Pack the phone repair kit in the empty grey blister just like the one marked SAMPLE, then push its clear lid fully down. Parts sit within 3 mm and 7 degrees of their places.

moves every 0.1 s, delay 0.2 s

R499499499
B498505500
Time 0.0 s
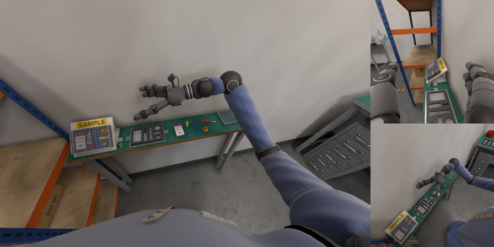C549 R456578350403517484486511598152t500408677i515590678m485590678e605641326

B494516500
B489531500
B485543500
B483548500
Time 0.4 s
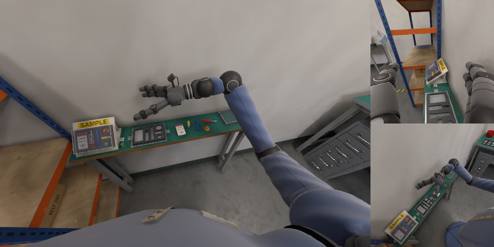C549 R456578350403516484486511598152t500408677i515590678m485590678e605641326

B483547500
B486539500
B491526500
hold
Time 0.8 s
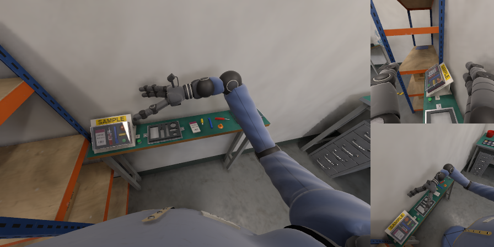C549 R457578350403517484486511598152t500408677i515590678m485590678e608641327

hold
hold
hold
hold
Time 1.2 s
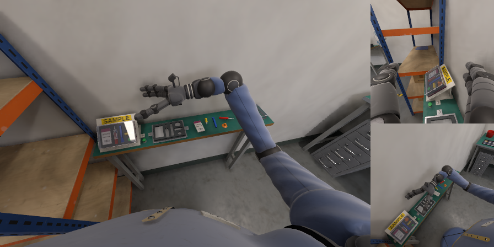C549 R457578350403516484486511598152t500408677i515590678m485590678e605641325

hold
hold
hold
hold
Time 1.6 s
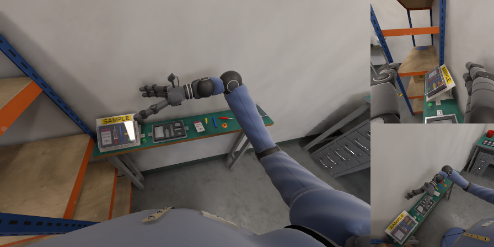C549 R457578350403517484486511598152t500408677i515590678m485590678e605641326

hold
hold
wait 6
R502500500502500499500t500506500i500494500m500494500
R507502501504499498500t500512500i500488500m500488500
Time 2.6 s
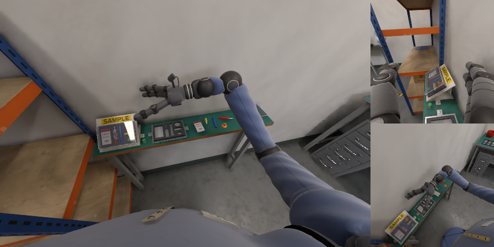C549 R457578350403517484486511598152t500408677i515590678m485590678e605641326

R515504502507498496500t500511500i500489500m500489500
R521506504511498493500t500510499i500490499m500490499
R526508506516496491500t500507499i500490499m500490499e535465510
R530509506520494488500t500506500i500489500m500489500e548448513
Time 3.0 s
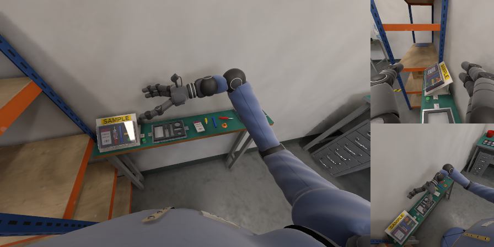C549 R461580351404521484485504599136t500420677i515578679m485578679e609639326

R532508507522492486500t500506500i500488500m500488500e547442515
R532508507523491485500t500507500i500488500m500488500
R529509506523489484500t500508500i500488500m500488500
R527508506523487484500t500508500i500488500m500488500
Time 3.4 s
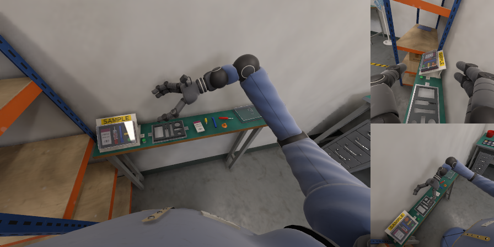C549 R473584354409539485477482595118t500427677i515567678m485567678e625620331

R526508506522486484500t500508500i500488500m500488500
R525509505521485483500t500509500i500488496m500488496
R524509505520484483500t500509500i500488491m500488491e512445514
R523509505519483484500t500510500i500487484m500487484e516434511
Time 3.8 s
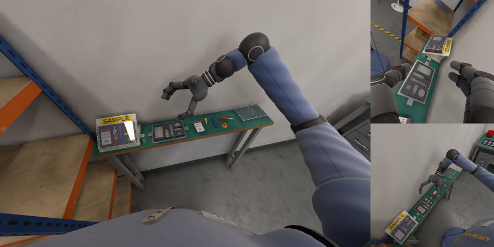C549 R487589357424564488452457576090t500438677i515550678m485550678e633600338

R523509505517483484500t500509500i500492489m500492489e518429507
R521510504515482484500t500511494i500496493m500496493e512431506
R521511504514482484500t500512489i500498496m500498496e507432505
R521513504514481484500t500512485e503436504
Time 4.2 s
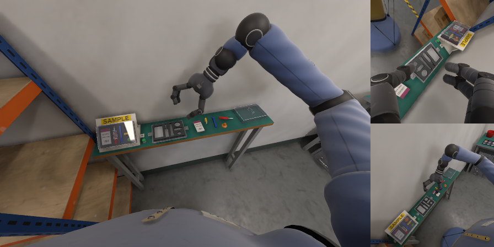C549 R497594360443582491426454549064t500449677i515535663m485535663e638575343

R522514504513479483500t500510492e498436504
R522516504511478483500t500507501i500495498m500495498e492439504
R522521505510478482500t500499500i500501500m500501500e487439504
R521524505509478482500t500500496i500500499m500500499e483435503
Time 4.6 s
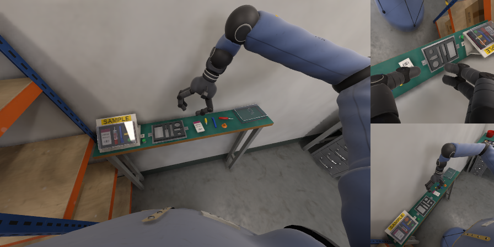C549 R508601362465594494407467515047t500464663i515534660m485534660e640547345

R518527504507479483500t500498495i500502500m500502500e477440504
R515529502505482485500t500500497e473450505
R510528501503486488500t500500498i500501501m500501501e474463506
R506525500502490492500e478475505
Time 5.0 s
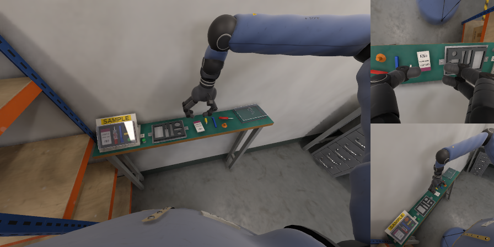C549 R517612365490599498402490482046t500464660i515533659m485533659e632521346

R502520500501495496500e485483503
R500516499e492491501
R499511499e496495500
R499508499501500500500e496497500
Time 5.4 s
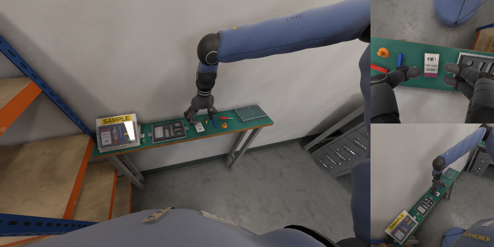C549 R520623365500600499405500470047t500465659i515534660m485534660e623509348

R499506499e497494499
R498504499e496493499
R499501499e498493498
hold
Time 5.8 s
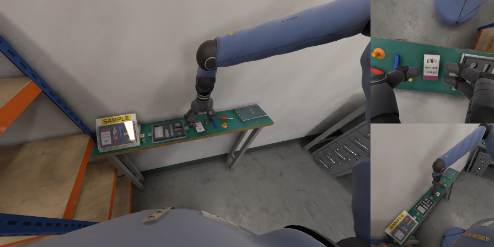C549 R520627365500600500405500470047t500465659i515534660m485534660e620505348

hold
hold
hold
hold
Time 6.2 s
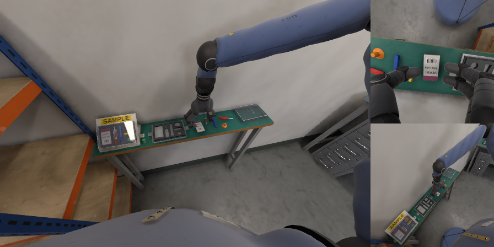C549 R520627365500600500405500470047t500465659i515534660m485534660e619503348

hold
R498499499
R498498498
hold
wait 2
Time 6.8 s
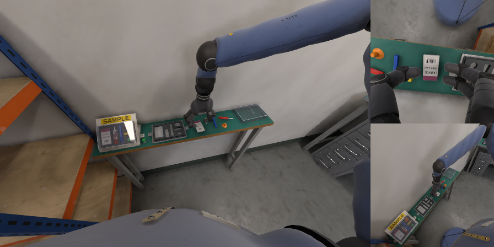C549 R520627365500600500405500470047t500465659i515534660m485534660e619503348

R498499502
R498500505
R498506507500501500500
R498513506
R498518503
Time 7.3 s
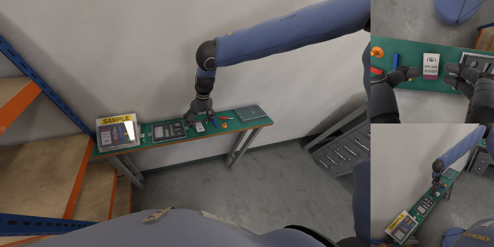C549 R519627366500600500405500470047t500465659i515534660m485534660e619503348

R499518501
R499514499
R499508499
hold
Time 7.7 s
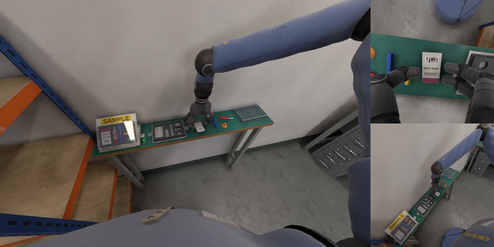C549 R519635368500600500404500471047t500465659i515534660m485534660e618509350

R499500499
hold
hold
Rt500504500i500495500m500495500
hold
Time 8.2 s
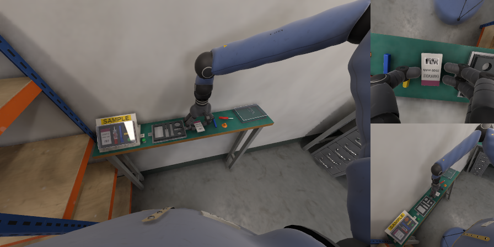C549 R519637368500600500404500471047t500465659i515534660m485534660e618510351

Ri500495500m500495500
Rt500505500i500495500m500495500
Rt500505500i500495500m500495500
Rt500501499i500499499m500499499
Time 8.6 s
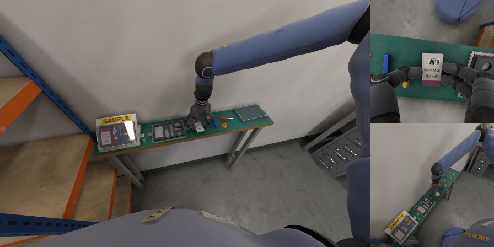C549 R519637368500600500404500471039t500468659i515529660m485529660e618510351

Rt500502498i500498498m500498498
Rt500502498
Rt500503499i500498500m500498500
R499498499
R499494499e500494498
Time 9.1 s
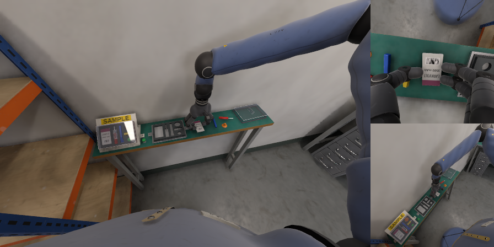C549 R519636368500600500404500471036t500469658i515528659m485528659e618510351

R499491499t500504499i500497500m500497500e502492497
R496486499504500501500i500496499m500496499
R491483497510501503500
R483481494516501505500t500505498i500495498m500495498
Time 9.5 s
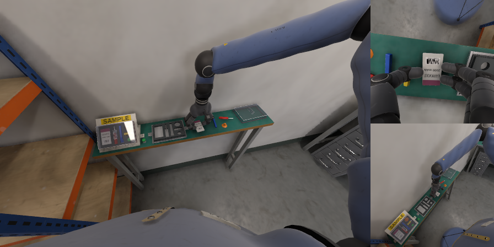C549 R519635368500600500404500471036t500470659i515528660m485528660e617508350

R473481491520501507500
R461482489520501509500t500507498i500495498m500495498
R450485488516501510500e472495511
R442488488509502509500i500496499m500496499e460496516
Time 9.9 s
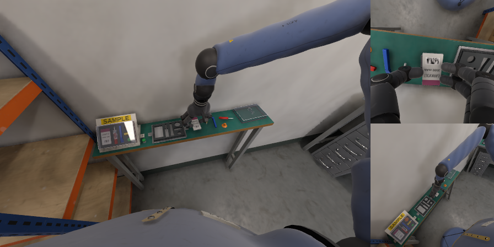C549 R512628366493598521404499472036t500469659i515528660m485528660e617504349

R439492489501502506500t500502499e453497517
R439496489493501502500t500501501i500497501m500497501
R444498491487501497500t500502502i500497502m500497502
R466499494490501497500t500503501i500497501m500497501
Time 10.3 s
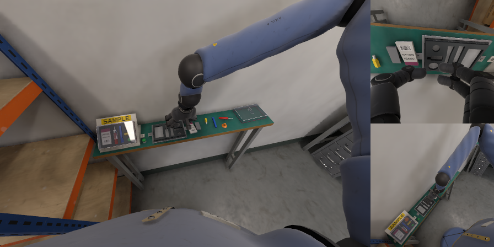C549 R490623362483592534404491474023t500476657i515522659m485522659e600501355

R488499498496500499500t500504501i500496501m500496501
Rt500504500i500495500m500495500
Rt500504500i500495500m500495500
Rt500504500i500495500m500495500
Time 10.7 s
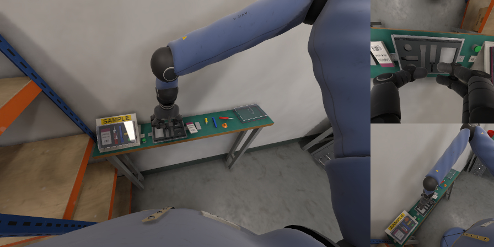C549 R475623359486596523403492476017t500479658i515519660m485519660e586501359

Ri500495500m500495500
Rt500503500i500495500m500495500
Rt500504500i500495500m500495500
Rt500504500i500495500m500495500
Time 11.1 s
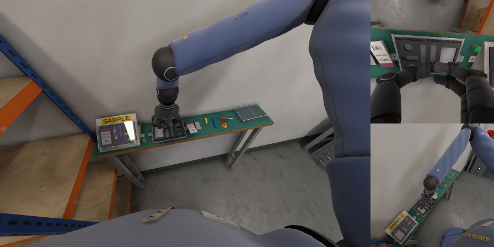C549 R475623359485596523403491476007t500484659i515513660m485513660e586502359

R499497499t500494500i500509500m500509500
R499493499500499500500t500483502i500519500m500519500
R501489499502496499500t500478501i500527502m500527502
R506487500505491499500t500480508i500528515m500528515
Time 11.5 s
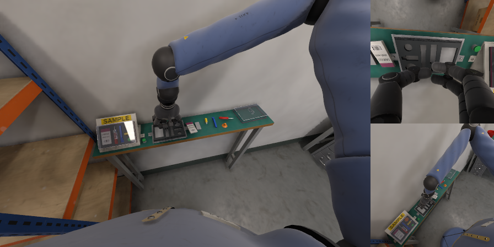C549 R475622359485596523403491476000t500486659i515509660m485509660e586501359

R512488501508485499500t500474516i500523515m500523515
R518490502509479497500t500476515i500523513m500523513
R521492503508474494500e526493489
R521494504507472491500
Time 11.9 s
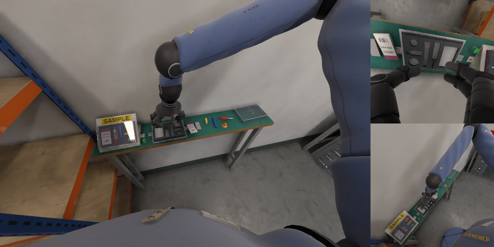C549 R478618360483595527407494463060t500460668i515542673m485542673e591498357

R520496503506471489500t500497500
R519498504504471489500
R519499504502470488500e518497492
R519500504501470488500e515496492
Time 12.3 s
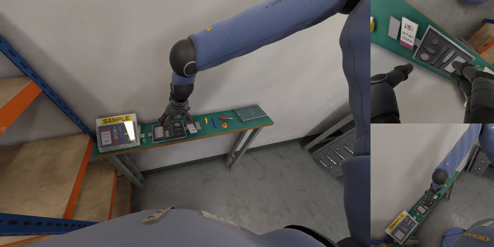C549 R487616362482594530429509430091t500442677i515556678m485556678e600495353

R518501504501470488500e513496493
R519503504499471488500e512499495
R519504504498471489500e510501496
R519505504496471489500e508500497
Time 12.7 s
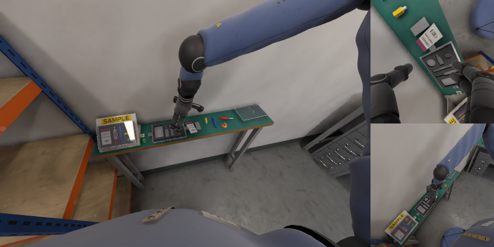C549 R495616364486596525468520407092t500442677i515556678m485556678e606493349

R518508504493472490500e505501498
R517510504491474491500
R514512504490479492500
R509514503492486494500
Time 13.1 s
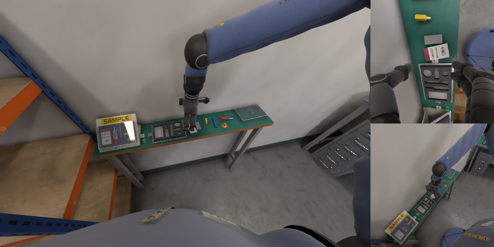C549 R504619365493599515513515402092t500442677i515556678m485556678e609492348

R504514501495491497500
R502511499
R500507499
R499503499
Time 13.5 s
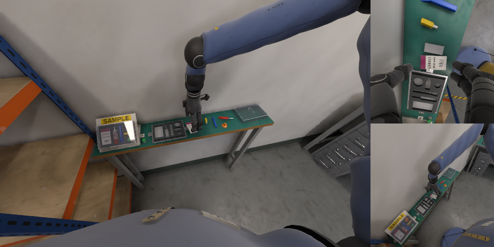C549 R509625366499600502536502407092t500442677i515556678m485556678e607495350

R498501499
hold
hold
hold
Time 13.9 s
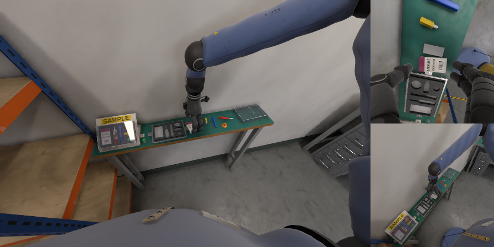C549 R509627366499600502537502407092t500442677i515556678m485556678e607497351

hold
R498500499
R497502498500500499500
R497506498
R498511498
R499513499
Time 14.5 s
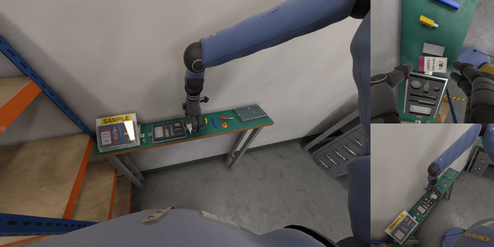C549 R508628366500600502537502407092t500442677i515556678m485556678e606497351

R499513499e500509504
R499509499e500506503
R499505499500500500500e501504502
hold
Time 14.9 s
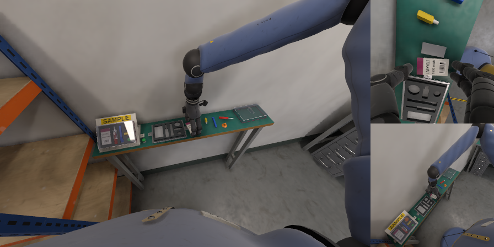C549 R508633366500600502537502407092t500442677i515556678m485556678e605500353

hold
hold
Rt500505500i500495500m500495500
hold
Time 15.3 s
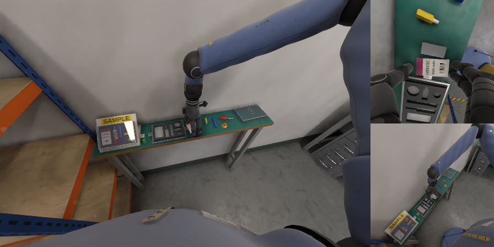C549 R508635366500600501537501407092t500442677i515556678m485556678e604501354

Rt500505500
Rt500505500i500494500m500495500
Rt500504500m500495500
Rt500505500i500495500m500495500
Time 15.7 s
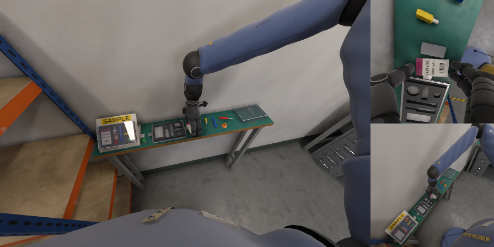C549 R508635366500600501537501407086t500446677i515554678m485554678e604501354

Rt500505498i500495500m500495500
Rt500505496i500495500m500495500
Rt500501499i500495500m500499500
Rt500502501i500498501
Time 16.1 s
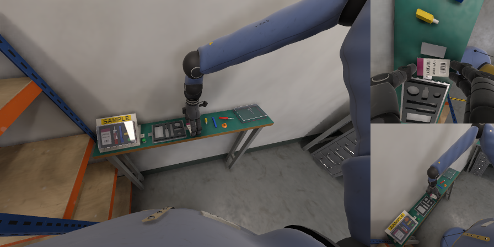C549 R508635366500600501537501407078t500452676i515552677m485552678e604501354

Rt500505501i500496500m500496500
Rt500510499i500494500m500493500
R499500499t500510499i500492500m500492500
R499498499
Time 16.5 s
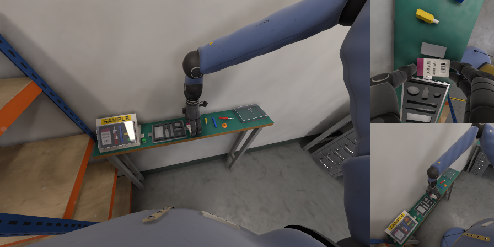C549 R508635366500600501537501407076t500453676i515551678m485552678e604501354

R499496499i500491500m500491500
R499493499i500492500
R500491499i500493500m500492500
R501491500500501500500
R503492501500502500500
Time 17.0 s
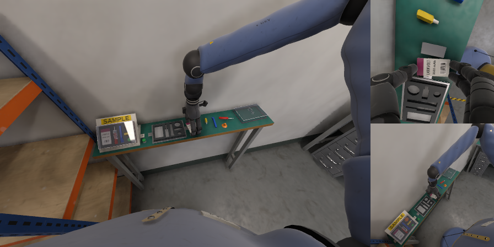C549 R508634366500600501537501407075t500453676i515550678m485551678e605500353

R507493503500504500500
R511495504500505500500
R513497505500506500500
R513499506500507500500
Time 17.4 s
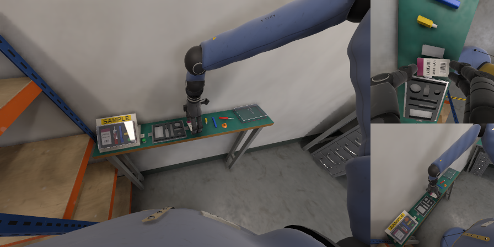C549 R510631367500600501534501406075t500453676i515550678m485551678e607499352

R512501505500507499500
R509502503500505499500
R505502502
R503501501501502500500
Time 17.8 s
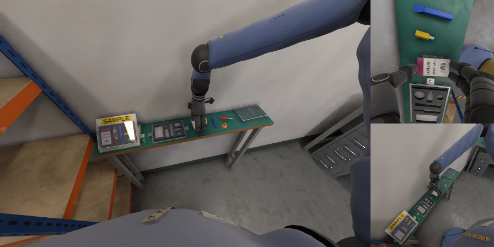C549 R515630369500600501525501403075t500453676i515550678m485551678e612500350

hold
hold
hold
R498499499500500498500
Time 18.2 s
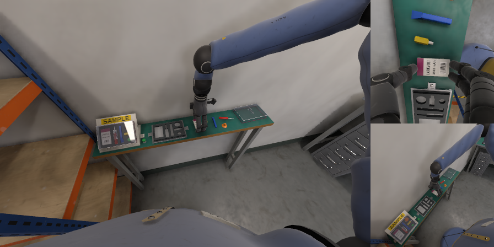C549 R517631370500600502522502402075t500453676i515550678m485551678e614501349

R498499499500500496500
R497500499501499494500
R497501499502499493500e475492507
R496502499502500493500
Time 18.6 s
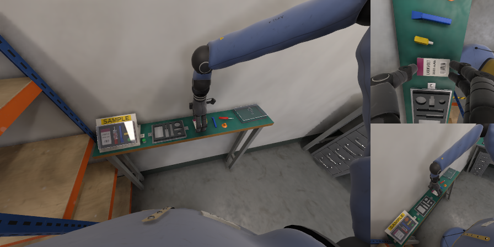C549 R517632370502600502522501402075t500453676i515550678m485551678e611500350

R497502499501500494500
R498502499
R498501499
R499500499501501499500
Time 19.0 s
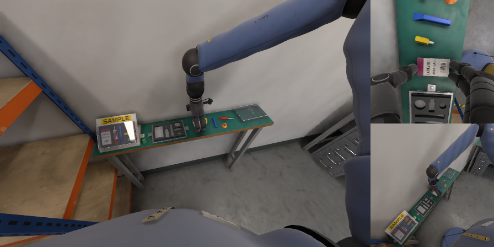C549 R517633370511599504523501403075t500453676i515550678m485551678e602497353

hold
hold
Rt500507499i500495500m500495500
Rt500502500i500498500m500498500
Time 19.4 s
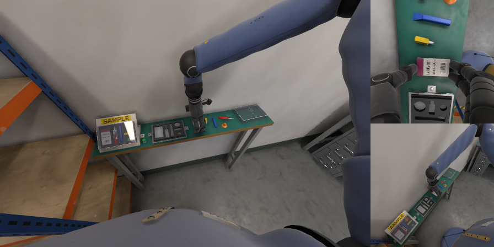C549 R517633370513599505522502402075t500453676i515550678m485551678e600497354

Rt500499501i500501500m500501500
Rt500498501i500502500m500502500
Rt500497501i500504500m500504500
Rt500497500i500504500m500504500
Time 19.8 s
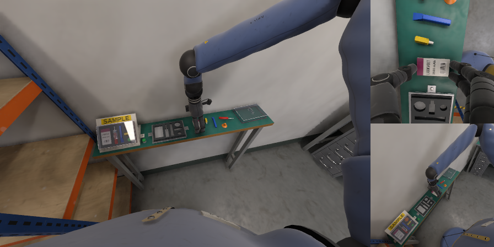C549 R517633370513599505522502402077t500451676i515551678m485552678e600497354

Rt500496500i500502500m500502500
Rt500496500m500499500
hold
R499497499t500498500
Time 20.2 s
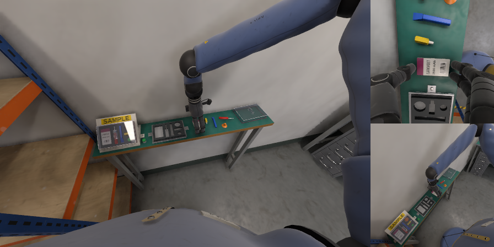C549 R517633370513599505522502402084t500448677i515554678m485555678e600497354

R499496499
R499494499500501500500
R499492499500504501500
R499492499501510501500
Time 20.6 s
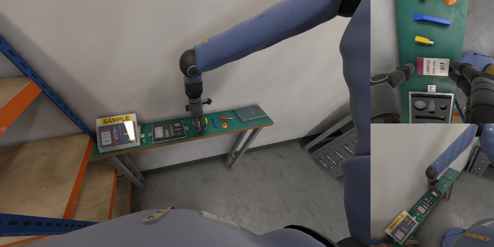C549 R517632370513599505522502402086t500446677i515554678m485554678e600497353

R500494500502517502500
R499495500502524503500
R499495500502529503500e513506498
R499495499502532503500e512506498
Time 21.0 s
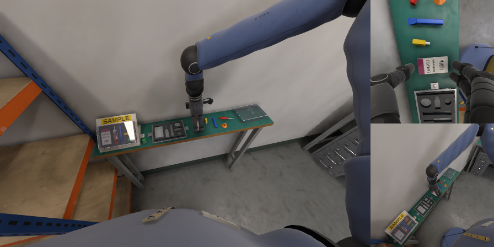C549 R517630370511599504503504400086t500446677i515554678m485554678e602497353

R499495499502533504500e514507497
R500495499501534504500
R500495499501534503500
R500495499501534503500
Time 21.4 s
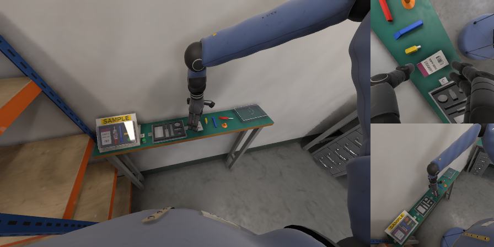C549 R517628370507600503457506410086t500446677i515554678m485554678e607498351

R500495499500533503500e513508497
R500494499500532503500e511503496
R500495499500531503500e506490493
R500497499500528502500e505490494
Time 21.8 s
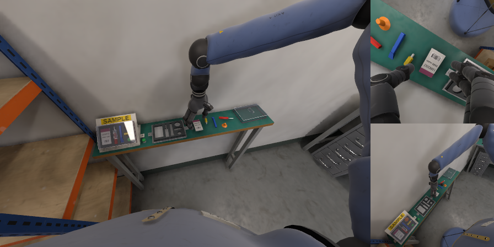C549 R517626370503600501419503441086t500446677i515554678m485554678e612502350

R500499499500522502500
R500503499499513501500
R500505499499506501500
R499503499500502500500
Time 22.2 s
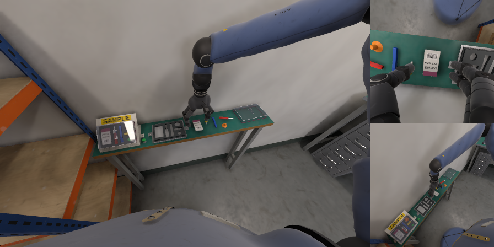C549 R517626370500600500403500474086t500446677i515554678m485554678e615499349

R499500499
hold
R499499499
hold
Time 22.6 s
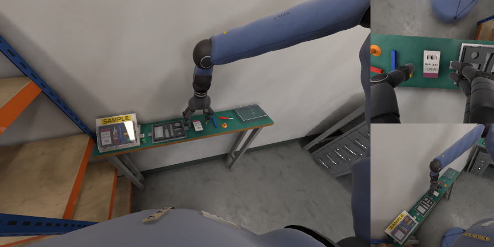C549 R517627370500600500403500477086t500446677i515554678m485554678e615501349

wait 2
R500499499t500504500i500496500m500496500
R500500499t500511492i500488493m500488493
R500503500t500512491m500488492
R500506500t500511488i500488487m500488486
R500509499i500495492m500495492
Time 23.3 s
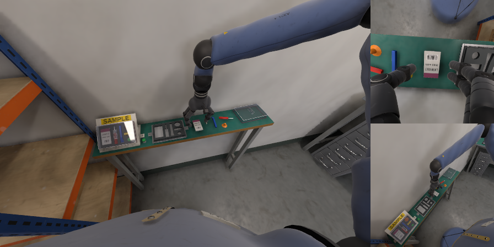C549 R518628370500600500403500477070t500453673i515546675m485546675e615501349

R499510499i500496492m500496492
R499511499t500501498i500496494m500496495e500507503
R499511499m500497496
R499509499t500501497
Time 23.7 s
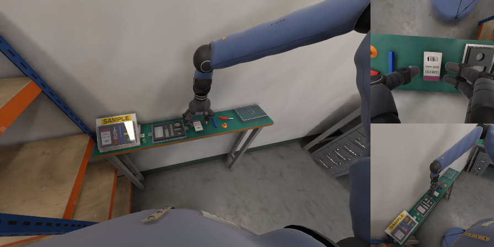C549 R518632370500600500403500477053t500461664i515537664m485537663e615504350

R499507499t500502496
R499504499t500502500m500499499
R499502499t500502502i500498499m500497499
Rt500501499i500500499m500500499
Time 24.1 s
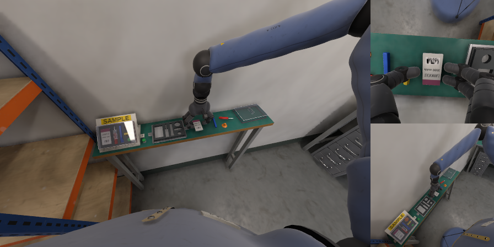C549 R518636370500600500403500477049t500463660i515534660m485534660e615506351

Rm500501500
Ri500501500
Rt500500499
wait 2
Rt500504500i500496501m500495501
hold
Ri500495500m500495500
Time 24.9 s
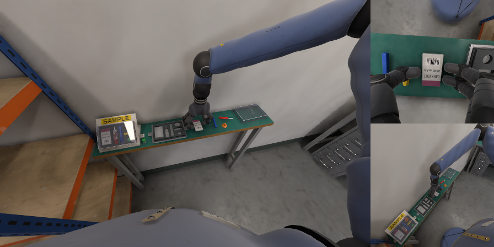C549 R518636370500600500403500477047t500464659i515534660m485534660e615507351

Rt500506500i500495500m500495500
Ri500495500m500495500
Rt500499500i500499500m500499500
Rt500501499i500498499m500498499
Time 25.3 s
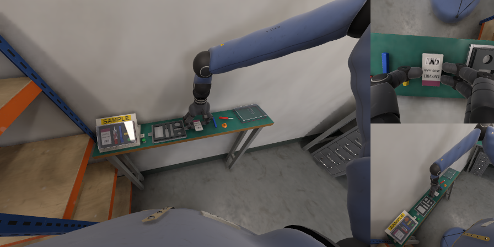C549 R518636370500600500403500477038t500469659i515529660m485529660e615507351

Rt500502498
Rm500498499
R500498499t500504498i500498499m500497499
R499495499t500504499
R499491499501500500500i500497499
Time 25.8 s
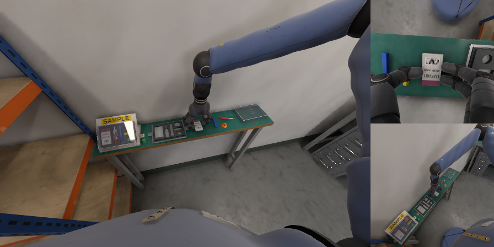C549 R518636370500600500403500477036t500469659i515528660m485528660e615507351

R496486498504500501500t500504499m500496499
R492482496510500503500
R483481494516500505500t500505498i500496499e505488493
R474481491520500507500t500506498i500495499m500495498e497490497
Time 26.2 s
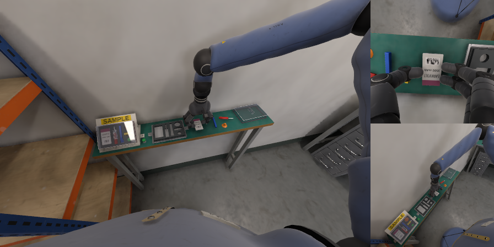C549 R517633369499600502403500477036t500469659i515528660m485528660e616505350

R462483488519500508500e487493504
R451484486515500509500e475495510
R444488486509500508500e463496514
R441491486502499505500e455498516
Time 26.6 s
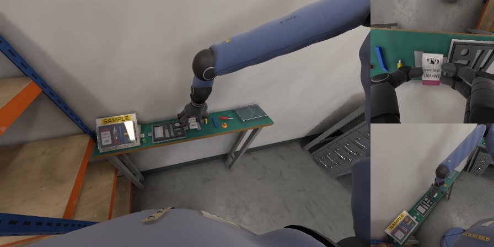C549 R507626367490596527403497477036t500469659i515527660m485527660e613500350

R440495487494499501500e450500516
R442499488487499497500e445502515
R449502491482499493500e445503513
R460504494480500490500e448507512
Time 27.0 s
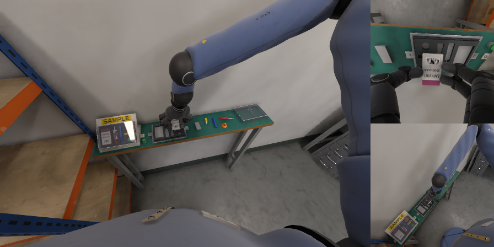C549 R483623362484594531403491476036t500469659i515527660m485527660e593498356

R470506495483500490500e454510510
R478510495488500493500e463513508
R486513496494499496500e476512506
R494514498
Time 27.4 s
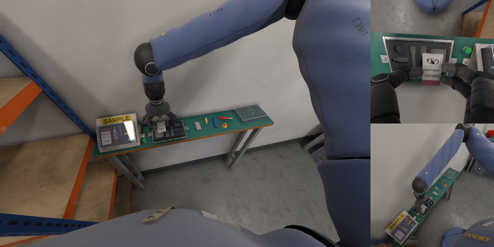C549 R468624358494600508403496478036t500469659i515527660m485527660e570499361

R499511499500500500500
R500508500
R499506500
R499504499
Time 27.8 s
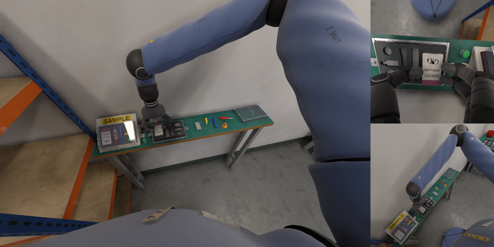C549 R463630357500600500403500477036t500469659i515527660m485527660e563504362

hold
hold
hold
hold
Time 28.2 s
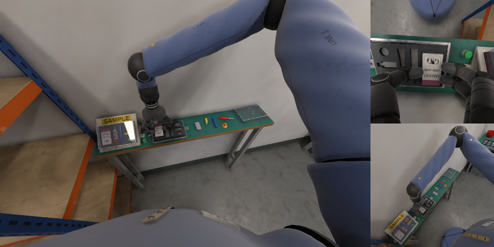C549 R463633357500600500403500477036t500469659i515527660m485527660e563505363

hold
hold
R500499500
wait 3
R498500499
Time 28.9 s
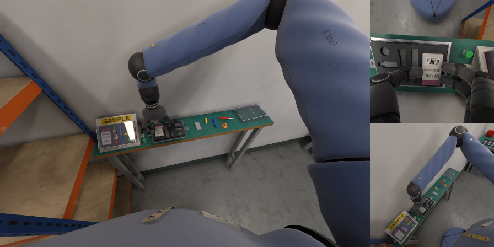C549 R463633357500600500403500477036t500469659i515527660m485527660e563505363

R498501499
R498502499
R499503499
R499504499
R499504499
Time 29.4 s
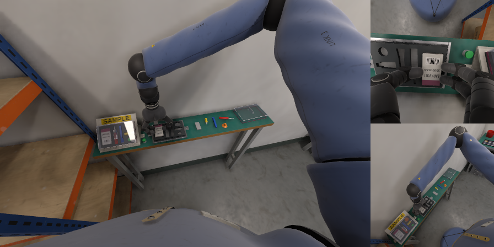C549 R463633357500600500403500477036t500469659i515527660m485527660e563506363

R499503499
hold
hold
hold
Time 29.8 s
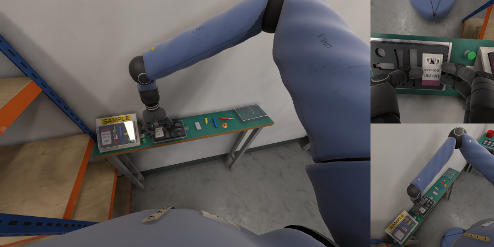C549 R463635357500600500403500477036t500469659i515527660m485527660e563507364

Rt500503499i500497499m500497499
Rt500500499i500499500m500499500
Rt500498500i500502500m500502500
Rt500497500i500503500m500503500
Rt500496500i500506500m500505500
Ri500504500
Rt500499500
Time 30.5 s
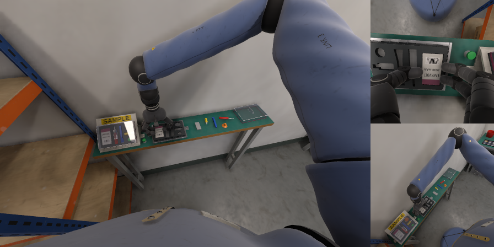C549 R463635357500600500403500477038t500468659i515529661m485529660e563507364

hold
R500496499
R500491499
R503485500504500503500
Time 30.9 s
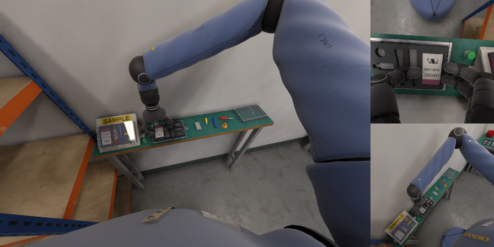C549 R463635357500600500403500477044t500466659i515532661m485532661e563507364

R508480500510500507500e527485493
R518477501516501510500
R528477502521501513500
R538478505523502513500
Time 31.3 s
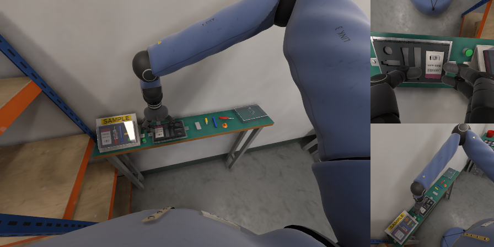C549 R466629357493599510403495477044t500466659i515532661m485532661e568503362

R548481507522503511500e564493483
R554484510519503508500e563495480
R559487512515504503500
R562490513509505499500
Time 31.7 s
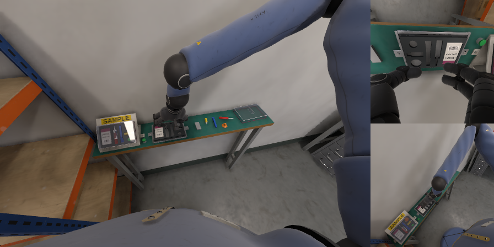C549 R482620361477589540404485477044t500466659i515533661m485532661e591497356

R563494514504505496500e558500474
R563496515498505493500e556499471
R562499515492504491500e551498469
R558502515485504490500
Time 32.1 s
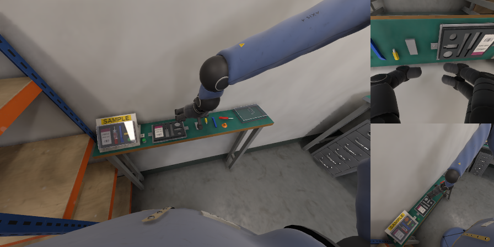C549 R509617368481584551402489482044t500466659i515532661m485532661e617497346

R553505515478503491500
R545507514474503492500
R536510513473502493500
R526512509477501495500e496507506
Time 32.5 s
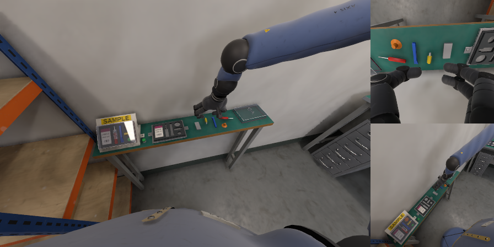C549 R533618374493595530401497488044t500466659i515532661m485532661e636497335

R518516506484501497500
R510517503491501498500
R504516500
R500512500499500499500
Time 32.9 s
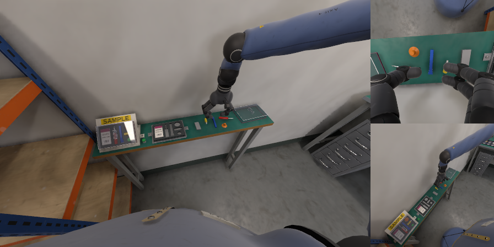C549 R544625377499600502401500490044t500466659i515532661m485532661e638500335

R499508499
R498505499
R498503499
hold
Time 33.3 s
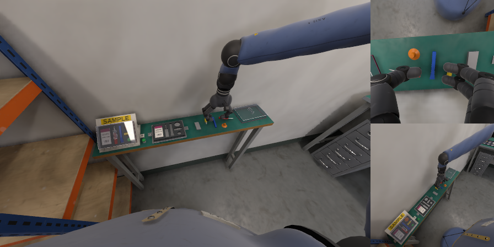C549 R545630377500600500401500490044t500466659i515532661m485532661e637504337

hold
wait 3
R499499499t500502500i500495500m500495500
R498500498t500510500i500487500m500487500
R498503498t500513500
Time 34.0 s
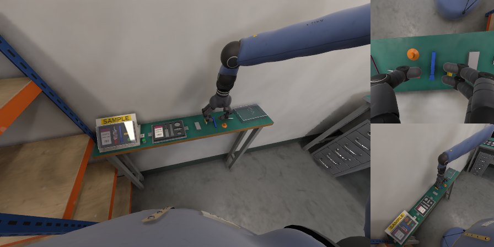C549 R544631377500600500401500490044t500466659i515532661m485532661e636505338

R498506498500501500500t500503499i500499499m500500499
R498508499t500503498i500500498m500500498
R499509499t500500499i500497500m500497500e500506502
R499509499t500502500m500495500e500506502
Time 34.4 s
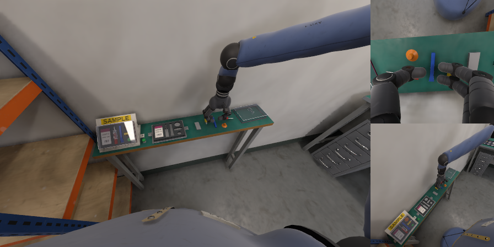C549 R544632377500600500400500491024t500476659i515522661m485522660e636506338

R499508498t500503501e501506502
R499505499t500501500i500500499m500500499
R499502499t500503499i500498498m500498499
R499500499t500499500i500499500m500500501
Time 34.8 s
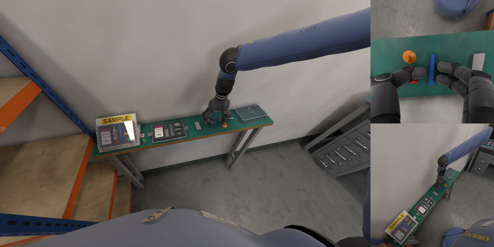C549 R544636377500600500400500491021t500476658i515520660m485520660e636508339

Rt500501500i500497500m500498500
Rt500503499i500497499m500497499
Rt500501500i500500501m500499500
Rt500503501i500497501m500497501
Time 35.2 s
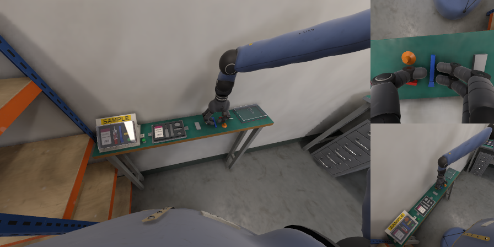C549 R544638377500600500400500491018t500478658i515518660m485519660e636508340

Rt500504501i500496501m500496501
Ri500495500
Rt500504500i500495500m500495500
Rt500504500i500495500m500495500
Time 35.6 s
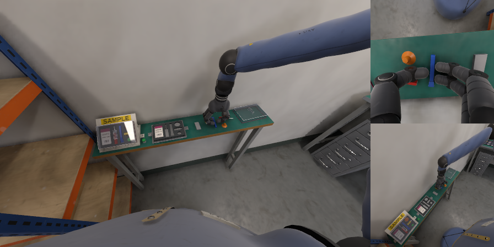C549 R544638377500600500400500491010t500482658i515514660m485515660e636508340

Rt500504500i500495500m500495500
Rt500504500i500495500m500495500
Rt500501499i500499499m500499499
Rt500503497i500497497m500498498
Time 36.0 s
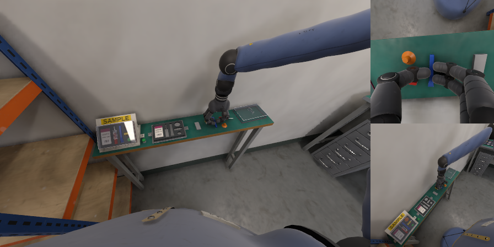C549 R544637377500600500400500491003t500485659i515510661m485511661e636508340

Rt500505496i500496496m500497497
hold
R499498499t500506497i500495498m500496498
R499496499
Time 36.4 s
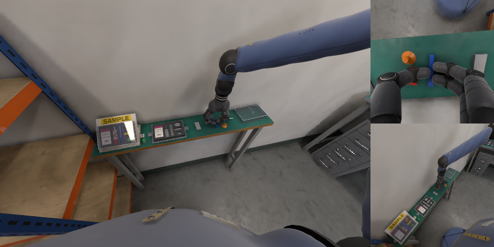C549 R544637377500600500400500491003t500485659i515510660m485510660e636508340

R499493500501499500500
R498489499502497500500
R496486498505493500500
R493485497509488500500
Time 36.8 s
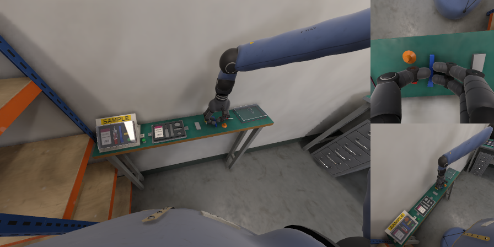C549 R544636377500600500400500490003t500485659i515510661m485510660e636507339

R488485495515483500500
R484485493518479500500e505489491
R481487492518476498500
R479489493516473496500
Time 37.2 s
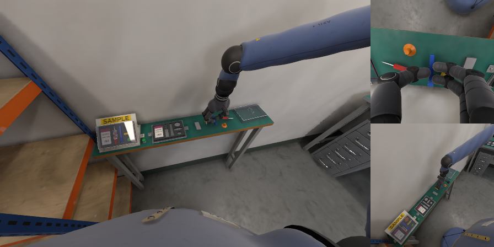C549 R540630376498599517405503470003t500485659i515510661m485510660e637504337

R478491494514472494500
R479492494512471493500
R479493494510471491500e490497506
R479494494509471490500e488495506
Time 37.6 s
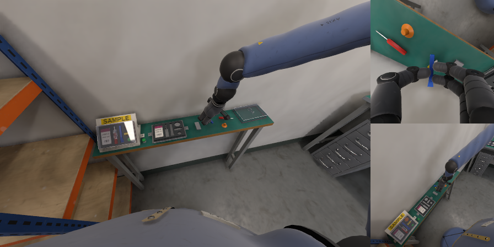C549 R532626374494593536424519438003t500485659i515510661m485510660e635500337

R479495494509471490500e488496506
R479495494508471489500
R480495495507471488500
R480496495506471488500
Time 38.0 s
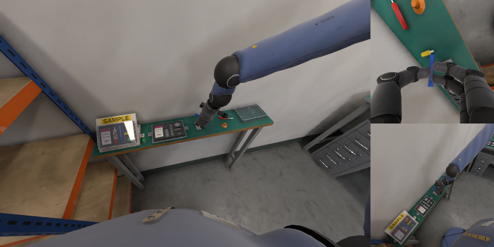C549 R524624372489589545460537416003t500485659i515510661m485510660e628497340

R481497495506471487500e490500506
R481497495505471487500e487496505
R480497495504471487500
R480497495504471487500
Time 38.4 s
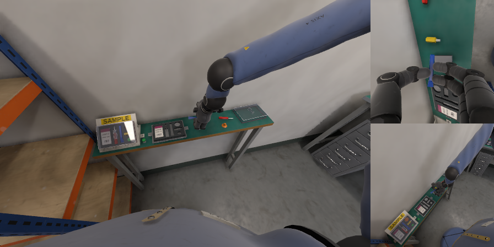C549 R516623370486587547506549413003t500485659i515510661m485510660e622495343

R480498495504471486500
R480498496503471486500e485496505
R479497496502471486500
R479497495501471486500
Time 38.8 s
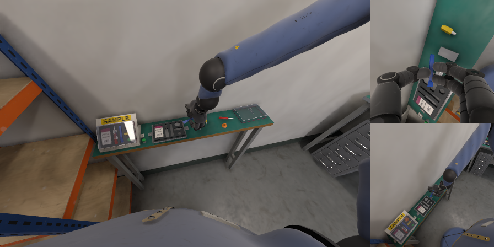C549 R508622368484587546550547428003t500485659i515510661m485510660e615494346

R478498495500471487500
R478499496499471487500e483496505
R478500496497471487500
R477500496495471487500
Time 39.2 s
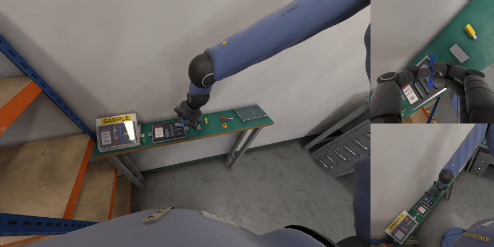C549 R499622367483590540584534457003t500485659i515510661m485510660e607491348

R476501496492472487500t500506496i500494497m500497499
R476501496489473487500
R476502497487476488500e463497508
R477504497487480489500
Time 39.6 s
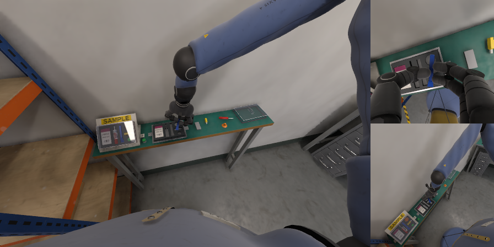C549 R490623365488596525599514494003t500485659i515510661m485510660e596488351

R481507497490485492500
R486510497493490496500
R492512498497495498500
R497513499499498499500
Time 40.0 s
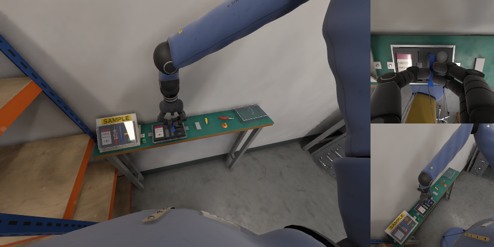C549 R482626363498600507598501520003t500485659i515510661m485511660e581487354

R499511499
R499507499
R499504499
R499502499
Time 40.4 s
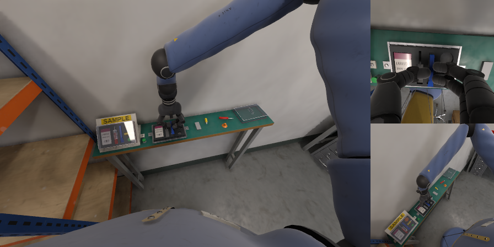C549 R481631363499600505597500523003t500485659i515510661m485511660e577491356

hold
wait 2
R498500501
hold
R498501501
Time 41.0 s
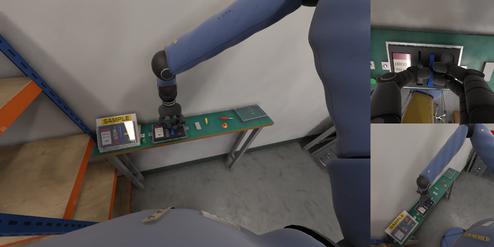C549 R481632363499600505597500523003t500485659i515510661m485511660e576492357

R498501500
R499503499
R499505499
R499505499
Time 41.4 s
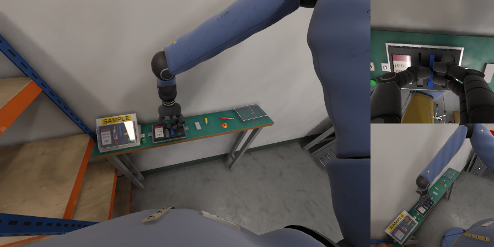C549 R481632363499600505597500522003t500485659i515510661m485511660e576493357

R499504499
R499503499
hold
hold
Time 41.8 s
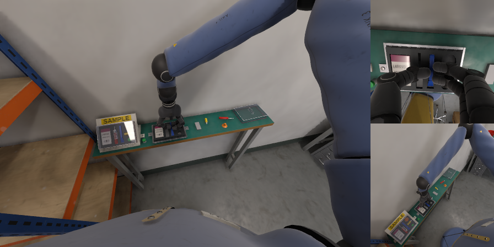C549 R481634363499600505597500522003t500485659i515510660m485510660e576494358

R500502498
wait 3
R500500498
R500498498
R499497498
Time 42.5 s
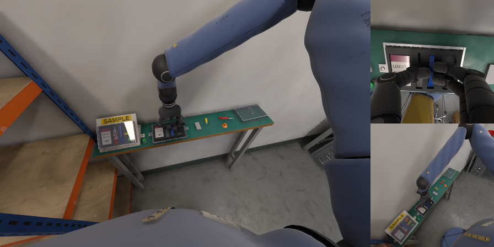C549 R481635363499600505597500522003t500485658i515510660m485510660e576495358

R499495499
R499496499
R499497499
hold
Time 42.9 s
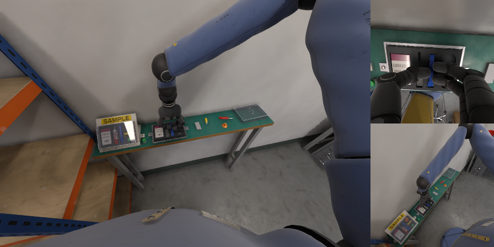C549 R481634363499600505597500522003t500485658i515510661m485510660e576494358

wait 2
R499499500
R498500500
R498501500
R499502500
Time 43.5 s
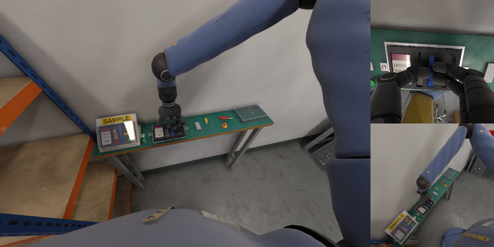C549 R481633363499600505597500522003t500485658i515510661m485510660e576494358

R499502500
R499502499
hold
hold
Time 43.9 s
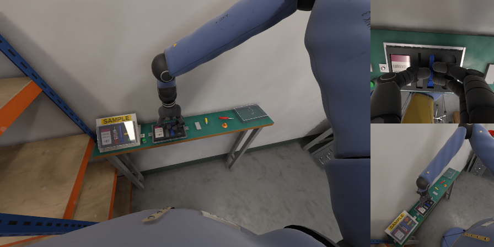C549 R481634363499600505597500522003t500485658i515510660m485510661e576494358

R500501498
hold
hold
R499501498
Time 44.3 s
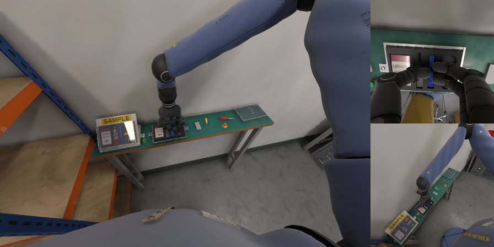C549 R481634363499600505597500522003t500485659i515510660m485510660e576495358

hold
hold
hold
hold
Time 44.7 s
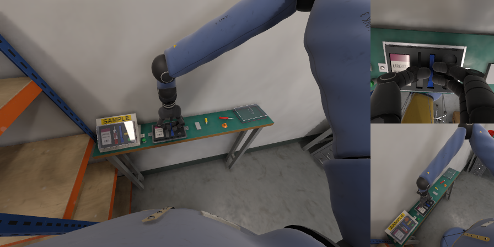C549 R481635363499600505597500523003t500485659i515510661m485510660e576495358

Rt500503498i500497498m500498499
Rt500500501i500499500m500499500
Rt500498500i500502500m500502500
Rt500497500i500503500m500503500
Rt500495500i500507500m500507500
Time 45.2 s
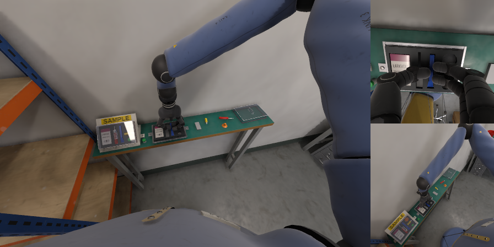C549 R481635363499600505597500523003t500485659i515510661m485510660e576495358

Rt500493500i500510500m500510500
Rt500495500m500508500
hold
hold
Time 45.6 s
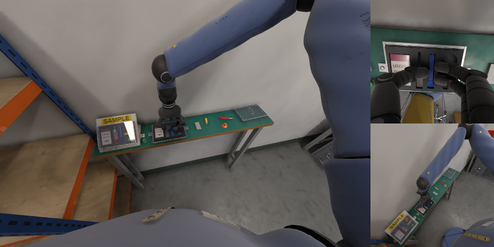C549 R481635363499600505597500523014t500480659i515516661m485516660e576495358

hold
R499497499500501500500i500500499
R500493499501502500500
R501489499502505502500
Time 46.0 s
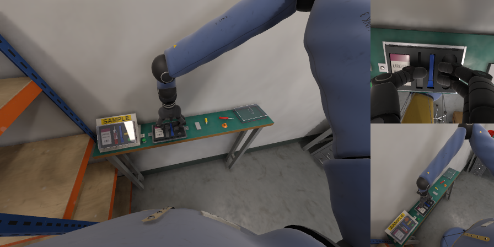C549 R481635363499600505597500522022t500477659i515521661m485521660e576495358

R503486500505510504500e515493494
R507486501508516507500e523494493
R510486501510521509500
R514487502509524511500
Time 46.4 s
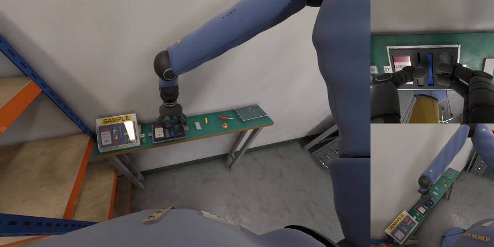C549 R482630363495599510599503512021t500477659i515521660m485521660e579492356

R516489503507527511500
R516490504505529511500e531503493
R515492504503530511500e527504494
R515493504501530512500e527505493
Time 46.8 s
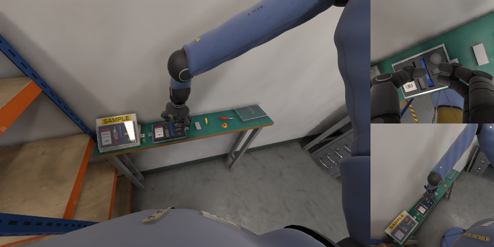C549 R488625365487596525595520477021t500477659i515521660m485521660e592492354

R516494504500529512500
R516495504499529511500
R515496504498530511500
R514496504497530511500e521506494
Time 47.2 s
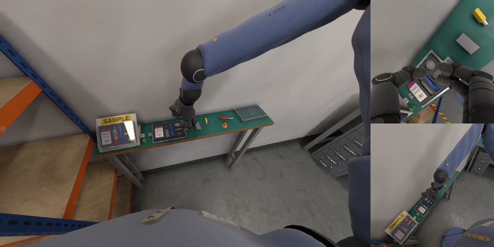C549 R495623367483593533572535440021t500477659i515521660m485521660e603493351

R514497504496529511500e521504493
R514496505496529511500
R513497504495530511500
R514497504494530511500
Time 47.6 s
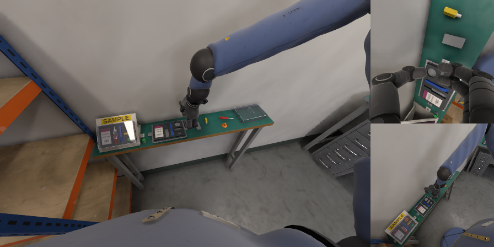C549 R501621370482592536533540414021t500477659i515521660m485521660e611495348

R514497505494529511500e519508493
R514497505494529510500e519505493
R514498505494529510500e517506493
R514498505493530510500e518507493
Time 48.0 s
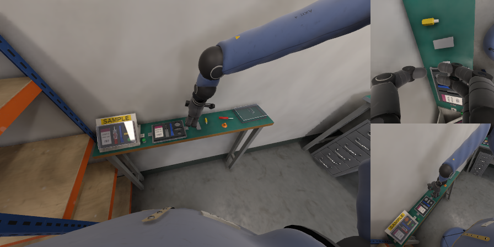C549 R507621372483592536487534407021t500477659i515521660m485521660e619498346

R514498505492530509500e518506493
R514498505491529508500e516508494
R515499505491529508500e516508493
R516499506490529507500e515506493
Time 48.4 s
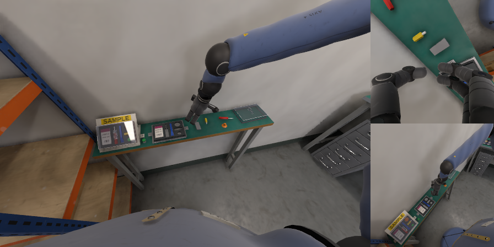C549 R513620374485593533444519419021t500477659i515521660m485521660e625499343

R516500506489529506500
R517500507488529504500
R517502507486528502500
R517503507484526501500
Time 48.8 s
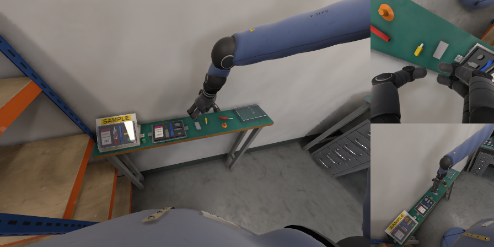C549 R521620377487596524414502449021t500477659i515521660m485521660e631502340

R516504508484523500500e501507502
R515506507486518499500
R512509504490513499500
R507511502495508499500
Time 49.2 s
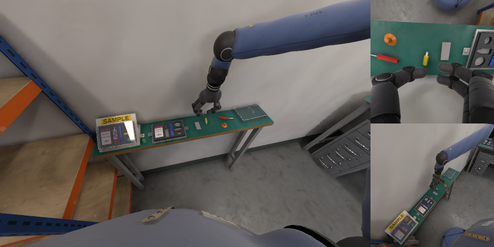C549 R528622380492599506402493484021t500477659i515521660m485521660e633505340

R503512501
R499511499
R499509499
R499506499
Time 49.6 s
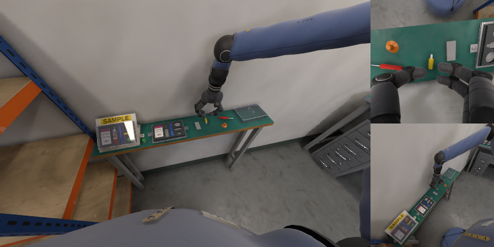C549 R531627381493600500400493494021t500477659i515521660m485521660e633508342

R499503499
hold
hold
hold
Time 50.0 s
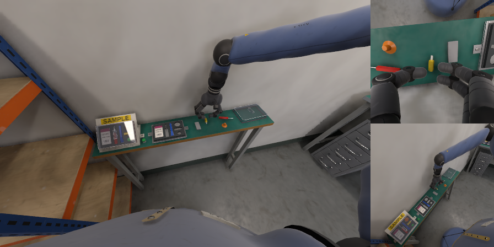C549 R531630381493600500400493494021t500477659i515521660m485521660e632510343

hold
R499501499500501500500
R499503499
R499508499
R499511499e499506503
R500513499
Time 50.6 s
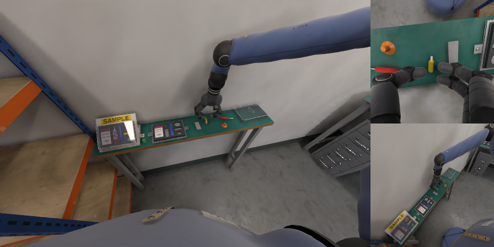C549 R531631381493600500400493495021t500477659i515521660m485521660e633511343

R500513499
R499510498
R498505499
R498501500
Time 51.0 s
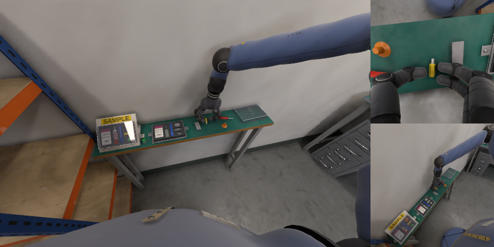C549 R531638381493600500400493495021t500477659i515521660m485521660e632514344

hold
R499499499
hold
Rt500505500i500496500m500496500
Ri500495500m500495500
Rt500505500m500495500
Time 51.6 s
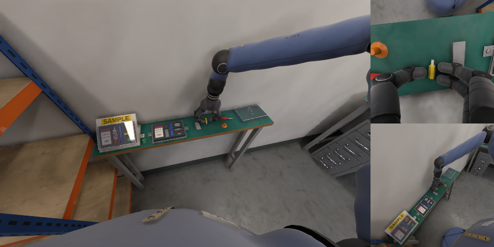C549 R531639381493600500400493494021t500477659i515521660m485521660e632516345

Rt500504500i500495500m500495500
Rt500503500i500495500m500495500
Rt500503500i500495500m500495500
Rt500499499i500500499m500499499
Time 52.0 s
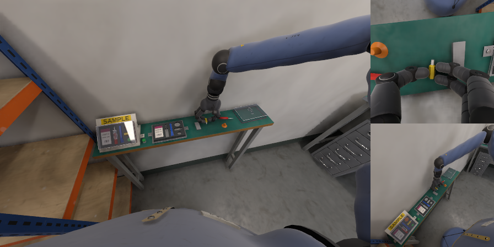C549 R531639381493600500400493494011t500483659i515516660m485516660e632516345

Rt500501498i500500499m500499499
Rt500503497i500499498m500499498
R499498499i500498499
R499496499t500502499m500498499
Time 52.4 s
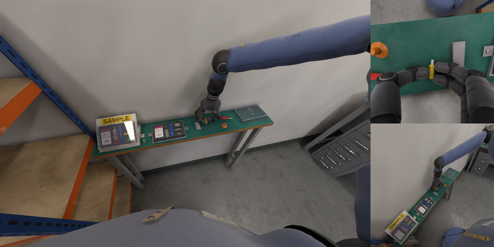C549 R531639381493600500400493494008t500483659i515514660m485513660e632516345

R499492499t500502500i500497500
R499489499501498500500t500503499i500497499
R496485498506494500500i500497499m500497499
R493483495510490500500t500504498i500496498m500496499
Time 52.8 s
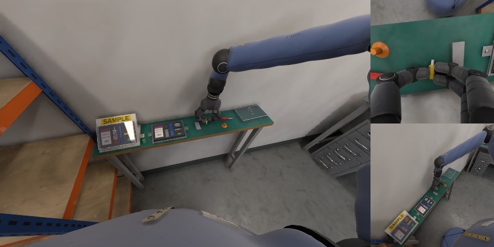C549 R531637380493600500400493495007t500484658i515513659m485513659e632515344

R487482492514485500500
R482483490516481500500e502487494
R478485489515477499500t500505498e495488498
R476487488512474497500e490490502
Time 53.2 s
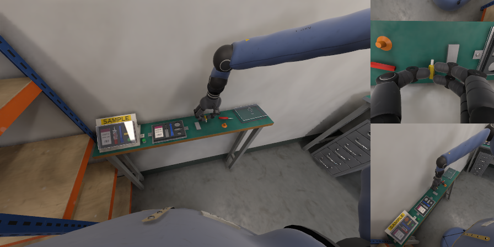C549 R528631379492599512402494480006t500484658i515513660m485512660e633510342

R476490488510472495500e487489504
R476492488508471494500e484491506
R475493488506471493500
R475494489505471492500
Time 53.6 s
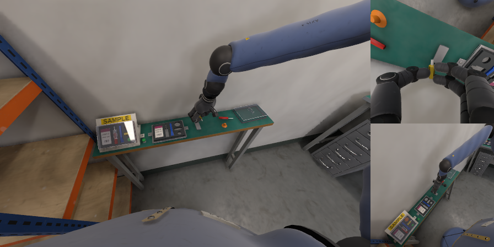C549 R519626375488596526416505445006t500484659i515513660m485512660e629504343

R475495489504471492500
R475496489502471492500e475491508
R474497489500471491500
R473498489498472491500
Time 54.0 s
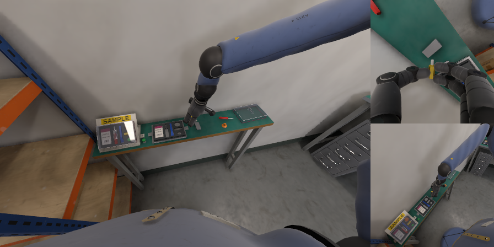C549 R509624371487595528448518417006t500484659i515513660m485512660e619500347

R473499490495472491500
R473501490492473491500
R474503490489477491500e460496512
R476505491487482491500
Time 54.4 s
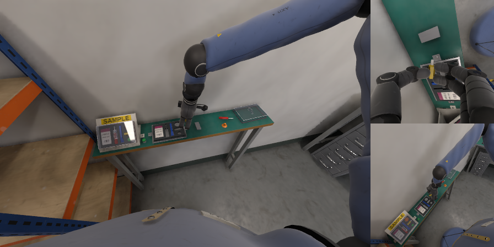C549 R499623366489597521489520403006t500484659i515513660m485512660e606496351

R480508493489487493500
R486512495493491496500
R493514497
R498513498
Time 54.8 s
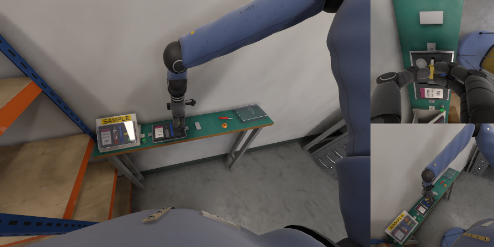C549 R490626362498600503518503402006t500484659i515513660m485512660e590495356

R499510499500500500500
R499507499
R499504499
R499502499
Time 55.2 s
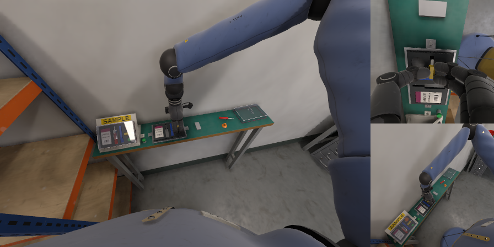C549 R488632361500600500522500403006t500484659i515513660m485512660e586499358

hold
hold
hold
R501500500
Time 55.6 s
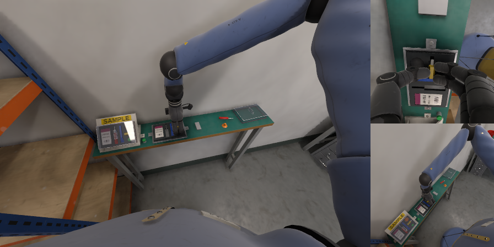C549 R488633361500600500522500403006t500484659i515513660m485512660e586500359

R502500501500499499500
hold
R499500499
R499502499
R499504499t500504498i500495497
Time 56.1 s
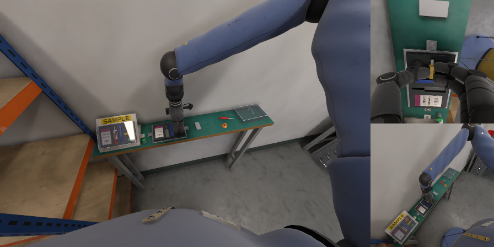C549 R489634362500600500523500403006t500484659i515513660m485512660e586500359

R500503500
R499502499
R499501499
hold
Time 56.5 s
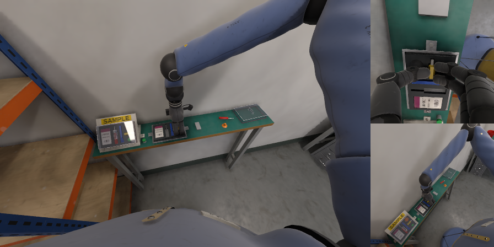C549 R489635362500600500523499403006t500484659i515513660m485512660e586502359

hold
Rt500502499i500498499m500498499
Rt500500499i500499500m500499500
Rt500498500i500502500m500502500
Rt500497500i500503500m500503500
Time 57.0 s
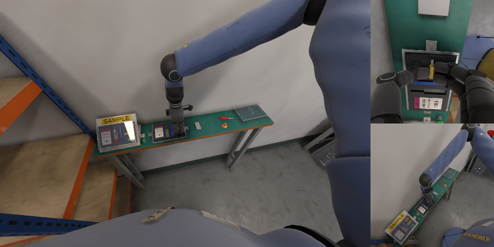C549 R489636362500600500523500403006t500484659i515513660m485512660e586502359

Rt500497500i500504500m500504500
hold
Rt500498500m500503500
Rt500498501
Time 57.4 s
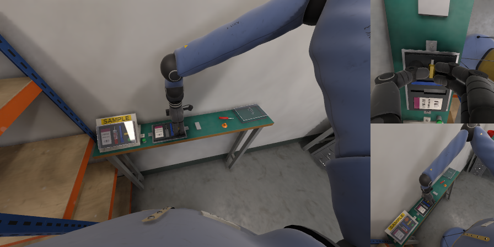C549 R489636362500600500523500403010t500482658i515515660m485514660e586502359

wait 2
R499495499501501500500t500496500i500504500m500504500
R500490499502501501500t500495500
R503484499506504504500t500497500
R507480499511507506500t500500501e525486488
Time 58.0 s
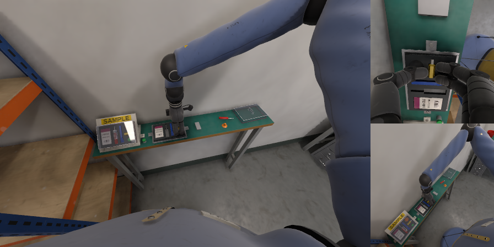C549 R489635362500600500523500403016t500479659i515517660m485518660e586501359

R513478499516509509500t500501500i500501500
R518478499519512511500
R527480499519516512500
R532482501516519512500
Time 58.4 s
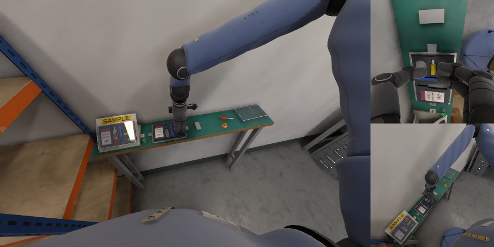C549 R492628362492599515514516402021t500477659i515520660m485521660e595496354

R536485502513522512500e543499481
R538487503510524512500e539499481
R539489503506525511500e537499481
R539491503502525511500e537500479
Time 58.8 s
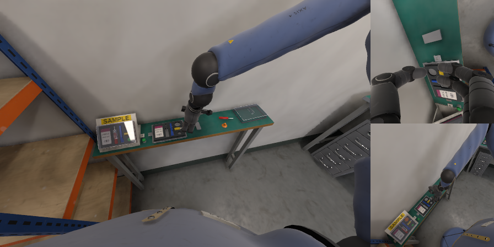C549 R505620364483590541483538409022t500477659i515521660m485521660e613494347

R539494504499526510500
R540496505497526510500
R540497505494526509500
R540497505492526507500e534501476
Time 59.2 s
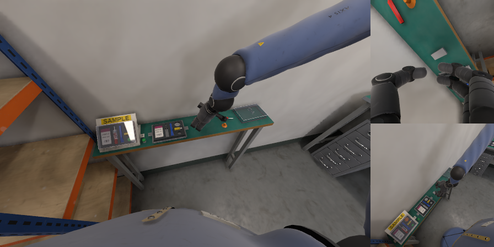C549 R522616366486585551445536425022t500477659i515521660m485521660e628493339

R539499506488525505500e529500477
R538501507485523504500e529503477
R537504507481521503500e526507480
R535506507478518502500e519508486
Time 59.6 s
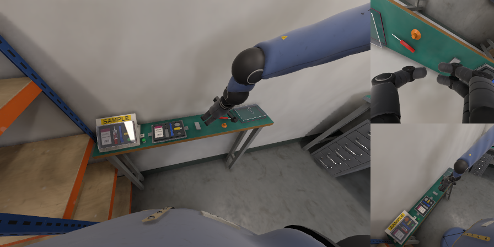C549 R539616369494589545417520448022t500477659i515521660m485521660e641494329

R529508506477515501500
R523510505478512500500
R516514504483508499500
R510517502490505499500
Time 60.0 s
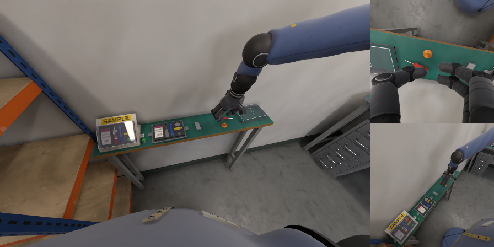C549 R554619371499598517405504469022t500477659i515521660m485521660e650497323

R505516500496503499500
R501513499
R499510499500500500500
R499507499e499504502
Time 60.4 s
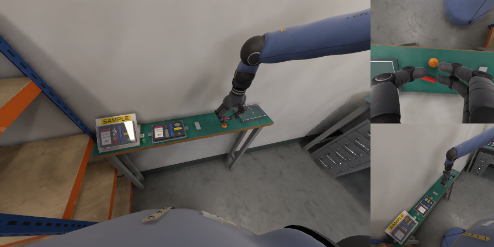C549 R559626372500600500403500477022t500477659i515521660m485521660e649502325

R499504499
R498501500
R499500500
hold
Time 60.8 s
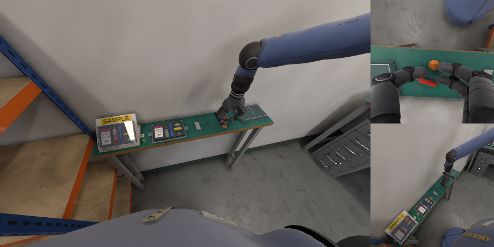C549 R560630372500600500403500477022t500477659i515521660m485521660e649503327

hold
hold
R499500499
R499502499
R499507499
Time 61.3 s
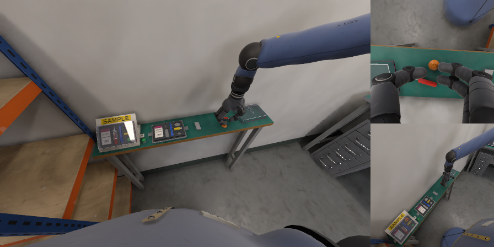C549 R560630372500600500403500477022t500477659i515521660m485521660e649503327

R499511499
R500512499
R500511499
R499508499
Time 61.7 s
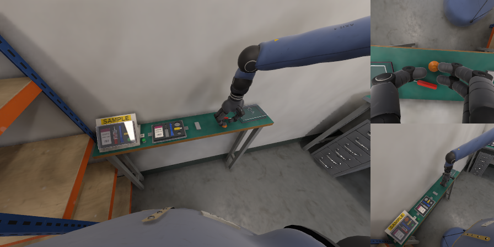C549 R560633372500600500403500477022t500477659i515521660m485521660e649505328

R499505499
R499502499
hold
hold
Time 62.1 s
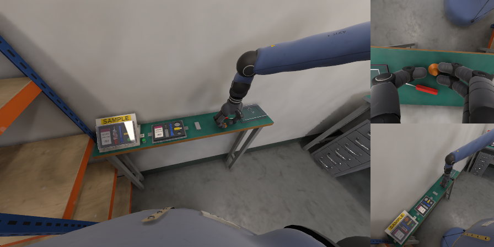C549 R560637372500600500403500477022t500477659i515521660m485521660e649508329

hold
Rt500505500i500495500m500495500
hold
Rt500505500
Rt500504500i500495500m500495500
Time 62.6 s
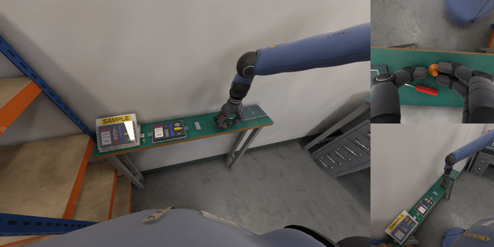C549 R560638372500600500403500477017t500479659i515519660m485519660e649508329

Ri500495500m500495500
Rt500503500i500495500m500495500
Rt500504500i500495500m500495500
Rt500504500i500495500m500495500
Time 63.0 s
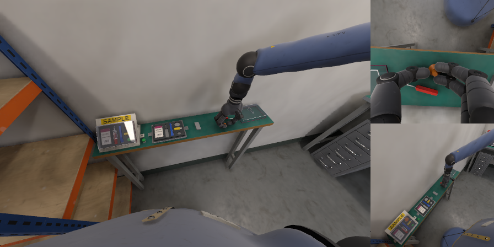C549 R560638372500600500403500477007t500484659i515513660m485513660e649508329

Rt500504500i500495500m500495500
Rt500504500i500497500
R499498499t500500499i500500499m500500499
R499497499t500500498i500500499m500500499
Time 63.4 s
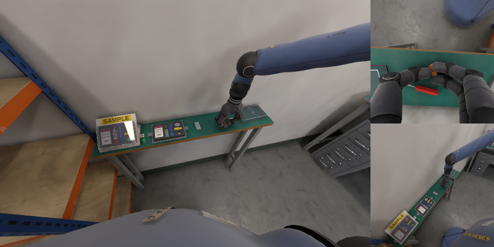C549 R560638372500600500403500477000t500488659i515508660m485508660e649508329

R499494500
R498490500t500502500i500498500m500498500
R496486499504500500500
R494482498510500500500e505489490
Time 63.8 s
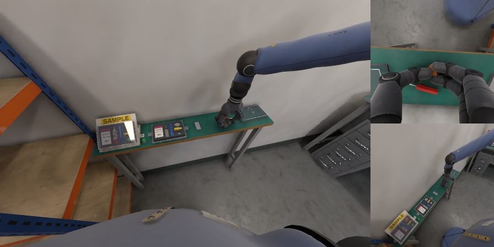C549 R560636372500600500403500477000t500488657i515508659m485508659e649508329

R489479496516500500500
R481477496522500500500
R471479496524500502500t500501499
R460479497524500504500e486492509
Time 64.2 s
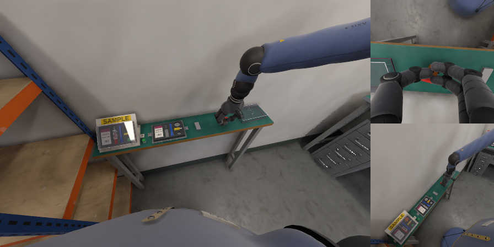C549 R556629372500599517403503477000t500490658i515506660m485506660e650503326

R451482497520500505500e474492520
R444485497515499506500e466494526
R441489498508498507500i500499500e463495526
R439492499502498507500
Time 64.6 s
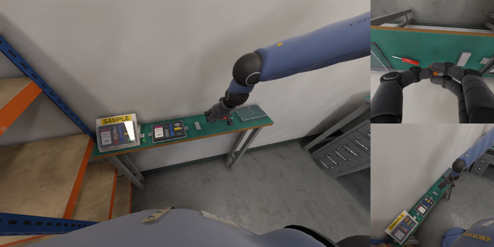C549 R539621372494588546402505479000t500490658i515506660m485506660e643498330

R440496500495499505500
R441500501488499502500m500499500e458500525
R444502502483499499500e455499523
R449505502479499496500e453502523
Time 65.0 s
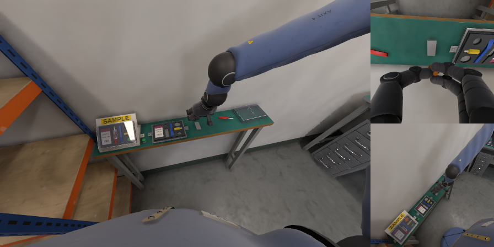C549 R514619371487588546403497477000t500490658i515506660m485506660e624496342

R457508502477499494500e453506522
R466510503477499492500
R476512502481499493500
R483515500487500495500
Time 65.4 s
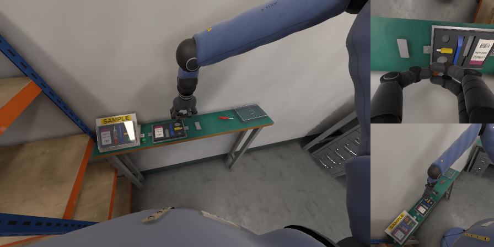C549 R497622371492597521403497478000t500490658i515506660m485506660e602495352

R491517499493500497500
R496515499
R499512500
R499509499
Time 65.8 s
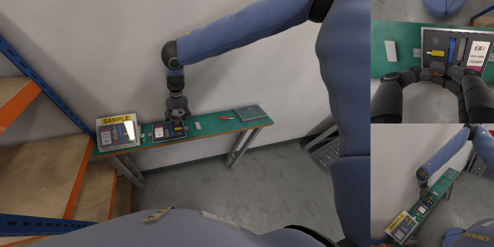C549 R489629371500600500403500477000t500490658i515506660m485506660e589500358

R499506499
R499503499
hold
hold
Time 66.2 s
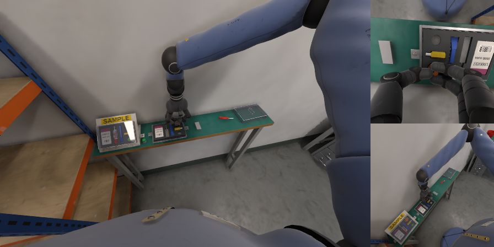C549 R489633371500600500403500477000t500490658i515506660m485506660e588503359

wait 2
R499501500e499500500
R499503500
R499503499
R499503499
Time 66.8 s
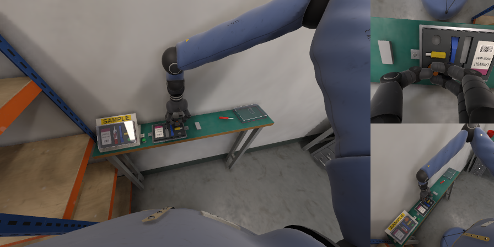C549 R489633371500600500403500477000t500490658i515506660m485506660e587503359

R499502499
R499501499
hold
hold
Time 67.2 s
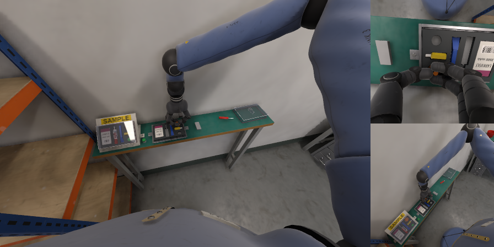C549 R489635371500600500403500477000t500490658i515506660m485505659e587504360

hold
R499499499
hold
Rt500498500i500503500m500503500
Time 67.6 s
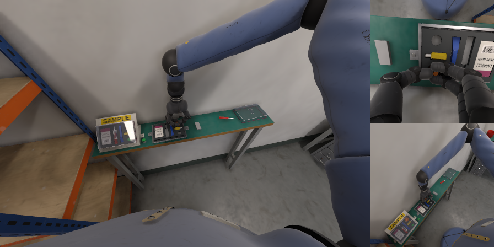C549 R489635371500600500403500477000t500490658i515506660m485505660e587504360

Rt500493501i500508501m500509501
Rt500491501i500510500m500510500
Rt500492500i500511500m500511500
Rt500495500i500510500m500509500
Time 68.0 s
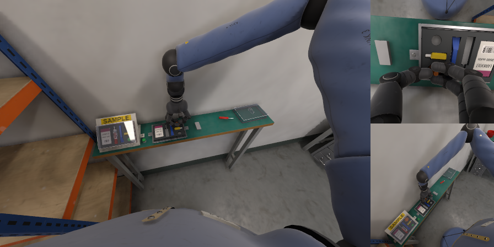C549 R489635371500600500403500477000t500488658i515508660m485508660e587504360

Rt500498500i500508500m500508500
Ri500503500m500503500
Ri500499500m500499500
hold
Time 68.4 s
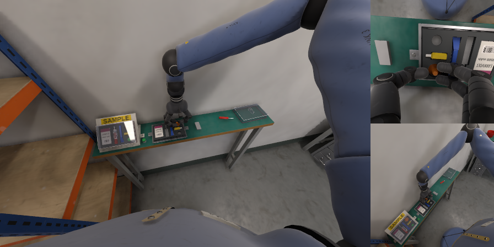C549 R489635371500600500403500477017t500480658i515520660m485520660e587504360

hold
R499494499t500498500i500501500m500502500
R500488499502499501500
R504482499508497503500t500498500
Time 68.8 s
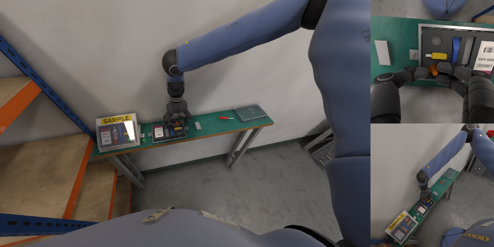C549 R489635371500600500403500477017t500480658i515519660m485519660e587504360

R509479499514494505500
R515477499520491507500
R522478500524489506500e543484480
R531480502525486503500e543485478
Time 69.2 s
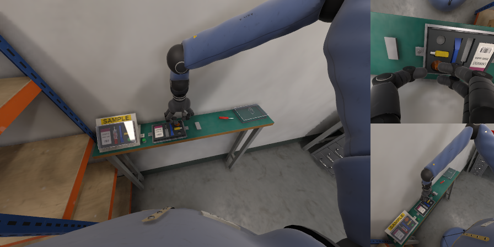C549 R492628372494599514404499471021t500478659i515521660m485521660e593500356

R536483503525483499500
R540486505522481493500
R542488505519481489500
R543490506515480485500e535497479
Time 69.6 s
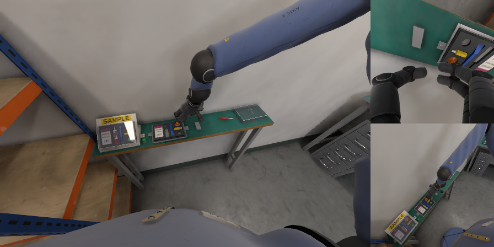C549 R505620374485588545413510451021t500478659i515521660m485521660e611494348

R544492506511480482500e535497478
R545495507507481480500e534500478
R545497508503481479500e535502477
R545499509498480479500e536504475
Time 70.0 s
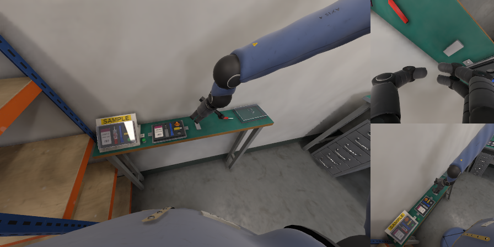C549 R524616377488581558436538433021t500478659i515521660m485521660e625492339

R545500509492481480500e536502474
R544503509486482483500e532503475
R541505509481484486500e524503480
R534508509478487490500e514505490
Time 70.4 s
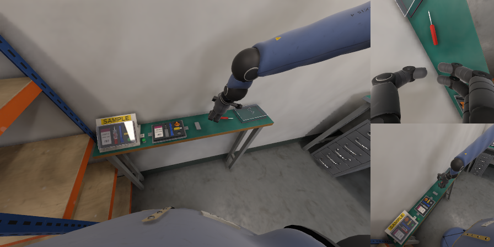C549 R544617381496586550471547417021t500478659i515521660m485521660e640492329

R527510508477490494500e504506499
R519514506481493497500e500508505
R512517503488495498500
R506516500494497499500
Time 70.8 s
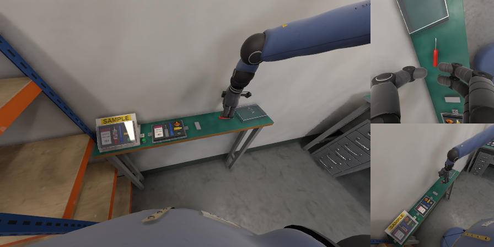C549 R558621385500598522492522403021t500478659i515521660m485521660e646493324

R501513499
R499510499
R499507499
R499504500
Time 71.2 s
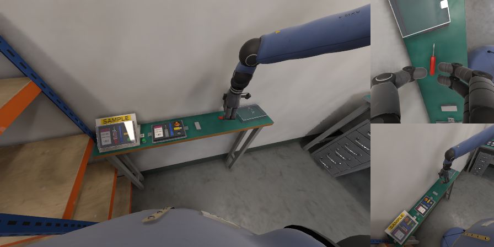C549 R560628385501599513496513401021t500478659i515521660m485521660e646497326

hold
R498500499
hold
hold
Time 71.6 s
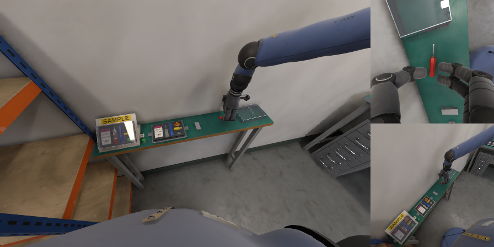C549 R560630385501599514496514401021t500478659i515521660m485521660e646499327

hold
R498499501501500501500
R497500502
R498505501500500502500
R498510501500500502500
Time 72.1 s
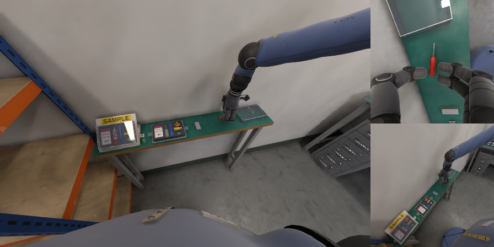C549 R560630385500599514495514401021t500478659i515521660m485521660e646499327

R499514500
R499513500e503510503
R499510499e501508503
R499506499e502505501
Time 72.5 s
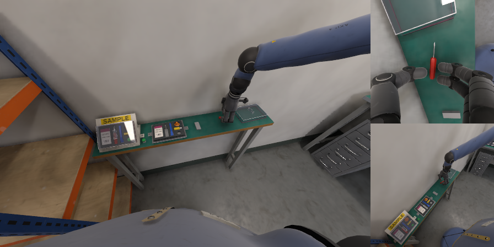C549 R559635386498599514495514401021t500478659i515521660m485521660e647503328

Re502504500
hold
hold
Rt500506500i500495500m500496500
hold
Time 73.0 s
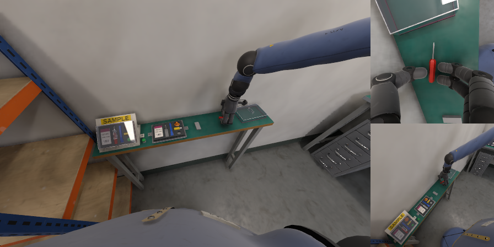C549 R559638386498599514495514401021t500478659i515521660m485521660e647504329

Rm500496500
Rt500503500i500495500m500495500
Rt500503500i500495500
Rt500503500m500496500
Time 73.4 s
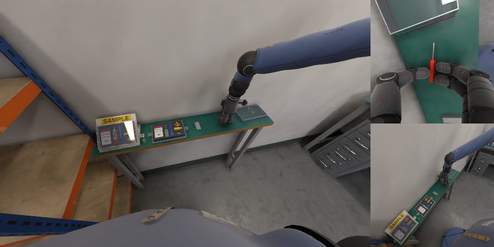C549 R559638386498599514495514401011t500483659i515516660m485518660e647504329

Rt500499500i500500501m500495500
Rt500500499i500499499m500500501
Rt500502498i500498499m500499499
Rt500504497i500497498m500499498
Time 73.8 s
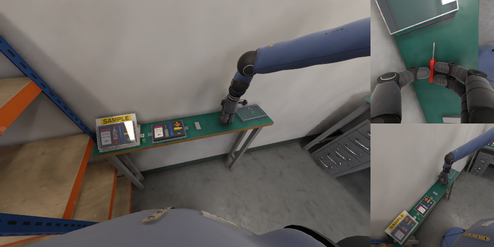C549 R559638386498599514495514401007t500484659i515514660m485513660e647504329

Rt500505497i500496498m500497498
hold
Rt500505498
R499497499
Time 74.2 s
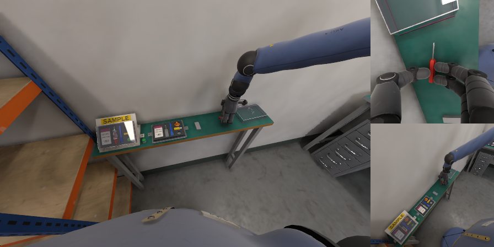C549 R559638386498599514495514401007t500484658i515513660m485514660e647504329

R499494499
R499490499501499500500
R496485498504497500500
R491480495509495499500
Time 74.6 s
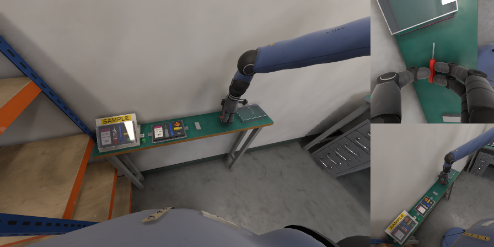C549 R559637386498599514495514401007t500485659i515513660m485514660e647504329

R484478492515492498500e503488492
R477479489521489497500e500489495
R470482486523485496500e493492502
R463484484521481495500e485494509
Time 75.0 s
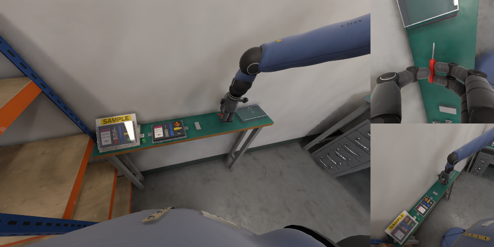C549 R555629384497595530505530405006t500485659i515513660m485514660e648500326

R459486484518479493500e477494516
R458489484515478491500e471494521
R458491484512476490500e469495521
R457492483508475489500
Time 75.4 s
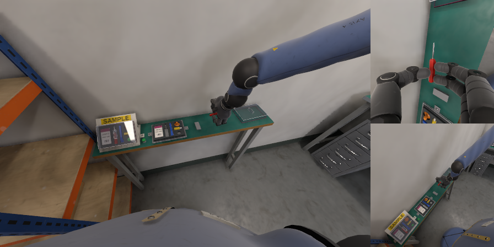C549 R542623380493585553529552420006t500485659i515513660m485514660e641495330

R457494483505475488500
R457495484504475487500
R457496485502474487500e469494514
R458497485499474486500
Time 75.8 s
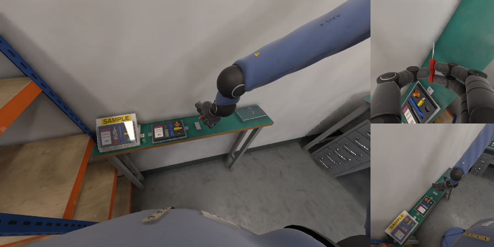C549 R522620372485579560566553447006t500485659i515513660m485514660e625491339

R458498486497475486500
R458499486495475487500
R457500486492475487500e475497509
R458501487488477487500e471497509
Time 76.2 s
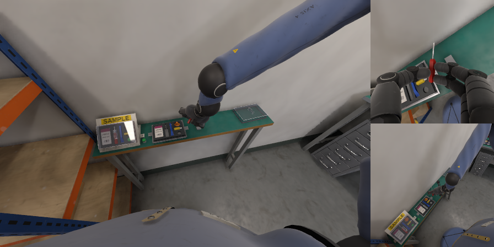C549 R505620366481583552590536476006t500485659i515513660m485514660e609487345

R458503488485478487500e467497510
R460505489482480487500
R464507490480483487500
R468509492480486487500
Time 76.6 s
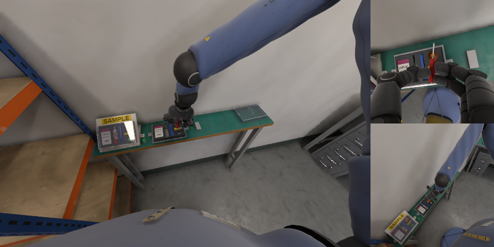C549 R490621361483592534598518500006t500485659i515513660m485513660e594484349

R475512493483490490500
R481515494488493493500
R489516497494496496500
R495515498498498499500
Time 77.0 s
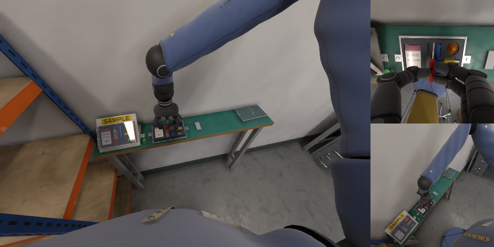C549 R477626356498600504598501520006t500485659i515513660m485513660e575487355

R499512499
R499509499e498506502
R499506499
R499503499
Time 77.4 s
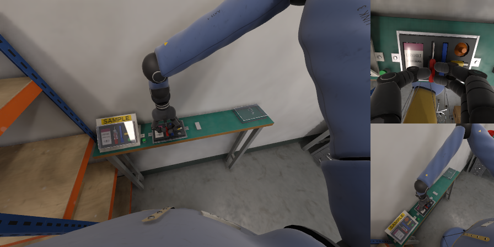C549 R475633355500600500597500522006t500485659i515513660m485513660e569492357

hold
hold
R499500499
hold
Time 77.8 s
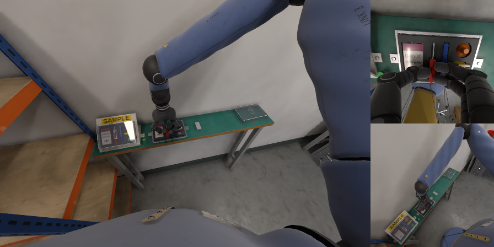C549 R475634355500600500597500522006t500485659i515513660m485513660e569492358

hold
hold
R499500500500499500500
R498500500500498500500
hold
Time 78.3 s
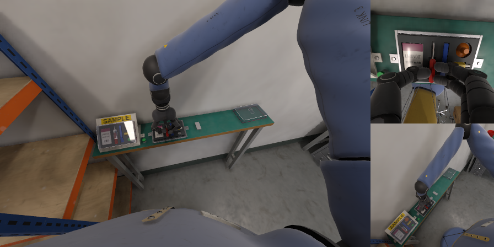C549 R475634355500600500597500522006t500485659i515513660m485513660e569492358

R499500499
R499501499
hold
R499500499i500495498
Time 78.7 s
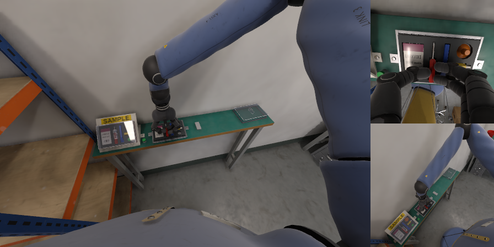C549 R475634355500600500597500524006t500485659i515513660m485513660e568492358

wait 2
Rt500502499i500497499m500498499
Rt500500499i500500499m500499500
Rt500498500i500502500m500502500
Rt500497500i500503500m500503500
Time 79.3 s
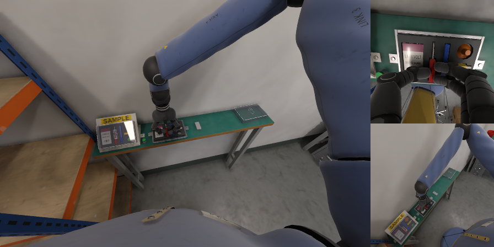C549 R475635355500600500597500524006t500485659i515513660m485513660e568493358

Rt500497500i500504500m500504500
Ri500503500
hold
Rt500499500
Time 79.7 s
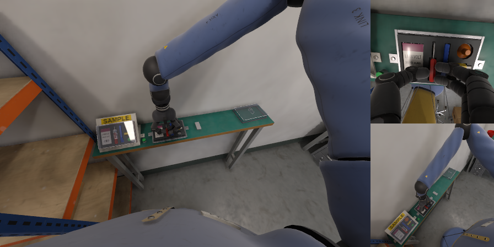C549 R475635355500600500597500524011t500482659i515516660m485516660e568493358

hold
hold
R499500499
R499501499
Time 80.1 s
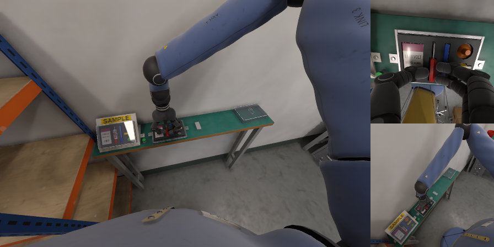C549 R475634355500600500597500524014t500481658i515517660m485517660e568493358

hold
R498501500
Ri500501501
R499500499
hold
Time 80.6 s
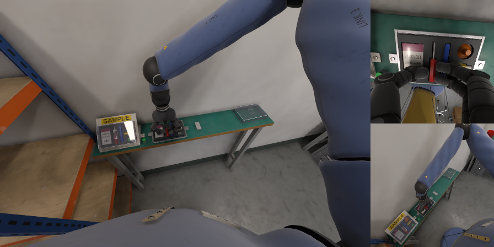C549 R475635355500600500597500524014t500481658i515517659m485517660e568493358

Ri500502502
hold
Rt500504500i500498501m500496500
Rt500505500i500496501m500495500
Rt500505500
Rt500504500i500496500m500495500
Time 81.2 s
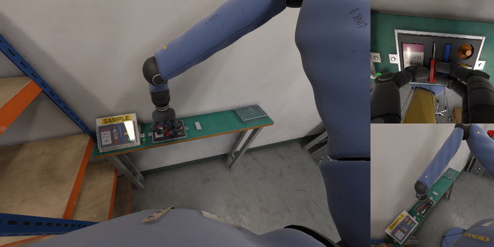C549 R475635355500600500597500524011t500483658i515516660m485516660e568493358

Rt500499500i500501500m500499500
Rt500501498i500499499m500499499
Rt500503497i500498499m500498498
Rt500504497i500497499m500497498
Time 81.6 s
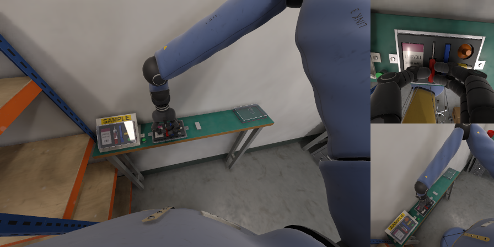C549 R475635355500600500597500524006t500484659i515513660m485513660e568493358

hold
R499499499500500501500t500505497m500496498
R499499499499500503500
R499499500499500504500
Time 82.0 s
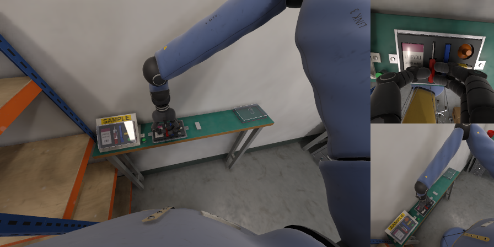C549 R475635355500600500597500524006t500484658i515513659m485513660e568493358

R500499500499500505500
hold
hold
hold
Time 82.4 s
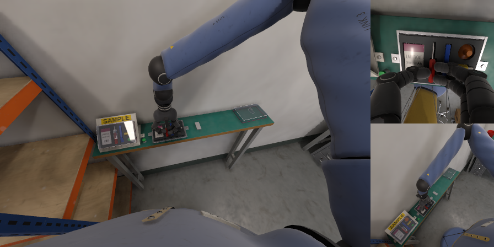C549 R474635356494600499597506524006t500484658i515513659m485513660e573495358

R498501499
hold
R499502499
hold
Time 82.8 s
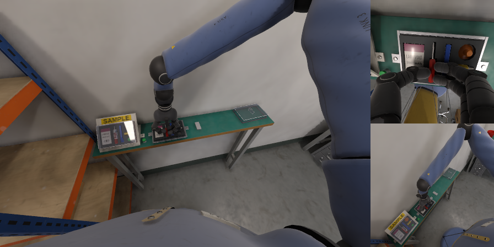C549 R474635356494600499597507524006t500484658i515513659m485513660e574495359

hold
hold
Rt500504498i500498500m500497499
Rt500501499i500499500m500499500
Rt500499500i500501500m500501500
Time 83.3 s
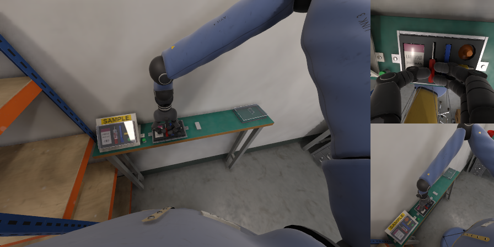C549 R474635356494600499597506524006t500484659i515513659m485513660e574495359

Rt500498500i500503500m500503500
R498501498t500497500
hold
Ri500503502
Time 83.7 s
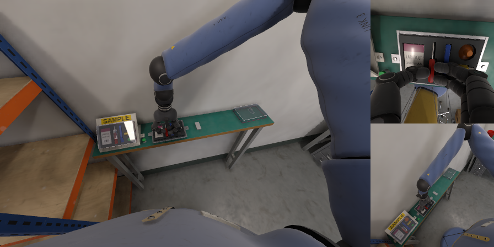C549 R474635356494600499597506524008t500483659i515513658m485514660e574495359

R500500499
R500499499i500503502
R499498499
R499497499i500503502
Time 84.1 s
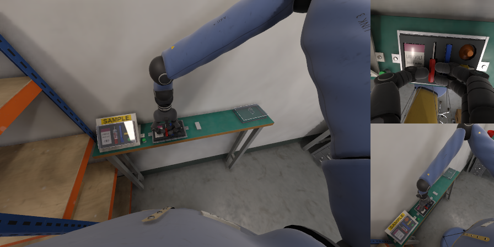C549 R474635355494600499597506524012t500481659i515515658m485515660e574495359

hold
Ri500500501m500501500
Ri500499500
hold
hold
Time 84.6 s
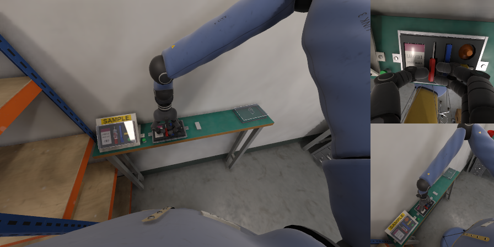C549 R474634355493600499597507524013t500481659i515517660m485516660e574495358

R499500499500500497500t500501500
R498500499501500494500
R497500498502499493500i500501500
R498500498502500493500
hold
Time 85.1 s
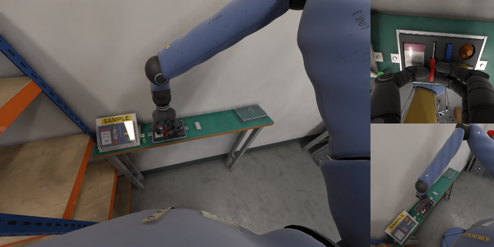C549 R474635355498600500597502524012t500482659i515516660m485516660e570494358

hold
Rm500501500
hold
hold
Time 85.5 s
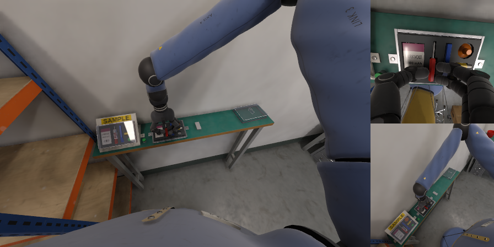C549 R474635355503600501597497524013t500482659i515517660m485516660e565492358

hold
hold
Rt500505500i500495500m500495500
hold
Ri500495500m500495500
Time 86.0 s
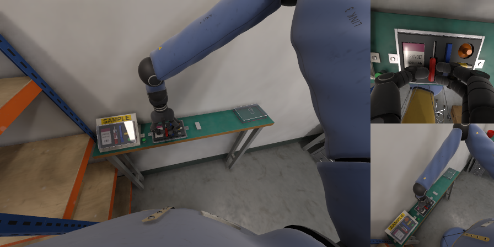C549 R474635355503600501597497524013t500482659i515517660m485517660e564492358

Rt500504500i500495500m500495500
Rt500501499i500499499m500499499
Rt500503497i500498498m500498498
Rt500504496i500497497m500497497
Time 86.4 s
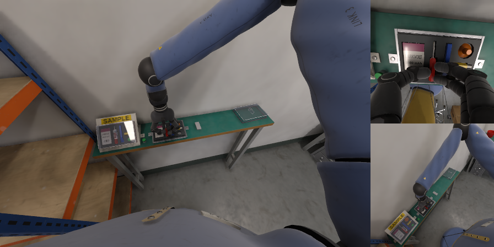C549 R474635355503600501597497524006t500485660i515513661m485513661e564492358

hold
Rt500505497i500495498m500496498
R499497499
R499495499
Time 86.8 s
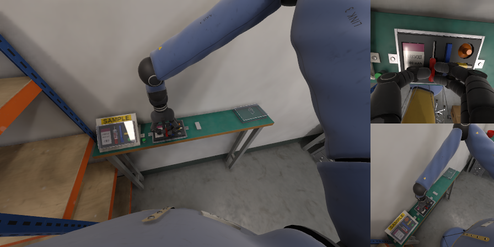C549 R474635355503600501597497524006t500485659i515513660m485513660e564492358

R499494499
R499493499
R499492500
R499493500
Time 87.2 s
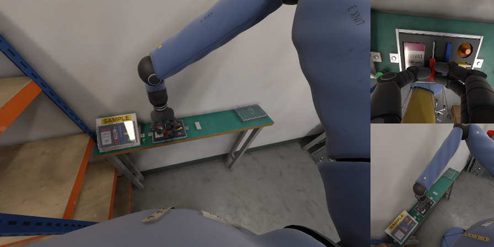C549 R474634355503600501597497524006t500485659i515513660m485513660e565491358

R499495500
R499497499
hold
hold
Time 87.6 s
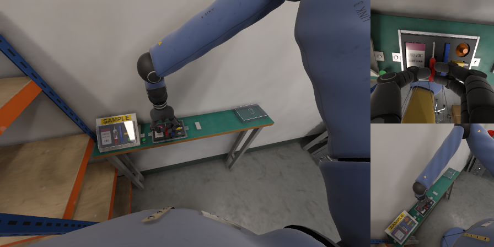C549 R474631355503600501597497524006t500485659i515513660m485513660e565490357

hold
R499493499
R501488499502499500500
R509482500506499503500
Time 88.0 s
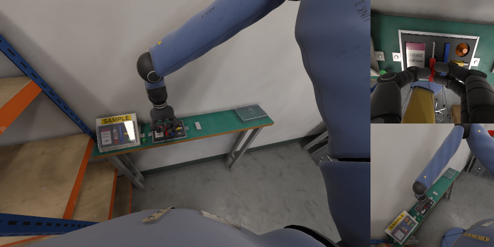C549 R474631355503600501597497524006t500485659i515513660m485513660e565490357

R519479502510500506500e536482488
R535479504514500508500e552481483
R548482506515500507500e562485481
R558487508513500504500e566492480
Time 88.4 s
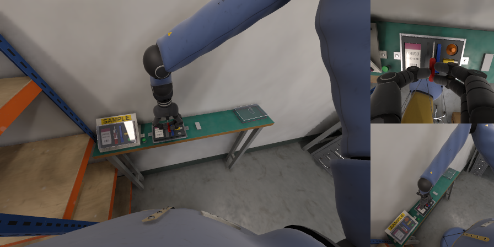C549 R480624356497599511597500525006t500485659i515513660m485513660e573484353

R561492510510501501500e563497479
R562498511505501498500e559502479
R562502511501501496500e556504479
R562507511495500494500e551508481
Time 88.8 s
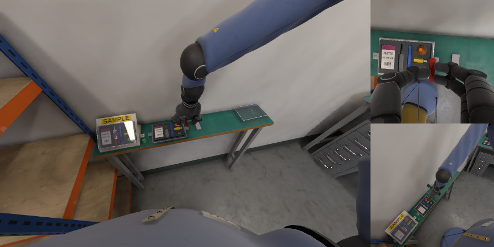C549 R504619361492596528597501524006t500485659i515513660m485513660e598479345

R559511512490500493500e544513485
R551516511485501494500e533516491
R540520510483501495500e520518499
R526522507486500496500e508518506
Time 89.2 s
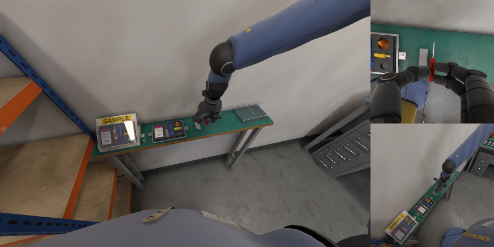C549 R530623366499598519597496525006t500485659i515513660m485513660e620483337

R515522504491500497500e501517509
R506519500496500498500
R501514499
R499509499
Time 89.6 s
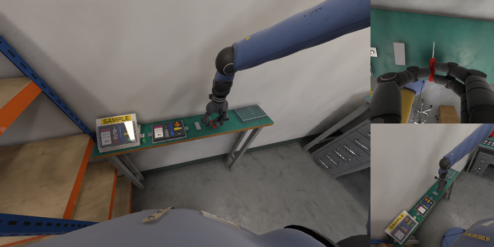C549 R540633368503600501597497525006t500485659i515513660m485513660e625490338

R499507499
R499504499
R499502499
hold
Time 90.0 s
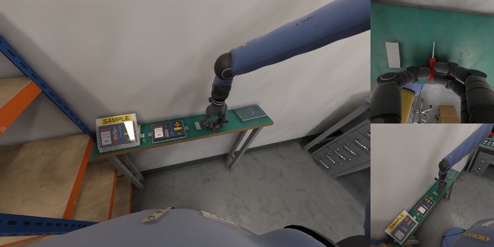C549 R540637368504600501597496525006t500485659i515513660m485513660e625493340

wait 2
Rt500503498i500498499m500498499
Rt500500501i500499500m500499500
Rt500498500i500502500m500502500
Rt500497500i500503500m500503500
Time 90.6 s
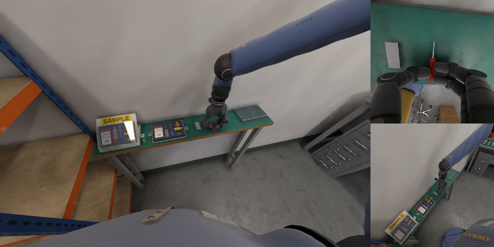C549 R540637368504600501597496525006t500485659i515513660m485513660e625493340

Rt500495500i500505500m500505500
Rt500492500i500508500m500508500
Rt500493500i500508500m500508500
hold
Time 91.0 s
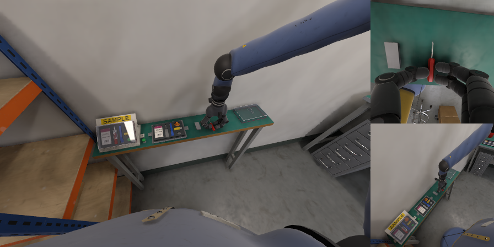C549 R540638368504600501597496525011t500482659i515516660m485516660e625494340

hold
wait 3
R498499500
R498499500499501501500
R497500500499501502500
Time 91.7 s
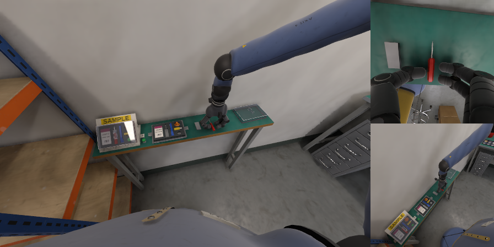C549 R540638368504600501597496525026t500475659i515524660m485524660e625494340

R497501500500501503500
R498502500
R499502499500500501500
hold
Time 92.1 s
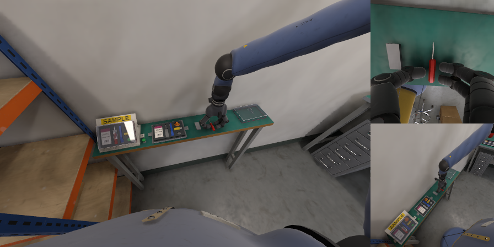C549 R540638368501600500597499524026t500475659i515524660m485524660e626495340

hold
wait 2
Rt500507500i500495500m500495500
hold
Ri500495500m500495500
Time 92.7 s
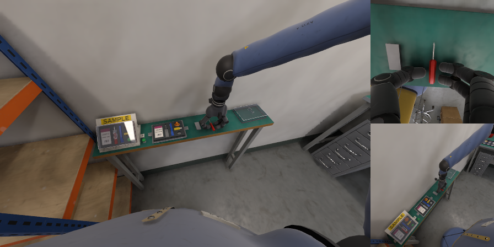C549 R539639368500600500597500524026t500475659i515524660m485524660e627496340

Rt500503500i500495500m500495500
Rt500502500i500495500m500495500
Rt500503500i500495500m500495500
Rt500503500i500495500m500495500
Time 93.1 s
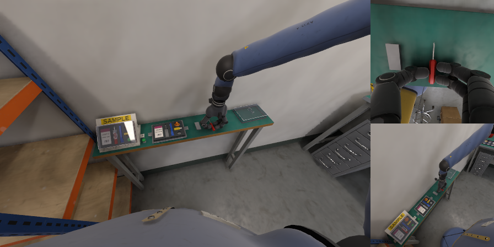C549 R539639368500600500597500524013t500482659i515517660m485517660e627496340

Rt500499499i500499499m500499500
Rt500501498i500499499m500499499
Rt500502497i500498498m500499498
hold
R499498499t500503499i500498499m500498499
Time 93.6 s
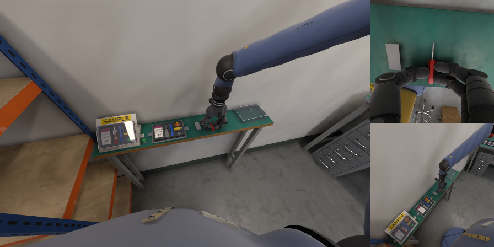C549 R539639368500600500597500524009t500483658i515514660m485514660e627496340

R499494499t500502500
R499490499501500500500
R496486498505500501500t500502499i500497499
R491483496510500501500t500503499m500497500
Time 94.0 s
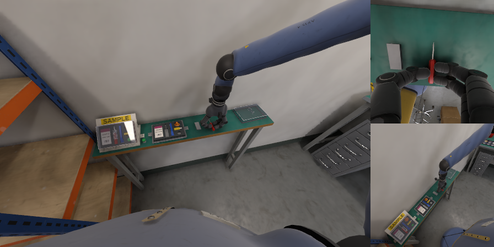C549 R539638368500600500597500524007t500484658i515513659m485513659e627495340

R484482494516500502500i500497499m500497499e501488493
R476483492522500504500t500504498e497489496
R465484490524500507500i500496499m500497499e489493503
R454484488522500509500e476495512
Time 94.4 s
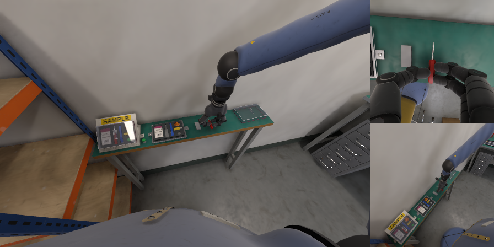C549 R535631367497598518597498524006t500484658i515513659m485513660e628491337

R446486488516500509500e464497519
R441490488509499508500m500496498e457499522
R438493488501498506500e454498520
R438495489494498503500e455499518
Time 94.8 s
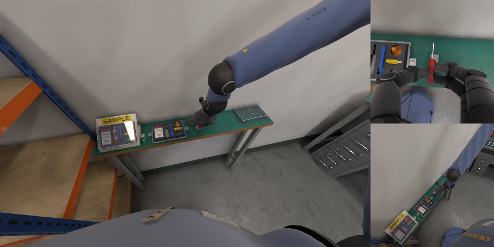C549 R515625364486589544597504524006t500484658i515513660m485513660e617487342

R441497490487499500500e455499515
R445499492481500496500e455500514
R452502494478499492500e454503514
R462504496477499489500
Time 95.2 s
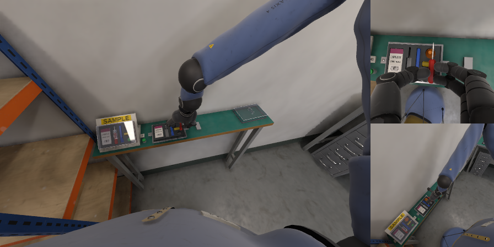C549 R491624359484593533597508524006t500484658i515512660m485513660e595485349

R472506497480500490500
R478509497486500493500
R486512497493500496500
R494513498
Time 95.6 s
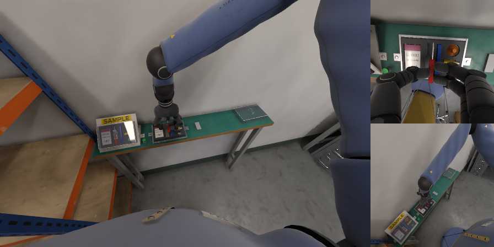C549 R478627356497600507597502523006t500484658i515512660m485513660e575486354

R498512499499500500500
R499509499
R500506500
R499503499501500500500
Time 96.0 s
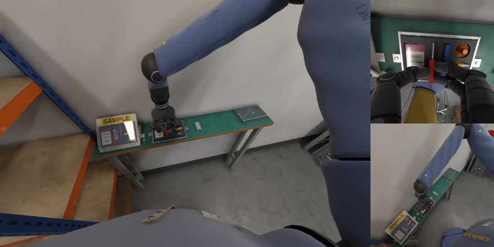C549 R474632356500600500597500523006t500484658i515512660m485513660e568491357

R499501499
hold
hold
hold
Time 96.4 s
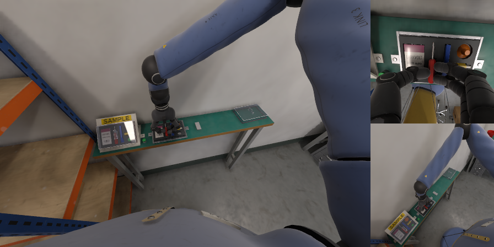C549 R474634356500600500597500523006t500484658i515512660m485513660e568493358

R500500499
R501500498
R501500498
R500501499
R499501499
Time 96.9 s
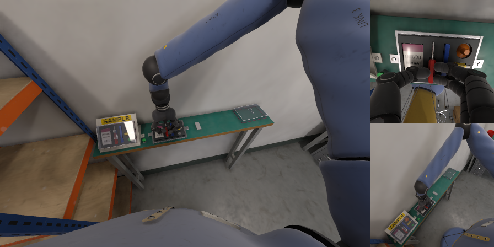C549 R475634355500600500597500523006t500484658i515512660m485513660e568493358

R498501499
hold
hold
R500499500500499500500
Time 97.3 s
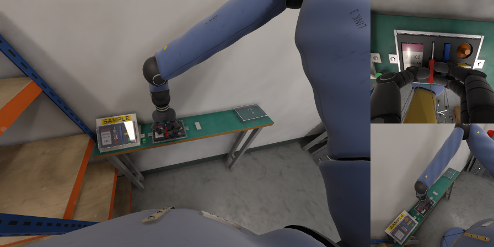C549 R475635355500600500597500523006t500484658i515512660m485513660e568493358

hold
R499499499
hold
hold
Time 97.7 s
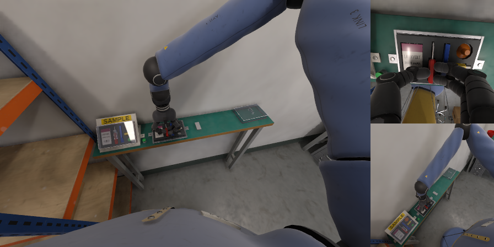C549 R475635355500600500597500524006t500484658i515512660m485513660e568494358

hold
R499500499
hold
hold
hold
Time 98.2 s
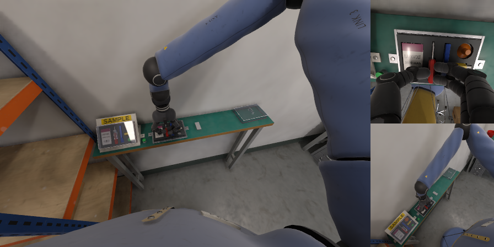C549 R475635355500600500597500524006t500484658i515512660m485513660e568494358

Rt500502499i500498499m500498499
Rt500501500i500499500m500499500
Rt500498500i500502500m500502500
Rt500497500i500503500m500503500
Ri500503500m500503500
Ri500503500m500503500
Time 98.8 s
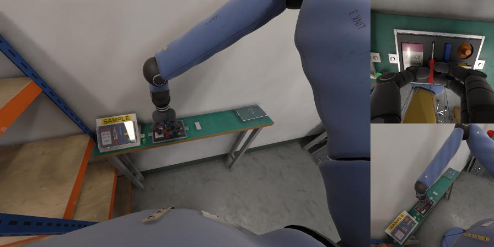C549 R475635355500600500597500524008t500483659i515513660m485513660e568494358

Ri500503500
Rm500501500
Ri500502500
hold
Ri500502501
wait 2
R498494499
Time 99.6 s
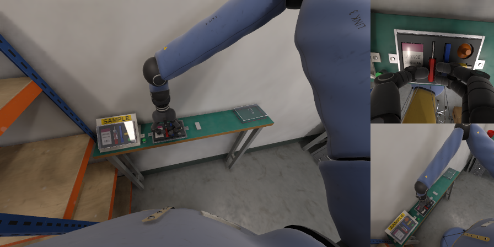C549 R475635355500600500597500524013t500481658i515517660m485517660e568494358

R498489499502498501500
R495483497505493503500i500499500e505484492
R491479494509488505500e507481490
R482477490510480506500e502482491
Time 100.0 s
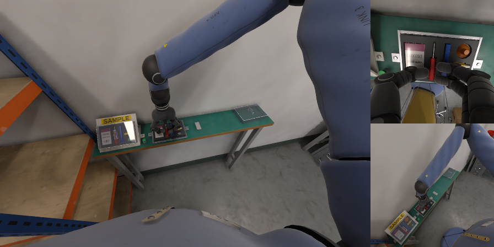C549 R474632355499600502597501526014t500481658i515518660m485517660e569492358

R475479487509474505500e496484493
R470483487508471503500
R468488486506469500500
R466492486504468498500
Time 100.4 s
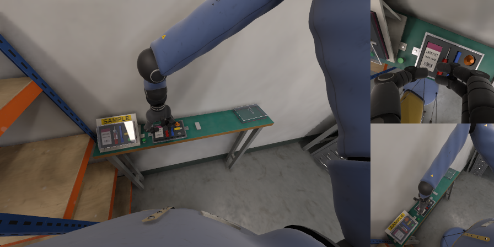C549 R466624351489598513584502555013t500481658i515517660m485517660e568484354

R466495485502469497500
R466500486498471495500e466499498
R467504487495475493500e460501498
R473510490495483494500
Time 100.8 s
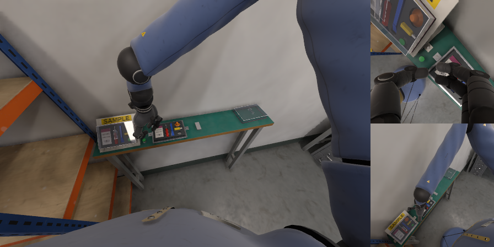C549 R453621345486598512551497586013t500481658i515517660m485517660e557480352

R482514493496490495500
R492516496497495497500
R497514498
R500510499
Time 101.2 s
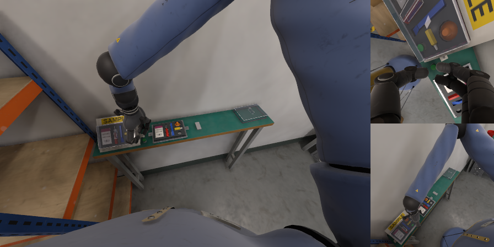C549 R443626342494600503530499595013t500481658i515517660m485517660e542481351

R500507499
R500504499
R500502499
hold
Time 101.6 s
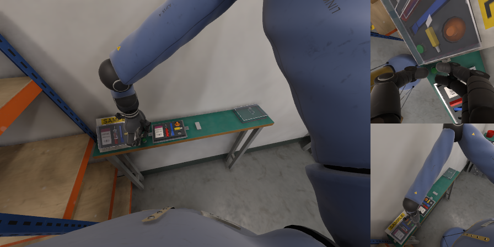C549 R443630341494600502529500596013t500481658i515517660m485517660e539485353

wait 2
R502500499t500496500i500505500m500505500
R504501499
R504506499i500504500
R503511500
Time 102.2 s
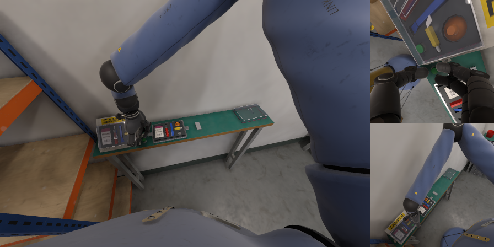C549 R443631342494600502529500596013t500481658i515517660m485517660e539485353

R502514499
R501514499
R500511499
R499506499
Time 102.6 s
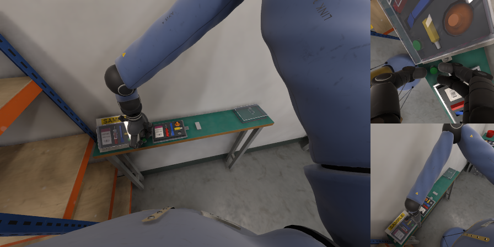C549 R445635342494600502529500596022t500477658i515521660m485521660e540488355

R499502499
hold
hold
Rt500506500i500496500m500496500
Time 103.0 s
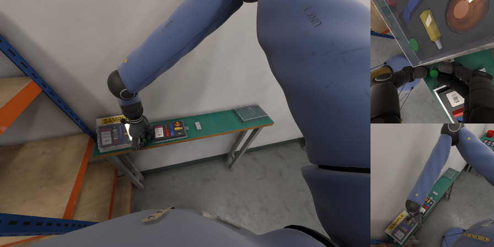C549 R445639342494600502529500596022t500477658i515521660m485521660e539491356

Rt500507500i500495500m500495500
Ri500495500
Rt500504500i500495500m500495500
Ri500495500m500495500
Rt500500499i500498499m500499499
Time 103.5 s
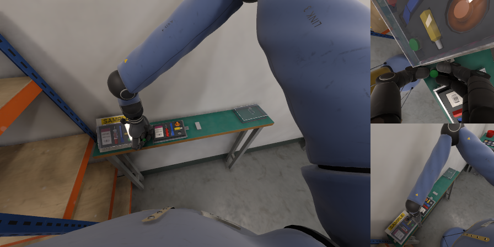C549 R445639342494600502529500596012t500483659i515517660m485517660e539491356

Rt500504496i500496497m500496497
Rt500507495i500495496m500495497
Rt500506497i500496498
R499498499t500504499m500496499
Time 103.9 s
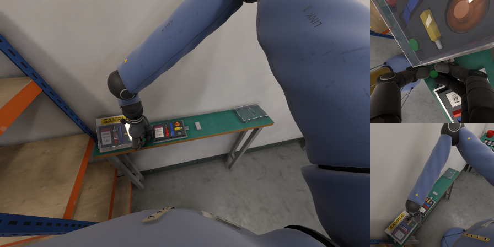C549 R445639342494600502529500596007t500484658i515514659m485515659e539491356

R500496499i500497500
R500492499t500503499
R502489499502502502500t500503499
R508486498506505506500
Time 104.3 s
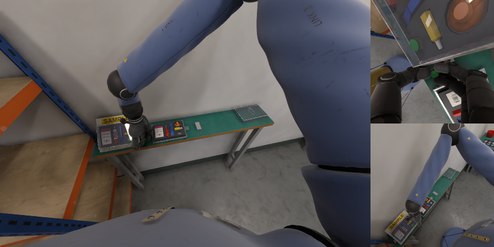C549 R445638342494600502529500596005t500486657i515513659m485514659e539490356

R517485496509509510500t500502500i500498500
R528486490510514512500m500497499e539488497
R536487485510520513500
R541489485506524512500t500502499
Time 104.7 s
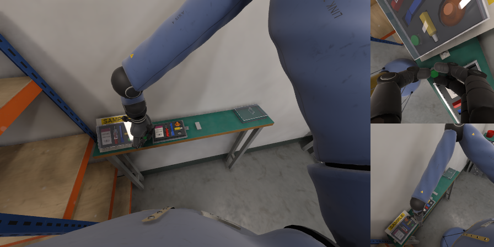C549 R449633341486599510536496593005t500486658i515513660m485514659e547487355

R542491489502527510500
R540494500498529506500e532493496
R537495512495529503500e530493494
R534496525492528500500e533496494
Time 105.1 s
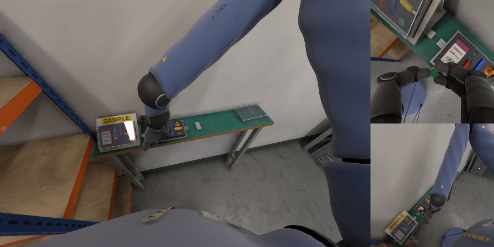C549 R465628337475593526566497575005t500486658i515513660m485514660e563483354

R532497532490526497500i500499499
R528499532486522493500m500498499
R524500527484517491500
R521502518487512492500
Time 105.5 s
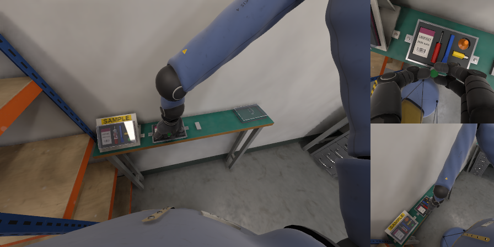C549 R480627346484596525590504543005t500485658i515513660m485514660e576480351

R518504510491508494500
R510508504
R503511501e498508505
R499511500e496508505
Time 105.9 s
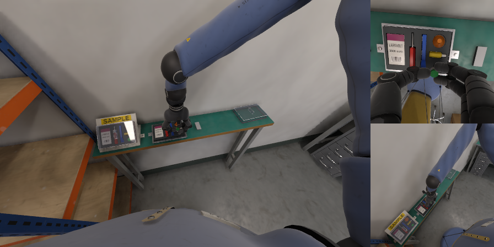C549 R490628354497600508597501524005t500485658i515513660m485514660e583483351

R499507499e499507504
R499504499e500505502
R499502499e500504502
Re500502501
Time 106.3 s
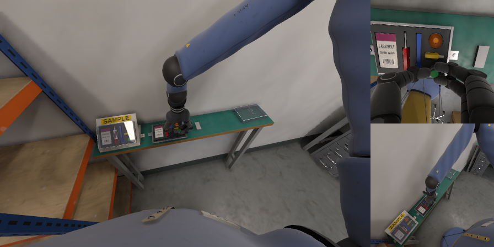C549 R491633354498600507597500523005t500485658i515513660m485514660e582486353

hold
hold
hold
R499499500
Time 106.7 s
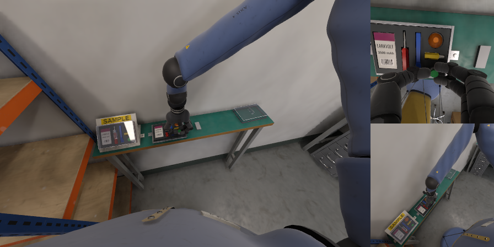C549 R491633354498600507597500523005t500485658i515513660m485514660e581486353

R499500500
R499501500
R499502500
R499502499
R499502499
hold
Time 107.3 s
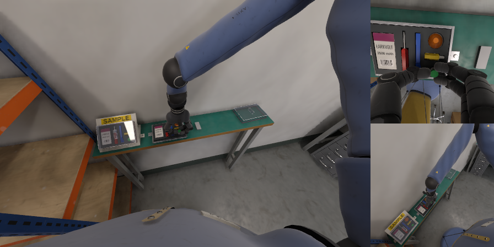C549 R491634355498600507597500523005t500485658i515513660m485514660e581486353

hold
Ri500499500m500497498
hold
hold
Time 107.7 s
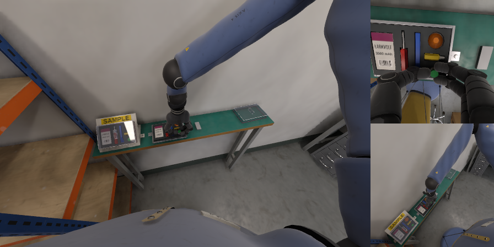C549 R491635355498600507597500523005t500485658i515513660m485514660e581487354

Rt500501499m500498499
Rt500500501i500500499m500500501
Rt500498500i500501500m500502500
Rt500497500i500503500m500503500
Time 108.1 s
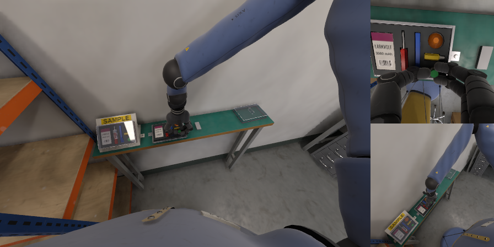C549 R491635355498600507597500523006t500485658i515513660m485514660e581487354

Rt500496499i500504500m500504499
Rt500494500i500508500m500507500
Rt500495500i500506500m500505500
hold
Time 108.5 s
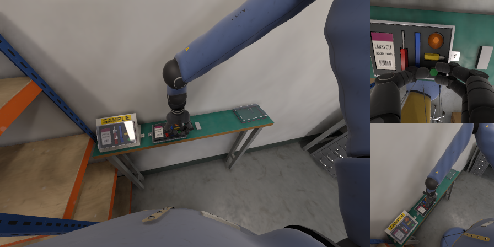C549 R491635355498600507597500523013t500482658i515516660m485517660e581487354

hold
hold
R499497499500501500500
R499492499
R502486500502503501500
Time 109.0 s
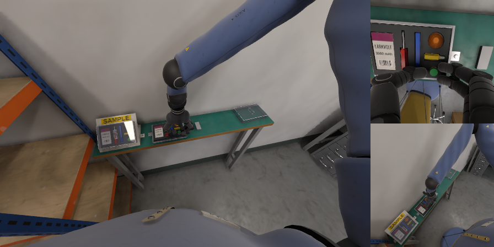C549 R491635355498600507597500523021t500478658i515521660m485521660e581487354

R507480501505507504500
R514478503510512507500
R522478505514515509500e539488483
R528480507516518511500e543490481
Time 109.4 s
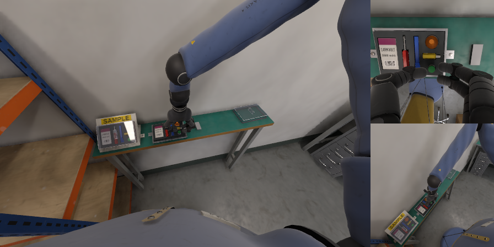C549 R493629355495599512599503516021t500478658i515521660m485521660e585484351

R531483508515520512500e544495482
R533485509513522512500
R534487510510524512500
R535489511508525512500
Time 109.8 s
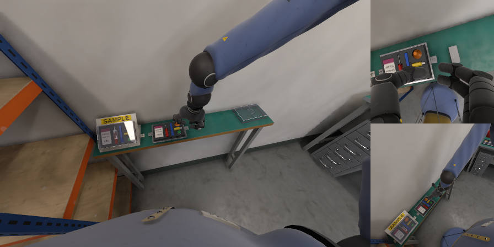C549 R505621360486592536598519491021t500478658i515521660m485521660e602480344

R535491511506526512500e534503484
R534492511505526512500e531502484
R533492511503526513500e530503482
R533493511502527513500e531505483
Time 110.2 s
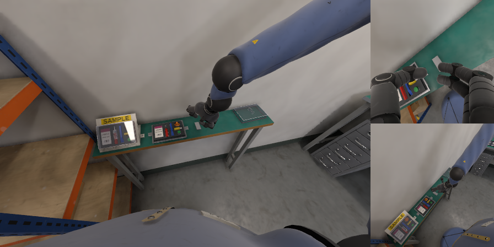C549 R520617365485585550583538460021t500478658i515521660m485521660e618480337

R533494510501527513500e530506483
R533495510500526513500e528506482
R532495511500526513500
R532495512499527513500
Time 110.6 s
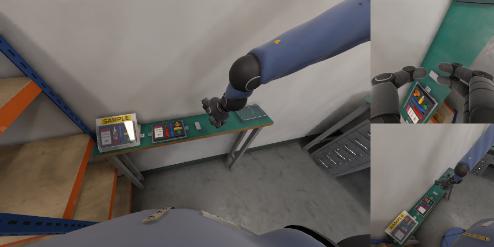C549 R534614370489581557553553434021t500478658i515521660m485521660e630481330

R532496512498527513500
R532496511498526513500e534518481
R532496511497526513500e538526481
R533497511496526513500
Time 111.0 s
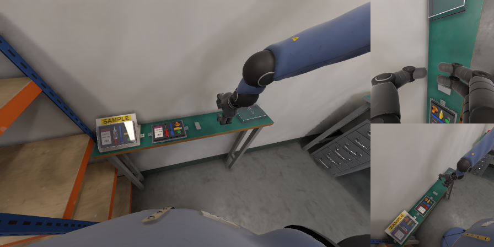C549 R548613376495581558512558420021t500478658i515521660m485521660e642483322

R533498512496527513500
R532498513495527512500
R533498513494526511500e519508482
R534499513493526511500e518507482
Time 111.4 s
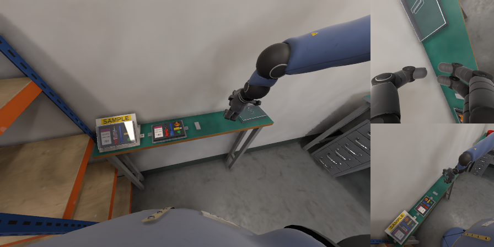C549 R562612381500584554469551420021t500478658i515521660m485521660e655491314

R535500513492526511500e517508483
R535500513490525510500
R536500514488524509500
R536502515486524508500
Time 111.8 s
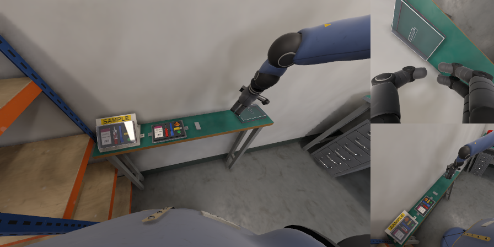C549 R576613386504589544437537432021t500478658i515521660m485521660e662494307

R534504515483522507500
R533506513481519506500e495505511
R531507513482517505500e492505515
R526509511486514504500e493508515
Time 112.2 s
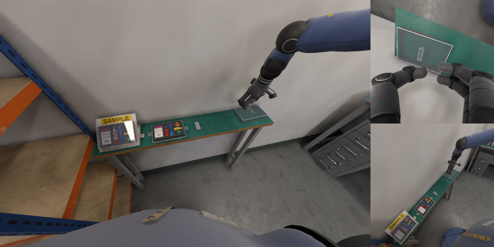C549 R592615393503598520412512455021t500478658i515521660m485521660e665498305

R519514507491510502500
R512516503495506500500
R505514501
R500511500
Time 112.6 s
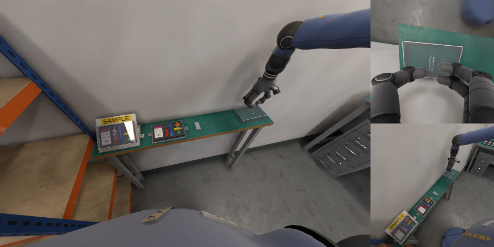C549 R603620396500600501404500471021t500478658i515521660m485521660e663500310

R498508499
R498504499
R499502499
R499501500
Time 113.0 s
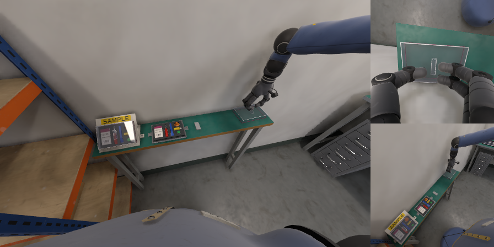C549 R603625396500600500404500471021t500478658i515521660m485521660e662503312

hold
hold
R499498499
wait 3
R498499499
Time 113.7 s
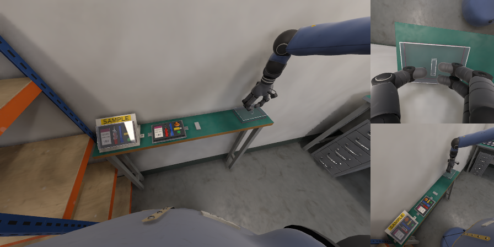C549 R603626397500600500404500471021t500478658i515521660m485521660e662504313

R497501498500501500500
R497505498
R498509498
R498510499
R499510499
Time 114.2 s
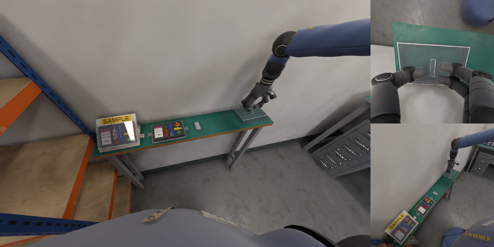C549 R603628396500600500404500472021t500478658i515521660m485521660e662505313

R499507499e500504502
R499504499
hold
hold
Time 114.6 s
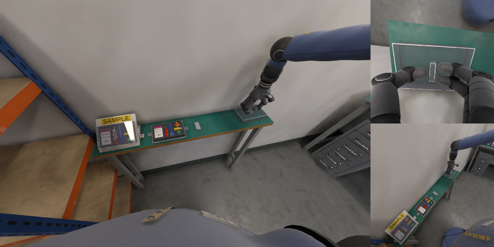C549 R603632396500600500404500472021t500478658i515521660m485521660e662507314

hold
Rt500506500i500495500m500495500
R499499499
Ri500495500m500495500
Rt500503500i500495500m500495500
Rt500503500i500495500m500495500
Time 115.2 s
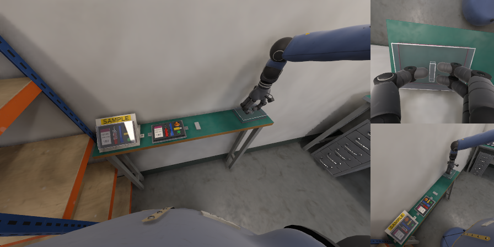C549 R603632396500600500404500472014t500482658i515518660m485518660e662507314

Rt500498500i500499500m500499500
Rt500501498i500498498m500498498
Rt500505496i500496497m500496497
Rt500508495i500494496m500494496
Ri500495497m500495497
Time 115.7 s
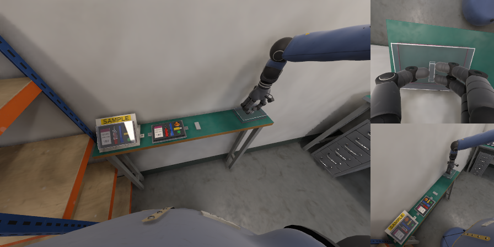C549 R603632396500600500404500472010t500482658i515515660m485515660e662507314

Rt500507497i500494498m500494498
R499496500
R499493499
R499489499t500508497i500493497m500493497
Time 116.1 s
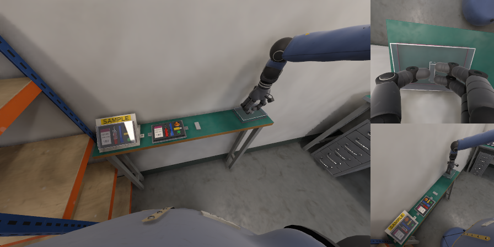C549 R603632396500600500404500472007t500484657i515514659m485514659e662507314

R493484497504500499500
R484478495508500498500
R473476490514501497500e507490485
R463479487520501496500e508492485
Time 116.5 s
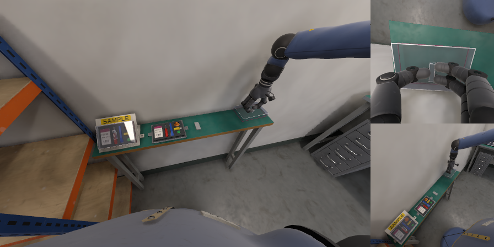C549 R601628395501600504404502472007t500485658i515514660m485514660e663505312

R454482484523500497500e505494490
R447484482522500499500e498495500
R442486482519500501500e490494510
R439489481516499503500e483494518
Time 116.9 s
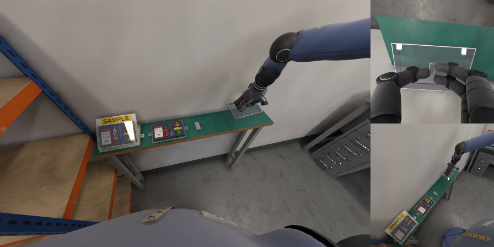C549 R585620391506595532404514475007t500485658i515514660m485514660e664501308

R437491481513499505500e478493523
R437492481510499507500e472493527
R437494481506498507500e469493529
R437495481503498508500e466494529
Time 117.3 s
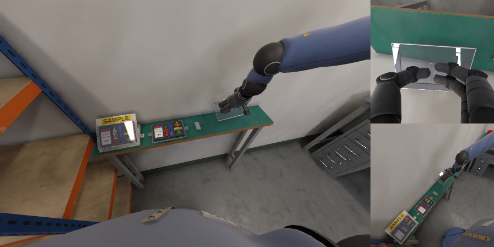C549 R563616385502586550404515478007t500485658i515514660m485514660e656496316

R436497481500498508500e463494529
R436497482497498507500e462493528
R437498482494498506500e459495527
R437499483491499506500e459496525
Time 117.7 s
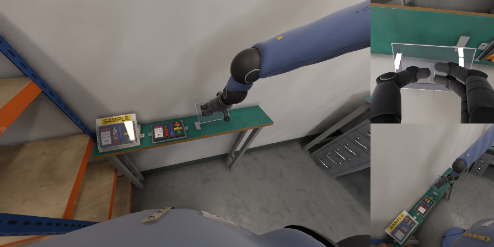C549 R534614376491583555403505477007t500485658i515514660m485514660e638491330

R437500484487499504500e457497524
R438501485485499502500e454497523
R439503486482499499500
R442504487479499496500
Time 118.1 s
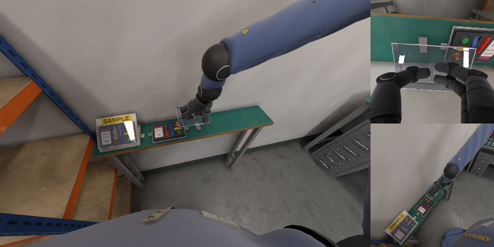C549 R508614369486590542403496476007t500485658i515514660m485514660e617487341

R447507489478499493500
R453509490479499491500e440509521
R462512492483500492500e446510517
R472515493489500495500e461514514
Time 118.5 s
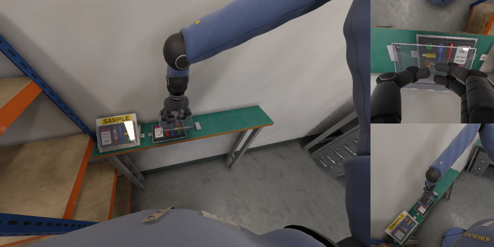C549 R485618362493599515403496476007t500485658i515514660m485514660e593487351

R484516495494500497500e477515511
R493515497e490514508
R498512499e498511505
R499509500e501509504
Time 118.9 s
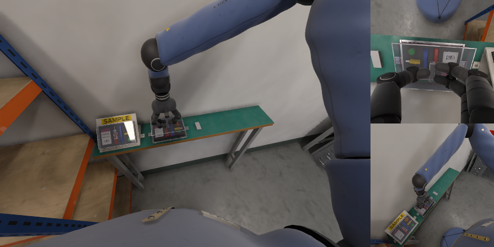C549 R476623359500600500403500477007t500485658i515514660m485514660e575492357

R499505500e500504502
R499503499
hold
R499500499
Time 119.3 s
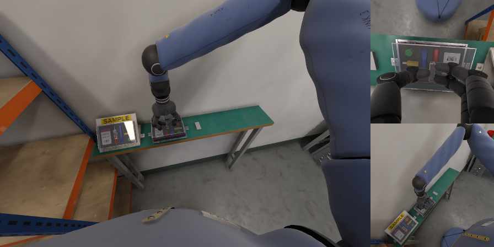C549 R475628360500600500403500477007t500485658i515514660m485514660e573495358

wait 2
R500499499
R501499500
R501498500500500499500
R501498500500500498500
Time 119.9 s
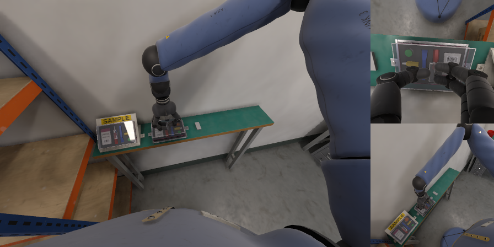C549 R476628360500600500403500477007t500485658i515514660m485514660e573495358

hold
hold
hold
hold
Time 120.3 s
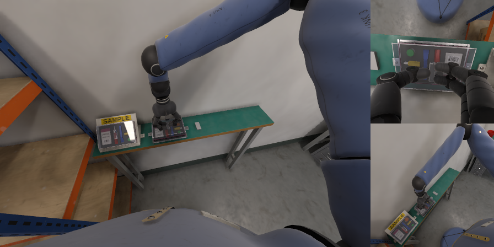C549 R476628360502600500403502477007t500485658i515514660m485514660e572494358

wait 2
R498500500501500499500
R499502500
R499503499
R499503499
R499504499
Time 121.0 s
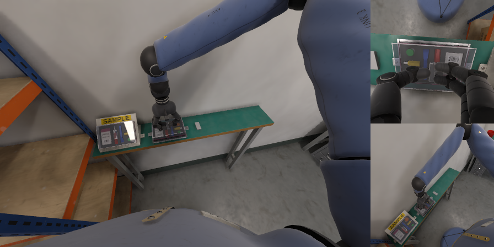C549 R476629360503600501403503477007t500485658i515514660m485514660e571494358

R499503499
R499501499
R499500499
hold
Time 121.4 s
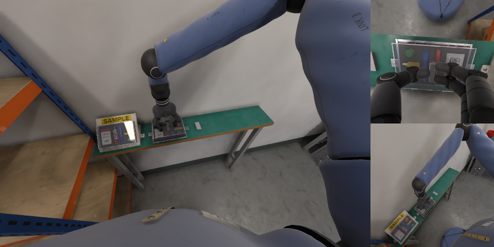C549 R476630360503600501403503477007t500485658i515514660m485514660e571496359

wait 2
R499501500
R499502500
R499503499
R499504499
hold
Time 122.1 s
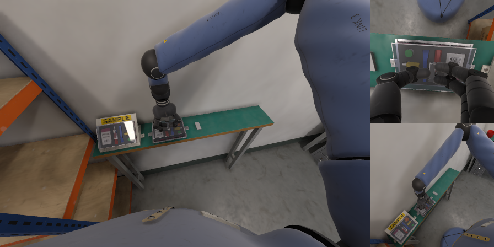C549 R476631360503600501403503477007t500485658i515514659m485514659e571496359

hold
R499501499
R499499499
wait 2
Rt500506497i500495498m500495498
Rt500502499i500498499m500498499
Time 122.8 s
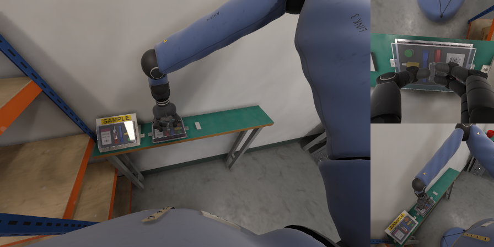C549 R476631360503600501403503477008t500484658i515514660m485514660e571496359

Rt500499500i500501500m500501500
Rt500498500i500502500m500502500
Rt500497500i500503500m500503500
Rt500496500i500504500m500504500
Rt500487501i500512500m500511500
Ri500515500m500513500
Rt500492501i500515500m500514500
hold
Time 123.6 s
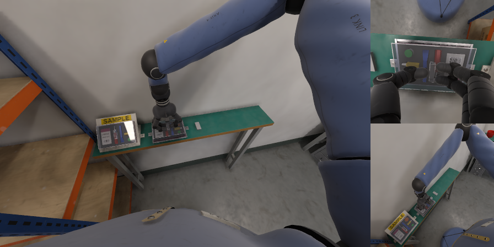C549 R476631360503600501403503477015t500480658i515517659m485517659e571496359

Rt500492503i500503501m500502501
Rt500501499i500494500m500495500
Rt500504497i500491499m500492499
R500495499
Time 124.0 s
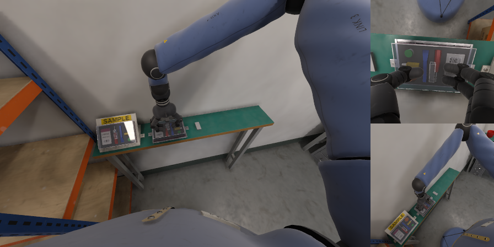C549 R476631360503600501403503477040t500470659i515532659m485532659e571496359

R500488499t500500501i500501501m500501501
R501476497501500501500
R502467494502500501500e512478489
R506459488505500503500t500499500e521471484
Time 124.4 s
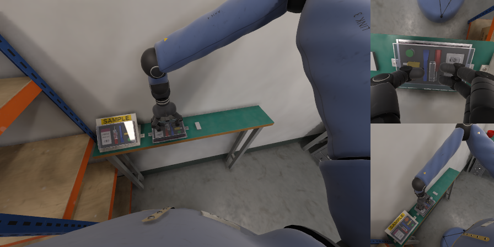C549 R476630360503600501403503477030t500472657i515525659m485525659e571495359

R509458481509500506500e530470480
R514461474513500508500
R517467470514500509500
R517475469513500508500
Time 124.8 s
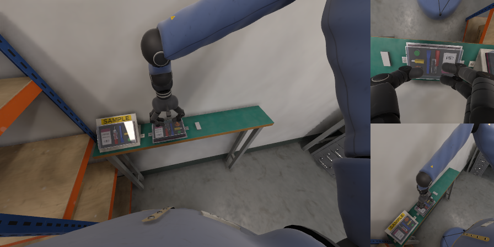C549 R479614356497600509403499477036t500470659i515528660m485528660e580484352

R516483472511500507500
R511490479508500505500
R506494486505500503500
R502497493
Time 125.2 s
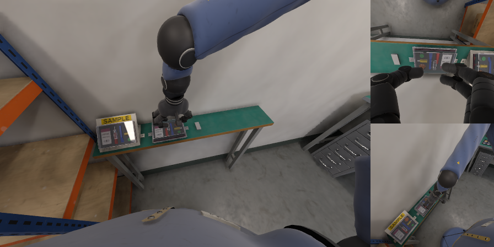C549 R486603344485595528403492476036t500470659i515529660m485528660e592475344

hold
hold
R499500499500500500500
hold
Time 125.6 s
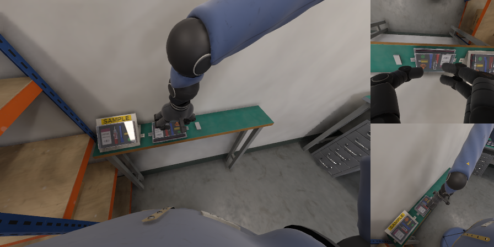C549 R488601341483593532404490476036t500470659i515529660m485528660e594473343

hold
hold
R499499499
hold
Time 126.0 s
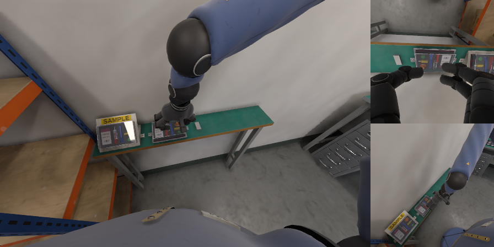C549 R488601341482593532404490476036t500470659i515529660m485528660e594473343

hold
hold
hold
hold
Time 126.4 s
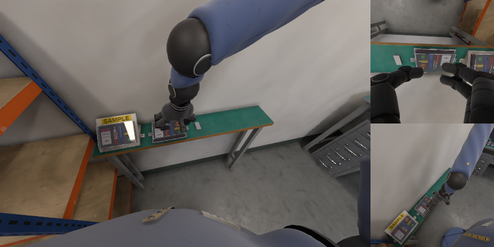C549 R488601341482593532404490476036t500470659i515529660m485528660e594473343

hold
hold
hold
hold
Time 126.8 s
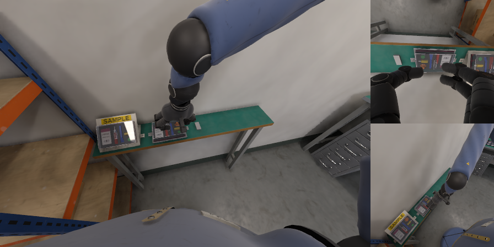C549 R488601341482593532404490476036t500470659i515529660m485528660e594473343

done
